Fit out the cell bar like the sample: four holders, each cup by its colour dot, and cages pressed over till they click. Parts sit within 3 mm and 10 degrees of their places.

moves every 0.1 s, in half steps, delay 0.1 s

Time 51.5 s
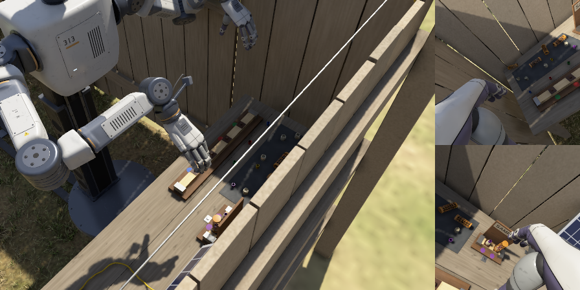C553 R489732421500600500578500437096t515488623i521606624m504606625r487607622l472604602e407692381 L522720537500600500422500563096t515512623i521394624m504394625r487393622l472396602e472733597

hold
L502502499
L509506497498496501500
L524516490495492504500e504510486
L540528480492486507500e509520476
L552540472490482508500e512524466
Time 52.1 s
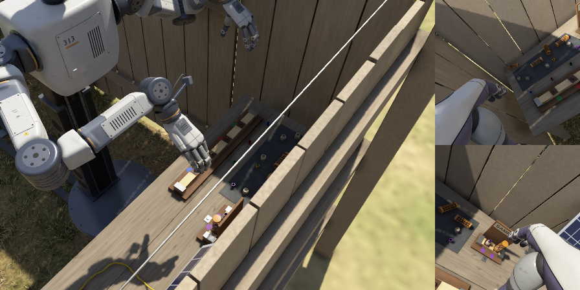C553 R489732421500600500578500437096t515488623i521606624m504606625r487607622l472604602e407692381 L524722536499600498420500561096t515512623i521394624m504394625r487393622l472396602e473734596

L562552465490478508500e516528459
L569562454492476507500e519530449
L571572442494474508500e520530441
L570578430497476505500e523528435
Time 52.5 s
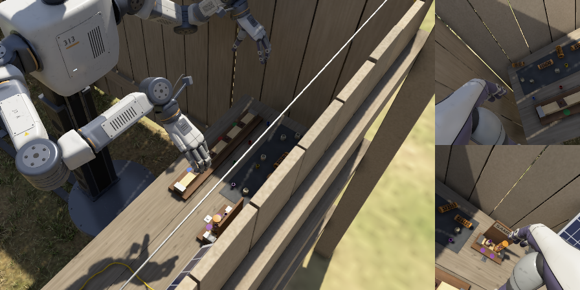C553 R489732421500600500578500437096t515488623i521606624m504606625r487607622l472604602e407692381 L537732529493599491412498548096t515512623i521394624m504394625r487393622l472396602e476740587

L566582421501480502500e524526433
L558580415506482500500e525522430
L549572414509486497500
L541562415510490492500
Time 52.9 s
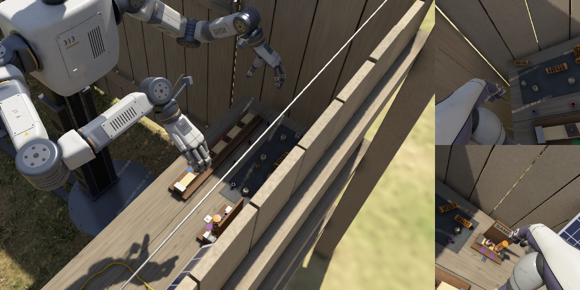C553 R489732421500600500578500437096t515488623i521606624m504606625r487607622l472604602e407692381 L551749513491599491406495534096t515512623i521394624m504394625r487393622l472396602e481745573

L532550420509492491500
L525538430509494489500
L518528446508498491500e513500464
L511518465504500494500e510496480
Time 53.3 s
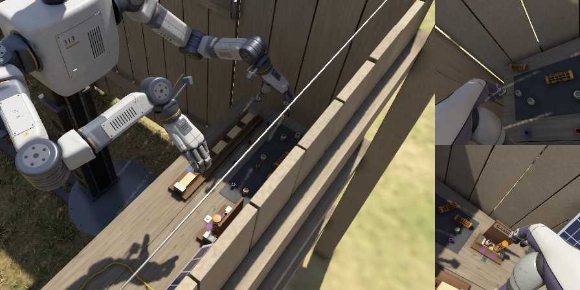C553 R489732421500600500578500437096t515488623i521606624m504606625r487607622l472604602e407692381 L558760496497600498404498528096t515512623i521394624m504394625r487393622l472396602e486747560

L504508482503500495500
hold
hold
hold
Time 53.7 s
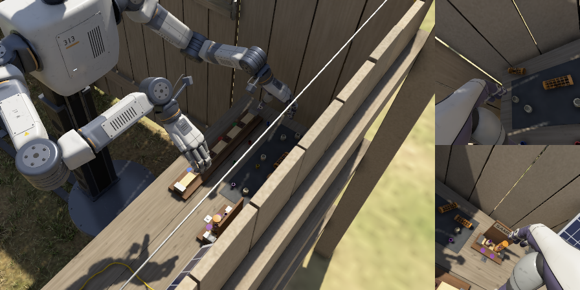C553 R489732421500600500578500437096t515488623i521606624m504606625r487607622l472604602e407692381 L560763492500600500404500527096t515512623i521394624m504394625r487393622l472396602e487746557

hold
hold
Li501500500r500505501
Lm501500500r500528499l501515506
Li502500500m502500500r501560478l505546502
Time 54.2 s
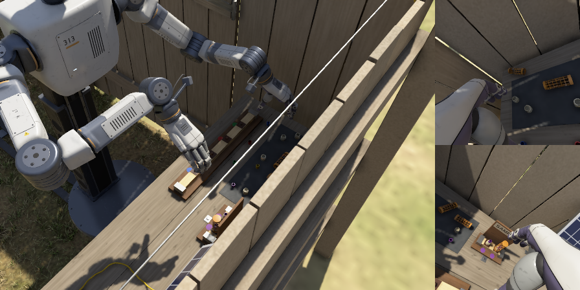C553 R489732421500600500578500437096t515488623i521606624m504606625r487607622l472604602e407692381 L560763492500600500404500527096t515512623i522394624m504394625r487397622l472396602e487746557

Lr502559452l507563477
Lr504534448l506547454
Lr502508467l504519458
Ll500500480
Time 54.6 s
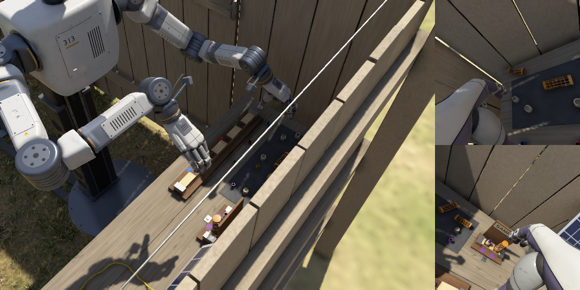C553 R489732421500600500578500437096t515488623i521606624m504606625r487607622l472604602e407692381 L560763492500600500404500527096t515512623i523394624m506394625r490460579l478461583e487746557

Lr500499497l501500496
L510500499t500491501i501512501m500509500l500499497
L537504496500502500500t500488501i501515501m500512500r500500499
L561518492498504501500t500487501i500513500m500512500
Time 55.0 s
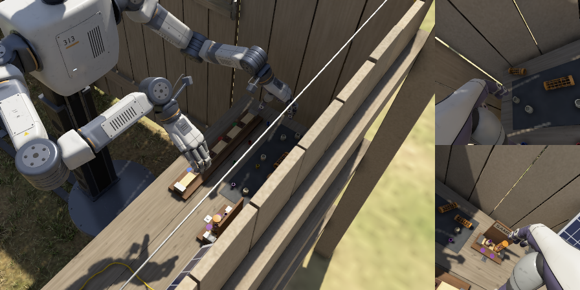C553 R489732421500600500578500437096t515488623i521606624m504606625r487607622l472604602e407692381 L561763492500600500404500528092t515507624i524402626m506399625r490459567l479461561e487746557

L577544491498504501500t500488500i500511500m500512500
L582566492500504500500t500487500i500512500m500512500
L577578491500504500500t500488500i500512500m500512500
L565578491t500488500i500512500m500512500
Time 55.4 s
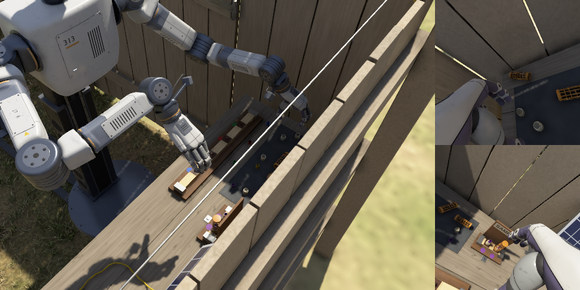C553 R489732421500600500578500437096t515488623i521606624m504606625r487607622l472604602e407692381 L577773490499600500405499531060t515491624i524418625m506414625r490460566l478461560e492743551

L542568494499502498500t500489500i500505500m500511500
L524552496t500497500i500504500m500505500
L510528499t500498500i500502500m500504500
Lt500499500
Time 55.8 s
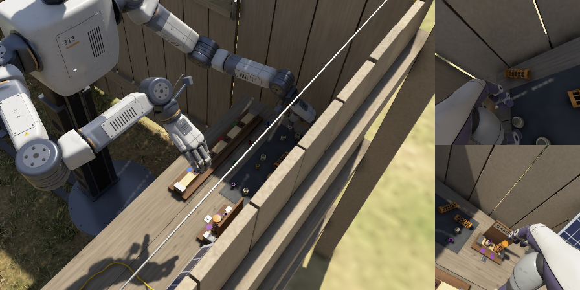C553 R489732421500600500578500437096t515488623i521606624m504606625r487607622l472604602e407692381 L586786489499600500405499532041t515481624i524426625m506426625r490460566l478461560e495741544

L498500501t501484497i499508499m500508498r500500498l501500498
Lt500496499i500503499m500502499r499500500l501500500
Lt500501500i500499500m500499500r500500501
Lr500500501l500500501
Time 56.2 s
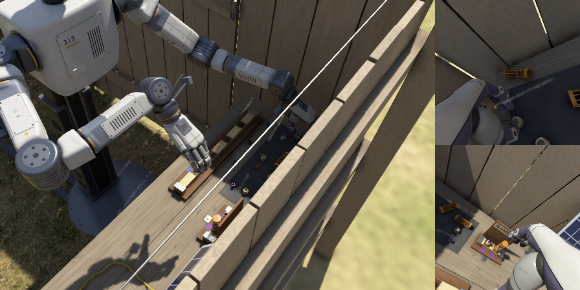C553 R489732421500600500578500437096t515488623i521606624m504606625r487607622l472604602e407692381 L586786489500600499405500532026t516472623i523432625m506431624r490460565l479461559e494741543

hold
hold
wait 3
L500510500t500495500i500505500m500504500
L498518501500502500500
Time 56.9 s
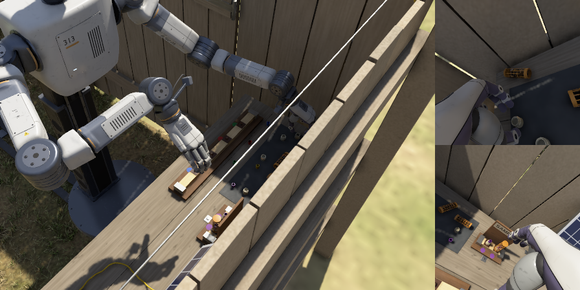C553 R489732421500600500578500437096t515488623i521606624m504606625r487607622l472604602e407692381 L586786489500600499405500532035t515478624i524428625m506428625r490460566l479461560e494741543

L498522501i500505500m500504500
L500520500t500496500i500505500m500504500
L500516500i500505500m500504500
L500508500t500497500i500505500m500504500
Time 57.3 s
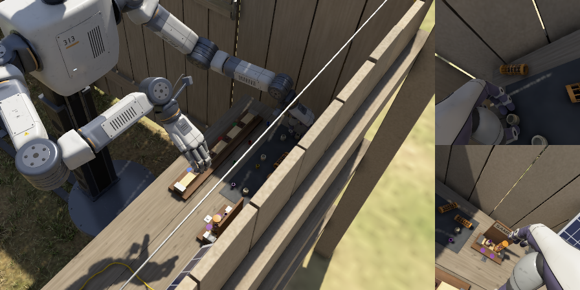C553 R489732421500600500578500437096t515488623i521606624m504606625r487607622l472604602e407692381 L585790489500600499405500533023t515472624i524435625m506433625r490460566l479461560e494742543

L500502500t500497500i500505500m501504500
Lt500496500i500505500m501504500
Li500505500m500504500
Lt500501500i500501500m500505500
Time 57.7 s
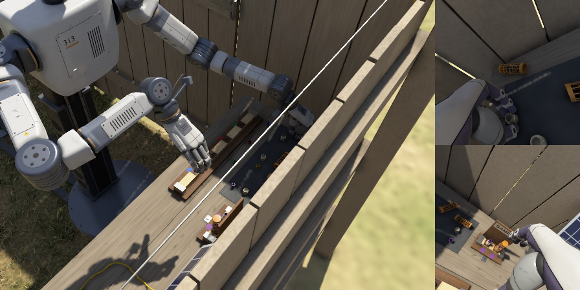C553 R489732421500600500578500437096t515488623i521606624m504606625r487607622l472604602e407692381 L585791489500600499405500533015t515469624i524441626m507439625r490460566l479461560e494742543

Lm500505500
L500498500m500502500
L494482500502500499500t500493499i499504499m500500499l500500499
L484462503t501488497i499506498m499501498r500500497l500500497
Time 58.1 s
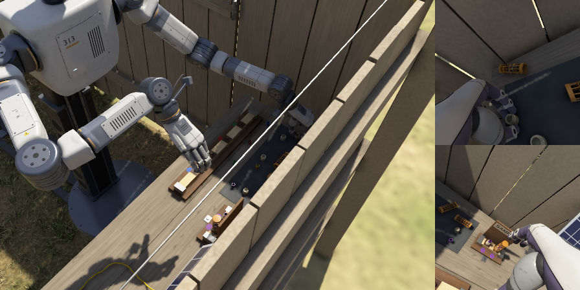C553 R489732421500600500578500437096t515488623i521606624m504606625r487607622l472604602e407692381 L585791489500600500405500533015t515471624i524441626m507442626r490460566l479461560e494742543

L458456506506502498500t500492498i499504499m500501499
L429460509508504497500i499504499m500502499r500500497
L411470513508504497500t501493498i499505498m500503499r500500497l501499498
L405474513508504497500t501492498i499506498m500504498l501499498
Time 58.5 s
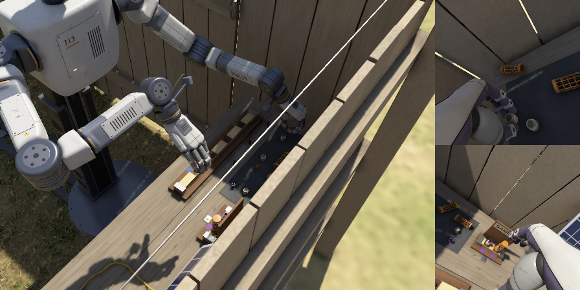C553 R489732421500600500578500437096t515488623i521606624m504606625r487607622l472604602e407692381 L574782490502600504406500534013t515469624i524442626m506441625r490460563l478461557e490745549

L403480513508504497500t501490498i499507498r500500497l501499498
L403484513508504499500t501489497m500505498r500500497l500500498
L403488513508504499500t502487496l500500498
L405490513508504499500i499507497r500499497l500500498e464510544
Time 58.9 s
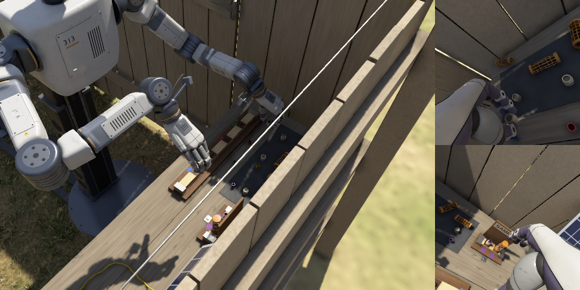C553 R489732421500600500578500437096t515488623i521606624m504606625r487607622l472604602e407692381 L554778493504599509407501537012t515468624i524442626m507441625r490460559l479460554e481750561

L405496513508504499500l500499498e465508541
L411504511508504499500t501489497i498508497
L433516508506504500500
L459522503504504499500r500499499l500499499
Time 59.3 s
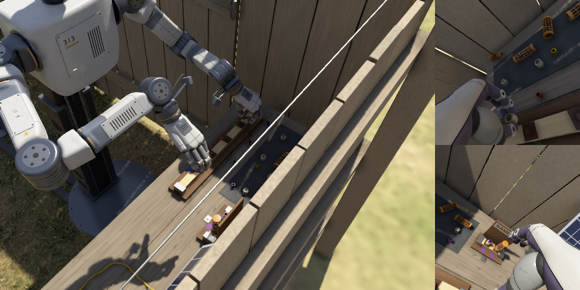C553 R489732421500600500578500437096t515488623i521606624m504606625r487607622l472604602e407692381 L535777496506599514408500540011t515468624i524442625m507441625r490459557l478459552e473752569

L484516501502502499500
L496506499
Lt502488497r499498499
hold
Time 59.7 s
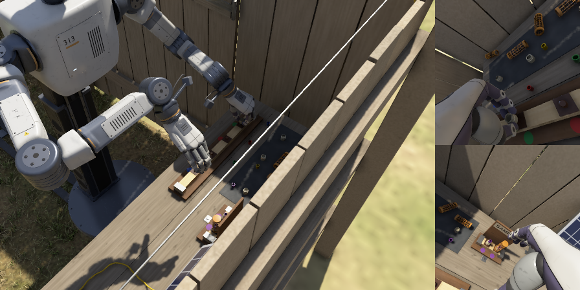C553 R489732421500600500578500437096t515488623i521606624m504606625r487607622l472604602e407692381 L532780496507599515409500541012t515468624i524443625m507441625r490458556l478458551e470753571

hold
L497504499504500501500
L496508495506500500500
L498510494
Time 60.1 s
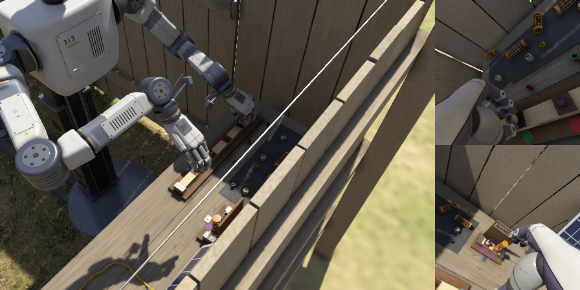C553 R489732421500600500578500437096t515488623i521606624m504606625r487607622l472604602e407692381 L531781496507598517409499541012t515468624i524443625m507441625r490457556l478458551e470753571

L499508498502500499500
L501504504
L502502506
L502502506491500505500
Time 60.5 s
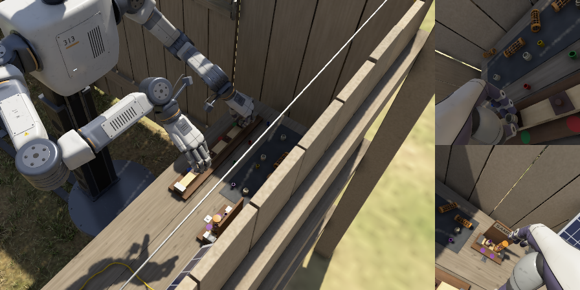C553 R489732421500600500578500437096t515488623i521606624m504606625r487607622l472604602e407692381 L531782496507598519409499541012t515468624i524443625m507441625r490457556l478458551e470754570

L502504506480500509500
L503508508476500510500
L502508506482500508500
L501506502489500504500
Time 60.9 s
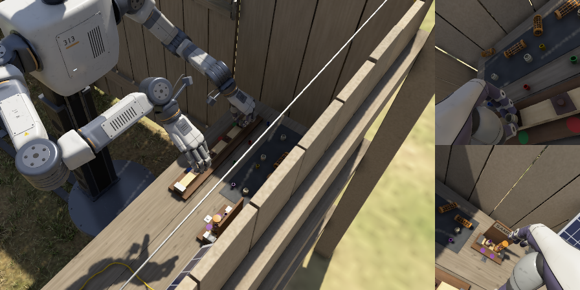C553 R489732421500600500578500437096t515488623i521606624m504606625r487607622l472604602e407692381 L531783497501600506409499541011t515468624i524442625m507441625r490457556l478458551e467753574

hold
hold
hold
Lt502490497i499506498m499504498
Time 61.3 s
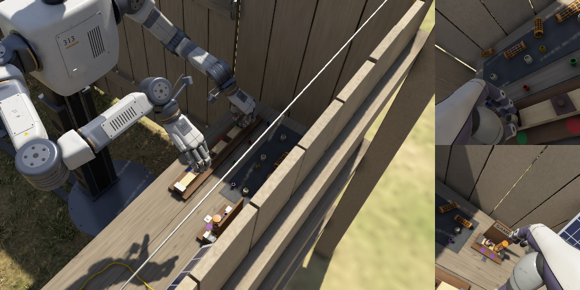C553 R489732421500600500578500437096t515488623i521606624m504606625r487607622l472604602e407692381 L531783497500600503409499541012t515468624i524443625m507441625r490457556l478458551e466753575

Lt501496499i500502499m500502499
Lt500501500i500499500m500499500
Lt500503500i500497500m501497500
Lt500505500i500495500m500495500
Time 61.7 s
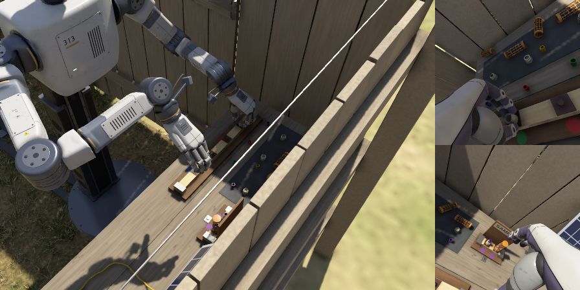C553 R489732421500600500578500437096t515488623i521606624m504606625r487607622l472604602e407692381 L531784497500600503409499541014t515470624i524441625m506440625r490457556l478458551e466753575

Lt500512500i500485500m500487500r500501502l500500502
Lt500508500i500488500r500502506l501502505
Lm500493501r500502504l501503505
Lr501503504l501502505
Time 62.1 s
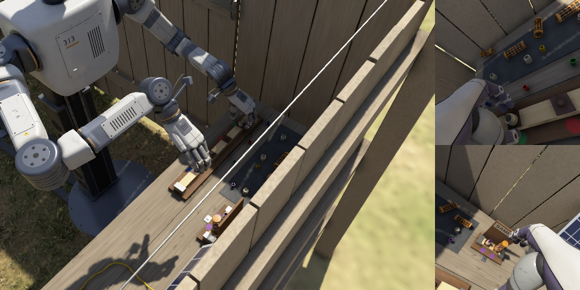C553 R489732421500600500578500437096t515488623i521606624m504606625r487607622l472604602e407692381 L531784497500600503409499541036t515479624i524428625m507428625r490459560l478459554e466753575

Lr500502504l500500503
Lt500499500l500500502
Lr500500502l500500502
L503496501r500499502
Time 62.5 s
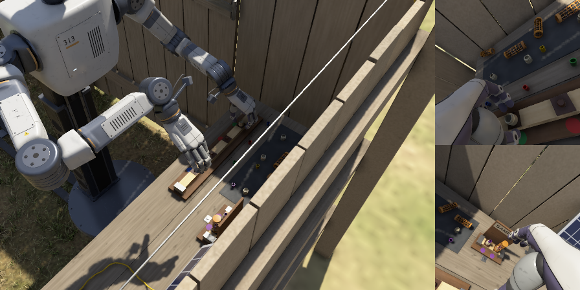C553 R489732421500600500578500437096t515488623i521606624m504606625r487607622l472604602e407692381 L531784497500600503409499541037t515479624i524428625m507428626r490461564l478460558e466753575

L510474499
L523450494500498500500
L556458485
L591480476498496501500
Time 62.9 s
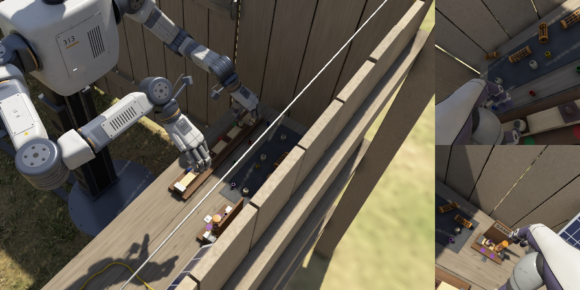C553 R489732421500600500578500437096t515488623i521606624m504606625r487607622l472604602e407692381 L535777496501600502408500540036t515478624i524428625m507428626r490460565l478460559e469752573

L607502473
L609514472498498501500
L607524473498498501500
L601530473497496499500
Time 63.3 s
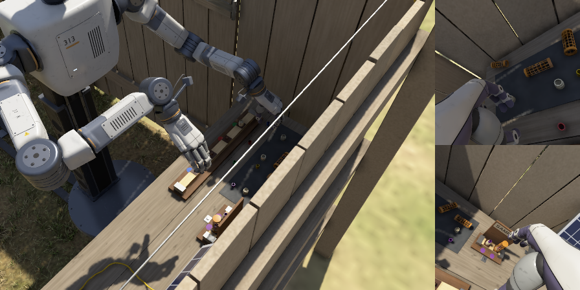C553 R489732421500600500578500437096t515488623i521606624m504606625r487607622l472604602e407692381 L557778490499600502408499538036t515478624i524428625m507428626r490460566l478460559e481749562

L575538479
L548542486
L522530495499498498500
hold
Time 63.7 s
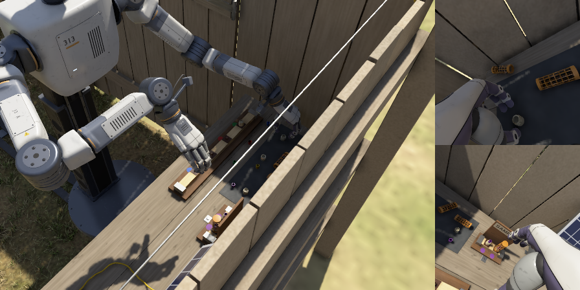C553 R489732420500600500578500437096t515488623i521606624m504606625r487607622l472604602e407692381 L571786487499600501407499537036t515478624i524428625m507428626r490460566l478460559e488747551

hold
hold
hold
L502504499
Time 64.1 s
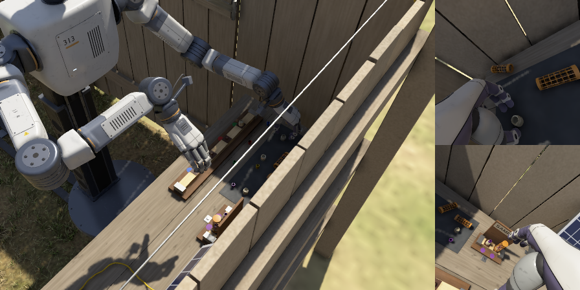C553 R489732421500600500578500437096t515488623i521606624m504606625r487607622l472604602e407692381 L571786487500600500407500536036t515478624i524428625m507428626r490460566l478460559e488747550

L500510500
L500512500
L500512500
L500512500
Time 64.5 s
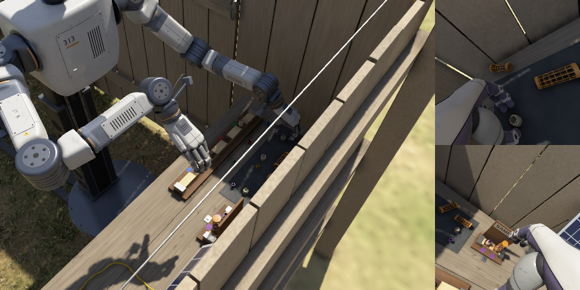C553 R489732421500600500578500437096t515488623i521606624m504606625r487607622l472604602e407692381 L572788487500600500407500536036t515478624i524428625m507428626r490460566l478460559e487747550

L500512500
L500512500
L500510500
L498508501
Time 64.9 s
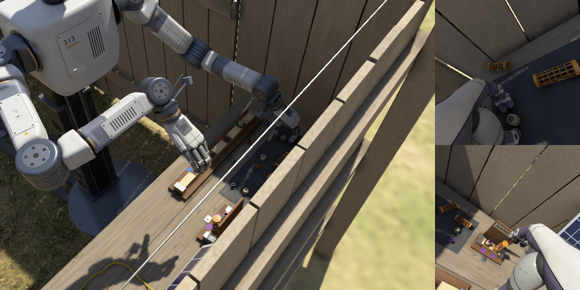C553 R489732421500600500578500437096t515488623i521606624m504606625r487607622l472604602e407692381 L572790486500600500407500536036t515478624i524428625m507428626r490460566l478460559e487747550

L500506500
L500506500
L500506500
L498508501
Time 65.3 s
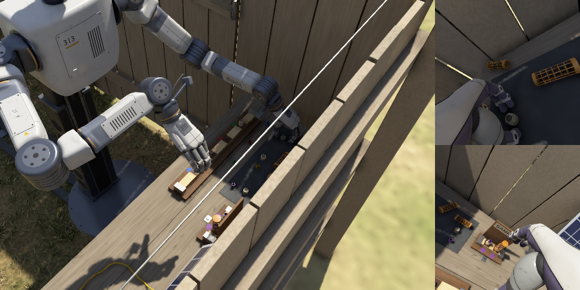C553 R489732421500600500578500437096t515488623i521606624m504606625r487607622l472604602e407692381 L572791487500600500407500536036t515478624i524428625m507428625r490460566l478460559e487748550

L500500500
hold
hold
hold
hold
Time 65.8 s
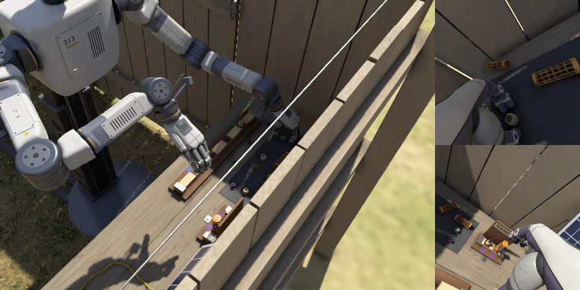C553 R489732421500600500578500437096t515488623i521606624m504606625r487607622l472604602e407692381 L572791486500600500407500536036t515478624i524427625m507428626r490460566l478460559e487748550

hold
L498500501498500501500t500495500i500505500m500506500
hold
Li500505500m500506500
Lt500496500i500505500m500506500
Lt500496500i500505500m500506500
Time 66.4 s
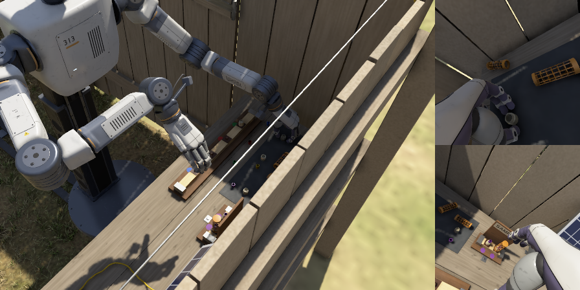C553 R489732421500600500578500437096t515488623i521606624m504606625r487607622l472604602e407692381 L571791487500600500407500536027t515474624i524432625m507433626r490460566l478460559e487748550

Lt500496500i500505500m500506500
L500500500t500496500i500505500m500506500
Lt500496500i500505500m500506500
Lt500498500i500506500m500504499
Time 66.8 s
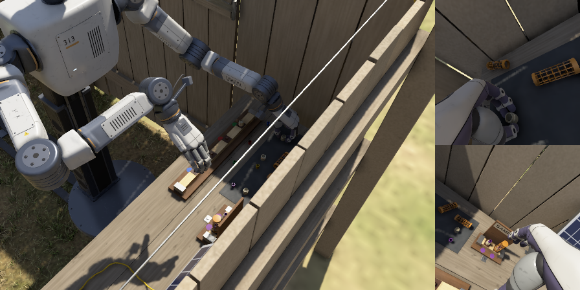C553 R489732421500600500578500437096t515488623i521606624m504606625r487607622l472604602e407692381 L571791487500600500407500536017t515470624i524438625m507439626r490460566l478460559e487748550

L498498501500502500500t500501500i500504500m500501499
L494482500t500494498i499502499m499504498
L484462497501504497500t501487496i499503498m499505497r500499498l501500498
L458456493505508496500t501485496m499506498r500500497
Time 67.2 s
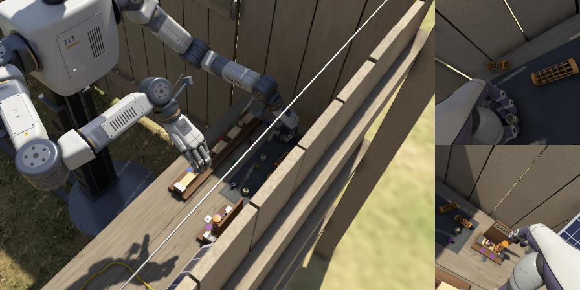C553 R489732421500600500578500437096t515488623i521606624m504606625r487607622l472604602e407692381 L571790487499600500407500537014t515471625i524442626m507442626r490460566l478460559e486748551

L427460489507510496500t501488497i499505498l501500497
L409468486508512497500t501488497m500506498r500500497
L404474485508512497500i498507498m500507497r500500497l501500498
L404480485508510497500t501488496l500500498
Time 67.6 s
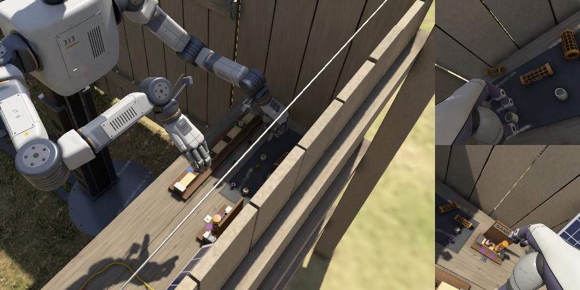C553 R489732421500600500578500437096t515488623i521606624m504606625r487607622l472604602e407692381 L558781485503600504410501543011t515468624i524441625m506442626r490460562l479460556e483750556

L404484485508510497500r500500497l500500498
L404488485506512498500l500500498
L402492484506512498500
L404496485508512497500t500488497r500499498l500499498
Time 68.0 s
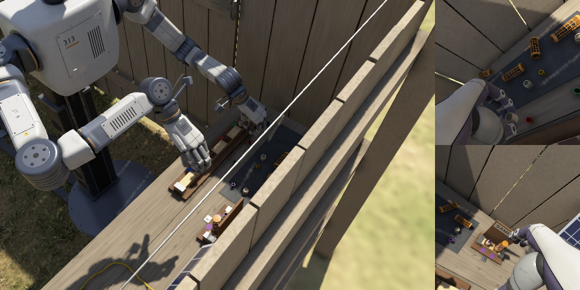C553 R489732421500600500578500437096t515488623i521606624m504606625r487607622l472604602e407692381 L537778482506599508414501550011t515468624i524441626m506443626r490460559l479460554e476753561

L411502487508512497500
L435514490508510497500
L460522492506508498500t500487496r499499499l500499499
L482516497
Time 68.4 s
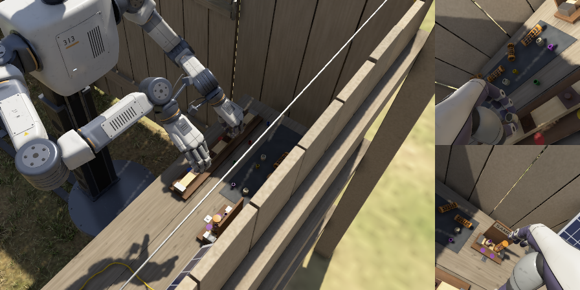C553 R489732421500600500578500437096t515488623i521606624m504606625r487607622l472604602e407692381 L519778479510599513418501557011t515468624i524441625m506443626r490459557l478459552e470756562

L496506499
Lr500498499
hold
L500502500
L499504498497500499500
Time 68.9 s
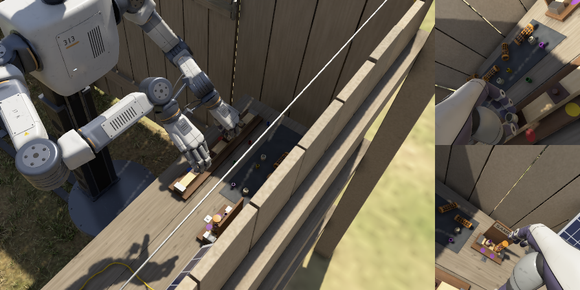C553 R489732421500600500578500437096t515488623i521606624m504606625r487607622l472604602e407692381 L517780479510599514419500559011t515468624i524441625m506443626r490457556l478458551e469757563

L499508496496500499500
L499508496
L500508500
L501506502
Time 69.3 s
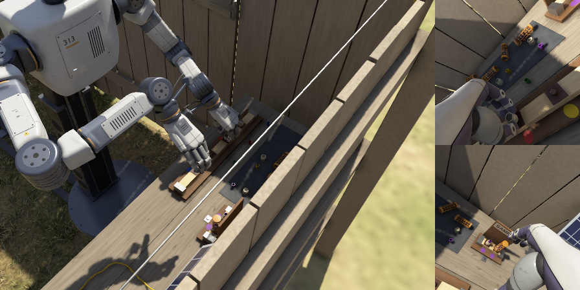C553 R489732421500600500578500437096t515488623i521606624m504606625r487607622l472604602e407692381 L517781478510599512419501559011t515468624i524441625m506443626r490457556l478458551e468757563

L503502503498500501500
L504502505489500506500
L504504505481500513500
L504508505482500515500
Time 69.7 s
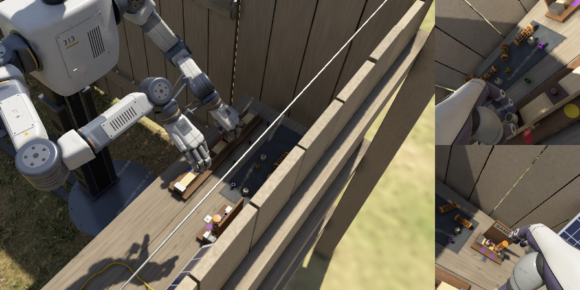C553 R489732420500600500578500437096t515488623i521606624m504606625r487607622l472604602e407692381 L517782479509599509419502559011t515468624i524441625m506443626r490457556l478458551e467757565

L504508505485500511500
hold
L500502500496500501500
hold
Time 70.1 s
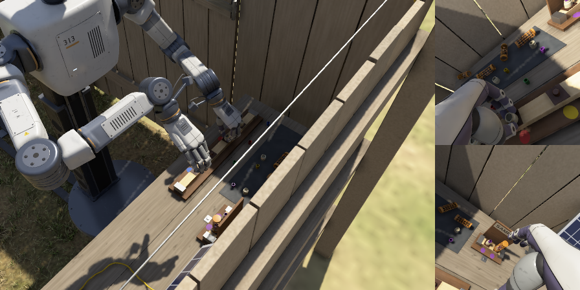C553 R489732421500600500578500437096t515488623i521606624m504606625r487607622l472604602e407692381 L518784479501600498419502559011t515468624i524441625m506443626r490457556l478458551e465756569

hold
Lt500491497i499505498m500505498
Lt500497499i500502499m500502499
Lt500501500i500499500m500499500
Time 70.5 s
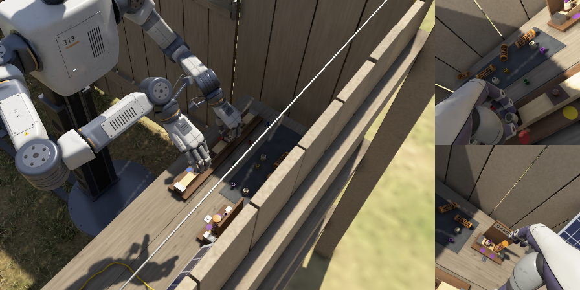C553 R489732421500600500578500437096t515488623i521606624m504606625r487607622l472604602e407692381 L518784479501600498419502559011t515468624i524441625m506443626r490457556l478458551e465756569

Lt500503500i500496500m500496500
Lt500504500i500494500m500495500
Lt500512500i500487500m500484500r500502504l500501501
Lt501508500i500490500r500501503l501502505
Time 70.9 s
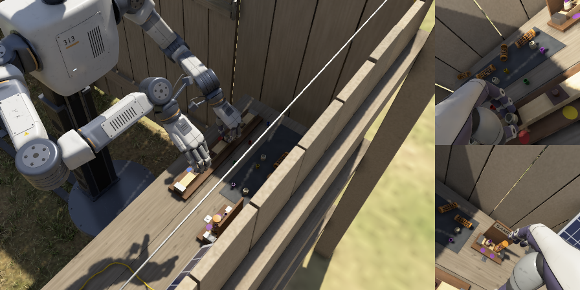C553 R489732421500600500578500437096t515488623i521606624m504606625r487607622l472604602e407692381 L518784479501600498419502559018t514471624i524438625m506439626r490457556l478458551e465756569

Lm500490499r500502507l500501504
Lm500499499r500500504l500501503
Lm500501500r500500504l500500502
Lr500500502
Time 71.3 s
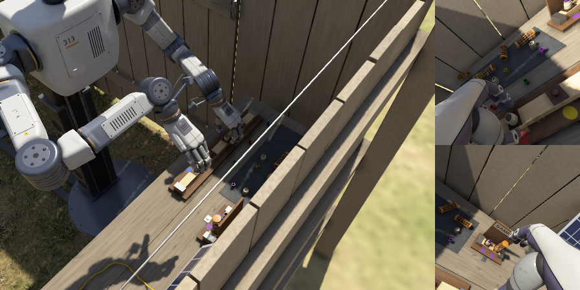C553 R489732421500600500578500437096t515488623i521606624m504606625r487607622l472604602e407692381 L518784479501600498419502559037t515479624i524428625m506426625r490459561l478460555e465756569

Lr500500502l501500502
L502496499t500499500r500500502
L507472496r500500502l500500502
L520450489r500501501
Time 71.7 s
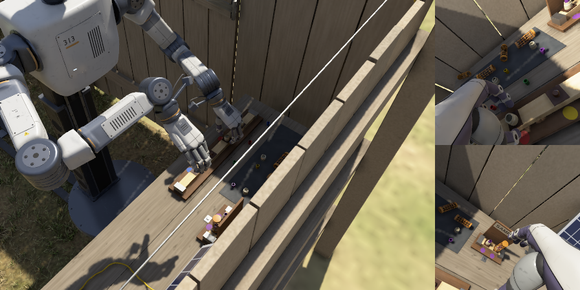C553 R489732421500600500578500437096t515488623i521606624m504606625r487607622l472604602e407692381 L518783479501600498419502559037t515479624i524428625m506427625r490459565l479460558e465756569

L549458475502498499500l500500501
L578482461503496501500
L592502454
L594514454500496500500
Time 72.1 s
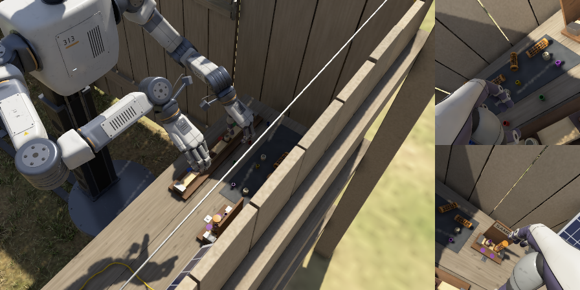C553 R489732421500600500578500437096t515488623i521606624m504606625r487607622l472604602e407692381 L530776473500600499418501557036t515479624i524428625m506427625r490460566l478460559e474755560

L590524455502496499500
L583530458
L559538470
L536540482499498498500
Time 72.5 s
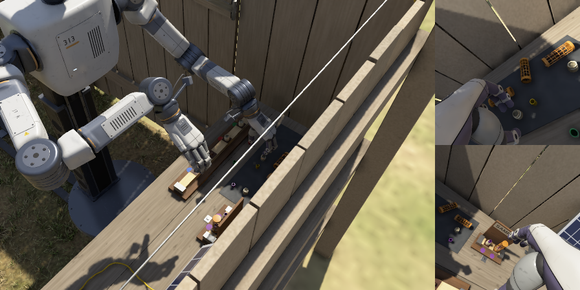C553 R489732421500600500578500437096t515488623i521606624m504606625r487607622l472604602e407692381 L548781464500600500417500556036t515478624i524428625m506427625r490460566l478460559e482751547

L515526493
L504510499
hold
L500500500500500500500
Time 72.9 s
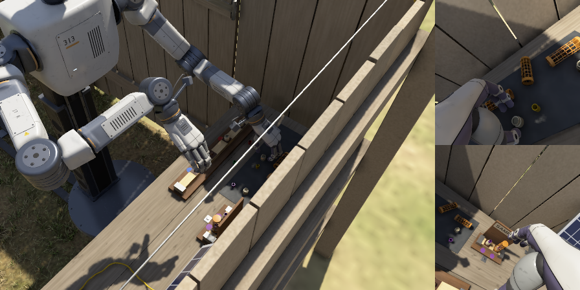C553 R489732421500600500578500437096t515488623i521606624m504606625r487607622l472604602e407692381 L551786463500600500417500555036t515478624i524428625m506427625r490460566l478460559e483751543

L500502500t500495500i500504500m500505500
L500510500
L498518501i500504500m500505500
L498520501t500496500i500504500m500505500
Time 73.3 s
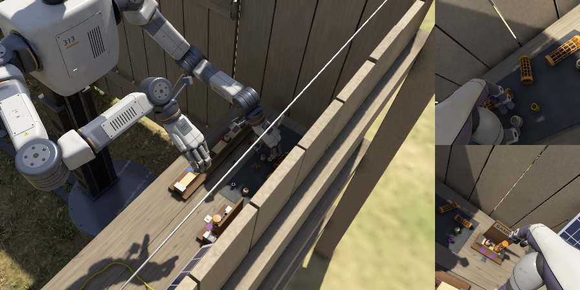C553 R489732421500600500578500437096t515488623i521606624m504606625r487607622l472604602e407692381 L551787463500600500417500555028t515474624i524431625m506431625r490460566l478460559e483751543

L498520501t500496500i500504500m500505500
L500516500i500504500m500505500
L500510500t500496500i500505500m500506500
Lt500496500i500505500m500505500
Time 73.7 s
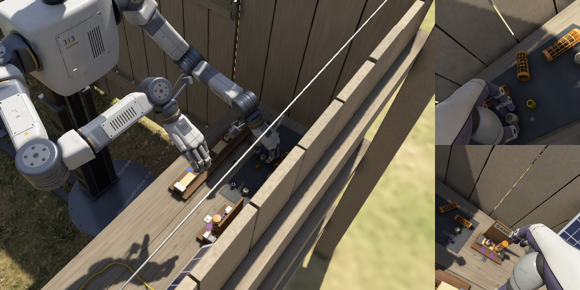C553 R489732421500600500578500437096t515488623i521606624m504606625r487607622l472604602e407692381 L551791463500600500417500555019t516470624i524436625m506437626r490460566l478460559e482752543

Li500505500m500506500
Lt499501500i500505500m500501500
Lt500497499i500501500m500502499
Lt500491498i499502499m500503498r500500499l501500499
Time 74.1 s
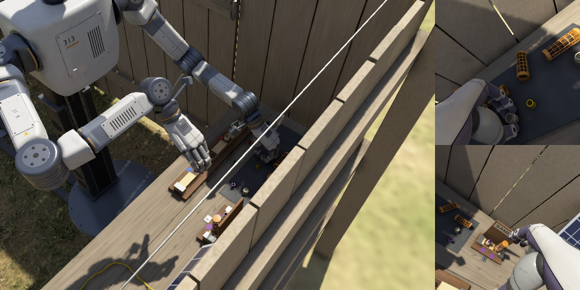C553 R489732421500600500578500437096t515488623i521606624m504606625r487607622l472604602e407692381 L551791463500600500417500555014t515470625i524441626m506441626r490460566l478460559e482752543

L500496500t501485496i499503498m500505497r500500497l501500497
L494480500502502499500t501486496i499505498m500506497
L480460498504504499500i499507498m500507497r500500497
L451454497505508496500r500500497l500500498e500500519
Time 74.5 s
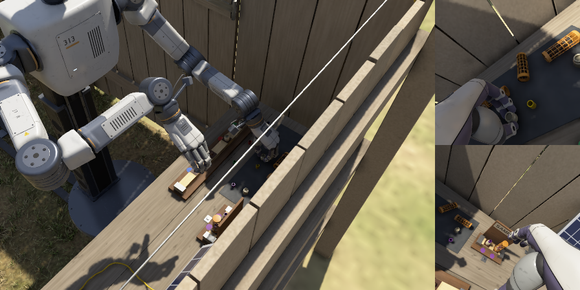C553 R489732421500600500578500437096t515488623i521606624m504606625r487607622l472604602e407692381 L550788463500600501417500556011t516467624i524440625m506441625r490460563l479460557e482752543

L423458496506512494500l501499498
L404466496506514494500r500500497l501499498
L399474496507514496500r500500497l500499498
L397482494509514495500
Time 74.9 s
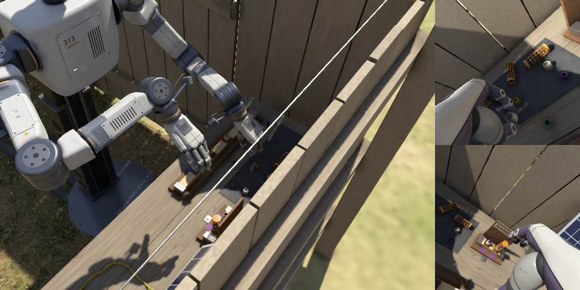C553 R489732421500600500578500437096t515488623i521606624m504606625r487607622l472604602e407692381 L533780462505600504422501563011t515467624i524440625m507441625r490460560l479460554e480753548

L397486494509514495500r500499498l500500498
L399492494507514496500
L404500496507514496500
L428512499507512496500r499499499l500499499
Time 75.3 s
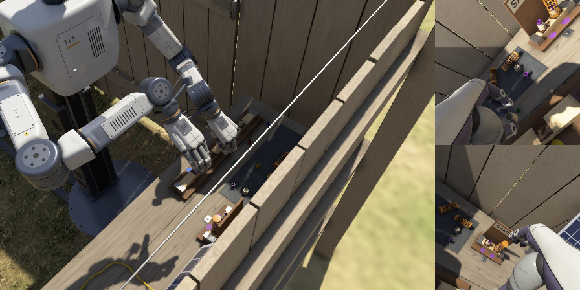C553 R489732421500600500578500437096t515488623i521606624m504606625r487607622l472604602e407692381 L512777461510599509429501570011t515467624i524440625m507441625r490459558l479459552e474757550

L457520497505508496500
L480518498504506499500
Lt501488496r500499499
L500502500501500502500
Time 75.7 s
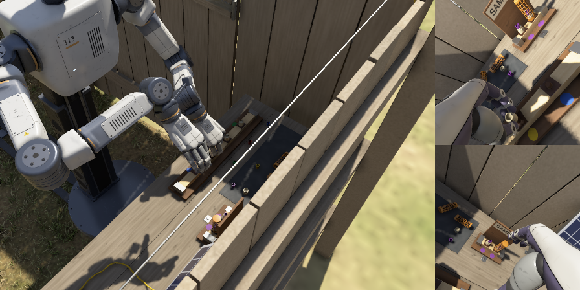C553 R489732421500600500578500437096t515488623i521606624m504606625r487607622l472604602e407692381 L504780461513598512433500574011t515467624i524440625m507441625r490458557l478458551e470759552

hold
hold
L501502502496500506500
L499506503492500513500
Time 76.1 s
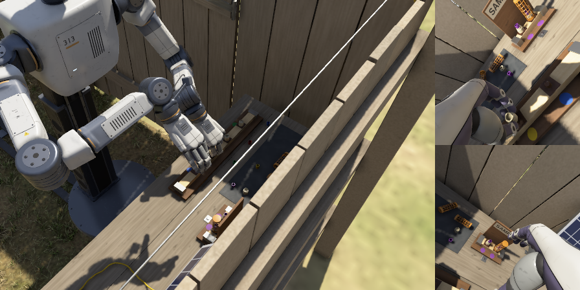C553 R489732421500600500578500437096t515488623i521606624m504606625r487607622l472604602e407692381 L503780461512599512433500574011t516467624i524440625m507442625r490458556l478458551e470759551

L499508503
L501508502
hold
L503502503498500501500
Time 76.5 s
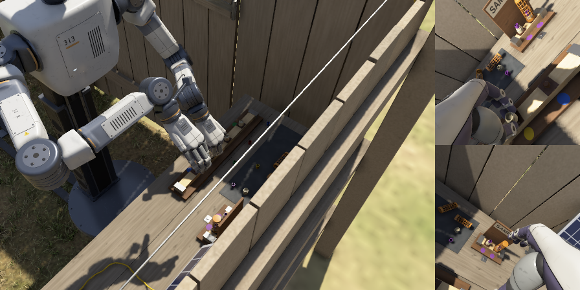C553 R489732421500600500578500437096t515488623i521606624m504606625r487607622l472604602e407692381 L503782461507599508433498574011t516467624i524440625m507442625r490458556l478458551e469759553

L506504504491500509500
L506506504485500518500
L504508505485500518500
L501508504487500513500
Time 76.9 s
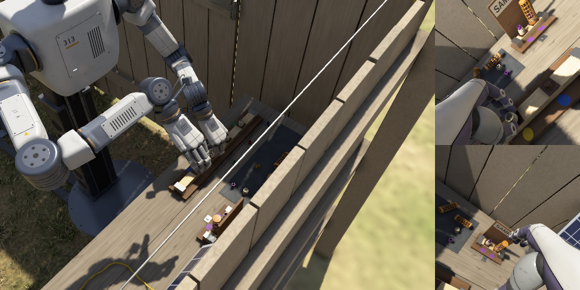C553 R489732421500600500578500437096t515488623i521606624m504606625r487607622l472604602e407692381 L504783462499600501433498574011t516467624i524440625m507442625r490458556l478458551e469758556

L501506502492500507500
hold
hold
Lt502491497i499505498m499505498
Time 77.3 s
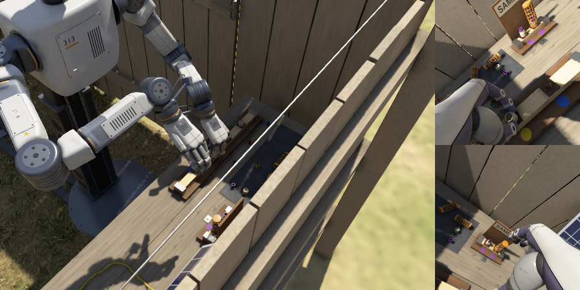C553 R489732421500600500578500437096t515488623i521606624m504606625r487607622l472604602e407692381 L504784462494600496433499574011t516467624i524440625m507442625r490458556l478458551e468758558

Lt501497499i500502499m500502499
Lt500501500i500499500m500499500
Lt499503500i500497500m501496500
Lt500505500i500495500m500494500
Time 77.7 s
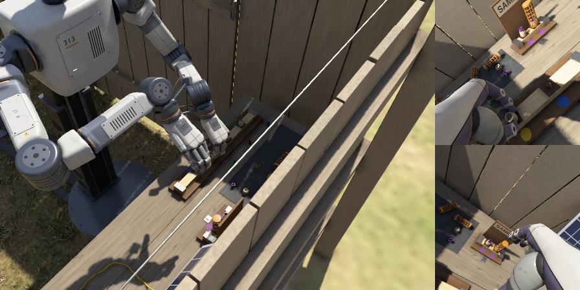C553 R489732421500600500578500437096t515488623i521606624m504606625r487607622l472604602e407692381 L504784462494600496433499575014t516468624i524439625m506441625r490458556l478458551e468758558

Lt499512500i500487500m500485500r500500503l500501501
Lt500509500i500490500m500485500r500501504l501502505
Lm500490500r500502507l500501504
Lt500501500m500499500l500501503
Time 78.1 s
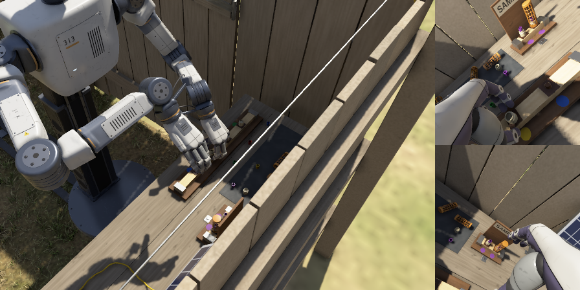C553 R489732421500600500578500437096t515488623i521606624m504606625r487607622l472604602e407692381 L504784462494600496433499575037t515479624i524428625m507426625r490459560l479460554e468758559

Lr500501505l500500502
Lm500503500r500500502
Lr500500502l500500502
L502494499
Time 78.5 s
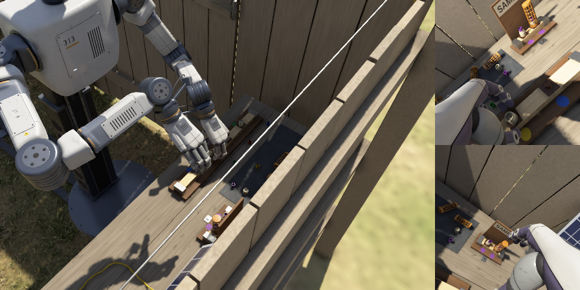C553 R489732421500600500578500437096t515488623i521606624m504606625r487607622l472604602e407692381 L504784462494600496433499575037t515479624i524427625m507427625r490460565l478460557e468758558

L504472494500506500500l500500502
L510452486500516500500
L528460465501536497500l501500501
L549480444501552497500
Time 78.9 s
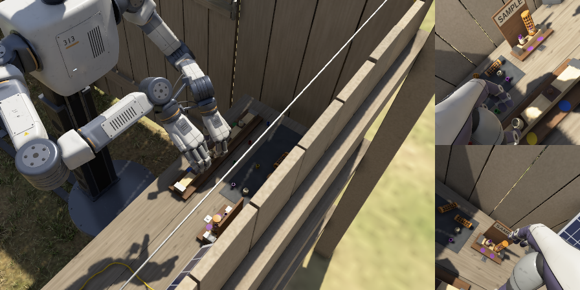C553 R489732421500600500578500437096t515488623i521606624m504606625r487607622l472604602e407692381 L505778461494600497437499578036t515479624i524427625m507428625r490460566l478460559e471757557

L564496428499560498500
L570504420499562496500l500501501
L570512418499560496500
L568518418499560496500
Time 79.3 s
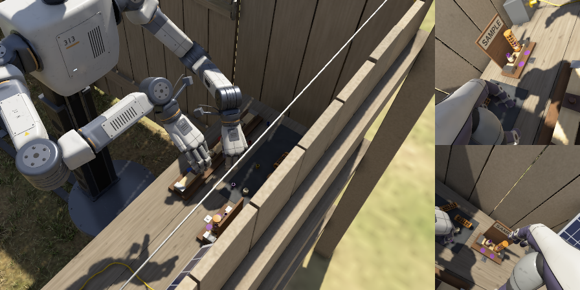C553 R489732421500600500578500437096t515488623i521606624m504606625r487607622l472604602e407692381 L519777445496600500479499598036t515479624i524427625m507428625r490460566l479461559e487748545

L564524426499558496500
L556528433499556496500
L540532451499544496500
L523534469499532496500
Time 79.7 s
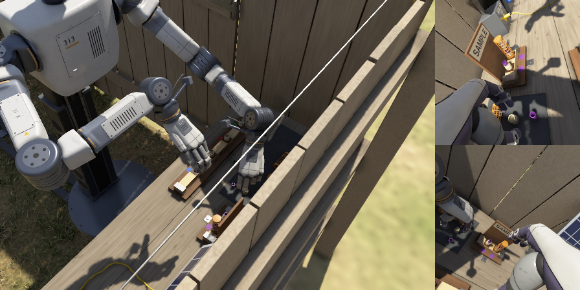C553 R489732421500600500578500437096t515488623i521606624m504606625r487607622l472604602e407692381 L531781431498600501516500599036t515479624i524427625m507428625r490460566l478461560e495737523

L511526490499518496500
hold
hold
L500500500500500500500
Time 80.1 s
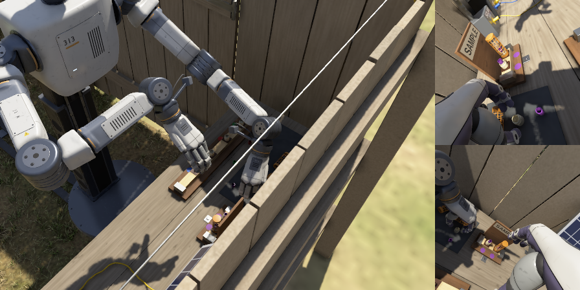C553 R489732421500600500578500437096t515488623i521606624m504606625r487607622l472604602e407692381 L534786427500600500531500595036t515479624i524427625m507428625r490460566l478461560e496732513

hold
hold
L498510501t500497500i499503500m500503500
L498518501t500496500i499505500m500504500
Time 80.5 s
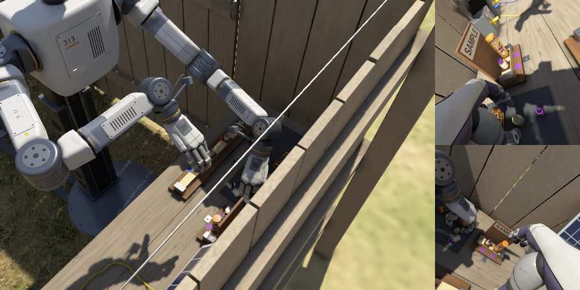C553 R489732420500600500578500437096t515488623i521606624m504606625r487607622l472604602e407692381 L534786427500600500532500595036t515479624i524427625m507428625r490460566l478461560e496732513

L498524501t500496500m500504500
L500520500t500496500i500505500m500504500
L500516500t500496500i500505500m500504500
L500508500i500505500m500504500
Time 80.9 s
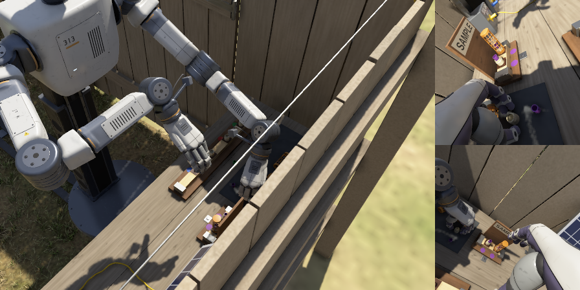C553 R489732421500600500578500437096t515488623i521606624m504606625r487607622l472604602e407692381 L534791427500600500531500595026t516474624i523433625m506433625r490460566l478461560e495733512

Lt499496500i500505500m500504500
Lt499496500i500505500m500504500
Lt500496500i500505500m500504500
Lt500496500i500505500m500505500
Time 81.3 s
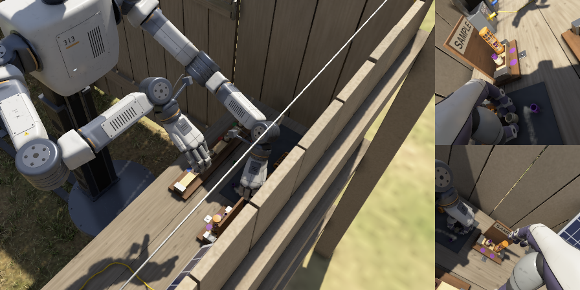C553 R489732421500600500578500437096t515488623i521606624m504606625r487607622l472604602e407692381 L534791427500600500531500595016t515470624i524439626m506438625r490460566l478461560e495733512

Lt500501500i500500499m500505500
L500498500m500505500
L494480502499494498500t501494498i499504499m500501499l501500499
L485462505501486497500t501487497i499506499m500501498r500500497l501500498
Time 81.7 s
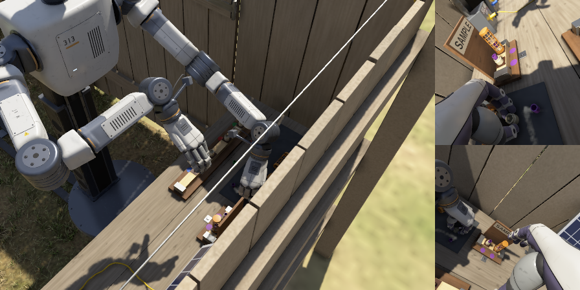C553 R489732421500600500578500437096t515488623i521606624m504606625r487607622l472604602e407692381 L534791427500600500531500595015t515471625i524440625m507443626r490460566l478461560e495733512

L465458514501476496500t501491498i500505500m500499499l501500497
L442464522502468493500t501492498i500505499m499502499r500500497
L425470527501460491500t501491498i499507498m499504499r500500497l501500497
L413472529501456491500t501490497i498508497m500505498r500500497
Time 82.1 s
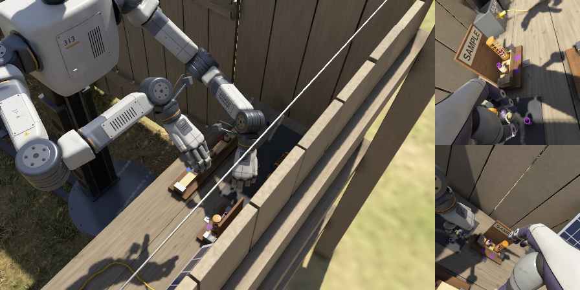C553 R489732421500600500578500437096t515488623i521606624m504606625r487607622l472604602e407692381 L525782431505600502512498599012t515468624i525441626m506441625r490460563l479461557e494740524

L403476532499454492500t502489497r500500497l501499498
L398480534501454491500t502487496i498508497m500505498r500500497l500500498
L399486534501452491500l500500498
L403494532501450489500m499504498r500499498l500500498e429550509
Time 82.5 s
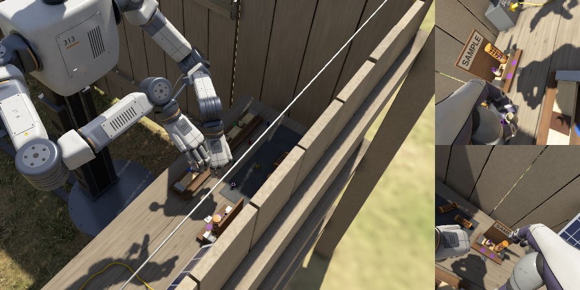C553 R489732421500600500578500437096t515488623i521606624m504606625r487607622l472604602e407692381 L505778438511599505478498598011t514468624i524442626m506442625r490460559l479461554e486749537

L420504527501454491500r500499498l500499498e430544500
L446514516502466493500
L471518508501480496500
L491512503501490497500t503488497i498509497r499499499l500499499
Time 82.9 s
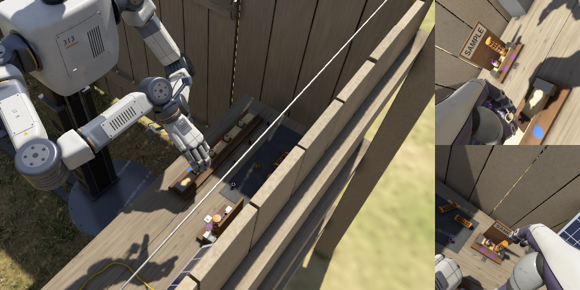C553 R489732421500600500578500437096t515488623i521606624m504606625r487607622l472604602e407692381 L490779443515599508451500587011t514467624i524441626m506442625r491460557l479460552e472758539

L498506501
hold
Lr500498499l500499500
L500500500499502504500
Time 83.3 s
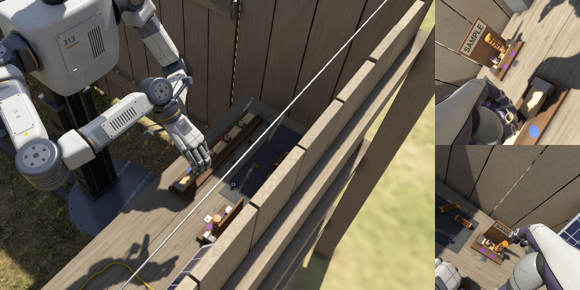C553 R489732421500600500578500437096t515488623i521606624m504606625r487607622l472604602e407692381 L490780443515598509448500586011t515468624i524441626m506442624r490459556l478459551e470759539

L500504500496500512500
L502508499494500513500
L500508500496500508500
L501506502
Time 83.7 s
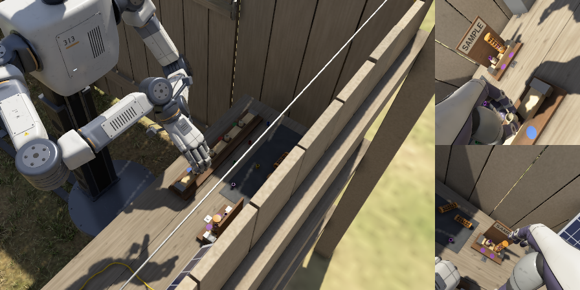C553 R489732421500600500578500437096t515488623i521606624m504606625r487607622l472604602e407692381 L490781443509599506449499586011t515468624i524441626m506442624r490457556l478458551e470759540

L503504501
L505504503497500505500
L506504504491500516500
L506506504488500521500t502488496i498510496m501503499
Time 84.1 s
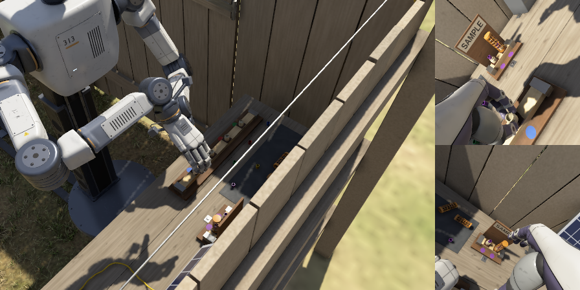C553 R489732420500600500578500437096t515488623i521606624m504606625r487607622l472604602e407692381 L490782443505600505449499586011t515468624i524441626m506442624r490457556l478458551e470759541

L503508503489500518500
L503508503492500513500
hold
hold
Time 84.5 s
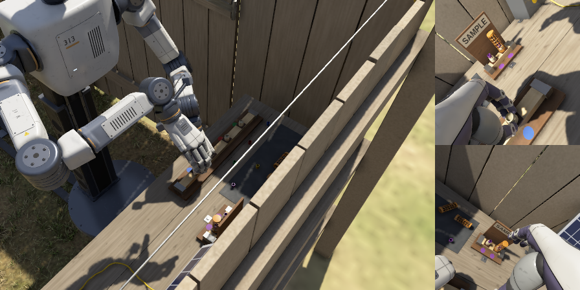C553 R489732421500600500578500437096t515488623i521606624m504606625r487607622l472604602e407692381 L490783444494600498449499586011t514468624i524442625m507442625r490457556l478458551e470759544

hold
Lt502490497i498508497m500503499
Lt501496499i499503499m500501500
Lt500501500i500499500m500499500
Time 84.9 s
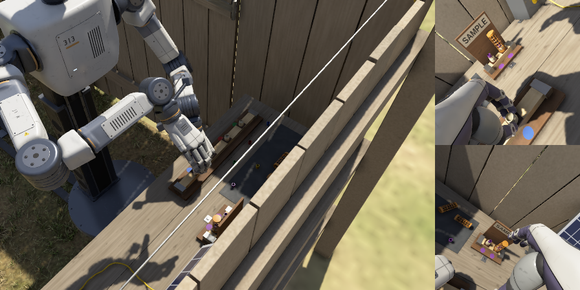C553 R489732421500600500578500437096t515488623i521606624m504606625r487607622l472604602e407692381 L490784444493600497449499586012t514468624i524442625m507442625r490457556l478458551e470759545

Lt500503500i500497500m500497500
Lt500505500i500495500m500495500
Lt501508500i500490500m500490500r500501502l500500502
Lt501505500m500491500r500502506l500501504
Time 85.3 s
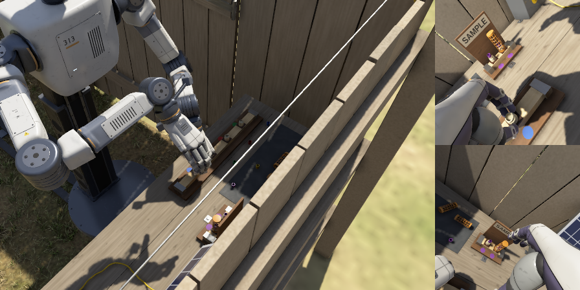C553 R489732421500600500578500437096t515488623i521606624m504606625r487607622l472604602e407692381 L490784444493600497449499586018t514471624i524438625m507438625r490457556l478458551e470759545

Li500495500m500495500r500501504l501503505
Lr500501503l501502505
Lr500502504l500500503
L500498500l500500503
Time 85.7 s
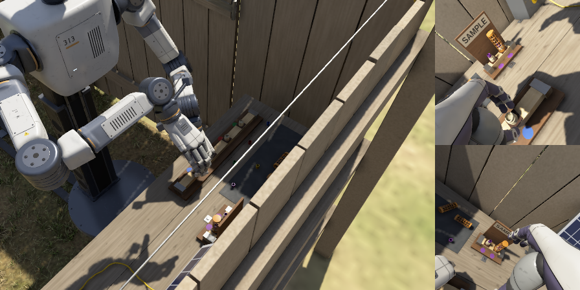C553 R489732421500600500578500437096t515488623i521606624m504606625r487607622l472604602e407692381 L490784444493600497449499586031t515476624i524430625m507431625r490459561l479461557e470759545

L504476501500498500500r500501503
L515454501499496498500
L544456506499490498500r500499501
L576476513501484496500r500499501
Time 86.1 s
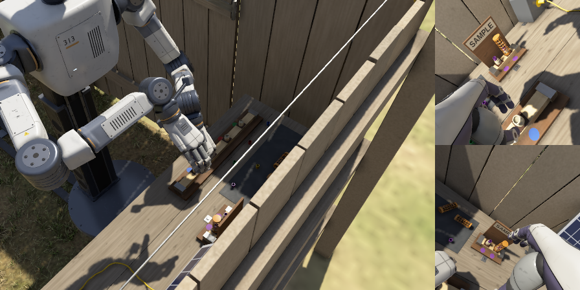C553 R489732421500600500578500437096t515488623i521606624m504606625r487607622l472604602e407692381 L493778444494600497447500585031t515476624i524430625m507431625r490461565l478461559e471759544

L594492517501480496500r500499501
L597500518498482494500
L594506517498484494500
L594508517500484494500
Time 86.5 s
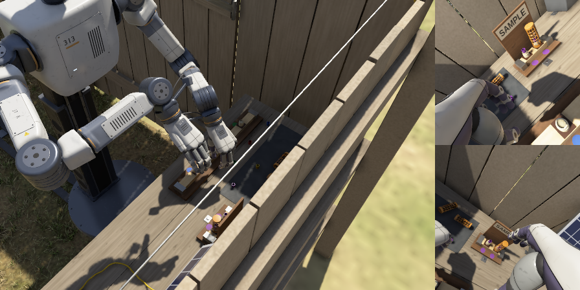C553 R489732421500600500578500437096t515488623i521606624m504606625r487607622l472604602e407692381 L512776448498600496436502577031t515476624i524430625m507431625r490460566l478461559e476756544

L596510516500484494500
L596516516501482496500
L592522516499482496500
L583526515498484494500
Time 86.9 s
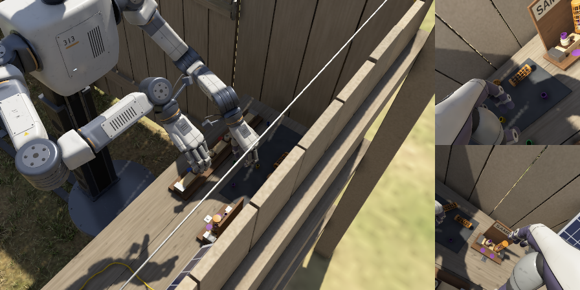C553 R489732421500600500578500437096t515488623i521606624m504606625r487607622l472604602e407692381 L533779451501600496427504569031t515476624i524430625m507431625r490460566l478461559e481753543

L563528511500486494500
L538530506501490496500
L516522503499494498500
L504510501
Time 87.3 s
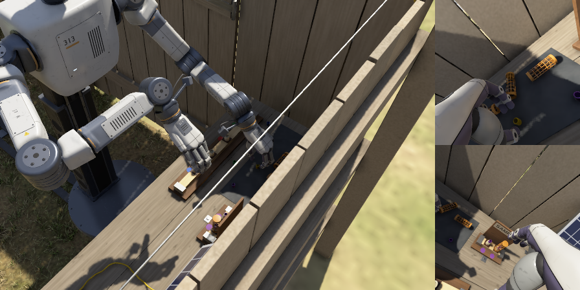C553 R489732421500600500578500437096t515488623i521606624m504606625r487607622l472604602e407692381 L544785453505600496422506562031t515476624i524430625m507431625r490460566l478461559e483752541

hold
hold
L500508500t500496500i500505500m500504500
L500518500
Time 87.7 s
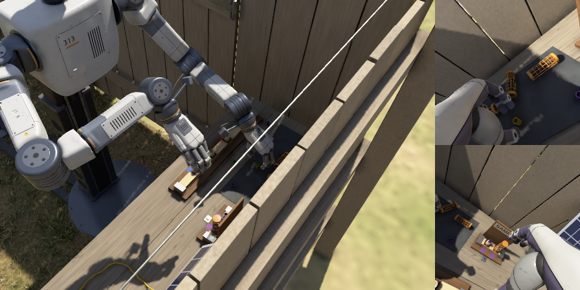C553 R489732421500600500578500437096t515488623i521606624m504606625r487607622l472604602e407692381 L545785453505600496421507561030t515476624i524431625m507431625r490460566l478461559e482752541

L501522502t500496500i500506500m500504500
L501520502t500496500i500506500m500504500
L500514500i500506500m500504500
L500510500t500497500i500506500m500504500
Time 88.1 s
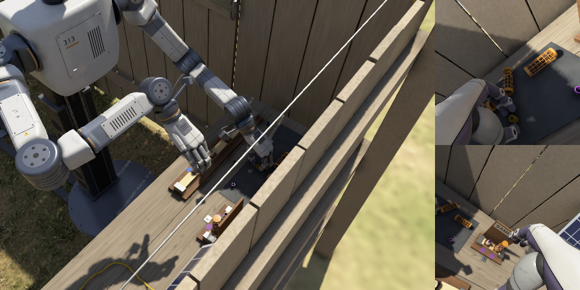C553 R489732421500600500578500437096t515488623i521606624m504606625r487607622l472604602e407692381 L545790453505600496421507562019t515471624i524438626m507436625r490460566l478461559e481753541

Lt500497500i500506499m500504500
Lt500496500i500506499m500504500
L500500500499500498500t500496500i500505500m500505500
Lt500496500i500504500m500505500
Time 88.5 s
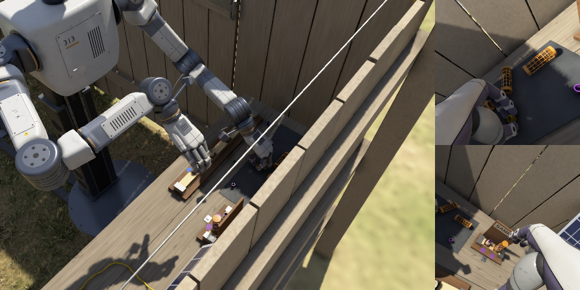C553 R489732421500600500578500437096t515488623i521606624m504606625r487607622l472604602e407692381 L545791453505600496421507562009t515467624i524445625m507441625r490460566l478461559e481753541

Lt500501500i499500500m500505500
L500496500m500505500
L496480499502500499500t500496499i499503499m499501499
L485460501504502499500t501489497i499505498m499501498r500500498l501500499
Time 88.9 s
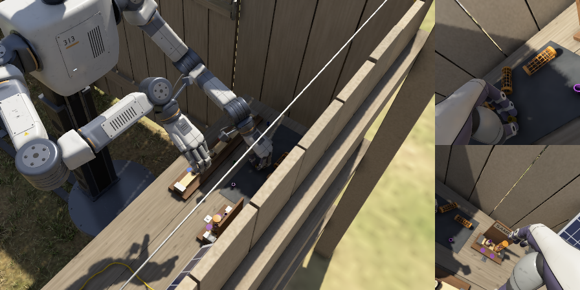C553 R489732421500600500578500437096t515488623i521606624m504606625r487607622l472604602e407692381 L545790453506600496421507562007t515468625i523446625m507446626r490460566l478461559e481753541

L460452507505506496500i499505499m500500499r500500497l501500497
L432454512508510493500m500502499
L415462516508510491500t501491497i499505498m500504498r500500497e486508534
L408468516508510493500t501491497i499507497m499505497r500500497l501500498
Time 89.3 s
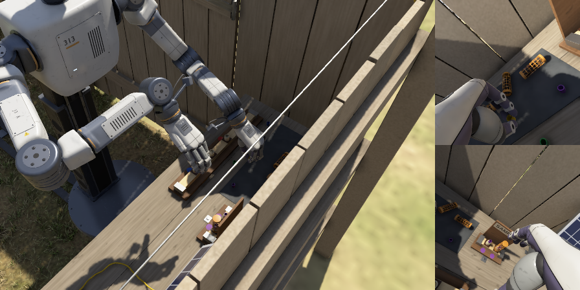C553 R489732421500600500578500437096t515488623i521606624m504606625r487607622l472604602e407692381 L535780455510600500425508566003t515464624i524447626m506444625r490460563l479461556e480753544

L406476516510510492500t501489497m500506497l501499498
L406480515510510492500i498506498r500500497l500499498
L406486516508510493500l500500498
L413494516508510493500r500499497l500500498
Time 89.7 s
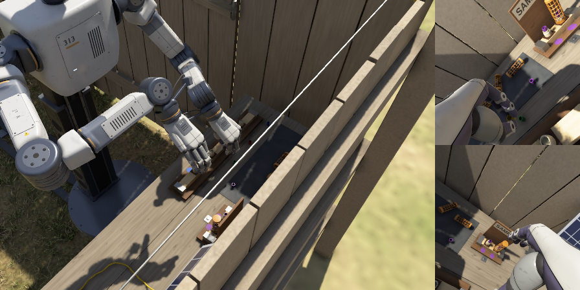C553 R489732421500600500578500437096t515488623i521606624m504606625r487607622l472604602e407692381 L515775459516599505430508571002t515464624i524448625m507445625r490460560l479460554e476756551

L434510511509508495500l500499498
L460520505508506497500
L484516501r499499499l500499499
hold
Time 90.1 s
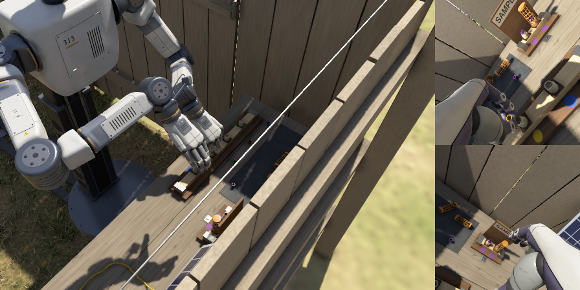C553 R489732421500600500578500437096t515488623i521606624m504606625r487607622l472604602e407692381 L503777461520598509434507575002t515464624i524448625m507445625r490459557l479459552e471758553

L500502500
Lr500499499l500499499
hold
L500504500
L503506501499500498500
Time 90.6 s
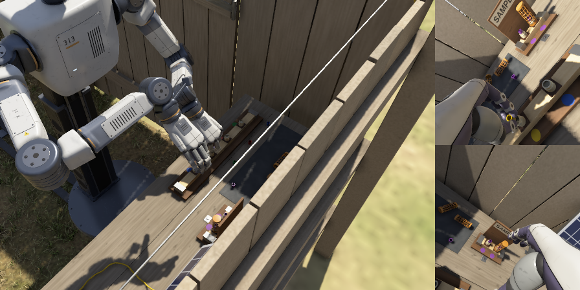C553 R489732421500600500578500437096t515488623i521606624m504606625r487607622l472604602e407692381 L503777461520598509434506575002t515464624i524448625m507445625r490458556l478458551e470758554

L503508501
L500508500
L497504497
L494502496497500503500
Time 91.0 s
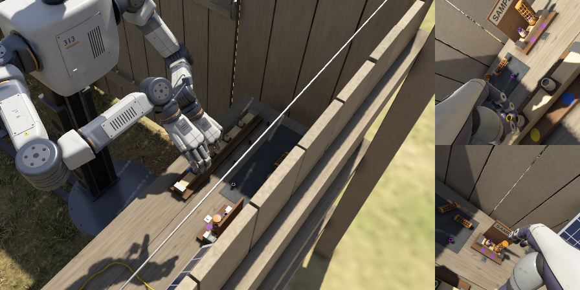C553 R489732421500600500578500437096t515488623i521606624m504606625r487607622l472604602e407692381 L503779461521597509434507575002t515464624i524448625m507445625r490458556l478458551e470758554

L500500500489500512500
L506500506483500518500
L509502508481500519500
L506504506483500518500
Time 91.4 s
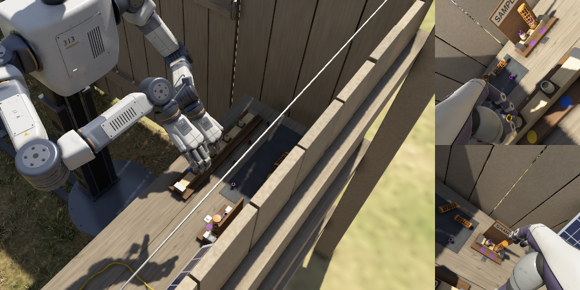C553 R489732420500600500578500437096t515488623i521606624m504606625r487607622l472604602e407692381 L503779461513599502434507575002t515464624i524448625m507445625r490458556l478458551e469758557

L503502503
L501500502497500503500
L500500500
hold
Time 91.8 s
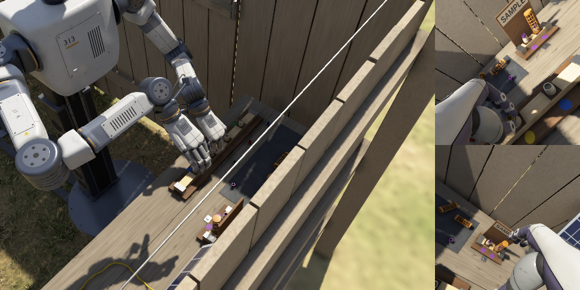C553 R489732421500600500578500437096t515488623i521606624m504606625r487607622l472604602e407692381 L503780462505600494433507574002t515464624i524448625m507445625r490458556l478458551e469757560

Lt501492497i499505498m499504498r500499500
Lt500497499i500502499m500501499r500499500
Lt500501500i500499500m500499500r500501500
Lt500503500i500496500m501497500r500501500
Lt500505500i500495500m500495500
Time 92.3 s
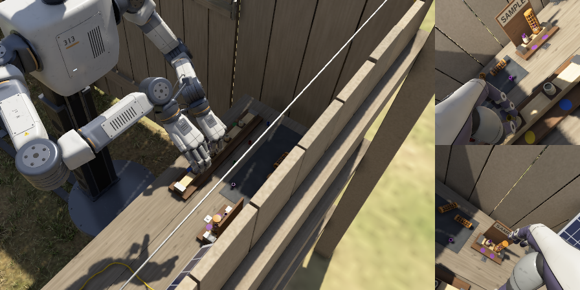C553 R489732421500600500578500437096t515488623i521606624m504606625r487607622l472604602e407692381 L503780462505600494433508574005t515465624i524447625m507443625r490458556l478458551e469757560

Lt500513500i501483500m500486500r500501504l500502503
Lt500510500i499485500m500488500l500501504
Lt500506500m500493500r500501507l501502506
Li499497500l500501503
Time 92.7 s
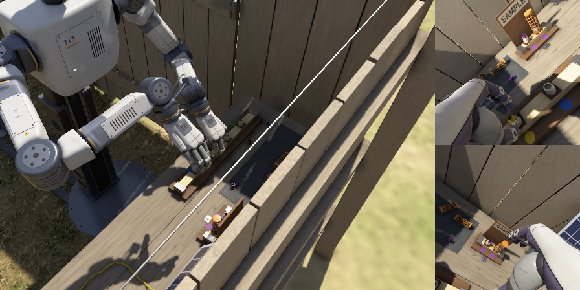C553 R489732421500600500578500437096t515488623i521606624m504606625r487607622l472604602e407692381 L503780462505600494433508574030t515476624i524432625m507431625r490459560l478459554e469757560

Lr500501504l500500502
Lr500500502l500500502
Lr500500502
L502496499
L508476497500504500500l500500501
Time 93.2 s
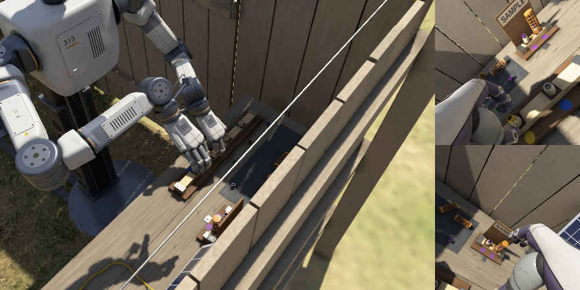C553 R489732421500600500578500437096t515488623i521606624m504606625r487607622l472604602e407692381 L503780461505600494433508574031t515476624i523430625m507431625r490460565l478460558e469757560

L520458496500512500500
L548476492500522500500
L576506487501532502500l501501501
L584532487501534502500
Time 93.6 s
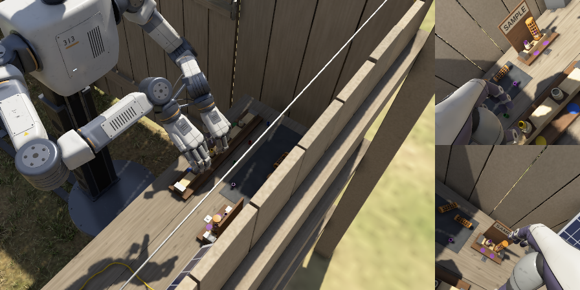C553 R489732421500600500578500437096t515488623i521606624m504606625r487607622l472604602e407692381 L508774460505600494440508580031t515476624i523430625m507431625r490460566l478460559e475754560

L578544487500530500500
L550550492500522500500
L526544496499514498500
L508526497
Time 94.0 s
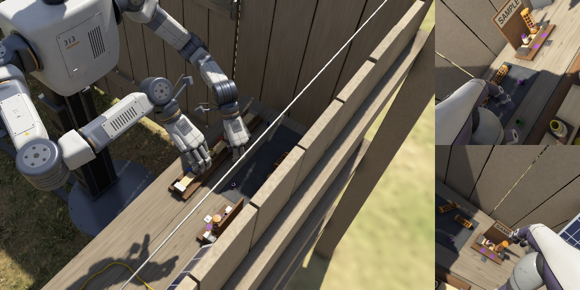C553 R489732421500600500578500437096t515488623i521606624m504606625r487607622l472604602e407692381 L523783458503600494459506591031t515476624i523430625m507431625r490460566l479461560e484749559

L500510500498502501500
hold
L501502502500500500500
L500502500t500496500i500505500m500504500
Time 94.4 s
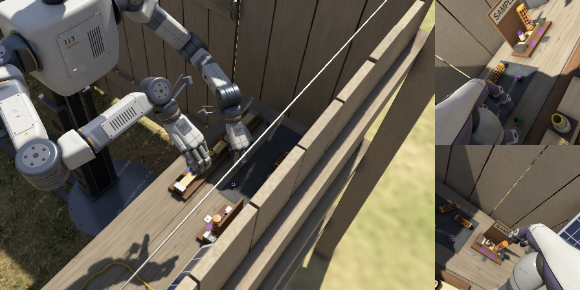C553 R489732421500600500578500437096t515488623i521606624m504606625r487607622l472604602e407692381 L524786458503600493461507592031t515476624i523430625m507431625r490460566l479461560e484749559

L500510500
L500518500i500505500m500504500
L500522500t500497500i500505500m500504500
L501520497t500497500i500505500m500504500
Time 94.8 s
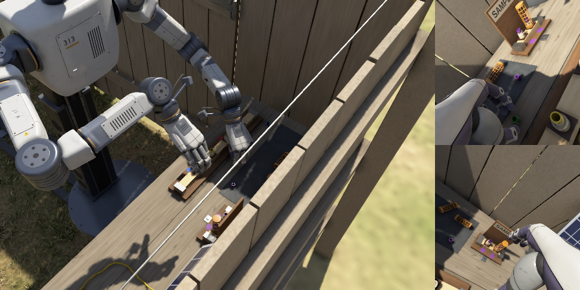C553 R489732421500600500578500437096t515488623i521606624m504606625r487607622l472604602e407692381 L525788458503600494461507592023t515473624i523435625m507435625r490460566l479461560e483749559

L500514500t500497500i500505500m500504500
L500508500t500497500i500505500m500504500
Lt500497500i500505500m500504500
Lt500496500i500505500m500504500
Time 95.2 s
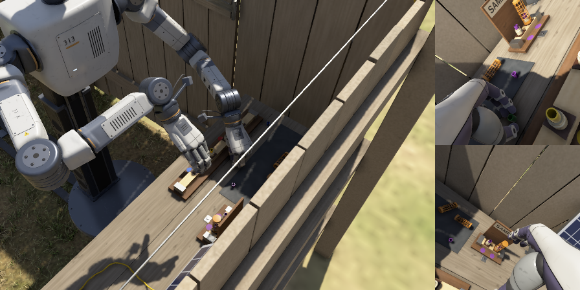C553 R489732421500600500578500437096t515488623i521606624m504606625r487607622l472604602e407692381 L525791458503600493461507592014t515469624i524441626m507439625r490460566l479461560e482750559

Li500506500m500504501
Lt500496500i500506499m500504500
Lt500501500i500501499m500505500
L501498502t500499499i499502499m500501499
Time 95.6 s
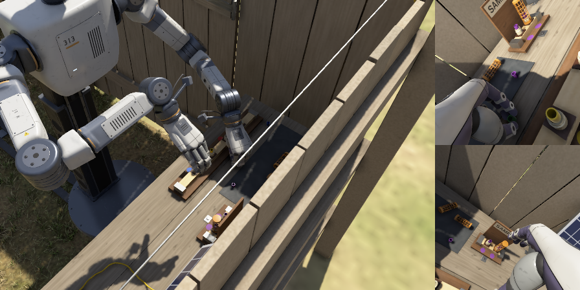C553 R489732421500600500578500437096t515488623i521606624m504606625r487607622l472604602e407692381 L525791458503600493461507592006t515467624i524447626m507444626r490460566l479461560e482750558

L501480504502496499500t501493498i499504499m499502499r500500499l500500499
L502462512503490497500t501489497i499506498m499502498r500500497l500500497
L505452534504476494500l501500497
L508454561506464494500m500503499r500500497
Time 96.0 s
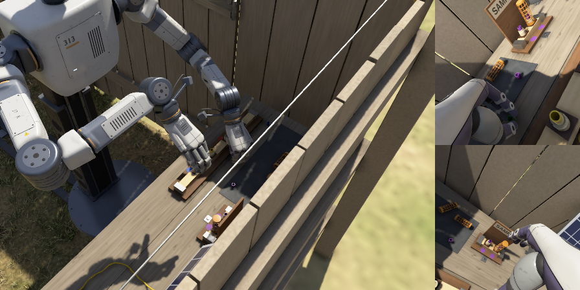C553 R489732421500600500578500437096t515488623i521606624m504606625r487607622l472604602e407692381 L525787459504600495458507591004t515466624i524447626m506446625r490460565l479461558e483749559

L510458579508458493500t502492498m500504499r500500497l501499497
L512464587509456491500t502491498i498505499m500505498
L514472586509456491500t502490497i498506498m500506497r500500497l500500498
L515478588509456491500r500500497l500500498
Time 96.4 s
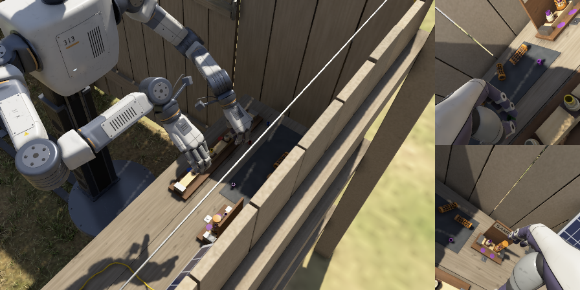C553 R489732421500600500578500437096t515488623i521606624m504606625r487607622l472604602e407692381 L527778474510599502434505575002t515464624i524448625m506446625r490460561l479460555e479749568

L513486584510454492500t501489496i498508497m500507497l500500498
L511496578512456492500r500499498l500499498
L508510554508466493500
L506518530505478496500
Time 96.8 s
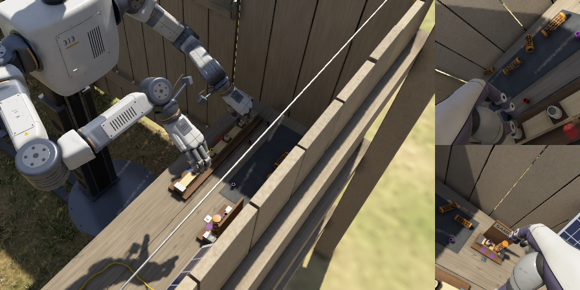C553 R489732421500600500578500437096t515488623i521606624m504606625r487607622l472604602e407692381 L530775492514598512414506551002t515464624i525448626m507446625r491460558l479460552e474749575

L502516512504490499500t501490498i498506498m499505498r499499499l500499499
L501508502t501492498m499504498
L499502498502500499500r499499499
Lr500499499
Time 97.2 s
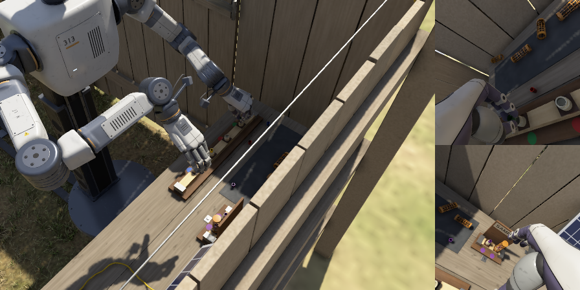C553 R489732421500600500578500437096t515488623i521606624m504606625r487607622l472604602e407692381 L531777496515598516409507542002t515465624i525448626m506446625r490459557l478459551e472750575

hold
L500502500
L501504502
L501508504
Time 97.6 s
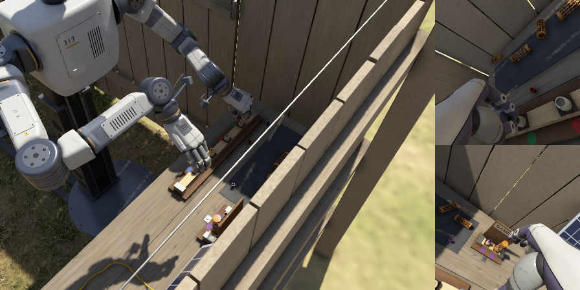C553 R489732421500600500578500437096t515488623i521606624m504606625r487607622l472604602e407692381 L531777496515598516409507542002t515465624i525449626m506447625r490458556l478459551e472750575

L501508504
L501508502
L499504498
L498502494498500501500
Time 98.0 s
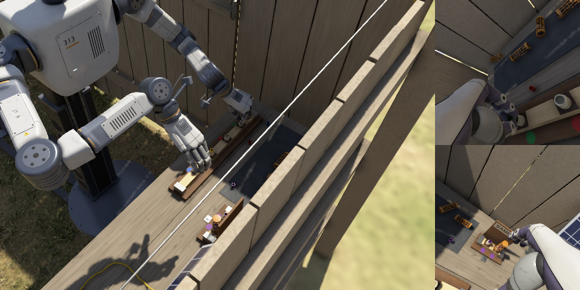C553 R489732421500600500578500437096t515488623i521606624m504606625r487607622l472604602e407692381 L531779497515597516409507542002t515465624i525449626m506447625r490458556l478459551e471750575

L502502499487500506500
L504502507476500510500
L504502511474500511500
L503502509478500509500e489488529
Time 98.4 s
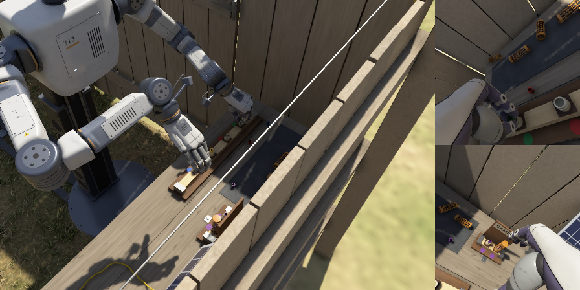C553 R489732420500600500578500437096t515488623i521606624m504606625r487607622l472604602e407692381 L531780496511599508409507541002t515465624i525449626m506447625r490458556l478459551e470750578

L501502504487500506500
L500500500494500502500
hold
hold
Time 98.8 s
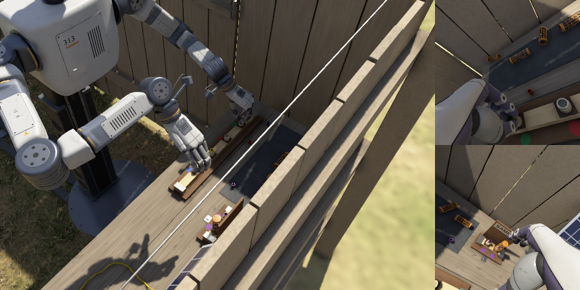C553 R489732421500600500578500437096t515488623i521606624m504606625r487607622l472604602e407692381 L531780497506600497409507541002t515465624i525449626m506447625r490458556l478459551e468749582

Lt501493498i498505498m500503499r500499500
Lt500498499i499502499m500501499
Lt500501500i500499500m500499500r500501500
Lt500503500i500497500m500497500r500501500
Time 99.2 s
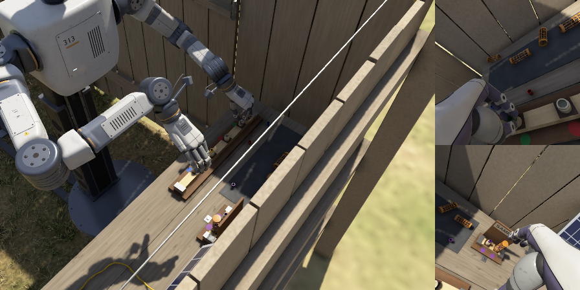C553 R489732421500600500578500437096t515488623i521606624m504606625r487607622l472604602e407692381 L531780497507600497409507541004t515466624i524448626m506446625r490457556l478459551e468749582

Lt500505500i500495500m500495500
Lt500514500i499485499m500484500r500500503l500500503
Lt500510500i500483499m500487500r500501504l500501503
Lt500504500i500488500r500501507l501502506
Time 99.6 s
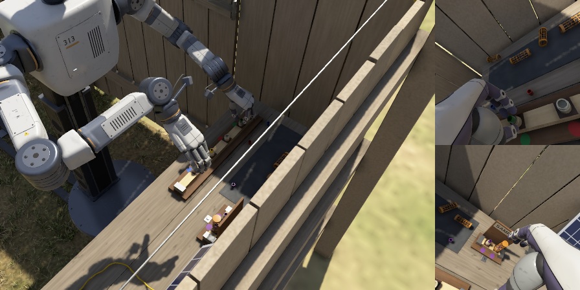C553 R489732421500600500578500437096t515488623i521606624m504606625r487607622l472604602e407692381 L531780497507600497409507541023t514475624i524438625m506436625r490458558l478459553e468749582

hold
Lr500501504l500500503
Li499501500r500500502l500500502
Lr500500502l500500502
L502498499500498500500
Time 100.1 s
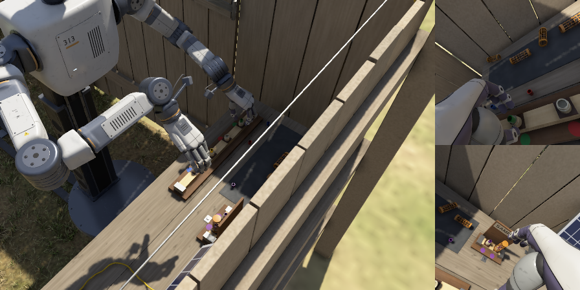C553 R489732421500600500578500437096t515488623i521606624m504606625r487607622l472604602e407692381 L531780497507600497409507541030t515476624i524430625m506431625r490460565l479460558e468749582

L503478495500492500500
L508458485500482500500
L518472465500464500500
L525502443501448502500
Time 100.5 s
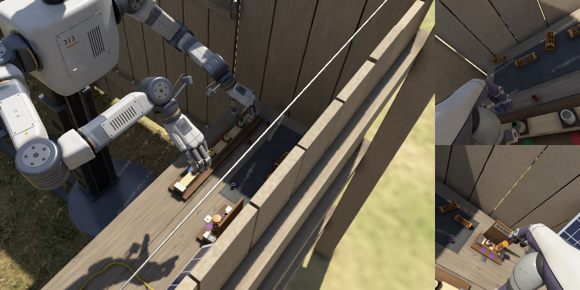C553 R489732421500600500578500437096t515488623i521606624m504606625r487607622l472604602e407692381 L532774495507600497405508531030t514476624i523431625m506431625r490460566l479461559e469750578

L528530434503440501500
L529544435502442499500
L518550454501456497500
L510546473499472498500
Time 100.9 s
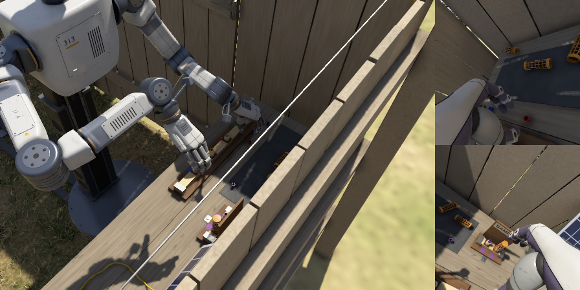C553 R489732420500600500578500437096t515488623i521606624m504606625r487607622l472604602e407692381 L538781482507600501401507491030t515476624i523431625m506431625r490460566l479461559e471758552

L503530491500486500500
hold
hold
hold
L503510501t501495500i500505500m500505500
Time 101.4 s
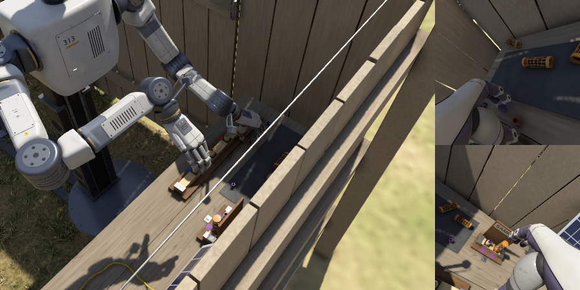C553 R489732421500600500578500437096t515488623i521606624m504606625r487607622l472604602e407692381 L539786480507600501402507482030t514476624i523431625m506431625r490460566l479461559e469759545

L503518503e501498508
L501522504t500495500i500505500e501500508
L501520502t500496500i500505500m500505500
L500516500t500496500i500505500
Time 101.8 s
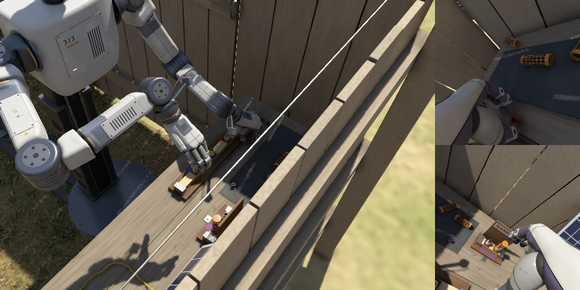C553 R489732421500600500578500437096t515488623i521606624m504606625r487607622l472604602e407692381 L539788480507600502402507482022t515472624i523435625m506435625r490460566l479461559e469759546

L499510498t500496500i500505500m500505500
Lt500496500i500505500m500505500
Lt500496500i500505500m500505500
Lt500496500i500506500m500505500
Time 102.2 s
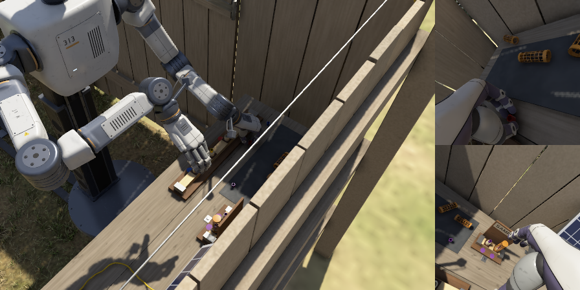C553 R489732421500600500578500437096t515488623i521606624m504606625r487607622l472604602e407692381 L539791480507600501402507482012t515467624i523441626m506440625r490460566l479461559e469760546

Lt500495500i500506500m500505500
Lt500497499i500502499m500501499
L500496500t500492497i499502498m500502498r500500499l500500499
L498480501502502499500t501487495i499504497m500505497r500500497l500500497
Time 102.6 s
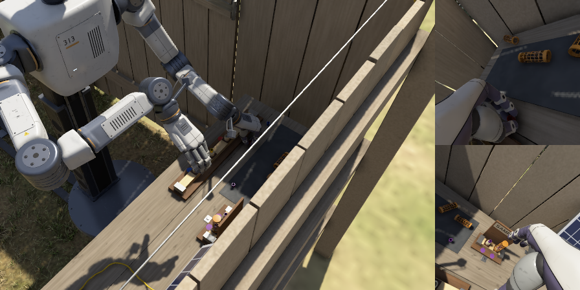C553 R489732421500600500578500437096t515488623i521606624m504606625r487607622l472604602e407692381 L539791480507600501402507482005t515465625i524446626m506444626r490460566l479461559e469760546

L494462500504508499500t501487495m500506497l501500497
L472448497508524499500i498506498m500507497r500500497
L449444494512538498500t501489497i498506498r500500497l501499498
L434450492516546499500l500500498
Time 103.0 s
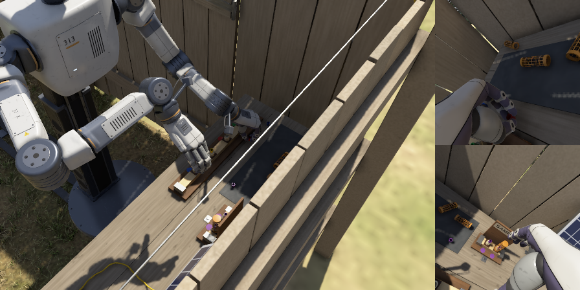C553 R489732421500600500578500437096t515488623i521606624m504606625r487607622l472604602e407692381 L537784480507600504401508490003t515462624i524446625m506444625r490460563l479460556e470759547

L430460492518548498500r500500497l500500498e510488537
L432472493516548499500t501489496r500500497l500500498e510488537
L441488494515542499500e507490534
L459506497511532501500r499499498l500499498
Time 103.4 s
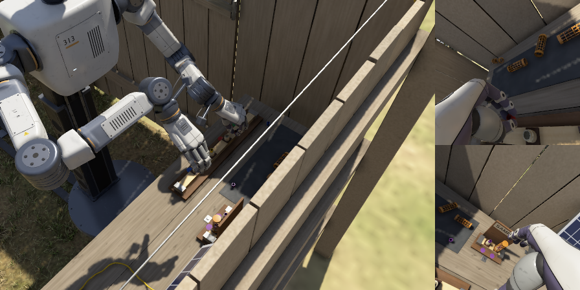C553 R489732421500600500578500437096t515488623i521606624m504606625r487607622l472604602e407692381 L523775479512598513404509525003t515463624i524446625m506444625r491460559l479460554e472757555

L478518497506520500500
L491516499504510501500
Lr500499499l500499499
hold
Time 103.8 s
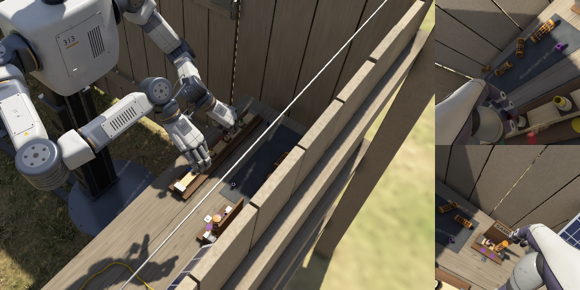C553 R489732421500600500578500437096t515488623i521606624m504606625r487607622l472604602e407692381 L517777479515597517409507542003t515463624i524446625m506444625r490459558l479459552e472756559

hold
L500502500498500501500r500499499
L501504502
L501506502
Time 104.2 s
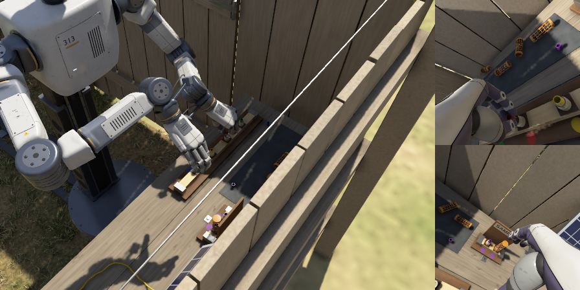C553 R489732421500600500578500437096t515488623i521606624m504606625r487607622l472604602e407692381 L517778479515598516409507542003t515463624i524446625m506444625r490458556l478458551e472756559

L500508500
L499506498
L498504494
L499502498492500503500
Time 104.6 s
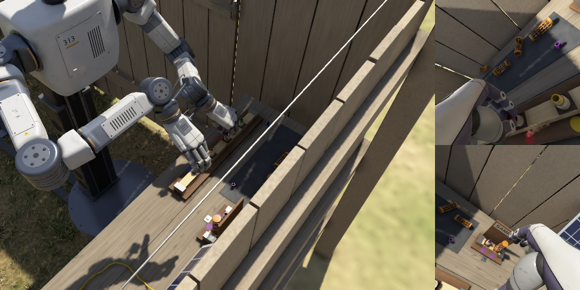C553 R489732421500600500578500437096t515488623i521606624m504606625r487607622l472604602e407692381 L517779479515598516409507542003t515463624i524446625m506444625r490458556l478458551e471756560

L501500504480500509500
L504500511475500513500
L503502509476500510500
L502504506483500506500
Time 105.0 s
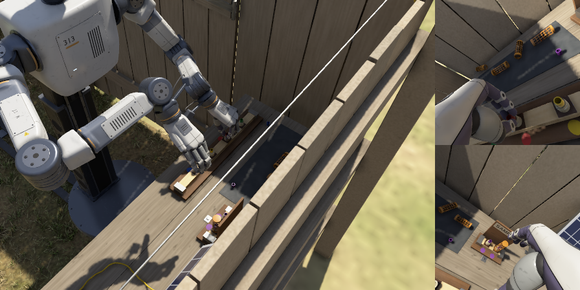C553 R489732421500600500578500437096t515488623i521606624m504606625r487607622l472604602e407692381 L517779479509600503409507541003t515463624i524446625m506444625r490458556l478458551e469756564

L501502502491500503500
hold
hold
hold
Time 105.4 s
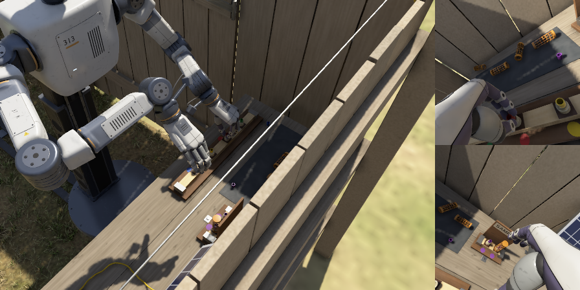C553 R489732420500600500578500437096t515488623i521606624m504606625r487607622l472604602e407692381 L517780479507600496409507540003t515463624i524446625m506444625r490458556l478458551e467756568

hold
hold
hold
Lt502492497i499504498m499505497
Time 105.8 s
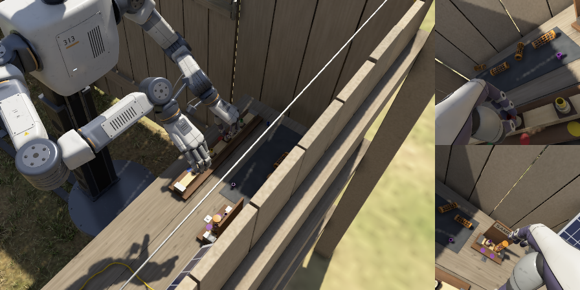C553 R489732421500600500578500437096t515488623i521606624m504606625r487607622l472604602e407692381 L517780479507600497409507540003t515463624i524446625m506444625r490458556l478458551e467756568

Lt501497499i500501499m500502499
Lt500501500i500499500m500499500
Lt500503500i500497500m501496500
Lt500505500i500495500m500495500
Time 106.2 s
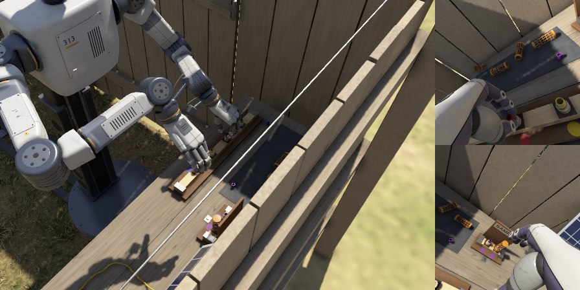C553 R489732421500600500578500437096t515488623i521606624m504606625r487607622l472604602e407692381 L517780479507600497409507540006t516464624i524445625m506443625r490458556l478458551e467756568

Lt499513500i500485500m500487500r500500503l501502502
Lt499510500i500487500m500490500r500501504l501502503
Li500492500r500500505l500502506
Lr500501504l500501505
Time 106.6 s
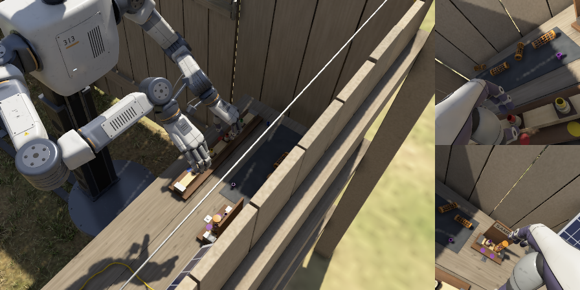C553 R489732421500600500578500437096t515488623i521606624m504606625r487607622l472604602e407692381 L517780479507600497409507540027t515474624i524433625m506432625r490458559l479460553e467756568

Lr500500503
hold
Lr500500502l500500502
L503496501500498500500
L508478504500492500500
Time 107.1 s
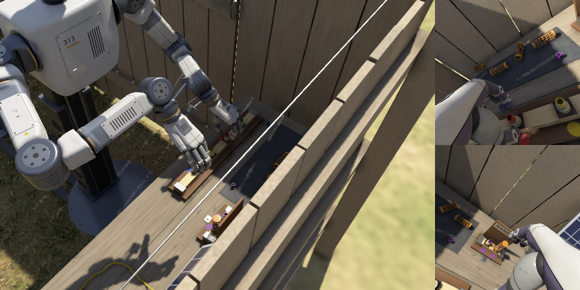C553 R489732421500600500578500437096t515488623i521606624m504606625r487607622l472604602e407692381 L517780479507600497409507540031t515476624i524431625m507431625r490459564l478461559e467756568

L520460510500484500500r500501501
L547466528500470500500r500501501
L574486545501456502500
L587504551501452502500r500500501
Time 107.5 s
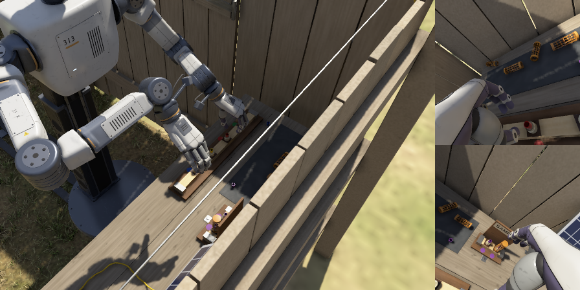C553 R489732421500600500578500437096t515488623i521606624m504606625r487607622l472604602e407692381 L524774483507600498403507525031t515476624i524431625m507431625r490459565l478461560e469756565

L589514552502454499500r500500501e520496483
L589520552502454499500e520494483
L587524553502456499500e520494478
L584528550501456497500
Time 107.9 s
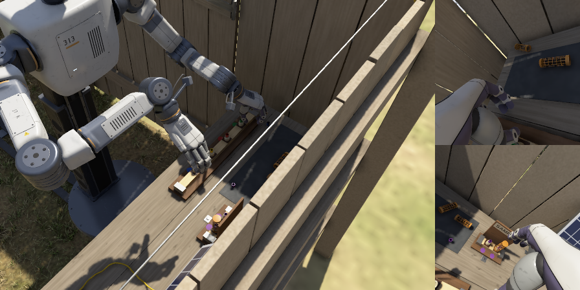C553 R489732421500600500578500437096t515488623i521606624m504606625r487607622l472604602e407692381 L543777495506600500401506491031t515476624i524431625m507431625r490460566l478461560e473755561

L577534546501456497500
L555538532500464500500
L534536520500474500500
L515522508
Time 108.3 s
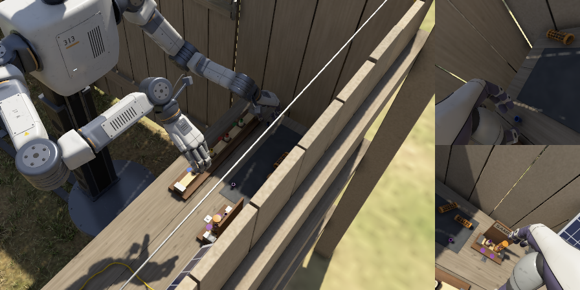C553 R489732421500600500578500437096t515488623i521606624m504606625r487607622l472604602e407692381 L557784503506600502407506463031t515476624i524431625m507431625r490460566l478461560e476755554

L505508503501496497500
hold
hold
L497510499t500496500i500504500m500504500
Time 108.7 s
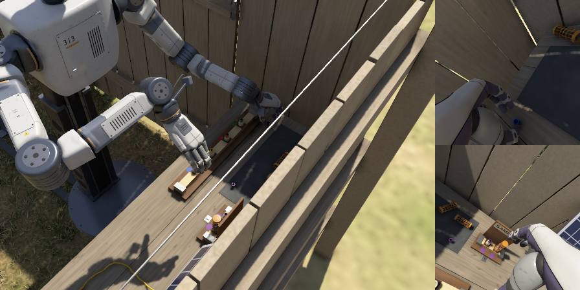C553 R489732421500600500578500437096t515488623i521606624m504606625r487607622l472604602e407692381 L558786504507600503409507460031t515476624i524431625m507431625r490460566l478461560e476755553

L498518501
L498522501i500504500m500504500
L500520500t500497500i500504500m500504500
L500516500t500497500i500504500m500504500
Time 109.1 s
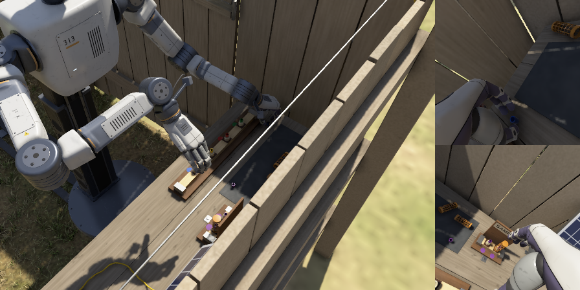C553 R489732421500600500578500437096t515488623i521606624m504606625r487607622l472604602e407692381 L558790504507600503409507460023t515472624i524435625m507435625r490460566l478461560e475755553

L500508500t500497500i500504500m500504500
Lt500497500i500504500m500504500
Lt500497500i500504500m500504500
L500500500t500497500i500504500m500504500
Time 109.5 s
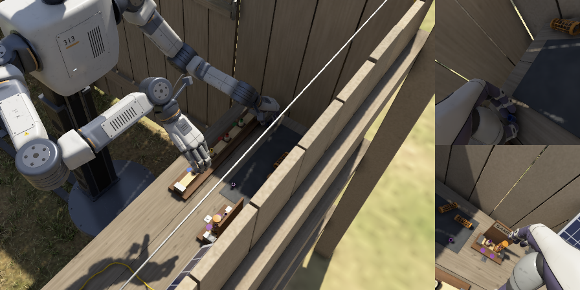C553 R489732421500600500578500437096t515488623i521606624m504606625r487607622l472604602e407692381 L558791504507600503409507460014t515469624i524440625m507440625r490460566l478461560e475756553

Lt500496500i500504500m500505500
Li500504500m500505500
L499498498t500496500i500504500m500505500
L494482496500506500500t500501500i500505500m500499500
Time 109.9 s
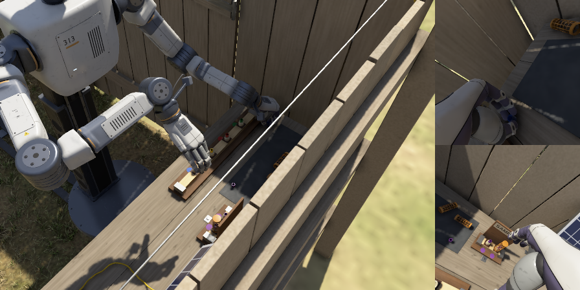C553 R489732421500600500578500437096t515488623i521606624m504606625r487607622l472604602e407692381 L558791504507600503409507460006t515466624i524444625m507445625r490460566l478461560e475756553

L485466488502514499500t500499500i499501500m500501500
L465460470504530499500t501493498i499502499m499503498r500500499l501500499e501496523
L441466448506544500500t501488497i499502499m499506498r500500497l501500497e496498525
L426472436508548497500t501491497m500504498e492500520
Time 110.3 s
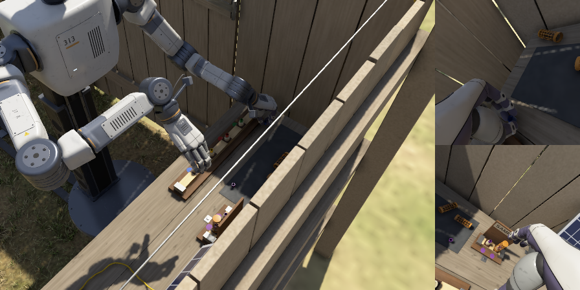C553 R489732421500600500578500437096t515488623i521606624m504606625r487607622l472604602e407692381 L553785499508600504404509475005t515465624i524446626m506446625r490460566l479461559e475755555

L422476431506544498500t501492497i499504498m500504498r500500497l501500497
L422480431506542498500t500491497i498505497m500505497r500500497l501500497
L422484431506542500500t500490497i498505498r500500497
L422486431506542500500t500491497m500504498r500500497l500500498
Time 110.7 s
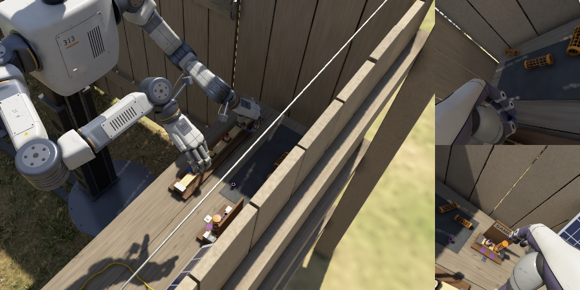C553 R489732421500600500578500437096t515488623i521606624m504606625r487607622l472604602e407692381 L536780485511599506401511508003t516464624i523446625m506446625r490460561l479461555e473756557

L420484430506542498500t500492498i500504499r500500497l500500498
L420486430506540498500e503502482
L422488431506540498500r500499498l500499498
L422490431506542500500
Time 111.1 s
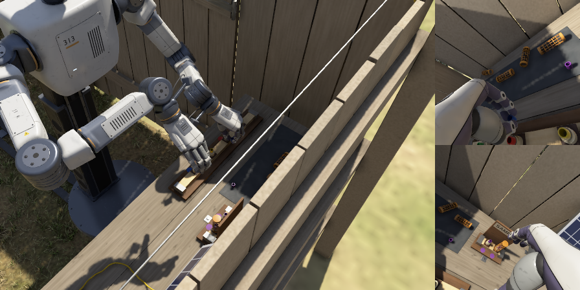C553 R489732421500600500578500437096t515488623i521606624m504606625r487607622l472604602e407692381 L520777470515599507408511538004t515464624i524446625m507446625r491460558l479461553e472757554

L422490431506542500500t500491497r499499498
L420494432506542500500r499499499l500499499
L422494431506544498500
L423498433506548498500t499493498r500498499e508498468
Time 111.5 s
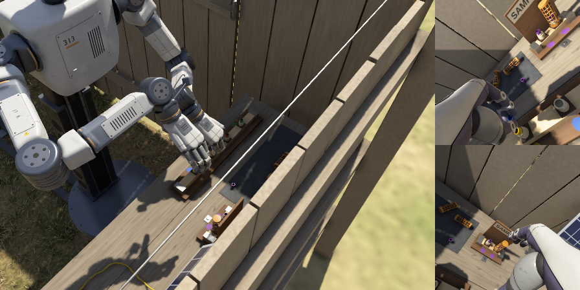C553 R489732421500600500578500437096t515488623i521606624m504606625r487607622l472604602e407692381 L503775455518598507424509565003t515464624i524446625m507446625r490459557l479459551e472758547

L429504439506546498500t499492497l500499500e511496471
L447514456504538501500t500491497i498505498m499505498
L470518474503526501500t500489497
L489514491502512499500m499506498
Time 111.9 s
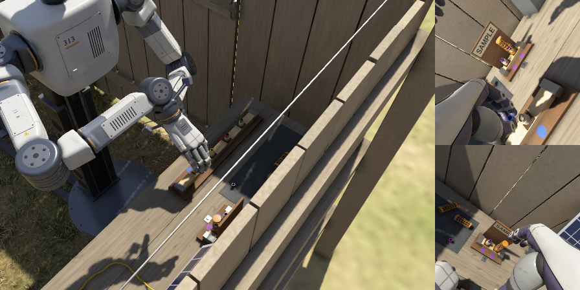C553 R489732420500600500578500437096t515488623i521606624m504606625r487607622l472604602e407692381 L490776444521598505447507585003t515464624i524446625m506446625r490457556l478458551e474757541

L497504499500504500500t500493498i499504499m500504499
Lm500504498
hold
Li499504498
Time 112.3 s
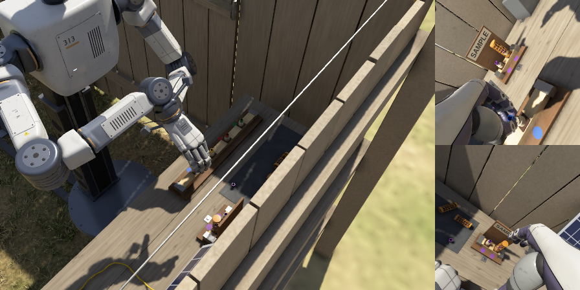C553 R489732421500600500578500437096t515488623i521606624m504606625r487607622l472604602e407692381 L489777444521598505450507587004t515464624i524446626m506446625r490457556l478458551e474757541

L502504499
L504508501
L503510501
L500508500
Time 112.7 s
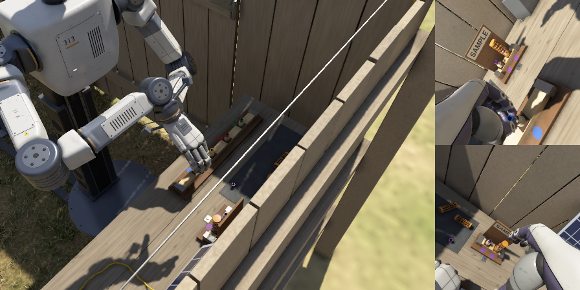C553 R489732421500600500578500437096t515488623i521606624m504606625r487607622l472604602e407692381 L490778444521598505450507586004t515464624i523446625m506446625r490457556l478458551e474757541

L497506499
L495502497498500501500
L500502500493500511500
L508500504487500523500
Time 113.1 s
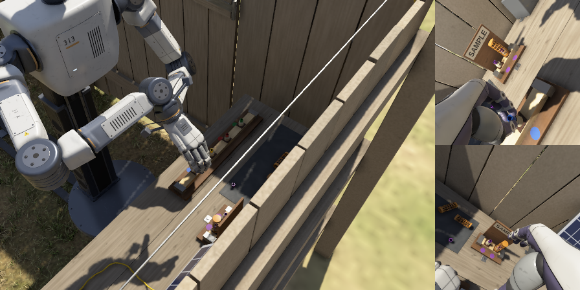C553 R489732421500600500578500437096t515488623i521606624m504606625r487607622l472604602e407692381 L489779443520598504450507586004t515464624i523446625m506446625r490457556l478458551e473758542

L511502507485500526500
L508502506486500522500
hold
Lt499492498m500503499
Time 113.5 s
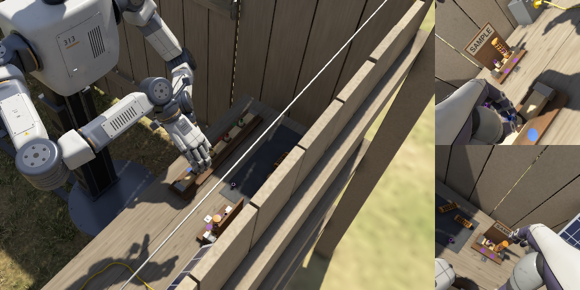C553 R489732421500600500578500437096t515488623i521606624m504606625r487607622l472604602e407692381 L490780444504600494449507586004t515464624i523446625m506446625r490457556l478458551e473757547

hold
hold
hold
R489490480 Lt500494498i500503499
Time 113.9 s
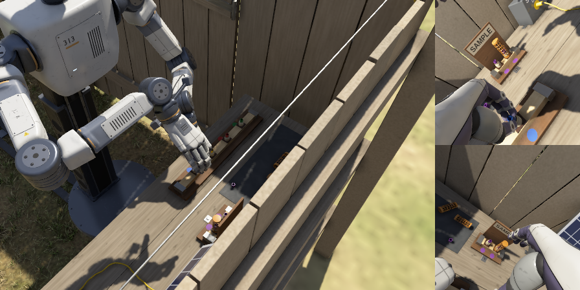C553 R489732421500600500578500437096t515488623i521606624m504606625r487607622l472604602e407692381 L490780444504600494449507586004t514464624i523446625m506446625r490457556l478458551e473757547

R477480457 Lt500498500i500501500m500501500
R466478436 Lt500501500i500499500m500499500
R459484423 L501498497t500503500i500497500m500497500
R458488419 L509478495502496499500t500505500i500495500m500495500
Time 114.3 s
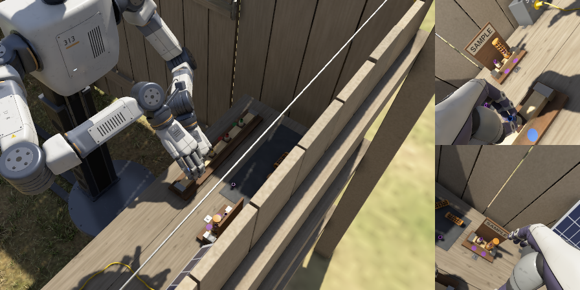C553 R484728411500600500578500437096t515488623i521606624m504606625r487607622l472604602e400691377 L490780444504600494449507586006t515466625i524445625m506445626r490457556l478458551e473757547

R458488417 L523458488504492499500t500517499i500482499m500480499r500502503l501502502
R458490419 L551464475507486496500t500516500i500480500m500480500r500503504l501503503
R458492419 L576482462510482492500r500502506l501502506
R464494430 L589496456512482492500
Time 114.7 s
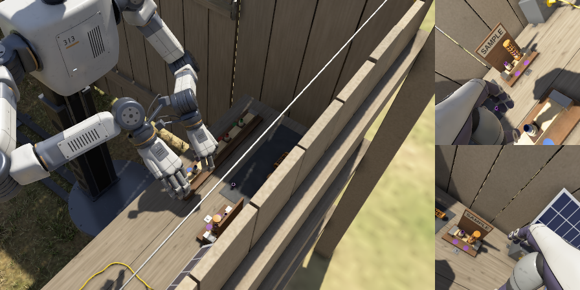C553 R475726394500600500578500437096t515488623i521606624m504606625r487607622l472604602e384689371 L498773440506600498443505582040t514481624i524427625m506426625r490460559l479461553e476756541

R473496446 L590502455511482494500m500499500r500500502l500500503
R486498471 L591506457511482494500t501500500r500500502l500500502
L591510457510482492500r500500502l500500502
L589514458508482491500r500500502e523462435
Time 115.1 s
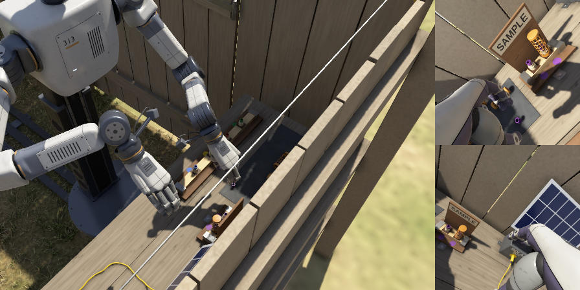C553 R470725384500600500578500437096t515488623i521606624m504606625r487607622l472604602e373689369 L517774431510599508433501574045t515483625i524423625m506423626r490460563l479461558e482751526

L589518456508482491500r500500502
R500500500 L587522456510482492500
L579528459510482492500l500500501
L559532470508486493500
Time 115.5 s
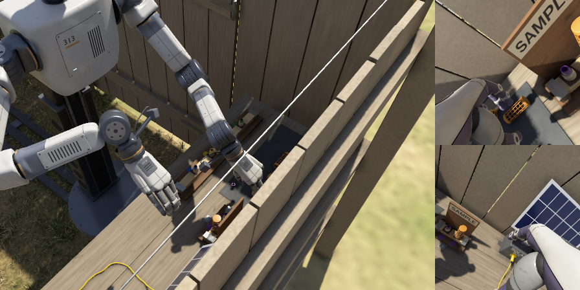C553 R470725384500600500578500437096t515488623i521606624m504606625r487607622l472604602e373688369 L536778422513598517423499564045t515483625i524423625m506423626r490460565l479461559e486742511

R500500500 L536534482504490494500
L516522492
L504508501501498497500
hold
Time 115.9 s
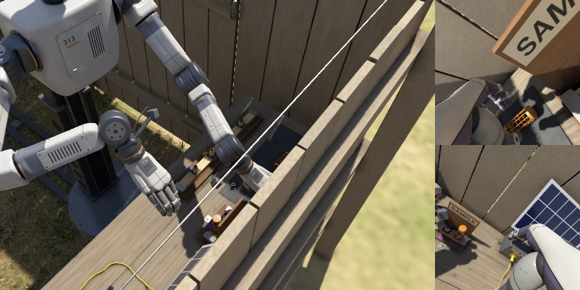C553 R470725384500600500578500437096t515488623i521606624m504606625r487607622l472604602e373688369 L543783419515597521419500559045t515483625i524423625m506423626r490460566l478461560e485736501

hold
L499514498t500495500i500504500m500505500
L500528500
L498532501t500495500i500504500m500505500
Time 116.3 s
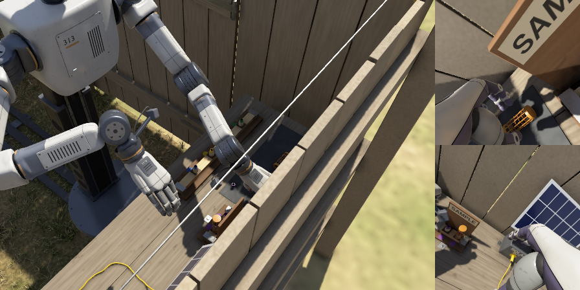C553 R470725384500600500578500437096t515488623i521606624m504606625r487607622l472604602e373688369 L543785419515597521419500559041t515481625i524425625m506425626r490460566l478461560e485736501

L500528500t500495500i500504500m500505500
L500522500i500504500m500505500
L500514500t500496500i500504501m500506500
Lt500495500i500504501m500506500
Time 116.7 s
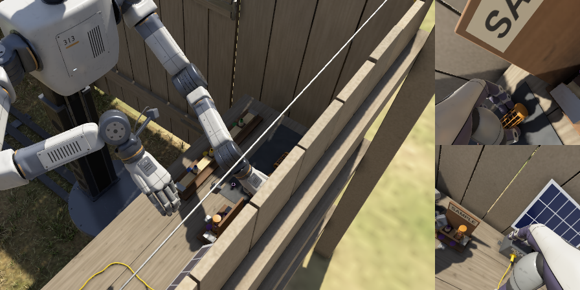C553 R470725384500600500578500437096t515488623i521606624m504606625r487607622l472604602e373688369 L543791419515597521419500559030t515475625i524430625m506432626r490460566l478461560e484737500

Lt500495500i500505500m500506500
Lt500495500i500507500m500506500
Lt499500499i500508499m500501499
Li500507500m500500499
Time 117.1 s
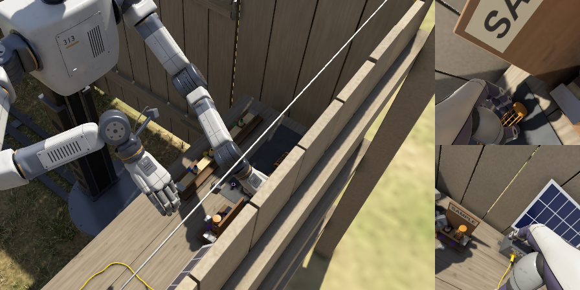C553 R470725384500600500578500437096t515488623i521606624m504606625r487607622l472604602e373688369 L543790419516597521419500559023t515473625i524434626m506436627r490460566l478461560e484737500

L499502503498500501500t500494499i500504499m500504499
L499486509494496500500t501486497i499505498m500507498r500500498l501500498
L497468518487492500500t502480495i498507497m500510497r500500497
L496460539470482499500t502479494i498508497m499510496l501500497
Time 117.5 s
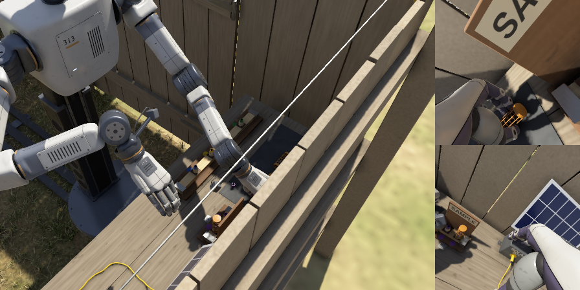C553 R470725384500600500578500437096t515488623i521606624m504606625r487607622l472604602e373688369 L542789420515597518418502558021t515472625i524437626m506437626r490460565l479461559e484738502

L491462562456474500500t502485496i499506498m499508496r500500497l501500497
L490466583449468500500t502484496i499507498m499509496r500500497
L489466594447468499500t502482495i499508498m500510496r500500497l501500498e470558624
L487470599447468499500t501480494i499509497r500500497l500500498
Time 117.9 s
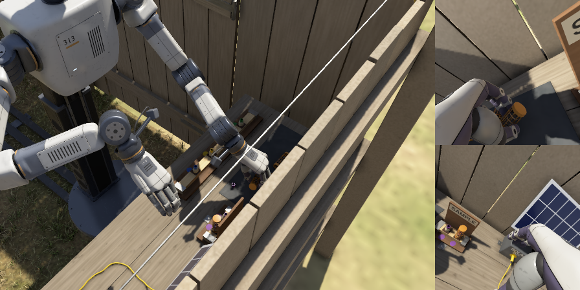C553 R470725384500600500578500437096t515488623i521606624m504606625r487607622l472604602e373688369 L541782430515599494410516541020t516472625i524437625m506437626r490460561l479461556e482749521

L484472602447468499500m500510496l500500498
L484474604448466501500r500499497l500500498
L485476606448466501500i499508498l500499498
L483478607449468498500
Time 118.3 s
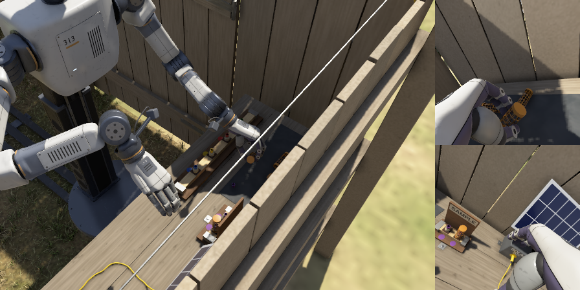C553 R470725384500600500578500437096t515488623i521606624m504606625r487607622l472604602e373688369 L538774453522588457404527506020t515472625i524437625m506437626r491460558l479461553e470759546

L482480605449468498500e397520583
L484484602447468499500r499499499l500499499e389514565
L484486598447468499500e377510543
L484490596447466499500e373506523
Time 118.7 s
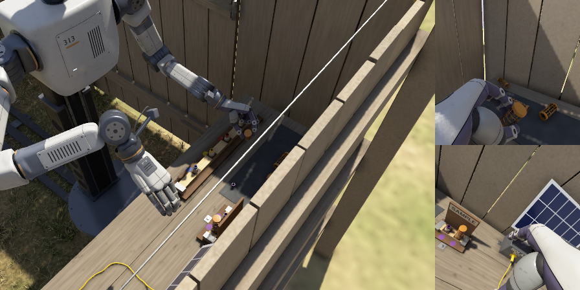C553 R470725384500600500578500437096t515488623i521606624m504606625r487607622l472604602e373688369 L535769474535566434406524474020t515472625i524437626m506437626r490459557l479459552e449763563

L482494592447466499500r500498499l500499499e386498519
L484500583449466498500e406492515
L487504570451470497500e420492501
L492514545461476498500e439496487
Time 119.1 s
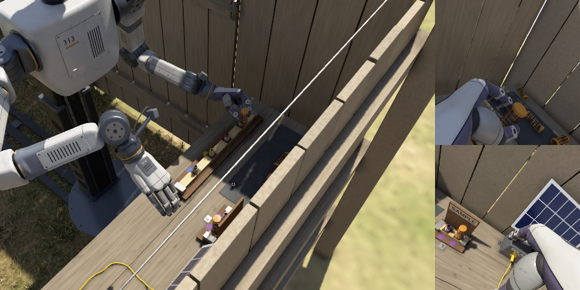C553 R470725384500600500578500437096t515488623i521606624m504606625r487607622l472604602e373688369 L532767493553538425417509446020t515472625i524437626m506437626r490457556l478458551e425763568

L494520525475484500500t501483495i499507498e460500480
L499512509487492500500t501486497i499506499m499508497e480500484
Le493500492
L500500500t501485496i499506498
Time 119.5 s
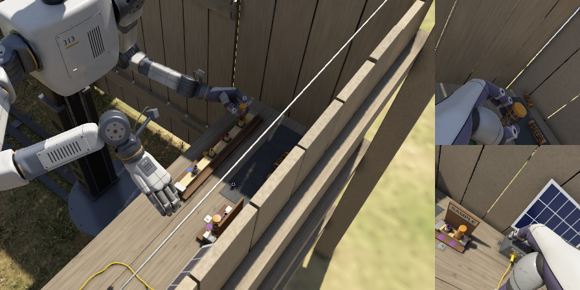C553 R470725384500600500578500437096t515488623i521606624m504606625r487607622l472604602e373688369 L531769498561526425422500437020t515472625i524437626m506437626r490457556l478458551e416762566

hold
hold
L499504503506500500500e508500510
L499506504511500501500e513498521
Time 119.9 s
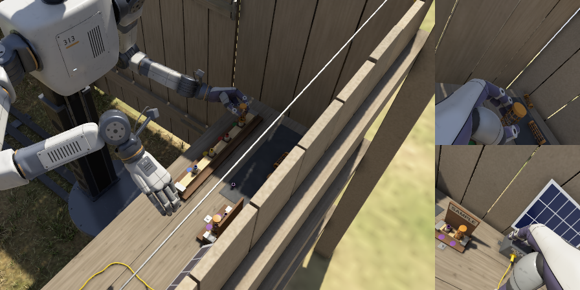C553 R470725384500600500578500437096t515488623i521606624m504606625r487607622l472604602e373688369 L531769498561526425422500437020t515472625i524437626m506437626r490457556l478458551e416762565

L499510504509500501500e515496520
L501510502e511496513
L500512500502500499500e508498510
L499510498e509498509
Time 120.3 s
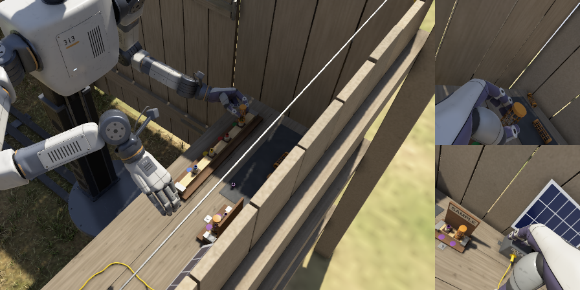C553 R470725384500600500578500437096t515488623i521606624m504606625r487607622l472604602e373688369 L531771499561530427422503437020t515472625i524437626m506437626r490457556l478458551e418762569

L499510498e509498509
L500512500e507498508
L501512502e504500505
L500498500t501484495i499507498m500510496e499500498
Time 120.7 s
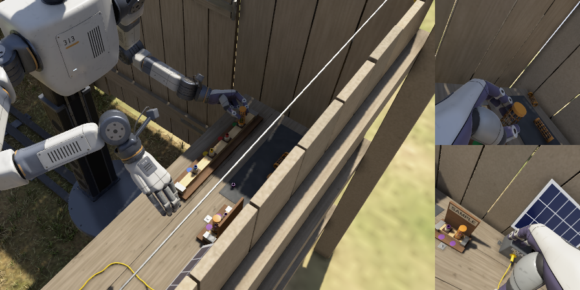C553 R470725384500600500578500437096t515488623i521606624m504606625r487607622l472604602e373688369 L531774498561530427422504437020t516472625i524437626m506437626r490457556l478458551e420761571

Lt500486496i499506498m500509496
hold
hold
hold
hold
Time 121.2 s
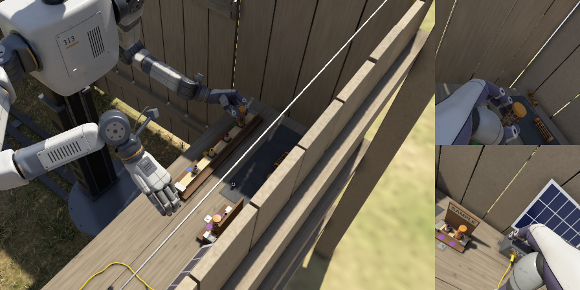C553 R470725384500600500578500437096t515488623i521606624m504606625r487607622l472604602e373688369 L531773498561530427422504437020t516472625i524437625m506437625r490457556l478458551e419761571

hold
L500496500
L500494500
L501496502504500501500
L503500501508500504500
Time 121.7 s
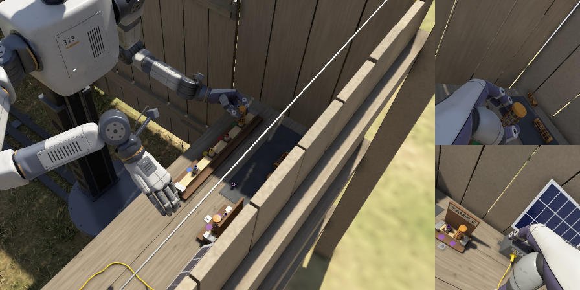C553 R470725384500600500578500437096t515488623i521606624m504606625r487607622l472604602e373688369 L531772498561530427422504437020t516472625i524437625m506437625r490457556l478458551e420761571

L502502499
L500504500
L500504500
L500504500
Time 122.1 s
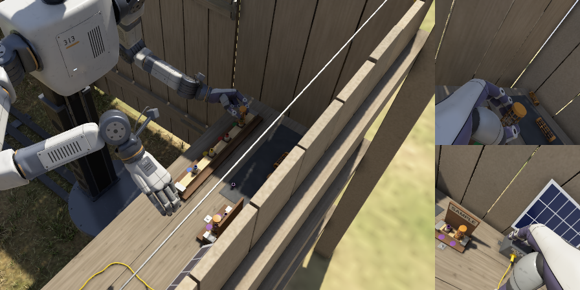C553 R470725384500600500578500437096t515488623i521606624m504606625r487607622l472604602e373688369 L531773498560534428422505437020t516472625i524437625m506437625r490457556l478458551e421761572

L500504500
L500504500
L500504500e506498506
L500504500e510498511
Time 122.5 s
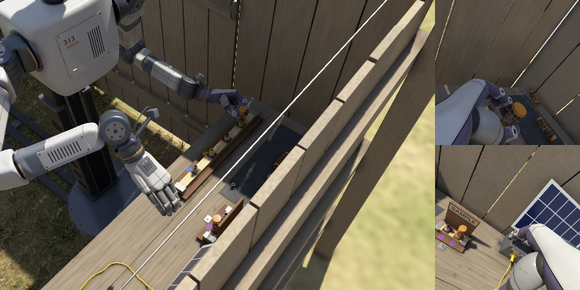C553 R470725384500600500578500437096t515488623i521606624m504606625r487607622l472604602e373688369 L531773498560534428422505437020t516472625i524437625m506437625r490457556l478458551e421761572

L500506500e506498506
L500506500
L500504500
L500504500
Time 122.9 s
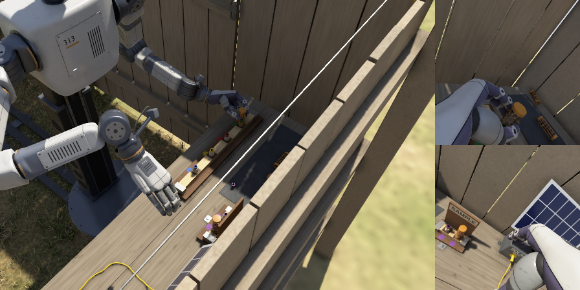C553 R470725384500600500578500437096t515488623i521606624m504606625r487607622l472604602e373688369 L531775498560534428422505437020t516472625i524437625m506437625r490457556l478458551e422761573

L500506500e503500503
L500508500e509498508
L500510500e506498506
L500510500
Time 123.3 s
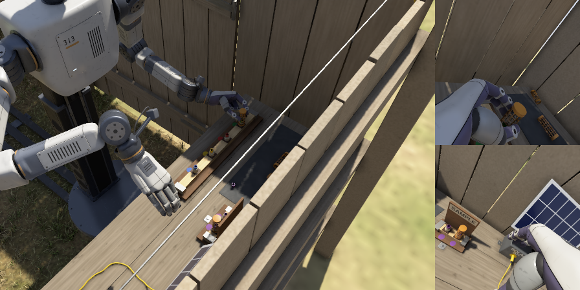C553 R470725384500600500578500437096t515488623i521606624m504606625r487607622l472604602e373688369 L531776498560534428422505437020t516472625i524437625m506437625r490457556l478458551e423761573

hold
hold
Lt500492498i499502499m500504498
Lt499500500i500500501m500501500
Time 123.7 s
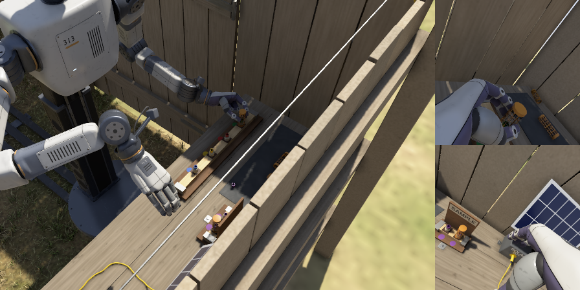C553 R470725384500600500578500437096t515488623i521606624m504606625r487607622l472604602e373688369 L531777498560533428422505437020t516472625i524437625m506438625r490457556l478458551e423761573

L500502500t500502500i500498500m500498500
Lt500504500i500496500m500496500
Lt500509499i500489499m500488499r500501502l500501501
Lt499511500i500488500m500487500r500504504l501502505
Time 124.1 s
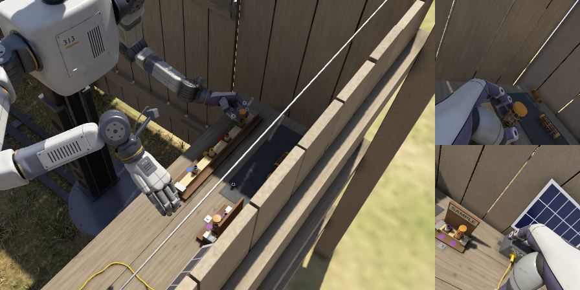C553 R470725384500600500578500437096t515488623i521606624m504606625r487607622l472604602e373688369 L531777498560534428422505437027t516476625i524433625m506434625r490457556l478458551e423761574

Lt499507500i500492500m500491500r500501505l500501504
Lr500501503l501502504
Lr500499505l501501504
Lt500499500l501501504
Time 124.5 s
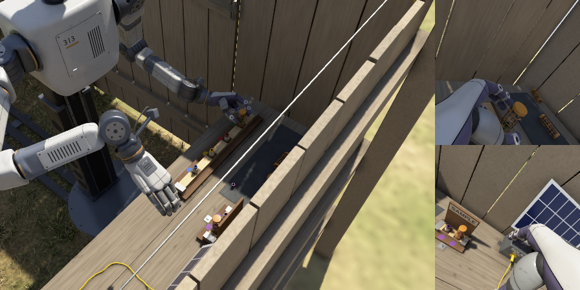C553 R470725384500600500578500437096t515488623i521606624m504606625r487607622l472604602e373688369 L531777498560534428422505437046t515484625i524424625m506423625r490459561l478461555e423761573

hold
Lr500500502
L500482500l500500501
L500448500r500501501
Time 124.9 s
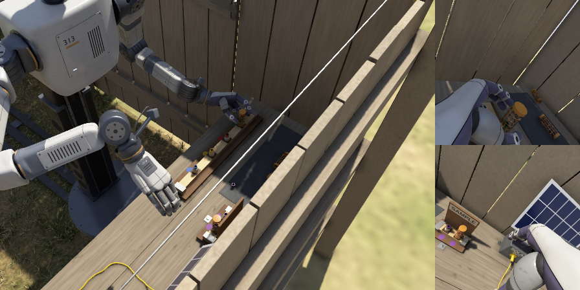C553 R470725384500600500578500437096t515488623i521606624m504606625r487607622l472604602e373688369 L531777498560534428422505437045t515483625i524424625m506423625r490459565l479461559e423761573

L513426494504504501500r500501501e553490531
L536420482515512501500e599486539
L561432463525522500500e644474539
L575454447536534501500e671454533
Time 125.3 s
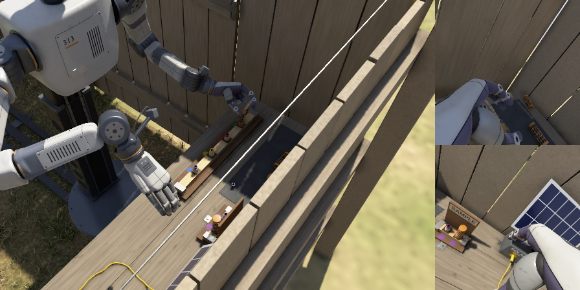C553 R470725384500600500578500437096t515488623i521606624m504606625r487607622l472604602e373688369 L536762496556539427419509442045t515483625i524424625m506423625r490460566l479461560e434759579

L582474441545540502500e676434523
L577486439547540501500e663424507
L572496438547540501500
L566506440547542501500
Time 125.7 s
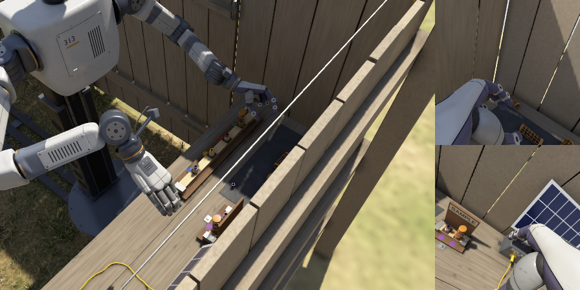C553 R470725384500600500578500437096t515488623i521606624m504606625r487607622l472604602e373688369 L551758483536562430407522472045t515483625i524424625m506423625r490460566l479461560e469747583

L562512439545542502500
L558518441545542502500
L552526442547540501500
L546530442547540501500
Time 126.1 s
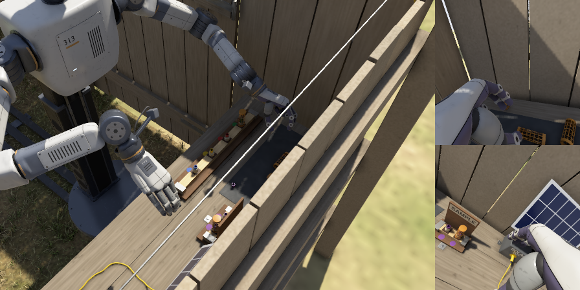C553 R470725384500600500578500437096t515488623i521606624m504606625r487607622l472604602e373688369 L564762471516584447403524509045t515483625i524424625m506423625r490460566l479461560e492733575

L538536443545542502500
L531540447545542502500
L520548458544542500500
L506556468544542500500
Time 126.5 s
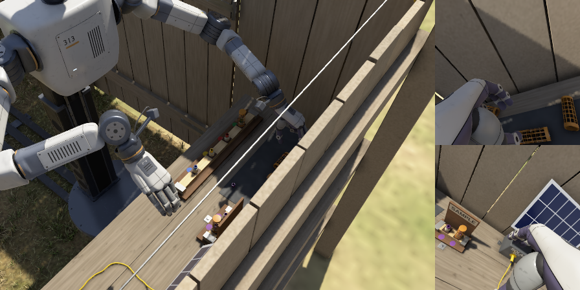C553 R470725384500600500578500437096t515488623i521606624m504606625r487607622l472604602e373688369 L571770461503597475411514544045t515483625i524424625m506423625r490460566l479461560e504725558

L492560484538534500500
L480554498525522500500
L481540506515512499500
L489518506
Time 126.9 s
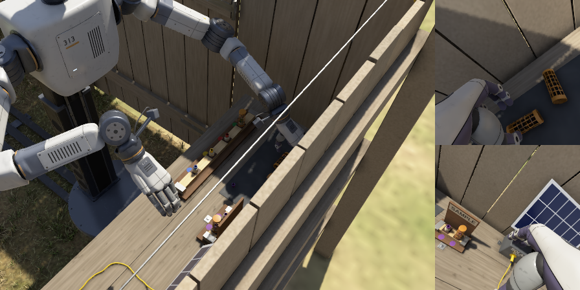C553 R470725384500600500578500437096t515488623i521606624m504606625r487607622l472604602e373688369 L569782459500600499423501564045t515483625i524424625m506423625r490460566l479461560e507723546

hold
L500500500
hold
L499508498t500494500i500505500m500505500
L499520498
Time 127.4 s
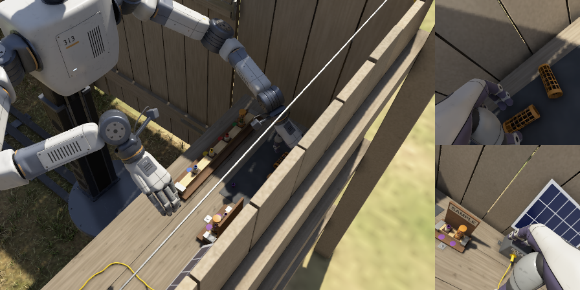C553 R470725384500600500578500437096t515488623i521606624m504606625r487607622l472604602e373688369 L568783460500600500423500564045t515483625i524424625m506423625r490460566l479461560e507724546

L499530498i500505500m500505500
L501532497t500495500i500505500m500505500
L501526497t500495500i500505500m500505500
L500518500t500495500i500505500m500505500
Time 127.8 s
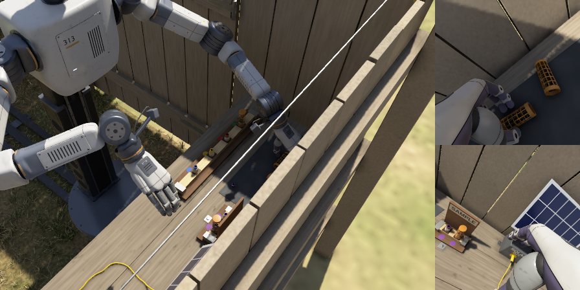C553 R470725384500600500578500437096t515488623i521606624m504606625r487607622l472604602e373688369 L568789459500600500423500564033t515477625i524430625m506429625r490460566l479461560e506726544

L500510500t500495500i500505500m500505500
Lt500495500i500505500m500505500
Lt500499500i500505500m500502500
Lt500493498i499502499m500502499
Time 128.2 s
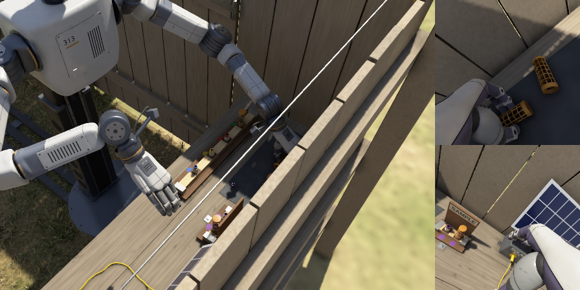C553 R470725384500600500578500437096t515488623i521606624m504606625r487607622l472604602e373688369 L568791459500600500423500564023t515472625i524435626m506435626r490460566l479461560e505727543

Lt501487496i499505498m500505498r500500497l500500498
Lt501481494i498507497m500507497l501500497
L496490501501502497500r500500497
L491472499501506491500i499509498m499509497r500500497l501499497
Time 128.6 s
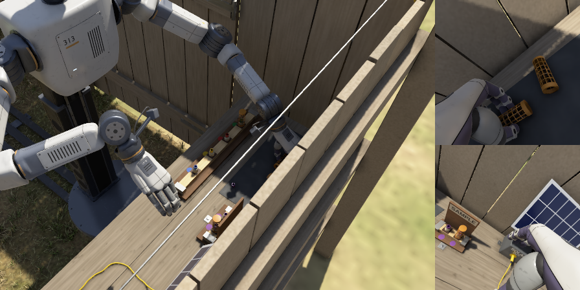C553 R470725384500600500578500437096t515488623i521606624m504606625r487607622l472604602e373688369 L568791459500600500423500564021t515471624i524435625m507435625r490460564l479461558e505727543

L475462494506512479500r500500497
L450462489511520465500r500500497l500500498e500496538
L425466485515524455500r500500497l500500498
L412468483516526453500
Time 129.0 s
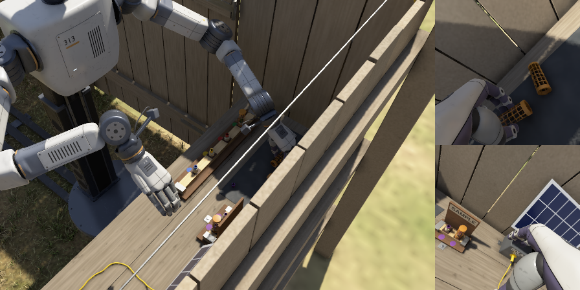C553 R470725384500600500578500437096t515488623i521606624m504606625r487607622l472604602e373688369 L563785458515599504430508571020t515470624i524436626m506435625r490460560l479460555e505726549

L403470480516528453500r500499497l500499498
L400472479515528451500
L398474479515528451500
L396476480517528450500t502483495r499499499l500499499
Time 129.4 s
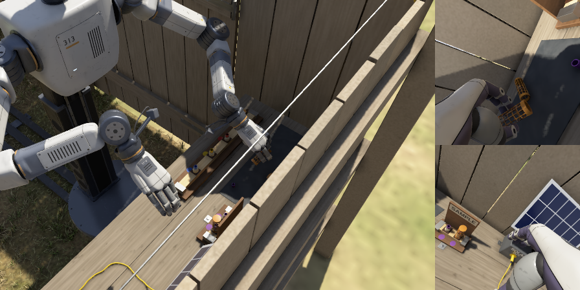C553 R470725384500600500578500437096t515488623i521606624m504606625r487607622l472604602e373688369 L545777455550586508451521584020t515470624i524436626m506435625r491459557l479460552e502730554

L394478480517528450500e484522491
L394480480515528451500e484522484
L397484482515528451500r500498499l500499499e483524480
L399486481517528450500e482528477
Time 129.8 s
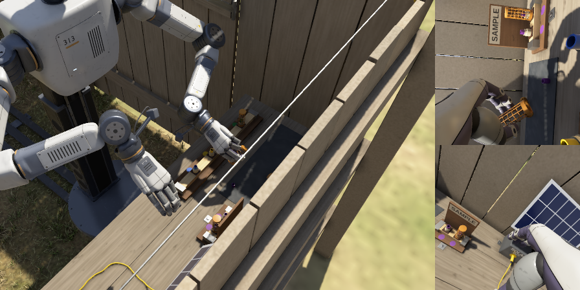C553 R470725384500600500578500437096t515488623i521606624m504606625r487607622l472604602e373688369 L523772450579562503478524595020t515471624i524436626m506435625r490458556l478459552e499735553

L404490484517526450500e482526477
L406492485515526451500e484522476
L415496486515528451500
L424502487515528451500
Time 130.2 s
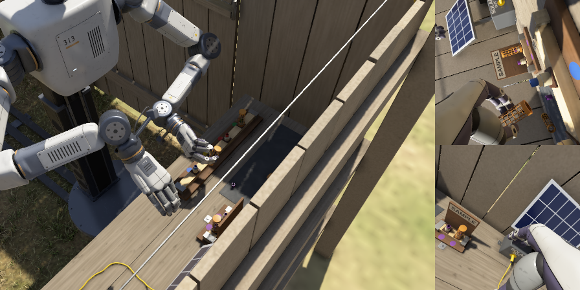C553 R470725384500600500578500437096t515488623i521606624m504606625r487607622l472604602e373688369 L503768446595530491505515599020t516471624i524436626m506436625r490457556l478458551e495740548

L442510492513522458500
L465516495509516472500
L484516497505510484500
hold
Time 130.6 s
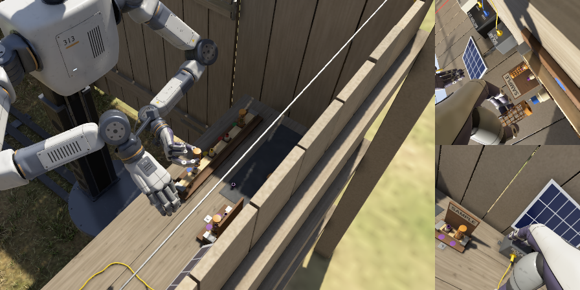C553 R470725384500600500578500437096t515488623i521606624m504606625r487607622l472604602e373688369 L490768444597502476524502597020t516471624i524436626m506436625r490457556l478458551e493743545

hold
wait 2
L500500500
L498504501501500502500
L497508503501500504500
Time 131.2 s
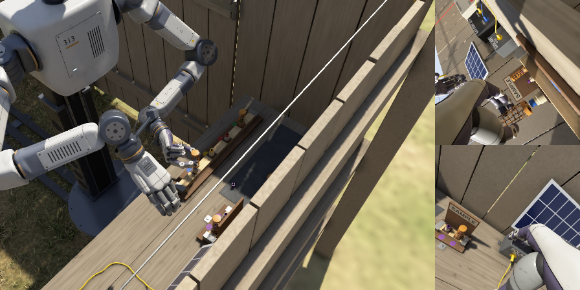C553 R470725384500600500578500437096t515488623i521606624m504606625r487607622l472604602e373688369 L490769444597500474526500597020t516471624i524436626m506436625r490457556l478458551e492743545

L497510503
L498510501
L500512500
L500512500
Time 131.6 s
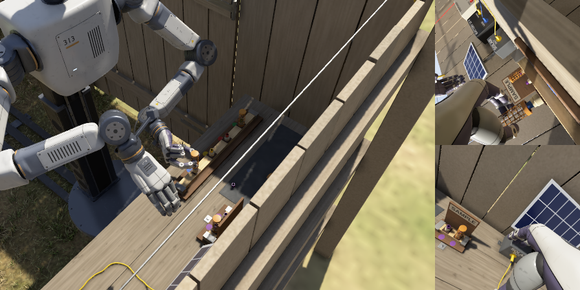C553 R470725384500600500578500437096t515488623i521606624m504606625r487607622l472604602e373688369 L489771444597501474526500597020t516471624i524436626m506436625r490457556l478458551e492744545

L500510500
L500510500
L500512500
L500512500
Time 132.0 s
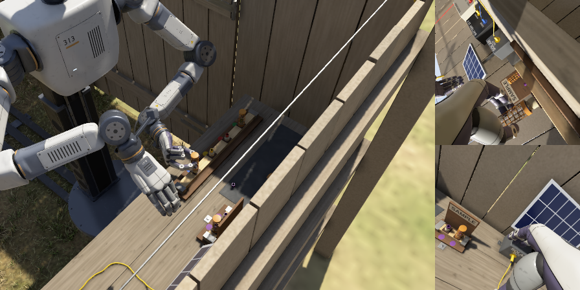C553 R470725384500600500578500437096t515488623i521606624m504606625r487607622l472604602e373688369 L489773444597501474526500597020t515471624i524436626m506436625r490457556l478458551e491744545

L500498500
hold
hold
hold
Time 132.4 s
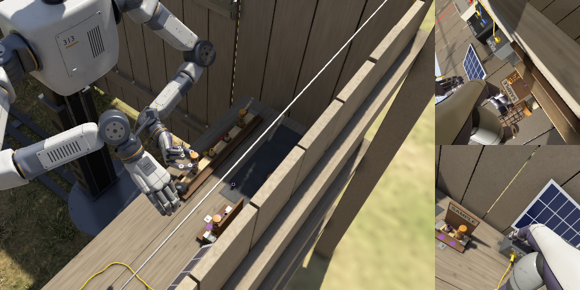C553 R470725384500600500578500437096t515488623i521606624m504606625r487607622l472604602e373688369 L489773444597501474526500597020t515471624i524436626m506436625r490457556l478458551e491744545

hold
hold
hold
hold
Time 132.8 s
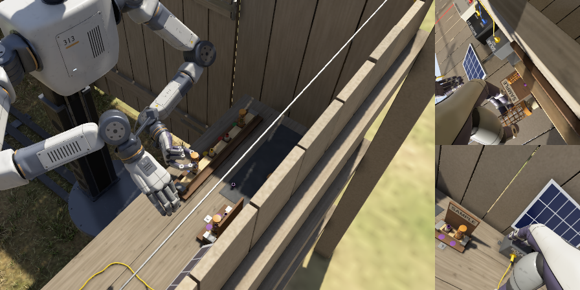C553 R470725384500600500578500437096t515488623i521606624m504606625r487607622l472604602e373688369 L489773444597501474526500597020t515471624i524436626m506436625r490457556l478458551e491744545

hold
L502502499
Lt501483495i498509497
hold
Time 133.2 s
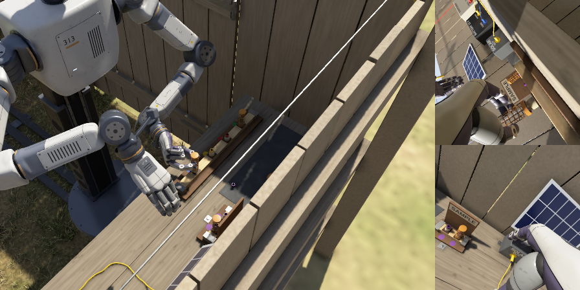C553 R470725384500600500578500437096t515488623i521606624m504606625r487607622l472604602e373688369 L489773444597501474526500597020t515471624i524436626m506436625r490457556l478458551e491744545

L501502497
hold
L502500499
L502500499
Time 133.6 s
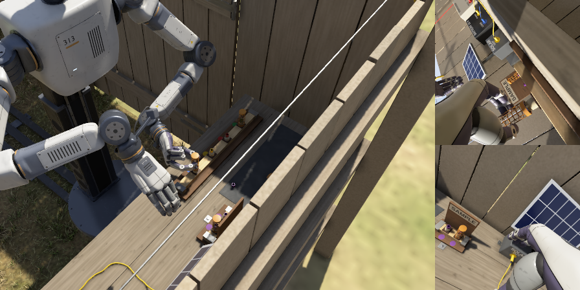C553 R470725384500600500578500437096t515488623i521606624m504606625r487607622l472604602e373688369 L489773444597501474526500597020t514471624i523436625m506436625r490457556l478458551e491744545

hold
hold
hold
hold
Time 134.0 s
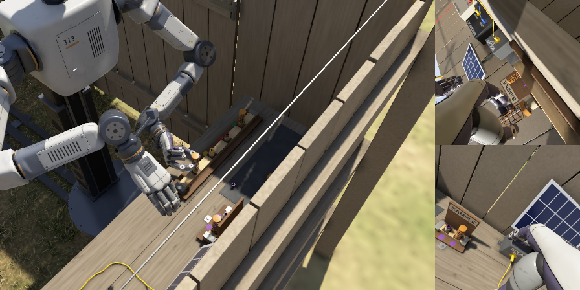C553 R470725384500600500578500437096t515488623i521606624m504606625r487607622l472604602e373688369 L490773444597501474526500597020t514471624i523436625m506436625r490457556l478458551e491744545

L500502500
hold
hold
L498502501
hold
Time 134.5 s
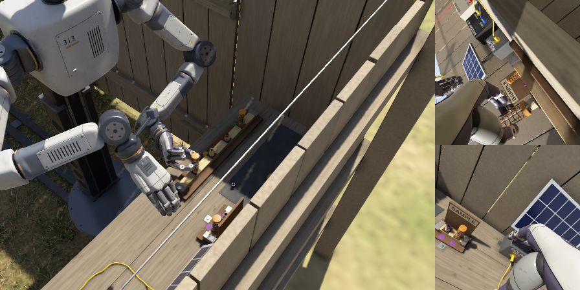C553 R470725384500600500578500437096t515488623i521606624m504606625r487607622l472604602e373688369 L490773444597501474526500597020t514471624i523436625m506436625r490457556l478458551e491744545

L499502503
hold
hold
hold
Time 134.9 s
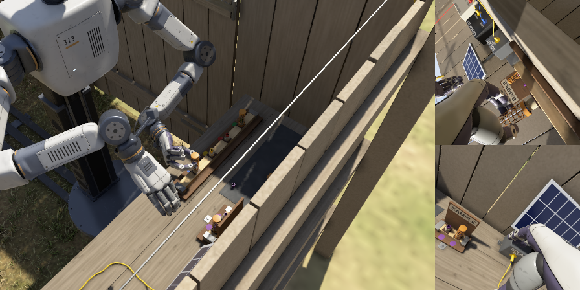C553 R470725384500600500578500437096t515488623i521606624m504606625r487607622l472604602e373688369 L489774444597501474526500597020t514471624i523436625m506436625r490457556l478458551e491744545

hold
L498502501
hold
hold
L499502503
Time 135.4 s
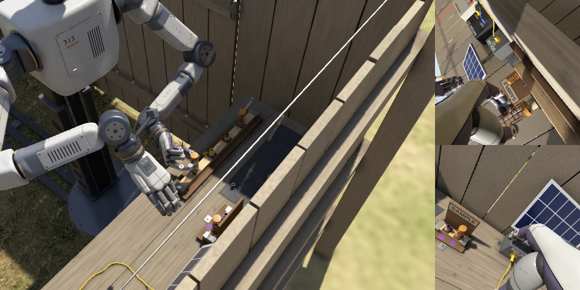C553 R470725384500600500578500437096t515488623i521606624m504606625r487607622l472604602e373688369 L489774444597501474526500597020t514471624i523436625m506436625r490457556l478458551e491744545

hold
L499502503
hold
hold
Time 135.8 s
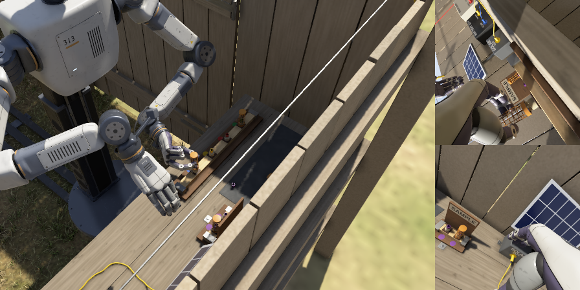C553 R470725384500600500578500437096t515488623i521606624m504606625r487607622l472604602e373688369 L489774444597501474526500597020t514471624i523436625m506436625r490457556l478458551e491745546

L498500501
hold
hold
hold
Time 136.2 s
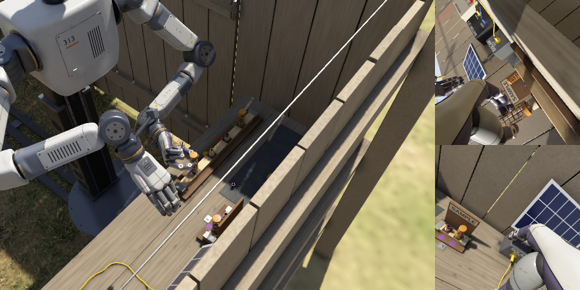C553 R470725384500600500578500437096t515488623i521606624m504606625r487607622l472604602e373688369 L489773444597501474526500597020t514471624i523436625m506436625r490457556l478458551e491745546

hold
hold
hold
hold
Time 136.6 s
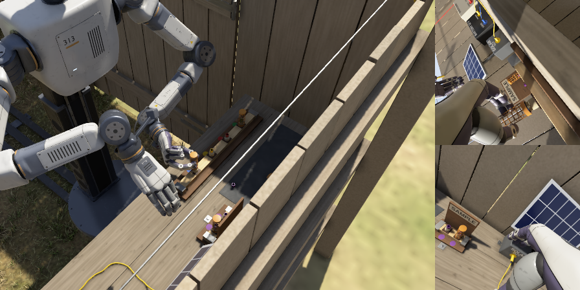C553 R470725384500600500578500437096t515488623i521606624m504606625r487607622l472604602e373688369 L489773444597501474526500597020t515471624i523436625m506436625r490457556l478458551e491745546

hold
L502502499
hold
hold
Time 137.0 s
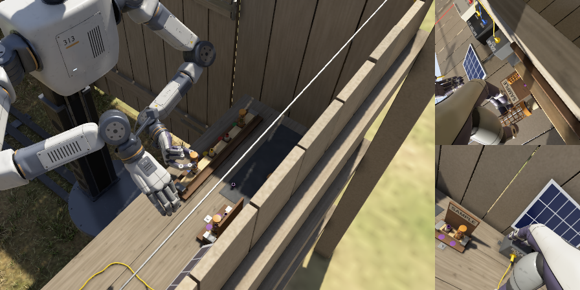C553 R470725384500600500578500437096t515488623i521606624m504606625r487607622l472604602e373688369 L489774444597501474526500597020t514471624i523436625m506436625r490457556l478458551e491745546

L503502501
hold
L504502499
L504500499
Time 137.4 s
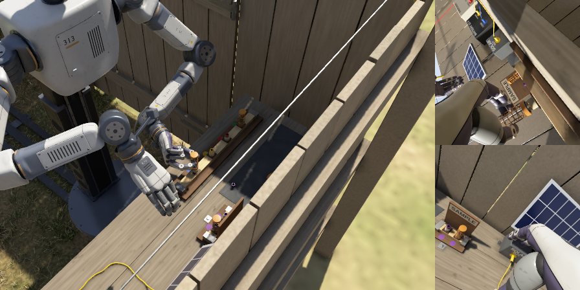C553 R470725384500600500578500437096t515488623i521606624m504606625r487607622l472604602e373688369 L489774444597501474526500597020t514471624i523436625m506436625r490457556l478458551e491745546

Lt503484495i500509497m500508496
L503502501
hold
hold
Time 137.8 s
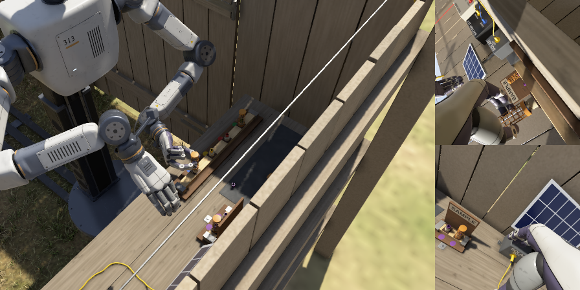C553 R470725384500600500578500437096t515488623i521606624m504606625r487607622l472604602e373688369 L489773444597501474526500597019t515471624i524437625m506437624r490457556l478458551e491744546

hold
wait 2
L499502498
hold
hold
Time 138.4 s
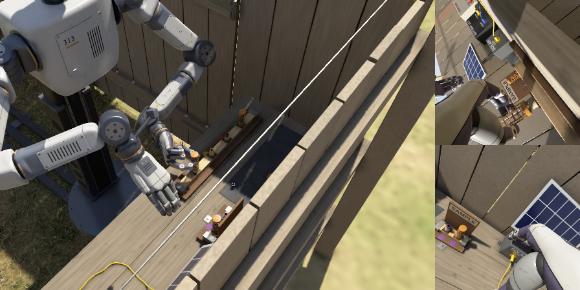C553 R470725384500600500578500437096t515488623i521606624m504606625r487607622l472604602e373688369 L489773444597501474526501597020t515472624i524437625m506437624r490457556l478458551e491744546

Lt502482495i499507498m500506498
hold
L499502498
hold
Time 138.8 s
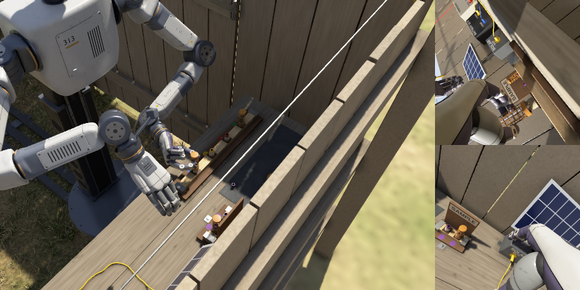C553 R470725384500600500578500437096t515488623i521606624m504606625r487607622l472604602e373688369 L489773444597501474526500597020t515472624i524437625m506437624r490457556l478458551e491744546

hold
hold
hold
L497502499
hold
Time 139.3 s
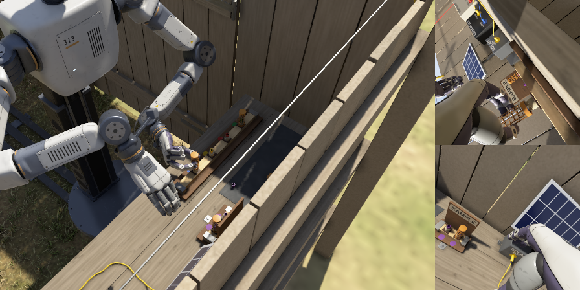C553 R470725384500600500578500437096t515488623i521606624m504606625r487607622l472604602e373688369 L489773444597501474526500597020t515472624i524437625m506437624r490457556l478458551e491744545

hold
L499500498
L499502498
hold
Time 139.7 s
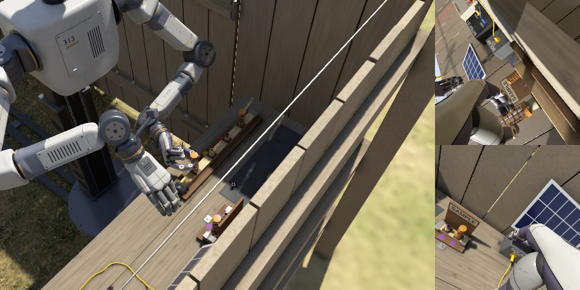C553 R470725384500600500578500437096t515488623i521606624m504606625r487607622l472604602e373688369 L489773444597501474526500597020t515472624i524437625m506437624r490457556l478458551e491745545

L497502499
hold
hold
L500500500
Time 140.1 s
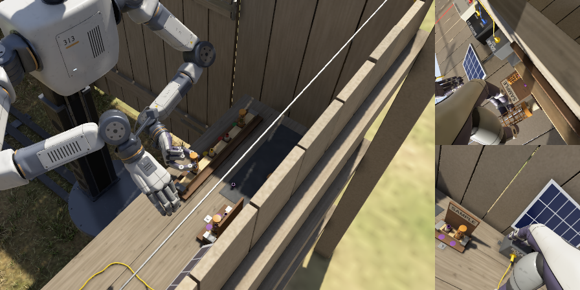C553 R470725384500600500578500437096t515488623i521606624m504606625r487607622l472604602e373688369 L489773444597501474526500597020t515472624i524437625m506437624r490457556l478458551e491745545

hold
L499498498
L499496498497500505500
L502496499497500511500
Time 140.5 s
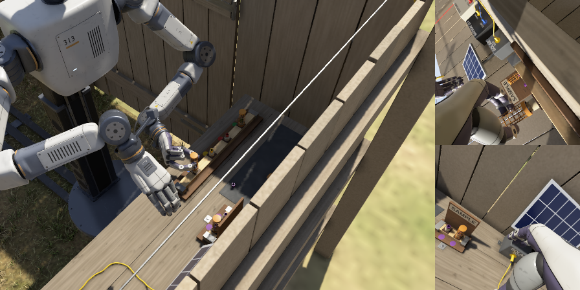C553 R470725384500600500578500437096t515488623i521606624m504606625r487607622l472604602e373688369 L489773444597502474526500597020t516471624i524437625m506437624r490457556l478458551e491745545

L503500501497500511500
L503502501500500506500
hold
L500504500
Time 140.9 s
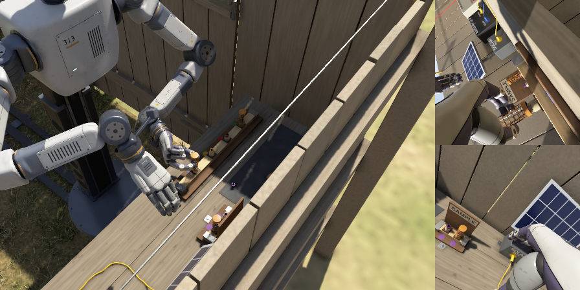C553 R470725384500600500578500437096t515488623i521606624m504606625r487607622l472604602e373688369 L489773444596508474526503597020t515471624i524437625m506437624r490457556l478458551e491744546

L500506500
L500500500
hold
hold
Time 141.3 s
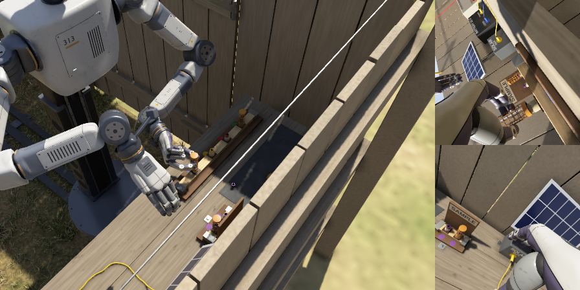C553 R470725384500600500578500437096t515488623i521606624m504606625r487607622l472604602e373688369 L489773444596508474526503597020t515471624i524437625m506437624r490457556l478458551e491744546

hold
hold
hold
hold
hold
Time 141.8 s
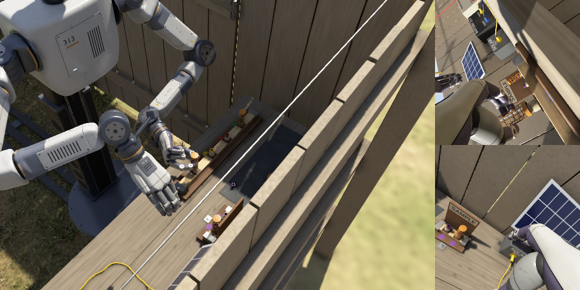C553 R470725384500600500578500437096t515488623i521606624m504606625r487607622l472604602e373688369 L489773444596508474526503597020t515471624i524437625m506437624r490457556l478458551e491744546

L500496500
L501496502499500498500
L501498502500500494500
L501504502499500492500
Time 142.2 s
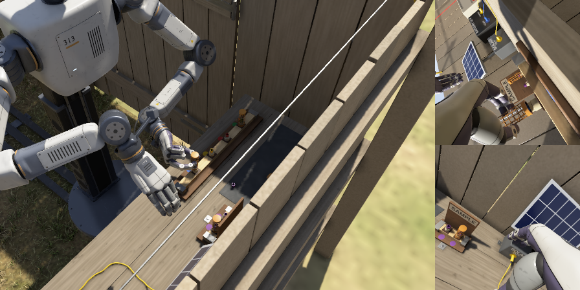C553 R470725384500600500578500437096t515488623i521606624m504606625r487607622l472604602e373688369 L489773444596506474526503597020t516471624i524437625m506437624r490457556l478458551e491744546

L500504500
L500504500
L500504500t502482495m499506499
L500504500
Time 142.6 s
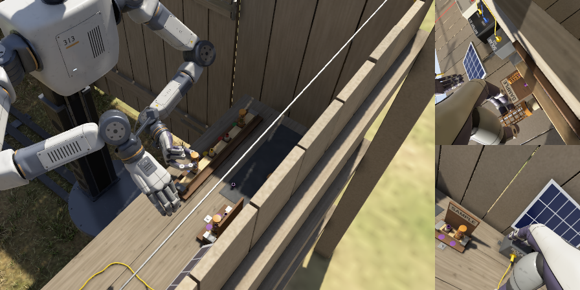C553 R470725384500600500578500437096t515488623i521606624m504606625r487607622l472604602e373688369 L489773444597503474526502597020t516471624i524437625m506437624r490457556l478458551e491745546

L500506500
L500506500
L500500500
hold
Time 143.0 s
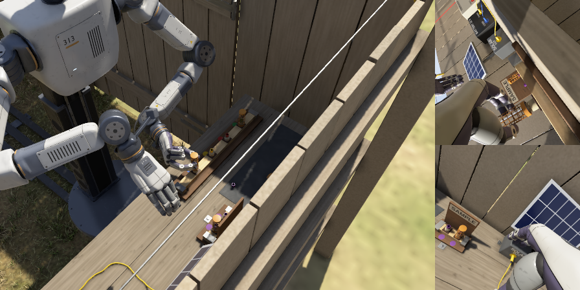C553 R470725384500600500578500437096t515488623i521606624m504606625r487607622l472604602e373688369 L489774444597503474526503597019t514471624i524437625m506436625r490457556l478458551e490745546

hold
hold
hold
hold
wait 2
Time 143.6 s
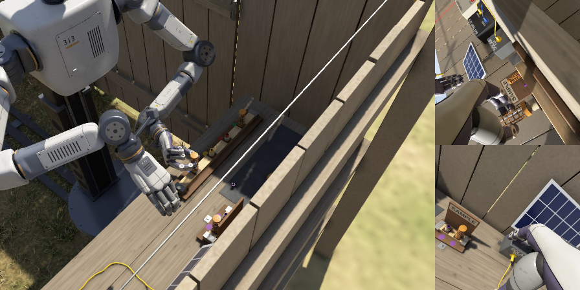C553 R470725384500600500578500437096t515488623i521606624m504606625r487607622l472604602e373688369 L489773444597503474526502597019t515471624i524437625m506436625r490457556l478458551e490745546

L502502499
hold
hold
L502502499
hold
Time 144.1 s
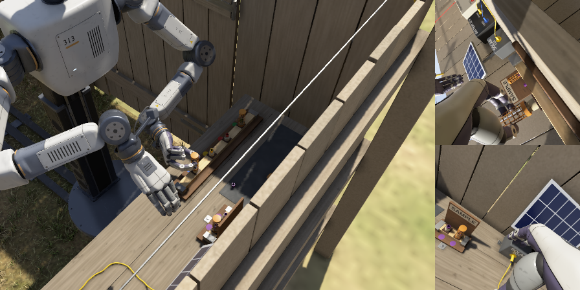C553 R470725384500600500578500437096t515488623i521606624m504606625r487607622l472604602e373688369 L489773444597503474526502597019t515471624i524437625m506436625r490457556l478458551e490745546

L504502499
hold
L501500497
hold
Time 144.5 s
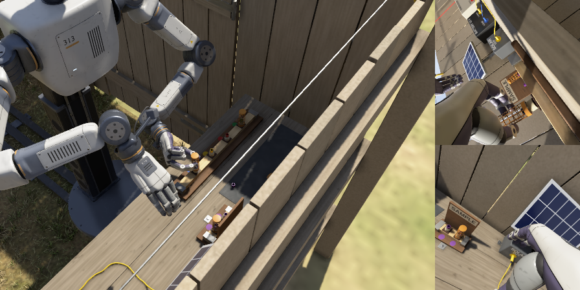C553 R470725384500600500578500437096t515488623i521606624m504606625r487607622l472604602e373688369 L490774444597503474526502597019t515471624i524437625m506436625r490457556l478458551e491745546

hold
hold
hold
L498502501t504483495i498509498m500507497
hold
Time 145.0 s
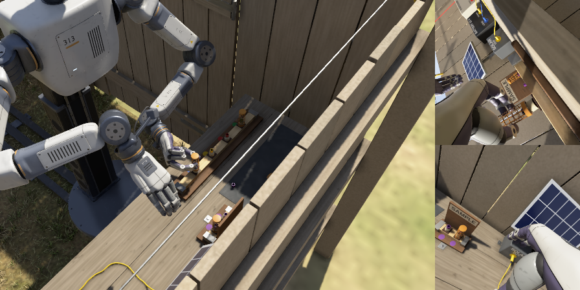C553 R470725384500600500578500437096t515488623i521606624m504606625r487607622l472604602e373688369 L490773443597504474526502597019t515471624i524437625m506436625r490457556l478458551e491745546

L499500503
hold
L498500501
L498502501
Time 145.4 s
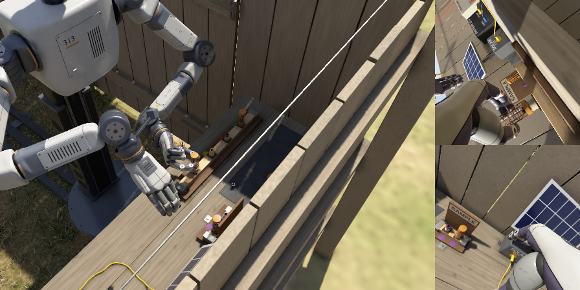C553 R470725384500600500578500437096t515488623i521606624m504606625r487607622l472604602e373688369 L490774444597504474526502597019t517471624i523436626m506437625r490457556l478458551e491745546

L498504501t501483495i499509497
hold
hold
hold
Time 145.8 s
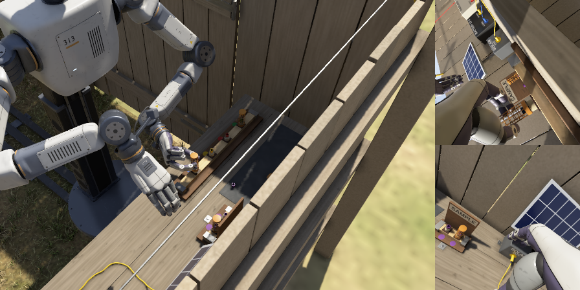C553 R470725384500600500578500437096t515488623i521606624m504606625r487607622l472604602e373688369 L489774444597504474526502597019t516471624i523437625m506437625r490457556l478458551e490745546

hold
L500502500
L500504500
L500504500
L500504500t500483495
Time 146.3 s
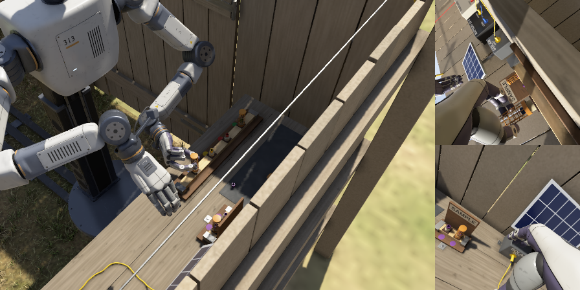C553 R470725384500600500578500437096t515488623i521606624m504606625r487607622l472604602e373688369 L489775444597504474526502597019t516471624i523437625m506437625r490457556l478458551e490745546

L500506500
L500506500
L500506500
L500508500
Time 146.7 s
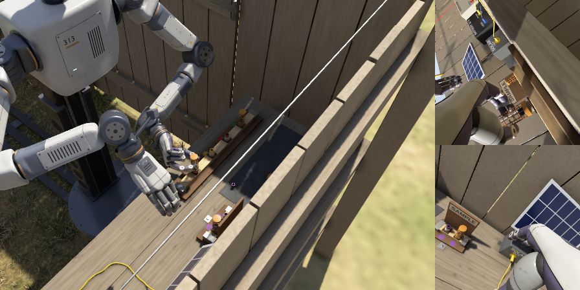C553 R470725384500600500578500437096t515488623i521606624m504606625r487607622l472604602e373688369 L489776444597504474526502597019t515471624i523437625m506437625r490457556l478458551e490745546

L500510500
L500508500
hold
hold
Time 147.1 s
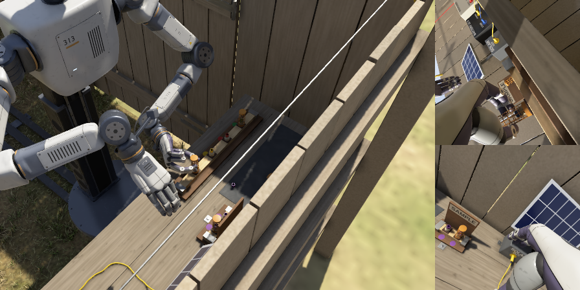C553 R470725384500600500578500437096t515488623i521606624m504606625r487607622l472604602e373688369 L489777444597503474526502597019t514471624i523437625m506437625r490457556l478458551e489746546

Lt502485496i499507498m500505498
Lt501494498i500503499m500502499
Lt500501500i500499500m500499500
Lt500503500i500497500m500498500
Lt500504500i500496500m500496500
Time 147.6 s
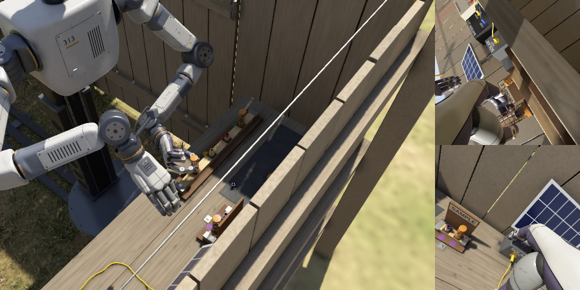C553 R470725384500600500578500437096t515488623i521606624m504606625r487607622l472604602e373688369 L489777444597503474526503597021t514472624i523436625m506436625r490457556l478458551e489746546

Lt501511500i500489500m500489500r500502504l500502503
L500500500t501509500i500491500m500491500l500501503
Lt501506500r500502507l500501503
Lt500501500r500500504l501502504
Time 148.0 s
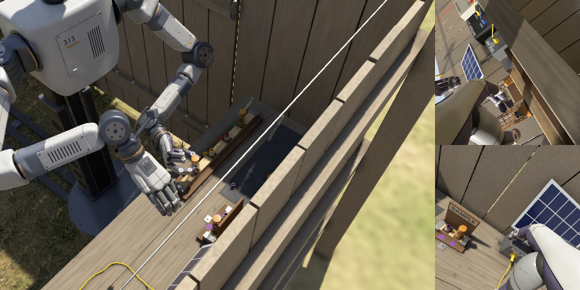C553 R470725384500600500578500437096t515488623i521606624m504606625r487607622l472604602e373688369 L489778444597504474526502597040t515481624i523426625m506426625r490459559l478459553e489746546

Lr500500504
Lr500500502l501501503
Lr500500502
L500498500r500500502l500500502
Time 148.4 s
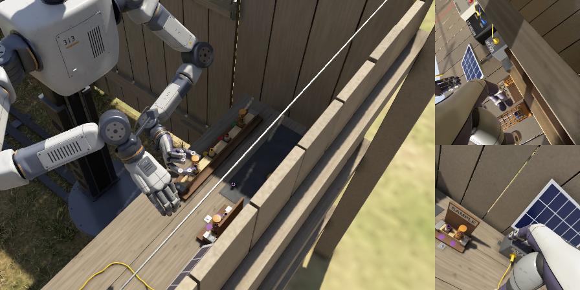C553 R470725384500600500578500437096t515488623i521606624m504606625r487607622l472604602e373688369 L489778444597504474526502597042t515482624i523425625m506425625r490459564l479461557e489746546

L500472500
L502440499501500502500r500501501l500500502
L508420499498496513500e523478505
L515418501497490528500e523476501
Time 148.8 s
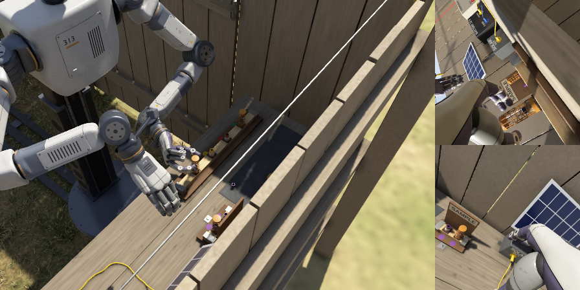C553 R470725384500600500578500437096t515488623i521606624m504606625r487607622l472604602e373688369 L489771444597504474526502597042t515482624i523425625m506425625r490459566l478461559e491745547

L526418502497484541500e523476499
L537418504496482552500e527472497
L546416506496480556500e532466494
L551414506496480558500e533460491
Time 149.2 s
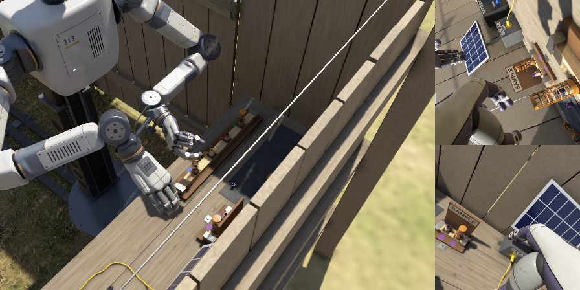C553 R470725384500600500578500437096t515488623i521606624m504606625r487607622l472604602e373688369 L494755445594531483514510598042t515482624i523425625m506425625r490460566l478461560e496739547

L553412508496480558500e534456489
L553410508494480559500e535452486
L554412509496480558500e532450483
L556414509496480558500e530452482
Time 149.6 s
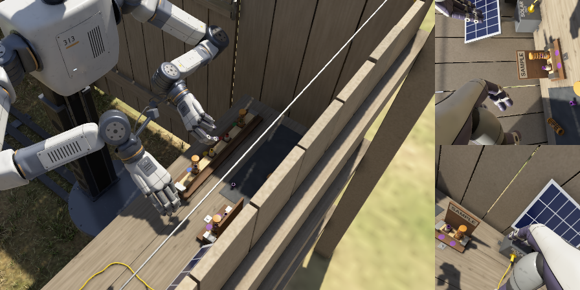C553 R470725384500600500578500437096t515488623i521606624m504606625r487607622l472604602e373689369 L505738447574567494494516599042t515482624i523425625m506425625r490460566l478461560e503730545

L556416509496480558500e527454478
L556418509496480558500e523456475
L553422508496480558500
L549430507496480556500
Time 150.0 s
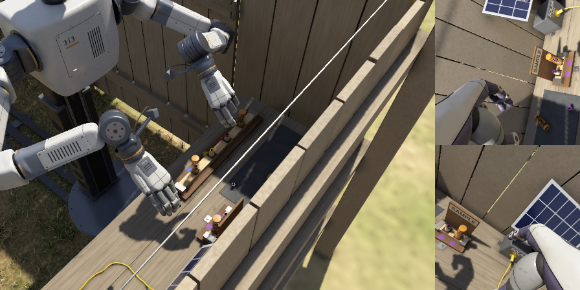C553 R470725384500600500578500437096t515488623i521606624m504606625r487607622l472604602e373688369 L516720449540591500473511596042t515482624i523425625m506425625r490460566l478461560e509720540

L540444506496482550500
L529462505497486541500
L516480503498492526500
L506494500499496511500
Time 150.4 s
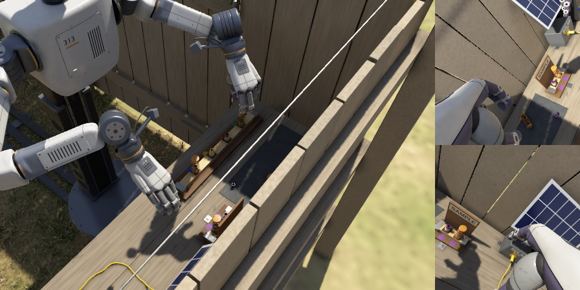C553 R470725384500600500578500437096t515488623i521606624m504606625r487607622l472604602e373688369 L523709450504600501459501591042t515482624i523425625m506425625r490460566l478461560e512714535

L500500500
hold
hold
B501500493
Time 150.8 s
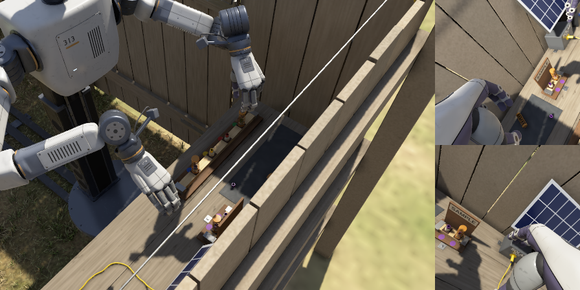C553 R470725384500600500578500437096t515488623i521606624m504606625r487607622l472604602e373688369 L523708450499600500457499590042t515482624i523425625m506425625r490460566l478461560e512713534

B504500479
B507500463
B509501449
B511501438
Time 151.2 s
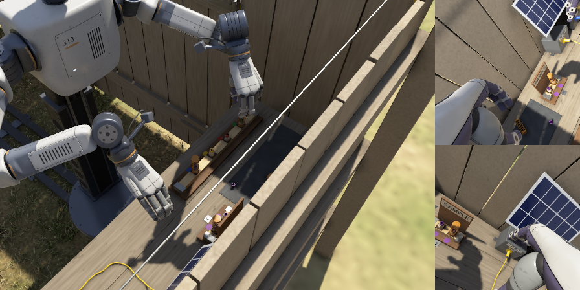C553 R464725379500600500574500433096t515488623i521606624m504606625r487607622l472604602e367688369 L521707442499600500462500593042t515482624i523425625m506425625r490460566l478461560e514713526

B512501432
B512502431
B512503435
B510503444
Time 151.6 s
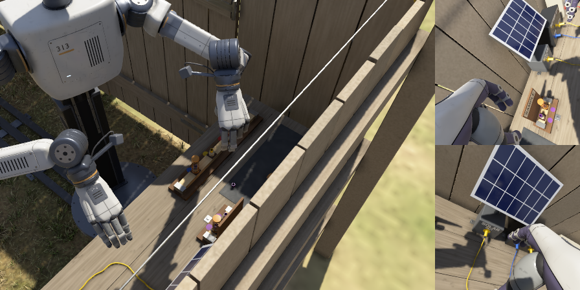C553 R441725362500600500560500420096t515488623i521606624m504606625r487607622l472604602e344688372 L510708413500600501481499598042t515482624i523425625m506425625r490460566l478461560e519713497

B508502456
B505502471
B502501488
hold
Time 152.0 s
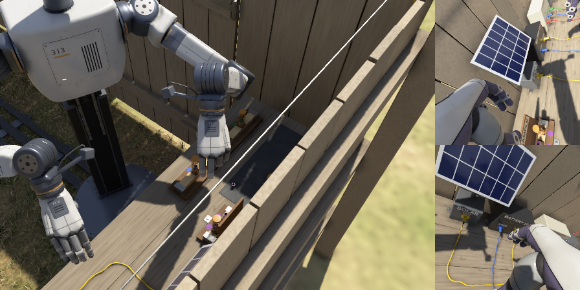C553 R424725354500600500548500412096t515488623i521606624m504606625r487607622l472604602e329688377 L499708395500600501495499600042t515482624i523425625m506425625r490460566l478461560e520713477

hold
hold
hold
hold
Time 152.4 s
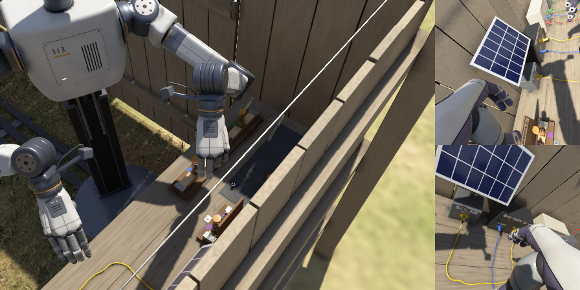C553 R424725354500600500548500412096t515488623i521606624m504606625r487607622l472604602e329688377 L499708395500600500495500600042t515482624i523425625m506425625r490460566l478461560e520713477

R500504500 L500504500
R501514502e500514500 L500514500e500514500
R501528502e500530500 L500528500e499528498
R500542500e500540500 L500542500e500540500
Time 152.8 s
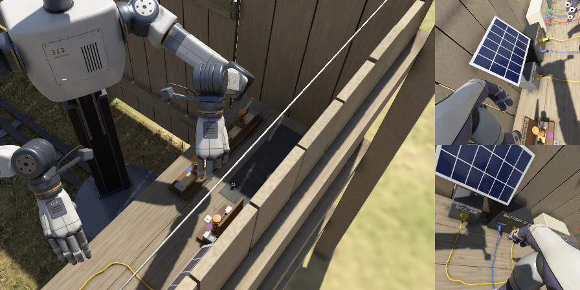C553 R424726354500600500548500412096t515488623i521606624m504606625r487607622l472604602e329689377 L499709395500600500495500600042t515482624i523425625m506425625r490460566l478461560e520714477

R501552497e498546501 L499550498e499548504
R499552498e498546501 L500552500e499548504
R500544500e500542500 L500544500e501542502
R498540501e500540500 L501540502e500540500
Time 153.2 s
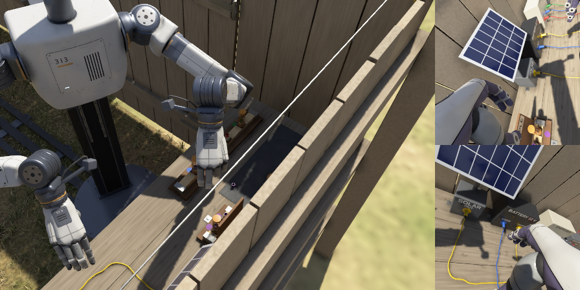C553 R424737354500600500548500412096t515488623i521606624m504606625r487607622l472604602e329699378 L499719395500600501495499600042t515482624i523425625m506425625r490460566l478461560e520724477

R500538500e500540500 L500538500e500538500
R500536500e500538500 L500536500e499536498
R500536500e500536500 L500536500e499536498
R500536500e500536500 L500536500e500538500
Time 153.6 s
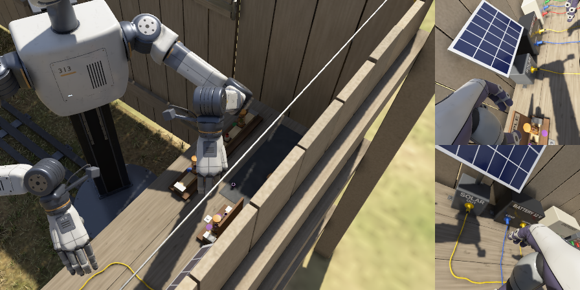C553 R424745354500600500548500412096t515488623i521606624m504606625r487607622l472604602e329707378 L499727395500600501495499600042t515482624i523425625m506425625r490460566l478461560e520732478

R500536500e500538500 L500536500e500536500
R500536500e500536500 L500534500e501536497
R500532500e500536500 L500532500e501536496
R500522500e502530499 L500524500e500528494
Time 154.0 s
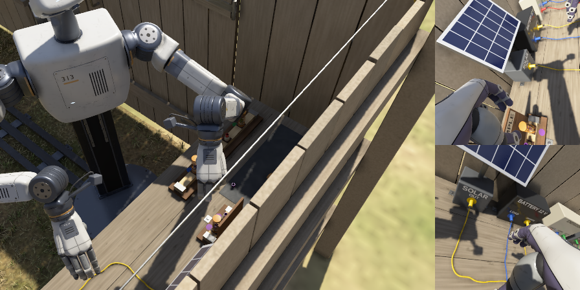C553 R424753354500600500548500412096t515488623i521606624m504606625r487607622l472604602e329715378 L499735395500600500495500600042t515482624i523425625m506425625r490460566l478461560e520740477

R500510500
R500502500
hold
hold
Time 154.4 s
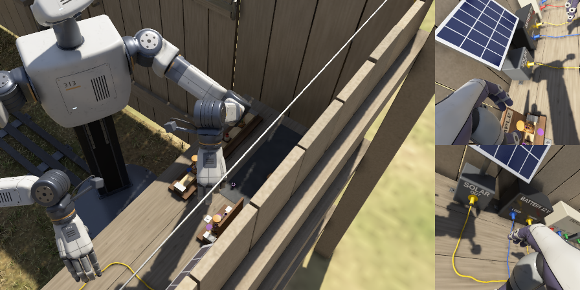C553 R424755354500600500548500412096t515488623i521606624m504606625r487607622l472604602e329719377 L499738395500600500495500600042t515482624i523425625m506425625r490460566l478461560e520743477

hold
L524500515501496502500t500501500i500499500m500498500
L551500534499492503500
L574508551499490503500
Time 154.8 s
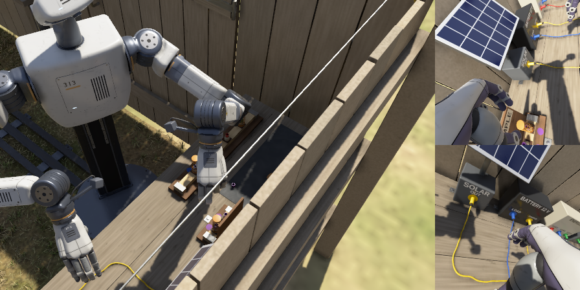C553 R424756354500600500548500412096t515488623i521606624m504606625r487607622l472604602e329719377 L500738396499600501494499600043t515482624i523424625m506425625r490460566l478461560e521743478

L583520559499490503500t500501500
L587528559499488504500
L585530560499490504500
L587532559499490503500
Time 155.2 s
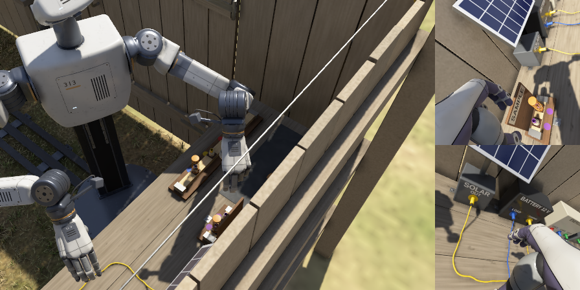C553 R424756354500600500548500412096t515488623i521606624m504606625r487607622l472604602e329719377 L515741406498600500488500599045t515483624i523424625m506423625r490460566l478461560e526746494

L587534559501492502500
L585534558501492502500
L585534558499492503500
L585534558499492503500
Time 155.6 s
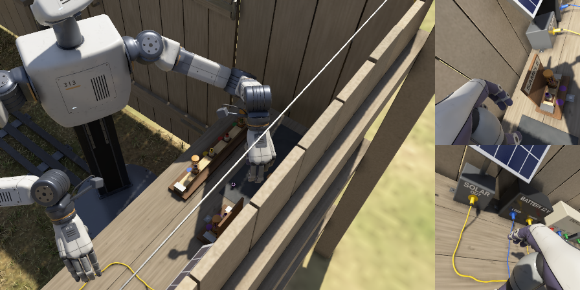C553 R424756354500600500548500412096t515488623i521606624m504606625r487607622l472604602e329719377 L535748420495600499480500598045t515483624i523424625m506423625r490460566l478461560e528747511

L583534559499492503500
L582536557501492502500
L584536556501492502500
L584536556499490503500
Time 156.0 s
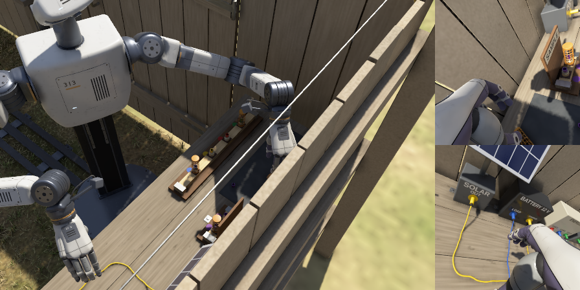C553 R424756354500600500548500412096t515488623i521606624m504606625r487607622l472604602e329719377 L553756432493600498474500597045t515483624i523424625m506423625r490460566l478461560e527745525

L583538559498490501500
L583538559500492500500
L585540558501492502500
L582540557499492503500
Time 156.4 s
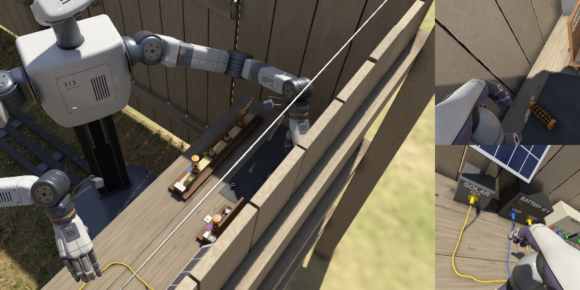C553 R424756354500600500548500412096t515488623i521606624m504606625r487607622l472604602e329719377 L571763445492600497468501595045t515483624i523424625m506423625r490460566l478461560e526744533

L582542557501492502500
L582542557501490502500
L582542555499490503500
L579544554499490503500
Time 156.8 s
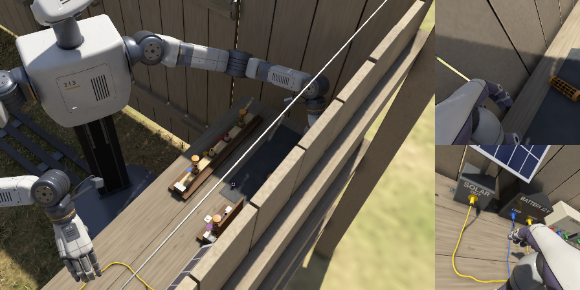C553 R424756354500600500548500412096t515488623i521606624m504606625r487607622l472604602e329719377 L589772457489599495462500593045t515483624i523424625m506423625r490460566l478461560e526744533

L576546551501490502500
L557544538500492500500
L535538524500494500500
L519522513
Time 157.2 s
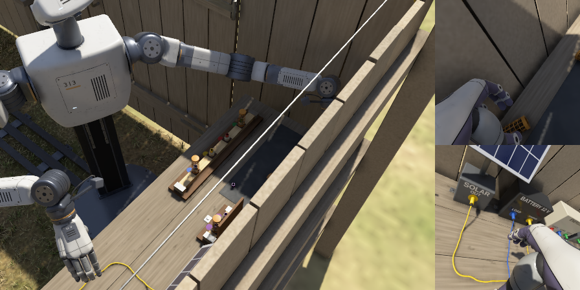C553 R424756354500600500548500412096t515488623i521606624m504606625r487607622l472604602e329719377 L604782467487599494456500590045t515483624i523424625m506423625r490460566l478461560e528743526

hold
hold
hold
L500514500t500495500i500505500m500505500
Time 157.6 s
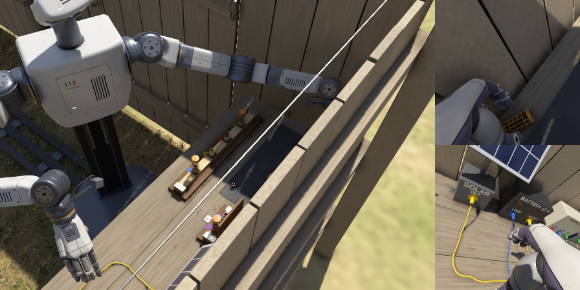C553 R424756354500600500548500412096t515488623i521606624m504606625r487607622l472604602e329719377 L606784469488599493455500589045t515483624i523424625m506423625r490460566l478461560e528743524

L500528500
L499532498500502500500t500495500i500505500m500505500
L500528500t500495500i500505500m500505500
L500520500t500496500i500505500m500505500
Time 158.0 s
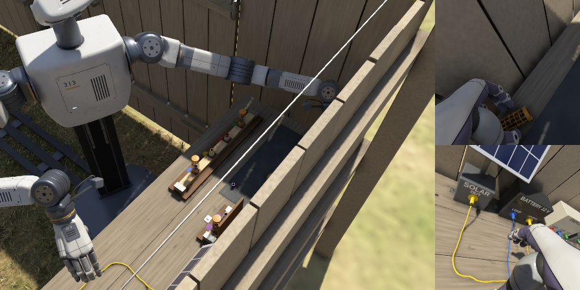C553 R424756354500600500548500412096t515488623i521606624m504606625r487607622l472604602e329719377 L606789469488599494455500590036t515479625i523428625m506428625r490460566l478461560e528744523

L500512500t500496500i500505500m500505500
L500506500t500495500i500505500m500505500
Lt500495500i500505500m500505500
Lt500495500i500505500m500505500
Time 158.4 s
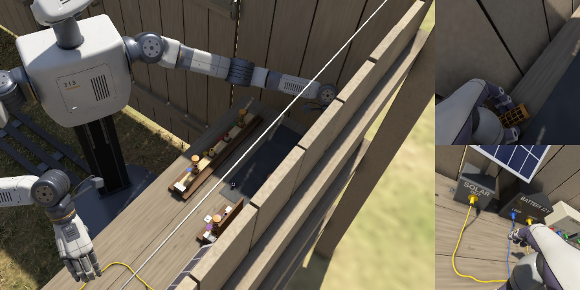C553 R424756354500600500548500412096t515488623i521606624m504606625r487607622l472604602e329719377 L606792469488599494456500590025t515474625i523434625m506434625r490460566l478461560e528745523

Lt500499500i500501500m501500500
Lt501492498i500503499m500502499r500500499l500500499
L498500501t501485496i499506498m500505498r500500497l501500497
L494482500501504496500t502481494i499509497m500507497
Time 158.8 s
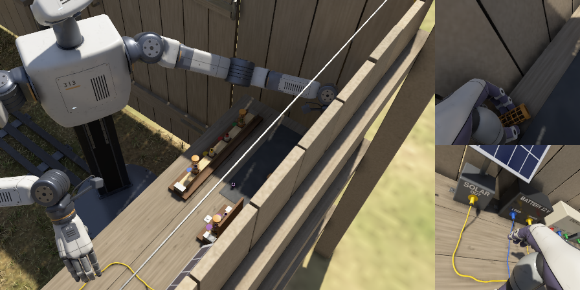C553 R424756354500600500548500412096t515488623i521606624m504606625r487607622l472604602e329719377 L606792469488599494456500590022t515473625i524436626m506436625r490460566l478461560e528745523

L485466501500508487500t502483495m500508497r500500497l501499497
L470464504497512480500t502483495i499510497m499509497r500500497l501500497e478520566
L453472505497516472500r500500497l500500498e464540575
L446478508496516470500r500500497l500500498e456546571
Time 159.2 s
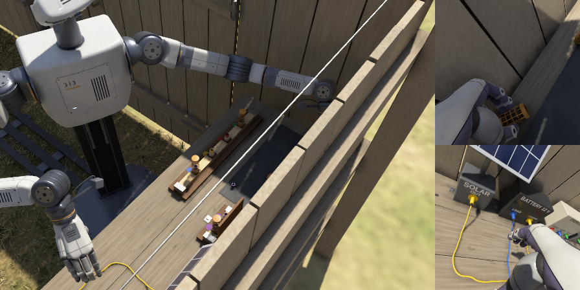C553 R424756354500600500548500412096t515488623i521606624m504606625r487607622l472604602e329719377 L603787469496600494461504592019t515470624i524437625m506436625r490460562l479460556e526747531

L437478508495518466500
L423478509496522461500m500508497r500499497l500499498
R500500500 L409478511495524460500
L397476513496526455500
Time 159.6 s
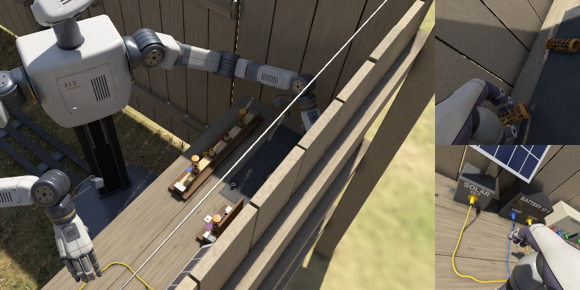C553 R424756354500600500548500412096t515488623i521606624m504606625r487607622l472604602e329719377 L590782470521597490476515596019t515471624i524437625m506437625r490460559l479460553e515757547

L391476515495526453500r499499499l500499498
L389478514495528453500
L389480514495528453500
L387482515494528451500r500499499
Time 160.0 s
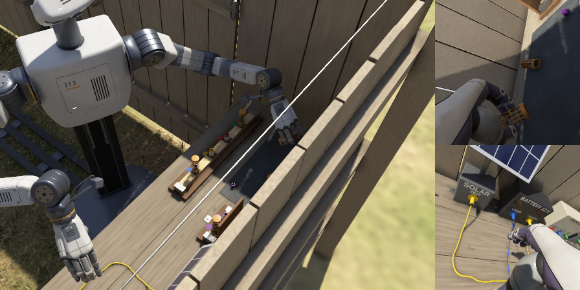C553 R424756354500600500548500412096t515488623i521606624m504606625r487607622l472604602e329719377 L569776473550584480501523597019t515471624i524437625m506437625r490459557l478459551e495768560

L387486515494528451500
L389488514494528451500
L389490514494528451500e368506535
L391492513494530449500e363494531
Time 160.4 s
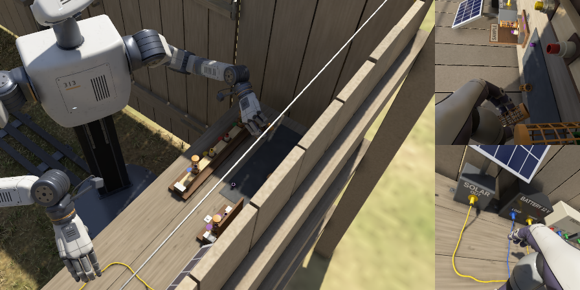C553 R424756354500600500548500412096t515488623i521606624m504606625r487607622l472604602e329719377 L546771476571561465528521594019t515471624i524437625m506437625r490458556l478459551e469774570

L395496514494530449500e365486520
L407502512494530449500e372490503
L423508511495528453500
L451516506494520464500
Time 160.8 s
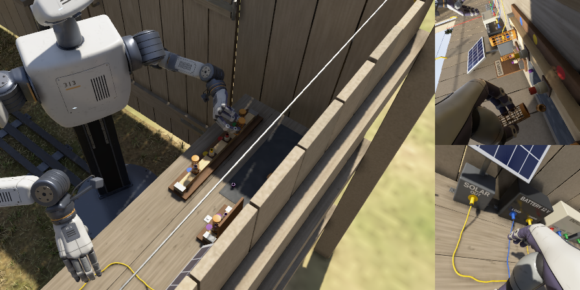C553 R424756354500600500548500412096t515488623i521606624m504606625r487607622l472604602e329719377 L525769479579530447553509585019t515471624i524437625m506437625r490458556l478459551e440772574

L473520501496514476500
L489514497
L497506499499504498500
hold
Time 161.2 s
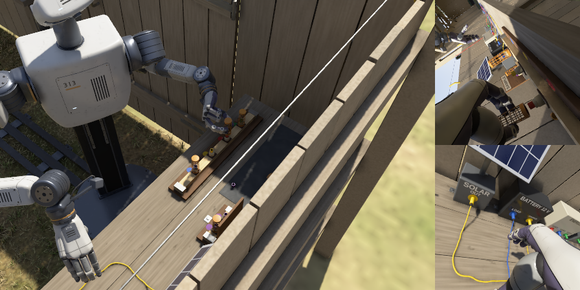C553 R424756354500600500548500412096t515488623i521606624m504606625r487607622l472604602e329719377 L517771480578514439562499579019t515471624i524437625m506437625r490458556l478459551e428774570

hold
L499500498
hold
L500502500499500503500
L499508503496500506500
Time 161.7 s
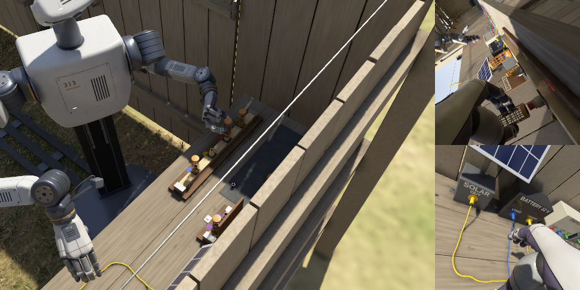C553 R424756354500600500548500412096t515488623i521606624m504606625r487607622l472604602e329719377 L517771479577514438562500578019t515471624i524437625m506437625r490458556l478459551e428774569

L499510503496500506500
L500510500t503483495i498510497r500499499l500499500
L500512500
L500512500
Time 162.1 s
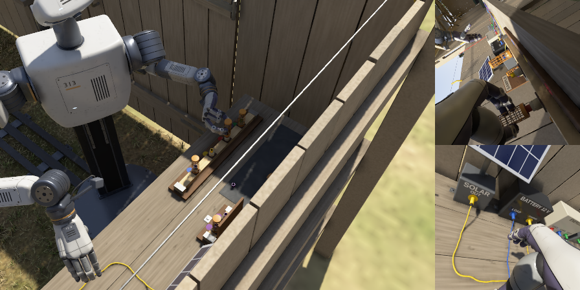C553 R424756354500600500548500412096t515488623i521606624m504606625r487607622l472604602e329719377 L517773480577515438562503578019t515471624i524437625m506437625r490458556l478459551e427774568

L500510500
L500510500
L500512500
L500512500
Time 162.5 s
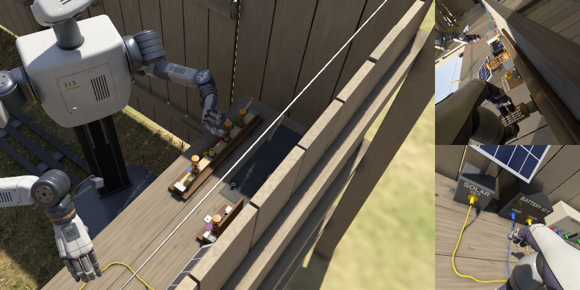C553 R424756354500600500548500412096t515488623i521606624m504606625r487607622l472604602e329719377 L517775480577515438562503578019t516471624i524437625m506437625r490457556l478458551e426775567

L500510500
L500510500
L500512500
L500512500
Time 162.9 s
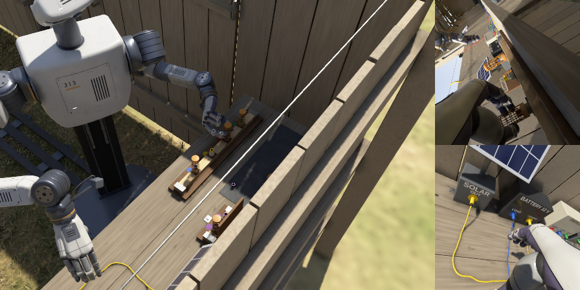C553 R424756354500600500548500412096t515488623i521606624m504606625r487607622l472604602e329719377 L517777480577515438562503578019t516471624i524437625m506437625r490457556l478458551e426775566

hold
hold
L501500502
hold
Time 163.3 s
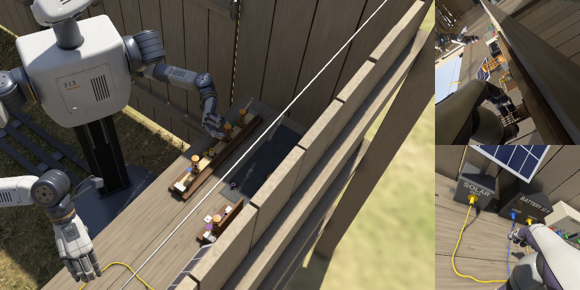C553 R424756354500600500548500412096t515488623i521606624m504606625r487607622l472604602e329719377 L517779480577515438562503578019t515471624i524437625m506437625r490457556l478458551e425776566

hold
hold
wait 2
Lt501490498i499506499m500504499
Lt500499500i500501500m500501500
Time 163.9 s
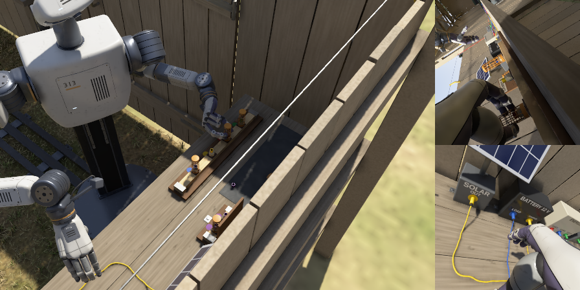C553 R424756354500600500548500412096t515488623i521606624m504606625r487607622l472604602e329719377 L517778480577515438562503578019t515471624i524437625m506437625r490457556l478458551e425776566

Lt500502500i500498500m500498500
Lt500504500i500496500m500496500
Lt500508499i500491499m500491499r500501502l500501501
Lt500510500i500489500m500489500r500502504l500501503
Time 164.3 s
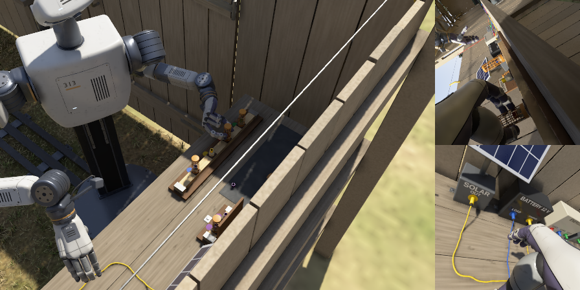C553 R424756354500600500548500412096t515488623i521606624m504606625r487607622l472604602e329719377 L517779480577515438562503578026t515474625i524433626m506433625r490457556l478458551e425776566

Lt500507500i500492500m500492500r500502507l500501504
Lt500503500i500497500m500497500l501502506
hold
Lr500500502l501500502
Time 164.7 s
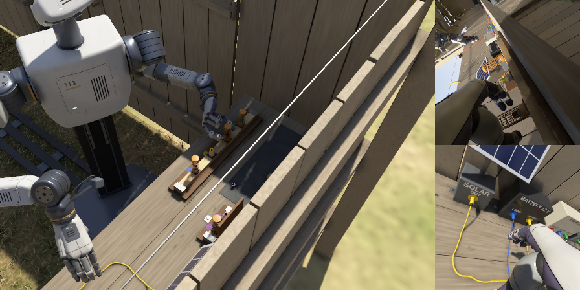C553 R424756354500600500548500412096t515488623i521606624m504606625r487607622l472604602e329719377 L517779480577515438562503578043t515482624i524424625m506424625r490459562l478460556e425776566

Lr500500502l500500502
Lr500500502
L500484500r500500502
L500454500
L509434495501498502500
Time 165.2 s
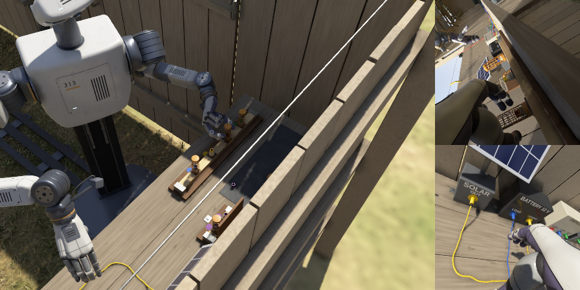C553 R424756354500600500548500412096t515488623i521606624m504606625r487607622l472604602e329719377 L517776480577515438562503578043t515482624i524425625m506425625r490459565l478460559e425776566

L527432485501494510500
L544450473503488520500
L554470465502480531500e604496522
L556484460503474539500e599524482
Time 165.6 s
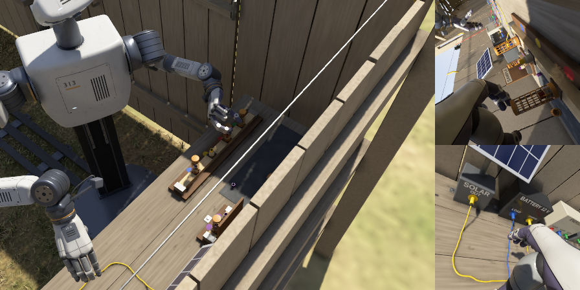C553 R424756354500600500548500412096t515488623i521606624m504606625r487607622l472604602e329719377 L524764476579524443557508582043t515482624i524425625m506425625r490459566l478460559e439773573

L556488458504472545500e601544449
L556488458505470547500e611538442
L556488460504468549500e620524437
L556490460504466551500
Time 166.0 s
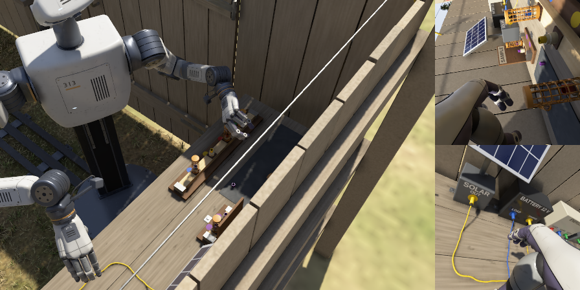C553 R424756354500600500548500412096t515488623i521606624m504606625r487607622l472604602e329719377 L536763468576551460535520592043t515482624i524425625m506425625r490459566l478460559e461779566

L554490461504466551500
L551488462504466551500
L547490463504466551500
L546490466506468551500
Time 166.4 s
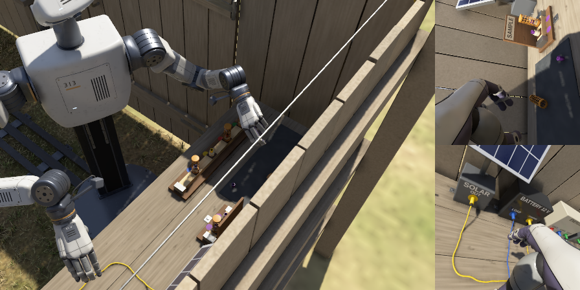C553 R424756354500600500548500412096t515488623i521606624m504606625r487607622l472604602e329719377 L546762460560578479503524597043t515482624i524425625m506425625r490459566l478460559e487780551

L544492466506468551500
L542492469504468551500
L539494470504468551500
L535494473504468549500
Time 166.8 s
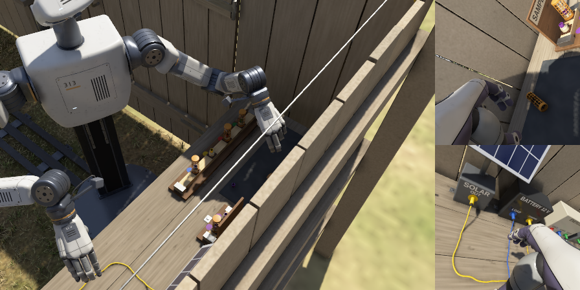C553 R424756354500600500548500412096t515488623i521606624m504606625r487607622l472604602e329719377 L555761454530595494472515595043t515482624i524425625m506425625r490459566l478460559e506772537

L527496480504472543500
L521498487503478535500
L511498494503488520500
hold
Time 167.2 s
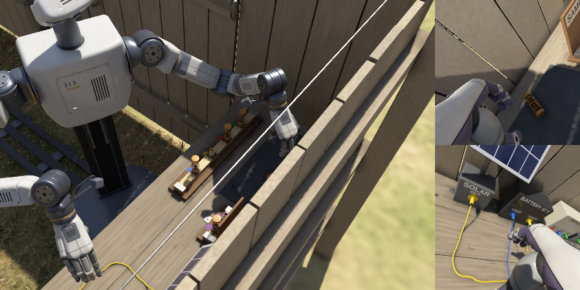C553 R424756354500600500548500412096t515488623i521606624m504606625r487607622l472604602e329719377 L559760451501600500453500588043t515482624i524425625m506425625r490459566l478460559e516765527

hold
hold
hold
B492497500
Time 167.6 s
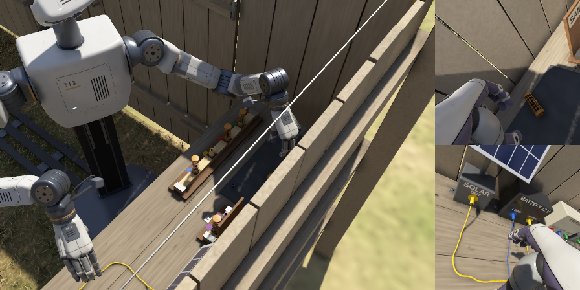C553 R424756354500600500548500412096t515488623i521606624m504606625r487607622l472604602e329719377 L559760451500600500452500588043t515482624i524425625m506425625r490459566l478460559e517764526

B479491500
B467485500
B463484500
B468486500
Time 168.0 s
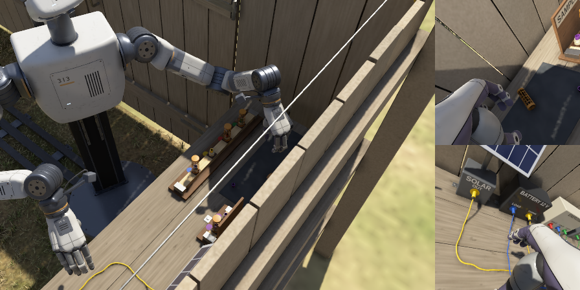C553 R416756360500600500548500412096t515488623i521606624m504606625r487607622l472604602e322719382 L551760457500600500453500588043t515482624i524425625m506425625r490459566l478460559e510764531

B483492500
hold
hold
hold
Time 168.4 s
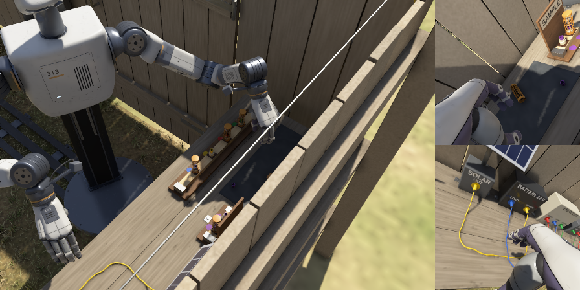C553 R409756365500600500548500412096t515488623i521606624m504606625r487607622l472604602e314719389 L544760462500600500452500588043t515482624i524425625m506425625r490459566l478460559e502764537

hold
hold
hold
hold
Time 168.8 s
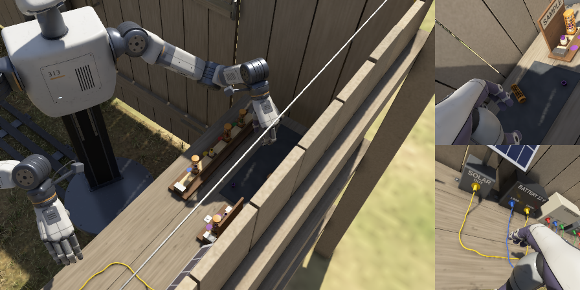C553 R410755365500600500548500412096t515488623i521606624m504606625r487607622l472604602e315719388 L545760462500600500453500588043t515482624i524425625m506425625r490459566l478460559e503764537

hold
L500500500
hold
L499498498500496500500t500501500i500499500m500498500
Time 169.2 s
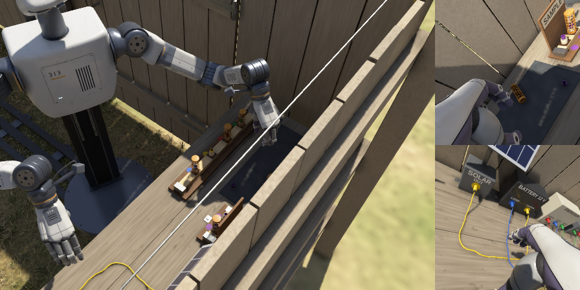C553 R410756365500600500548500412096t515488623i521606624m504606625r487607622l472604602e315719388 L545760461500600500453500588043t515482624i524425625m506425625r490459566l478460559e503764537

L504492492502482499500
L508490487504466499500i500499500m500499500
L512496479504454499500
L516506472504448499500
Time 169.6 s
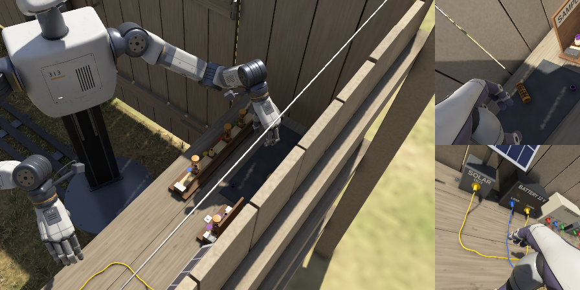C553 R410756365500600500548500412096t515488623i521606624m504606625r487607622l472604602e315719388 L546759460501600502438499579045t515483624i524424625m506423625r490459566l478460559e504763535

L518514466506444498500
L520520464506442498500
L521526461506442498500
L521528461506444498500
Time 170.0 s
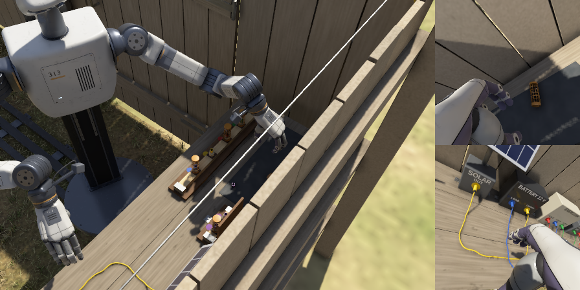C553 R410756365500600500548500412096t515488623i521606624m504606625r487607622l472604602e315719388 L550762453500600506412497547045t515483624i524424625m506423625r490459566l478460559e505762525

L521528461506444498500
L521530461506444498500
L521534461506444498500
L520536464506444498500
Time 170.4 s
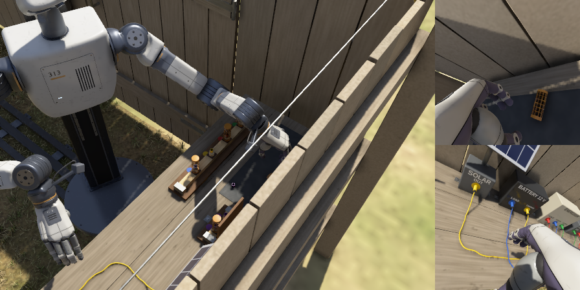C553 R410756365500600500548500412096t515488623i521606624m504606625r487607622l472604602e315719388 L554768446498600509401497512045t515483624i524424625m506423625r490459566l478460559e504762510

L520538464506444498500
L520538466505444496500
L517538469503446497500
L515538474504450499500
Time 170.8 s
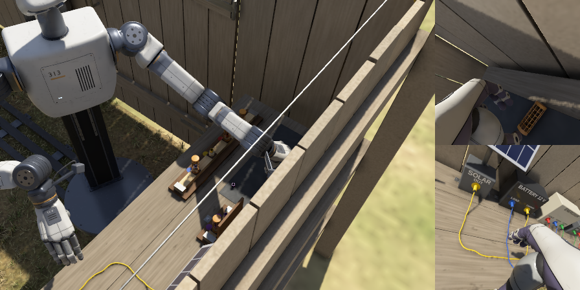C553 R410756365500600500548500412096t515488623i521606624m504606625r487607622l472604602e315719388 L559776437494599511406498466045t515483624i524424625m506423625r490459566l478460559e501759494

L509536484504462499500
L504530492504476499500
L501516497
hold
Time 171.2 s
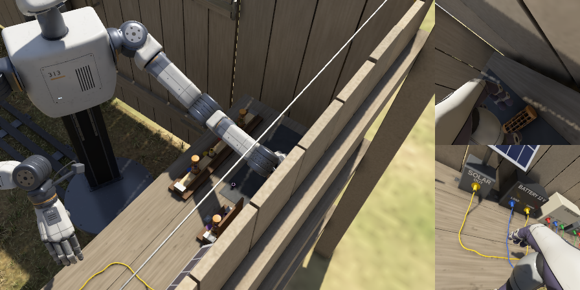C553 R410756365500600500548500412096t515488623i521606624m504606625r487607622l472604602e315719388 L560783434492599512417500444045t515483624i524424625m506423625r490459566l478460559e498754482

hold
L500500500500500500500
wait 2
L502514499t500495500i500505500m500505500
L504528501
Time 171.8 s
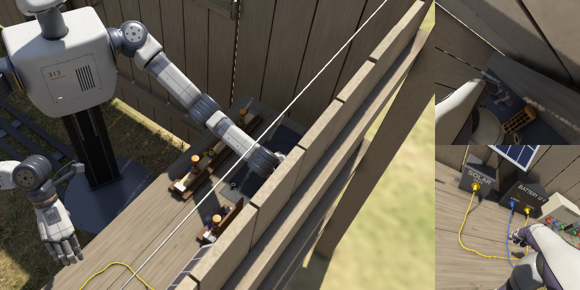C553 R410756365500600500548500412096t515488623i521606624m504606625r487607622l472604602e315719388 L560783434492599512417500444044t515483624i524424625m506423625r490459566l478460559e498754482

L504534501t500495500i500505500
L502530499497500499500t500496500i500505500m500504500
L500524500t500496500i500505500m500504500
L500516500t500496500i500505500m500504500
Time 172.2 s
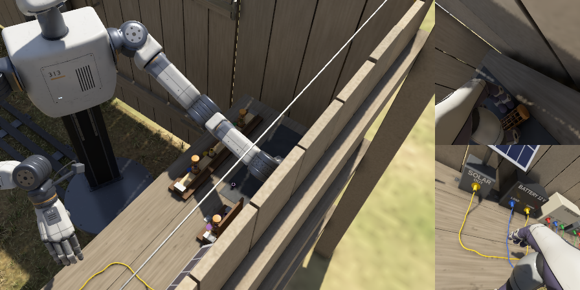C553 R410756365500600500548500412096t515488623i521606624m504606625r487607622l472604602e315719388 L561790434492599511417500444032t515477624i524431625m506429625r490459566l478460559e497755482

Lt500496500i500505500m500504500
Lt500496500i500505500m500504500
Lt500496500i500506500m500504500
Lt500498500i500507499m500505500
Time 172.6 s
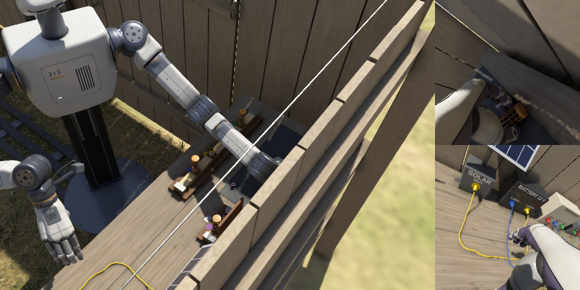C553 R410756365500600500548500412096t515488623i521606624m504606625r487607622l472604602e315719388 L561791434493599511417500444024t515473625i524434626m506434625r490459566l478460559e496756482

Lt500497499i499503499m500501500
L497500499t501489497i499505498m500503498r500500499l501500499
L494480500497498499500t502482495i498507497m500505497r500500497l501500497
L491458505494498494500t502482495i499508497m500507497
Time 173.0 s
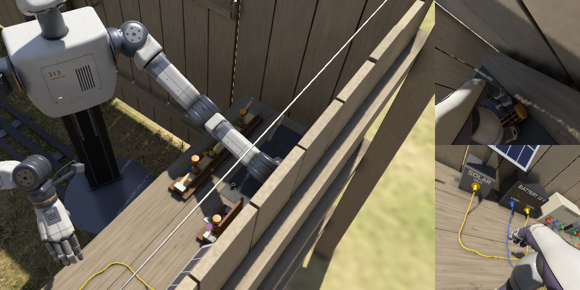C553 R410756365500600500548500412096t515488623i521606624m504606625r487607622l472604602e315719388 L561791434493599511417500444021t515472624i524436625m506435625r490459565l479460558e496756482

L477446514482496483500i499509498r500500497
L460448524470494474500t501486496i499508498r500500497l501500498
L441450532464494468500t501488496i499507498m499505498l501499498e472578568
L427452539460492463500t501486496m499506498r500500497l500499498e446588560
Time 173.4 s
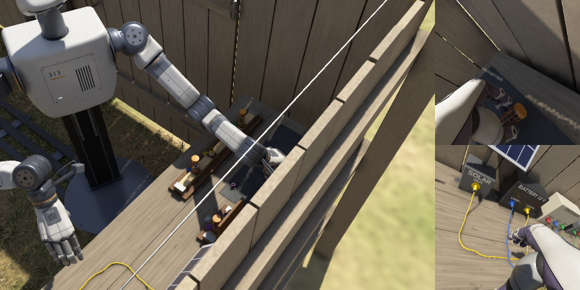C553 R410756365500600500548500412096t515488623i521606624m504606625r487607622l472604602e315719388 L555780437507600495419503441020t515471624i524437625m507435625r490460561l479460555e496763490

L417458542460490461500t502484496i499508498m499507498l500500498e422592549
L411462544458490461500t502483495r500499497l500500498e399590538
L408466547458490461500l500499498e384586537
L409472549458490461500i498509497m500508497e391572551
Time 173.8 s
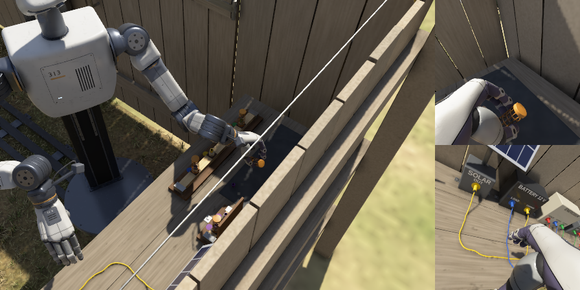C553 R410756365500600500548500412096t515488623i521606624m504606625r487607622l472604602e315719388 L539770445535588467424506435020t515471624i524437626m506435625r490459558l479460553e481782501

L411478549458490461500r499499498l500499499e406556573
L413482544458490461500e414544590
L415490541460492461500e413534601
L417496541459492459500e430520612
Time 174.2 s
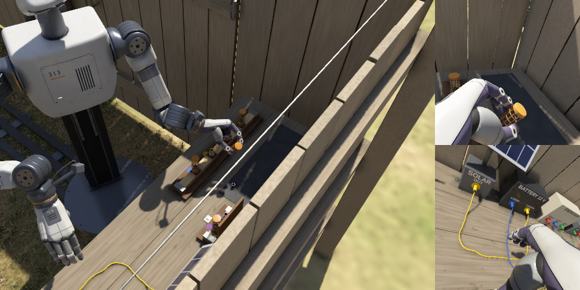C553 R410756365500600500548500412096t515488623i521606624m504606625r487607622l472604602e315719388 L521764454559560447431505428020t515471624i524437625m506436625r490458556l478458551e460794515

L425506535458490461500e441506614
L434518530458492463500e444496605
L451528523466494469500e456492584
L470534512476496479500
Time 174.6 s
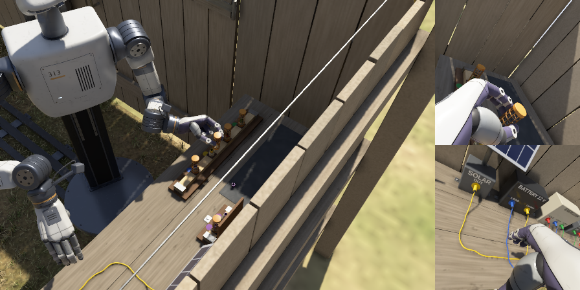C553 R410756365500600500548500412096t515488623i521606624m504606625r487607622l472604602e315719388 L506765461575525438436501423020t515471624i524437625m506436625r490458556l478458551e446797538

L489528504487498487500t501489497i499506498m500505498r500499499
hold
L500504500
Lr500499500
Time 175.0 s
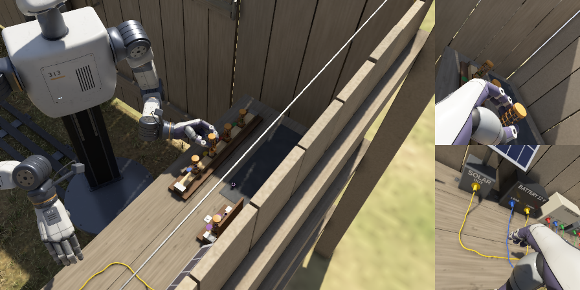C553 R410756365500600500548500412096t515488623i521606624m504606625r487607622l472604602e315719388 L504769462577513438437500422020t515471624i524437625m506435625r490457556l478458551e442795547

hold
L500500500504500507500
L498500501511500515500e506502487
L498504501513500513500
L500508500508500506500
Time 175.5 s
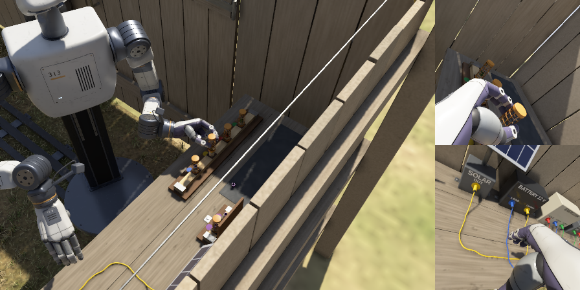C553 R410756365500600500548500412096t515488623i521606624m504606625r487607622l472604602e315719388 L503769462576521439437500422020t515471624i524437625m506435625r490457556l478458551e443796545

L502512499e505500503
L500512500e506498504
L500510500
L500510500
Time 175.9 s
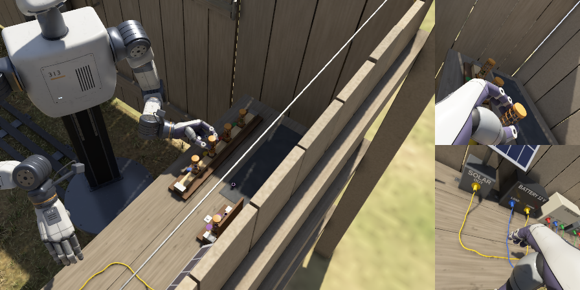C553 R410756365500600500548500412096t515488623i521606624m504606625r487607622l472604602e315719388 L503772462576524439437501422020t515471624i524437625m506435625r490457556l478458551e444795545

L500512500
L500512500
L500512500
L500510500
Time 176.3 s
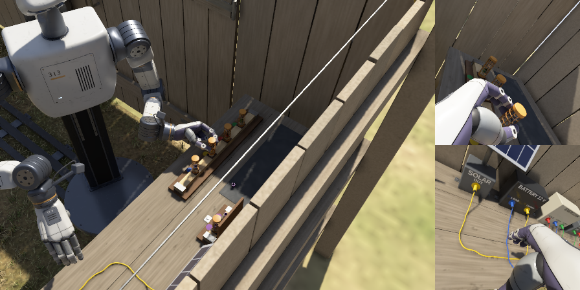C553 R410756365500600500548500412096t515488623i521606624m504606625r487607622l472604602e315719388 L503774462576524439437501422020t515471624i524437625m506435625r490457556l478458551e443795546

L500510500
L500510500
L501508502
hold
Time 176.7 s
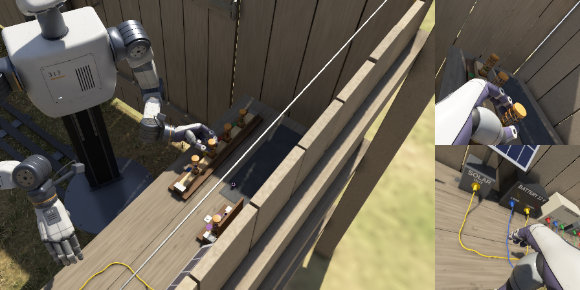C553 R410756365500600500548500412096t515488623i521606624m504606625r487607622l472604602e315719388 L503776462576524439437501422020t515471624i524437625m506435625r490457556l478458551e443795547

L500502500
Lt500487497m499506498
Lt500488497i500506499
R513498513499492498500 Lt500494499i500503500m500503499
R532494532499480496500 Lt500501500i499500500m501500500
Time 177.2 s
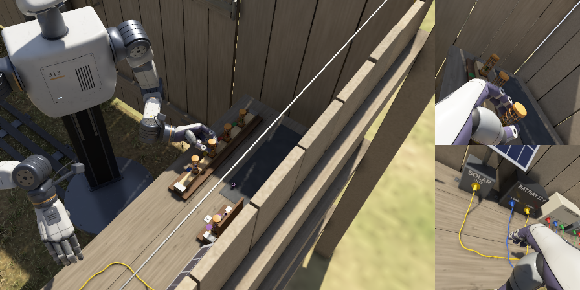C553 R410756365500600500548500412096t515488623i521606624m504606625r487607622l472604602e315719388 L503776462576524439437501422020t516471624i524436626m506436625r490457556l478458551e443795547

R551494551499470496500 L500502500t500503500i499498500m501498500
R565498563497468497500 Lt500504500i500496500m500496500
R572500571497468497500 L500480500t500509500i500489500m500489500r500502502l500501501
R573502573499470496500 L500444500t499508500m500491500r500503504l501503503e509506476
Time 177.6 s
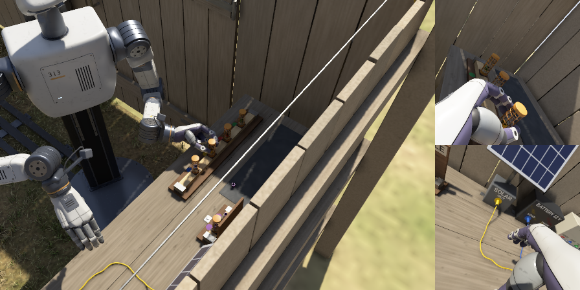C553 R422755376503600498566497425096t515488623i521606624m504606625r487607622l472604602e320720387 L503777462576524439437501422027t516475624i524433626m507432625r490457556l478458551e443795548

R573504573498470494500 L508430497507508502500r500502507l500502505e526504477
R573504573498472494500 L520442496520520504500l500501503e546496491
R573504573499472496500 L535462492533530504500r500500503l500500502e566486509
R573504575499474496500 L551476487542536505500r500500502l501500502e584476518
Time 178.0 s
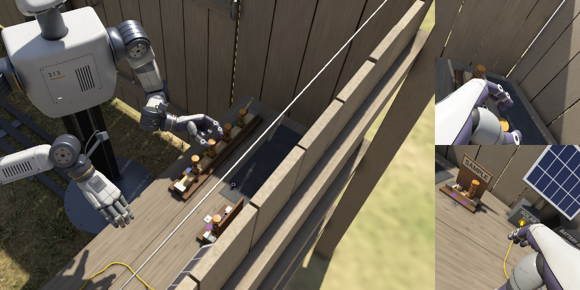C553 R437755392506600498580494440096t515488623i521606624m504606625r487607622l472604602e333721386 L506764461570531435430507429043t515482624i523424626m507425625r490459563l478461556e448795544

R575504574499474496500 L561486482546540506500r500500502e597466520
R574504570499474496500 L565488478547542508500r500500502e606456520
R572506571499472496500 L566490478547540508500r500500502l500500502e607446517
R573506573498472494500 L568490477547542508500e608436515
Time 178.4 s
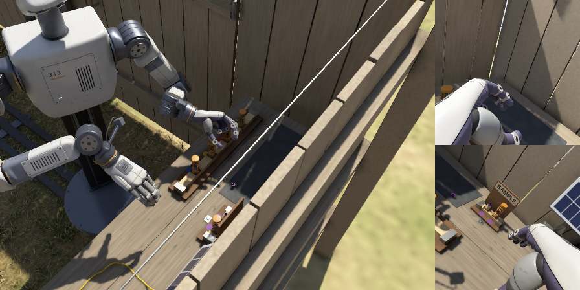C553 R453756407509600498590491457096t515488623i521606624m504606625r487607622l472604602e348722386 L518762457548556433413523457043t515482624i523424626m507424625r490460565l479461558e468789548

R573506573498472494500 L570492475547542508500e605430511
R573504573499472496500 L571492472546542506500e599422505
R573504573499472496500 L573492472546540506500
R572506571498472494500 L571494472547540508500
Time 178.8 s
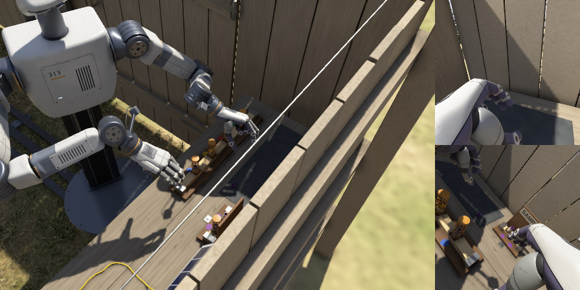C553 R469757423512599499597488477096t515488623i521606624m504606625r487607622l472604602e364724390 L532761452526579445404528494043t515482624i523424626m507424625r490460566l478461559e490774550

R572508571498470494500 L569494473547542508500
R570508570498468494500 L566496472545542508500
R560510560498470494500 L563498473545540508500
R544514542498474494500 L559498474546540506500
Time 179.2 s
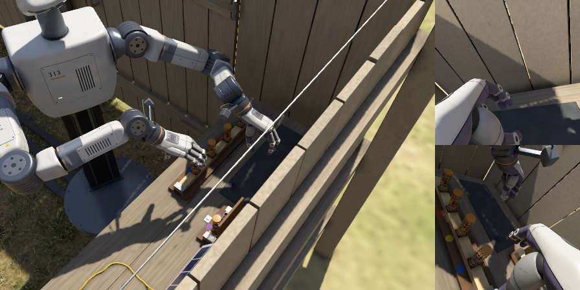C553 R484759438515599501599485500096t515488623i521606624m504606625r487607622l472604602e378724397 L546760447508595470407518531043t515482624i523424626m507424625r490460566l478461559e506757546

R525512523499482496500e518494511 L547500478542536505500
Re508492504 L534500480535532505500
L517500488525522504500
L507500496511510501500
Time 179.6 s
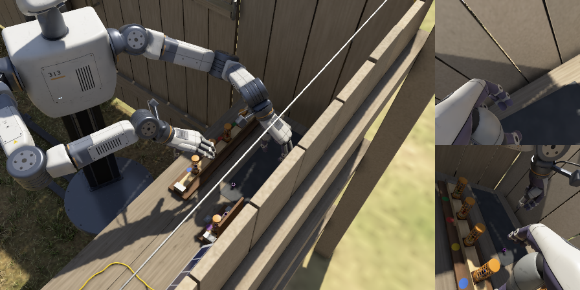C553 R489761442517599501598483511096t515488623i521606624m504606625r487607622l472604602e384723400 L554760444500600497417501556043t515482624i523424626m507424625r490460566l478461559e513747534

hold
hold
hold
Rt507504501i500503499m500501500
Rt537527501i501509496m500509499r500504499
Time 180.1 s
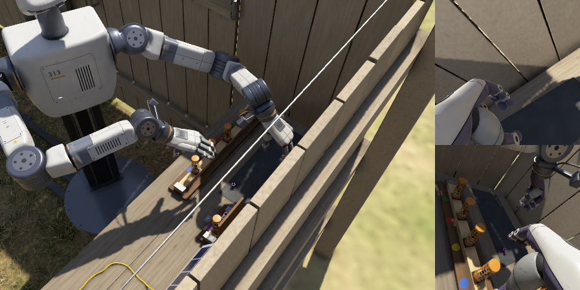C553 R489761442517599502598483510096t515488623i521606624m504606625r487607622l472604602e384724400 L555760444500600500419500558043t515482624i523424626m507424625r490460566l478461559e514746531

Rt558557487i503525486m500522495r499513495l497504497
Rt550582467i505530479m500539482r496528485l494509493
Rt510588453i505530475m500535479r495531480l490516486
Rt486561464i503516485l491516485
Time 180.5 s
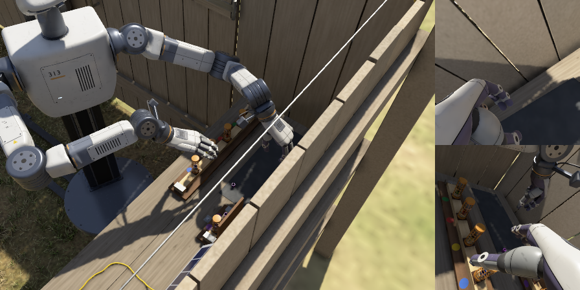C553 R489761442517599502598483510074t574540612i524627613m504630620r486621616l470606601e384724400 L555760444500600500419500558043t515482624i523424626m507424625r490460566l478461559e514746531

Rt479531482i501505495l494508492
Rt488509496i499498502m501500500r500502498
Rt495495505i493473521m500479514r500491507l499499500
Rt492480511i490441528m500426518r502450520l502477512
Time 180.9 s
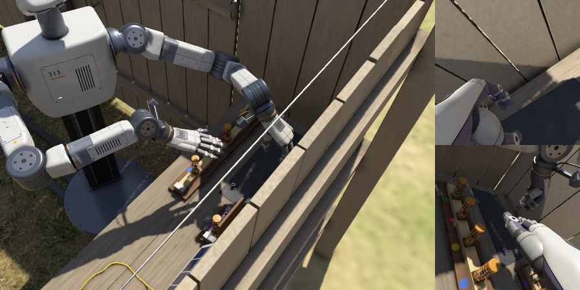C553 R489761442517599502598483510030t560601576i526640601m504651604r482642600l462618591e384724400 L555760444500600500419500558043t515482624i523424626m507424625r490460566l478461559e514746531

Rt483465511i492420520m501400483r506410500l510438506
Rt471456501i497438506m502421455r507413461l515425476
Rt471463494m502466455r505450450l512449456
Rt480476493
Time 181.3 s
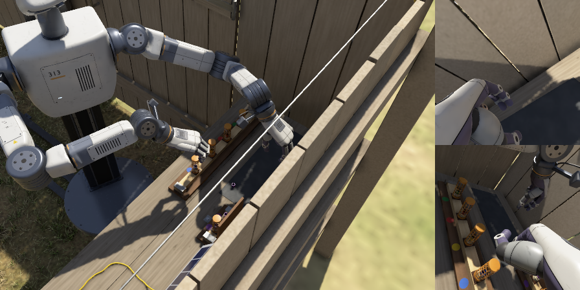C553 R489761442517599502598483510000t542569588i516563628m505550596r488553603l470555598e384724400 L555760444500600500419500558043t515482624i523424626m507424625r490460566l478461559e514746531

Rt492490496i500497499m500499494l503499485
Rt497496499i500495499r500500494l501500496
R498508501t498498499r500500496l500500498
R496520499i501496499
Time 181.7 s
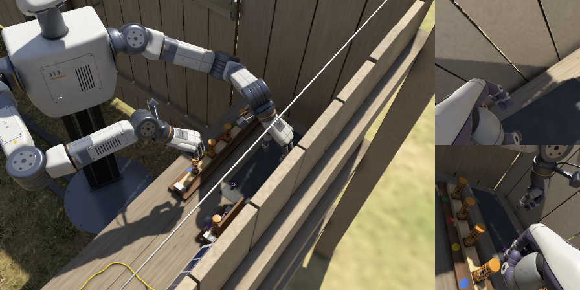C553 R489761442517599502598483510000t523546581i516552626m506544575r490540569l478539561e384724400 L555760444500600500419500558043t515482624i523424626m507424625r490460566l478461559e514746531

R496528499
R497528499
R500526500
R500524500
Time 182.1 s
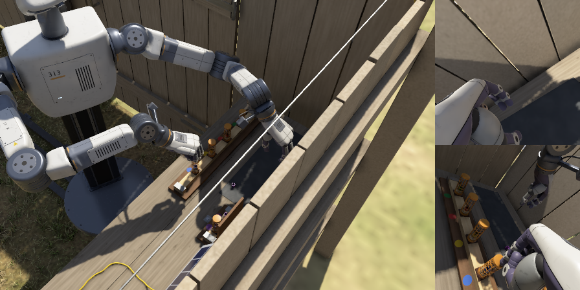C553 R488766442517599502598483510000t521544580i517548625m506544574r490540566l478539560e383727400 L555760444500600500419500558043t515482624i523424626m507424625r490460566l478461559e514746531

R499528498
R499534498
R501536496499500504500
Ri498506502
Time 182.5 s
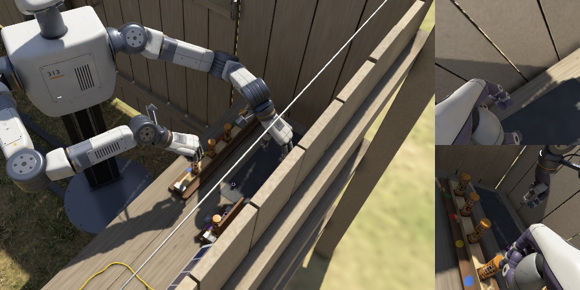C553 R488766443519598502598481510000t521544580i518543623m506544574r490540566l478539560e383728400 L554760444500600500419501558043t515482624i523424626m507424625r490460566l478461559e514746531

Ri498508503
Ri498509503
Ri498510503
hold
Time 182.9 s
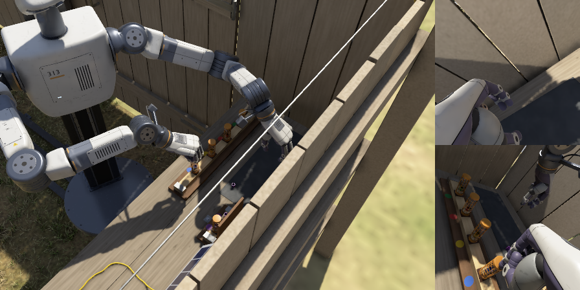C553 R488766443519598502598481511000t521544580i518543623m506544574r490540566l478539560e383728400 L554760444500600500419501558043t515482624i523424626m507424625r490460566l478461559e514746531

Ri499505502
hold
R499538498i498507502
R499546498i498508502
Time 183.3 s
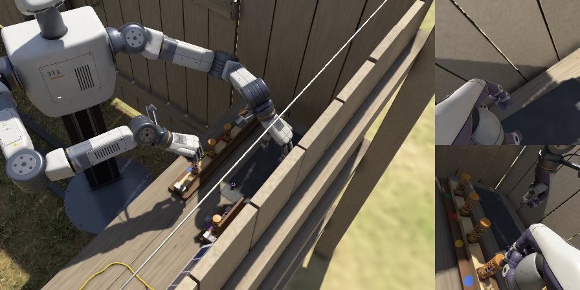C553 R488766443519598502598481511000t521544580i517546624m506544574r490540566l478539560e382728400 L554760444500600500419501558043t515482624i523424626m507424625r490460566l478461559e514746531

R499548498i498507502
Ri499505502
Ri498507502
Ri499505502
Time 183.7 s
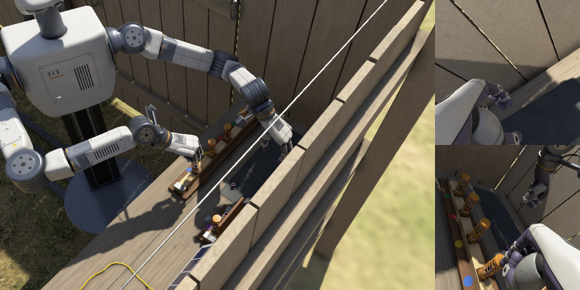C553 R488766443520598502597480511000t521544580i517547624m506544574r490540566l478539560e382728400 L554759444501600500419501558043t515482624i523424626m507424625r490460566l478461559e514746531

Ri498508502
R504530499
R508506499
R515490506i498510503e519466506
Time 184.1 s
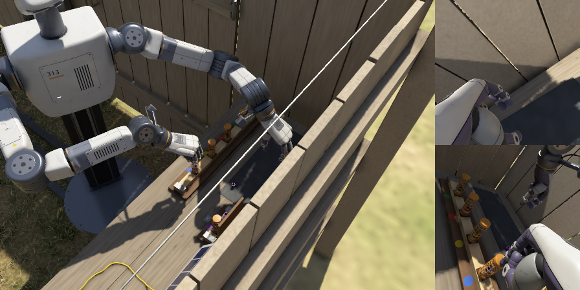C553 R488766443519598502598481511000t521544580i517548624m506544574r490540566l478539560e382728400 L554760444501600500419501558043t515482624i523424626m507424625r490460566l478461559e514746531

R521482518i498511503e525460511
R530480539i500498500e540472525
R543488559i501492498e553484539
R550498568i501492498e561496551
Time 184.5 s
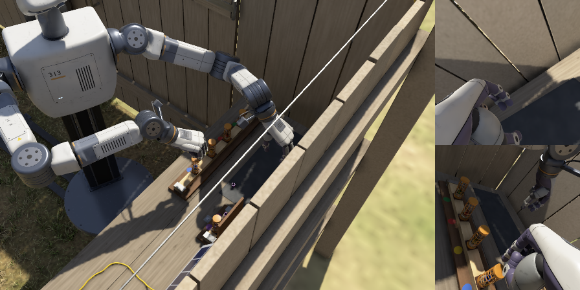C553 R492764446517599502598483510000t521544580i516556627m506544574r490540566l478539560e388722402 L555760444500600500419500558043t515482624i523424626m507424625r490460566l478461559e514746531

R550506561e555502551
R536510545
R519516525
R508518510
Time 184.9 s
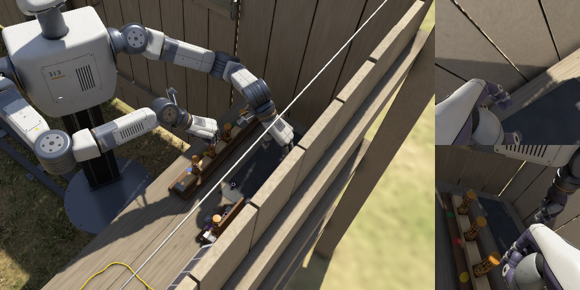C553 R502764459516599502598484511000t521544580i517548625m506544574r490540566l478539560e399721412 L555760444500600500419500558043t515482624i523424626m507424625r490460566l478461559e514746531

R501522502
R500524500
R499534498e496526501
R499540498e497534503
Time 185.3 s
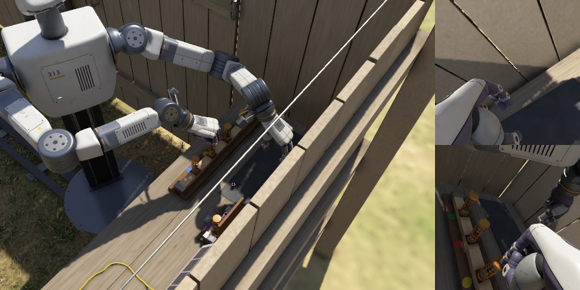C553 R503766461518598502598482511000t521544580i517547624m506544574r490540566l478539560e400723414 L554760444500600500419500558043t515482624i523424626m507424625r490460566l478461559e514746531

R501546496
R500546494
R501546496
hold
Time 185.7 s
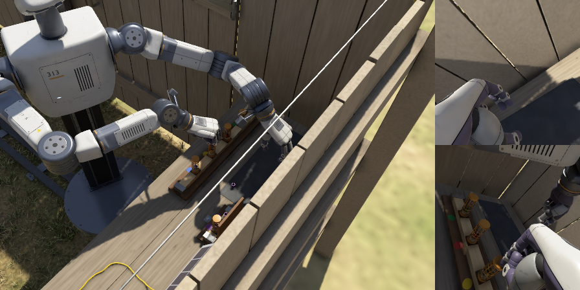C553 R503767461520598503597480511000t521544580i517547624m506544574r490540566l478539560e399726414 L554760444501600500419501558043t515482624i523424626m507424625r490460566l478461559e514746531

Ri500501500
hold
R499528496i500503501 L497502509498506501500
R499502496i500501501 L478496528495516497500
R483484499i500501501 L463494546494524496500
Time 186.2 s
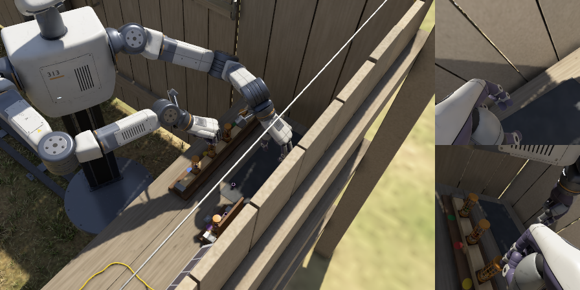C553 R503767461519598502598481511000t521544580i517547624m506544574r490540566l478539560e399725414 L553760445501600499420501559043t515482624i523424626m507424625r490460566l478461559e514746533

R455472504i500502500 L451494554494524496500
R432468504i500501500 L441494556495524497500e477490588
R419476504 L433496558495524497500e458538565
R417482503i499502501 L436502561495526497500e446568554
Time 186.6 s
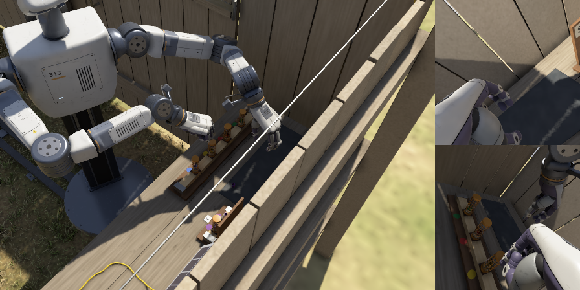C553 R495762461517599502598483510000t521544580i518546624m506544574r490540566l478539560e395722409 L544758455503600494431506572043t515482624i523424626m507424625r490460566l478461559e511742551

R415486503i499502501 L439506569494526496500e435574551
R413486506 L436506572494526496500e429572547
R420486508 L434506573494526496500
R434490505 L435508570496528495500
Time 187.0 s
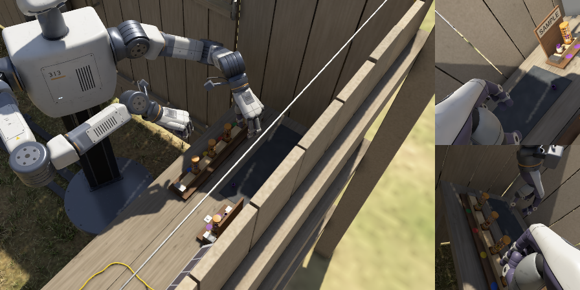C553 R477759462517598502598483510000t521544580i517548624m506544574r490540566l478539560e385721400 L530758469506599489446512583043t515482624i523424626m507424625r490460566l478461559e498757562

R461496503 L449512555497526497500
L465518539497520499500
L484516520498512501500
R502502499 L496508506
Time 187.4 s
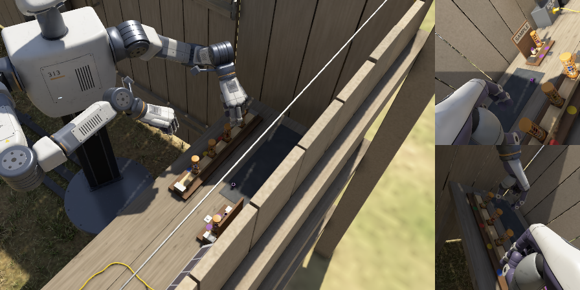C553 R468757463517598502598483510000t521544580i517547624m506544574r490540566l478539560e380720397 L519760480507599484462517591043t515482624i523424626m507424625r490460566l478461559e483768569

hold
L500502500500500500500
hold
hold
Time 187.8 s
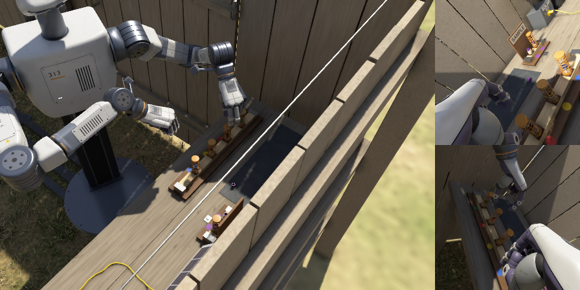C553 R468757462517599502598483511000t521544580i517547624m506544574r490540566l478539560e380720397 L518761481506598484464517592043t515482624i523424626m507424625r490460566l478461559e482769570

L500500500
Lt513494501i501491500m500497501r500500501
Lt539475494i502471496m499484503r500501513l500501504
Lt552453479i503450486m499449496r497478546l498495526
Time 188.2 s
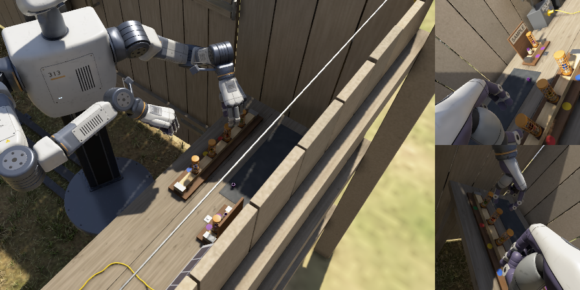C553 R468757462517599502598483511000t521544580i517547624m506544574r490540566l478539560e380720397 L518761481506598484464517592044t522479625i524419626m507423626r490460567l478461559e482769570

Lt539438462i502446475m498433481r493427549l489462544
Lt503436455i501466479m498445475r493397515l485425527
Lt488457468i500485487r495418485l484424500
Lt488480484m499491492r499463478l488454483
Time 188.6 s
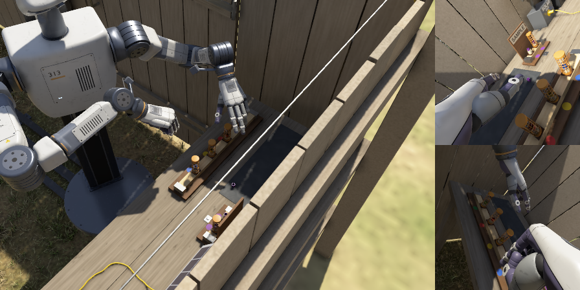C553 R468757462517599502598483511000t521544580i517547624m506544574r490540566l478539560e380720397 L518761481506598484464517592036t568409583i527362603m505353608r483375614l468408603e482769570

Lt494497499i497507507m500503503r500493493l497487491
Lt498512509i491535523m499538521r501517512l499503502
Lt491526513i490568526m500587510r504570518l504537516
Lt480538509i494576515m502596473r507597485l513571500
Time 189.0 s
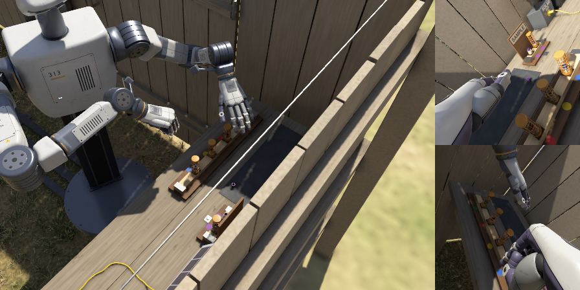C553 R468757462517599502598483511000t521544580i517547624m506544574r490540566l478539560e380720397 L518761481506598484464517592013t557404582i520381618m504372620r483368609l461384592e482769570

Lt468545497i500557501m502563452r506577452l516571470
Lt474533493i502531495m502523463r504534454l507542457
Lt484520494i501510498l505511470
Lt494506498i500506498m500502494r500501493l503501492
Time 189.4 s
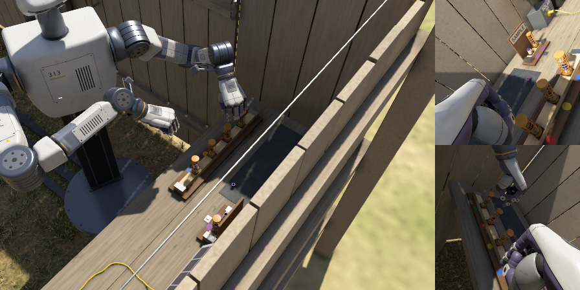C553 R468757462517599502598483511000t521544580i517547624m506544574r490540566l478539560e380720397 L518761481506598484464517592000t526451582i517450625m506456579r490460572l476462565e482769570

L500502500t497503499i500502499r500500495l501500497
L500512500i500501500
L498526501i500498501
L498532501
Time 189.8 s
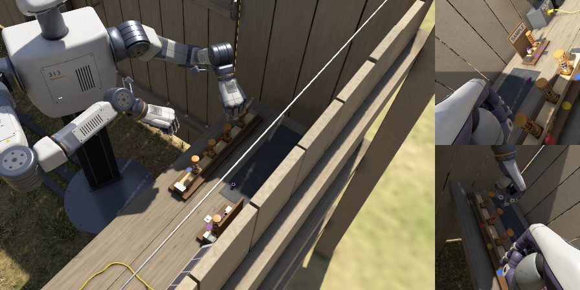C553 R468757462517599502598483511000t521544580i517547624m506544574r490540566l478539560e380720397 L518763481506598484464517592000t521456581i517453624m506457575r490460566l478462560e481769570

L500532500
L500528500
L501534502
L503542501
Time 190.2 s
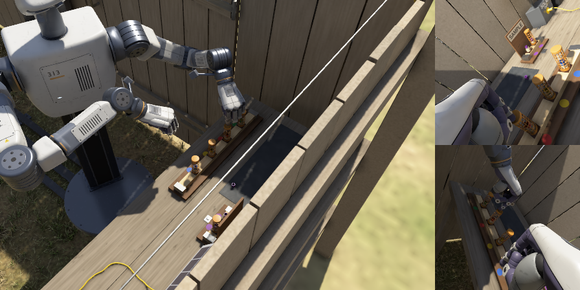C553 R467757463517599502598483511000t521544580i517547624m506544574r490540566l478539560e380720397 L518766481507598482464519591000t521456581i518453624m506457574r490460566l478461560e477771570

L505548503
L503548501i499499500
hold
hold
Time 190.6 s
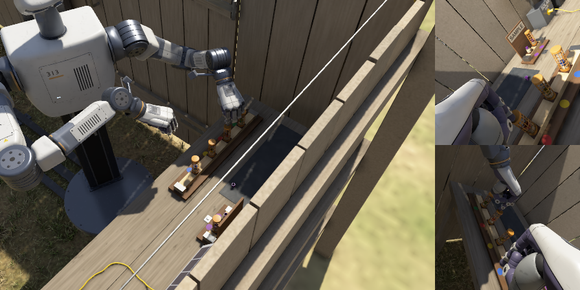C553 R467757463517598502598483511000t521544580i517547624m506544574r490540566l478539560e380720397 L518766481509598481464521591000t521456581i517452624m506457574r490460566l478461560e475772571

L504550501
L504546501i499498501
L504526501
L507502502
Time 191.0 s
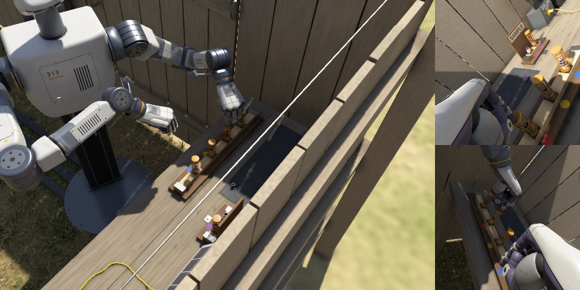C553 R467757463517598502598483511000t521544580i517547624m506544574r490540566l478539560e380720397 L518766481508598481464521591000t521456581i517452624m506457574r490460566l478461560e476772571

L513490508i500501500
L520482521i500501500
L530482545
L544490563
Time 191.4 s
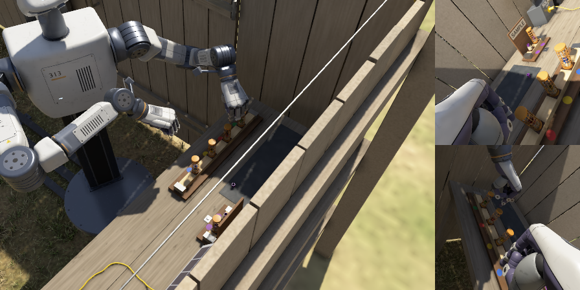C553 R468757462517599502598483511000t521544580i517547624m506544574r490540566l478539560e380720397 L521764484506598484464517592000t521456581i517452625m506457574r490460566l478461560e478771571

L552500567
L549508559
L532514538
L515516520
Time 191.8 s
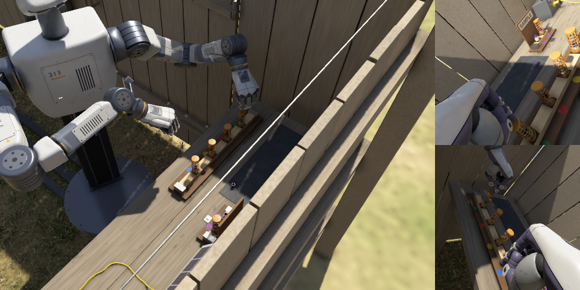C553 R468757463517599502598483511000t521544580i517547624m506544574r490540566l478539560e380720397 L531765497506598483464518592000t521456581i517452625m506457574r490460566l478461560e476770573

L504518507
L501522502
L500530500
L503538501
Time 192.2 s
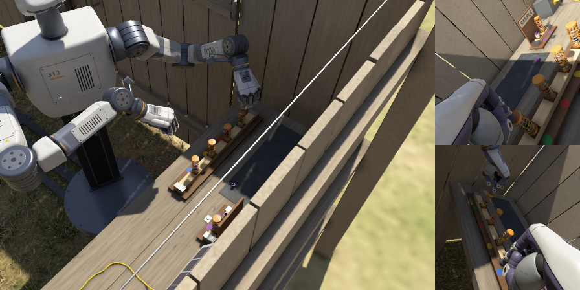C553 R467757462517599502598483511000t521544580i517547624m506544574r490540566l478539560e380720397 L532766499507598483464519592000t521456581i517453624m506457574r490460566l478461560e474771574

L503542501
L503548501
hold
hold
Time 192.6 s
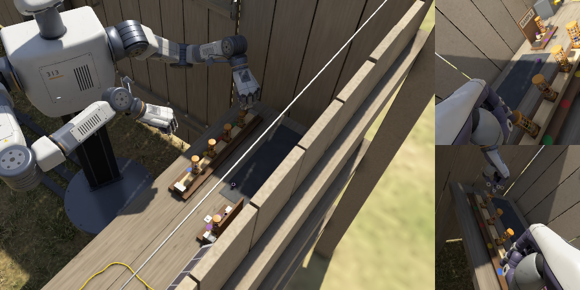C553 R467757463517598502598483511000t521544580i517547624m506544574r490540566l478539560e380720397 L532766499509598481464521591000t521456581i517453624m506457574r490460566l478461560e472772574

hold
L504520501
L501488504
L494454513
L479420526
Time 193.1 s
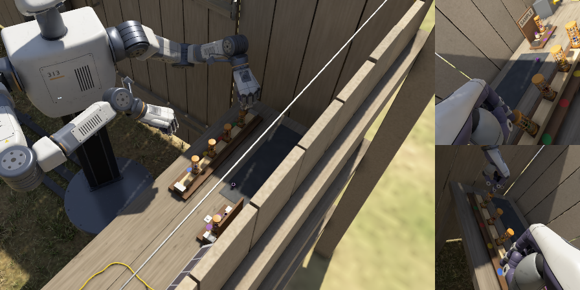C553 R468758462517599502598483510000t521544580i517547624m506544574r490540566l478539560e380720397 L532766499506598483464518592000t521456581i517452625m506457574r490460566l478461560e474771574

L466408537
L465412541
L472416541
L473424540e520456523
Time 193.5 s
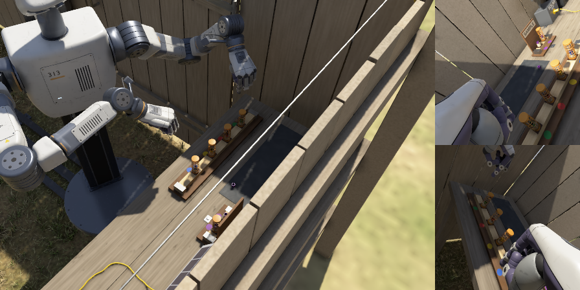C553 R468757463517599502598483511000t521544580i517547624m506544574r490540566l478539560e380720397 L526748506507598484464518592000t521456581i517452625m506457574r490460566l478461560e479766575

L475440534e511456528
L479456526e504466524
L488478515e499482515
L497494505e500492506
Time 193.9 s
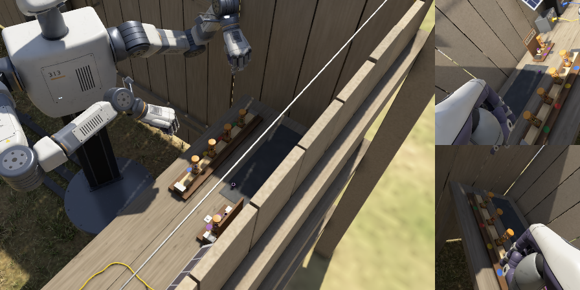C553 R468757463517599502598483511000t521544580i517547624m506544574r490540566l478539560e380720397 L521735514507598484464518592000t521456581i517452625m506457574r490460566l478461560e482758580

hold
hold
hold
Lt500500507i499492502m500500504
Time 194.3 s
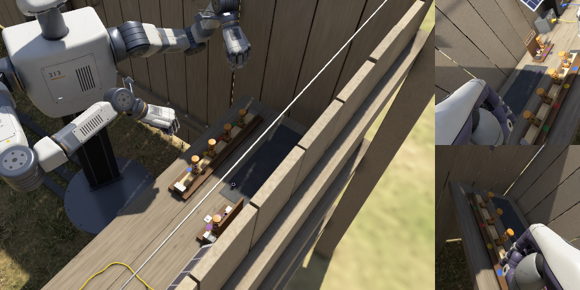C553 R468757462517599502598483510000t521544580i517547624m506544574r490540566l478539560e380720397 L521734514506598484464517592000t521456581i517452625m506457574r490460566l478461560e482757581

Lt498508529i500473505m499496522
Lt496532542i501455502m499475542
Lt495550534i504458499m500451543l501500500
Lt497546515i506469496m501443527
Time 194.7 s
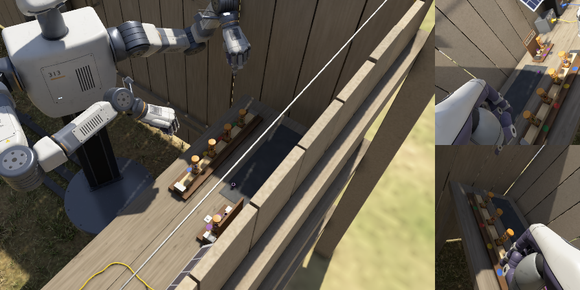C553 R468757462517599502598483511000t521544580i517547624m506544574r490540566l478539560e380720397 L521734514506598484464517592010t519464609i517426629m505452598r490460566l478461560e482757581

Lt498529500i505484496m501466509
Li504493498m501481501
Li502496499
hold
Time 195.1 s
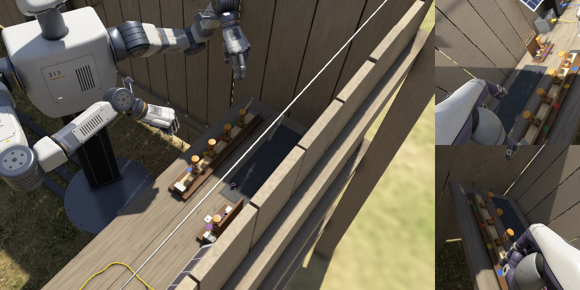C553 R468757462517599502598483511000t521544580i517547624m506544574r490540566l478539560e380720397 L521734514506598484464517592096t515511624i523397625m506399626r490460566l478462560e482757581

hold
Rt500500508i499510503m500500504
Rt498492529i499525505m499504522
Rt496468542i502544503m499527543l501500500
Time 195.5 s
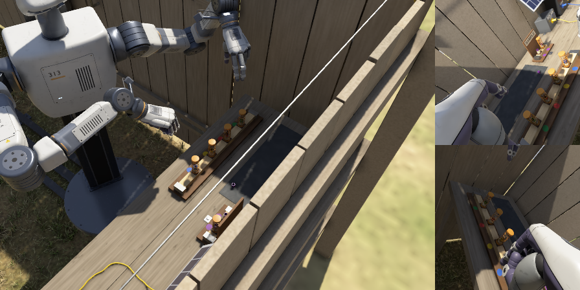C553 R468757462517599502598483511000t521544585i517552626m506543577r490540566l478539560e380720397 L521734514506598484464517592096t515512623i524395625m506394626r490460566l478461560e482757581

Rt495449533i505542499m500552544
Rt497454515i506532496m501552527
Rt498472501i504518496m501537508
Rt499488498i503509497m501518500
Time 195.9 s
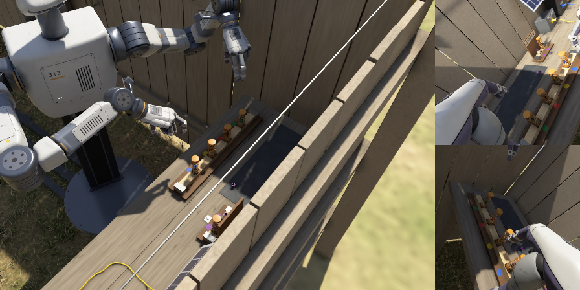C553 R468757462517599502598483511087t516495625i522600626m506594626r490540566l478539560e380720397 L521734514506598484464517592096t515512623i524395625m506394626r490460566l478461560e482757581

hold
hold
hold
hold
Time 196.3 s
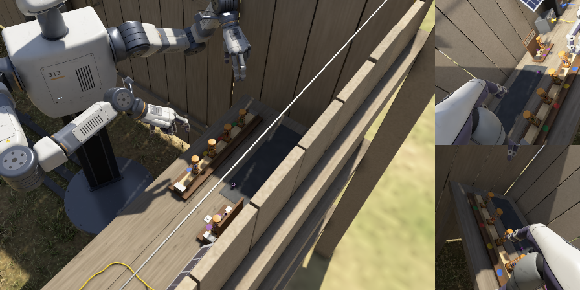C553 R468757462517599502598483511096t515488623i523602625m506606625r490540566l478539560e380720397 L521734514506598484464517592096t515512623i524395625m506394626r490460566l478461560e482757581

hold
hold
hold
hold
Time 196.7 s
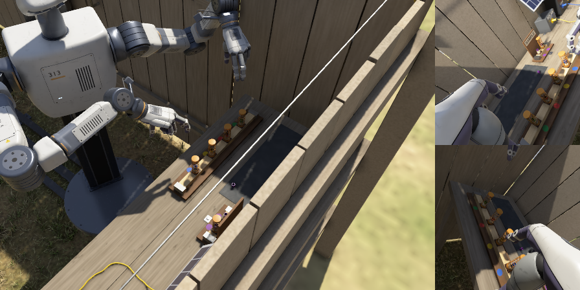C553 R468757462517599502598483511096t515488623i523602625m506606625r490540566l478539560e380720397 L521734514506598484464517592096t515512623i524395625m506394626r490460566l478461560e482757581

hold
hold
hold
hold
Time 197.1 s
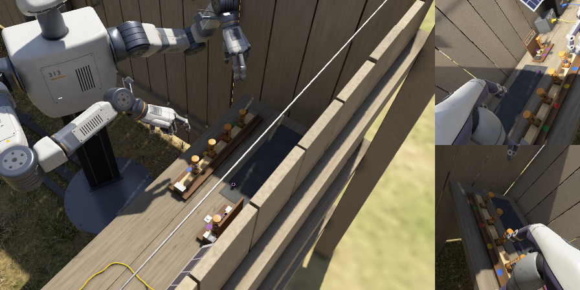C553 R468757462517599502598483511096t515488623i523602625m506606625r490540566l478539560e380720397 L521734514506598484464517592096t515512623i524395625m506394626r490460566l478461560e482757581

done
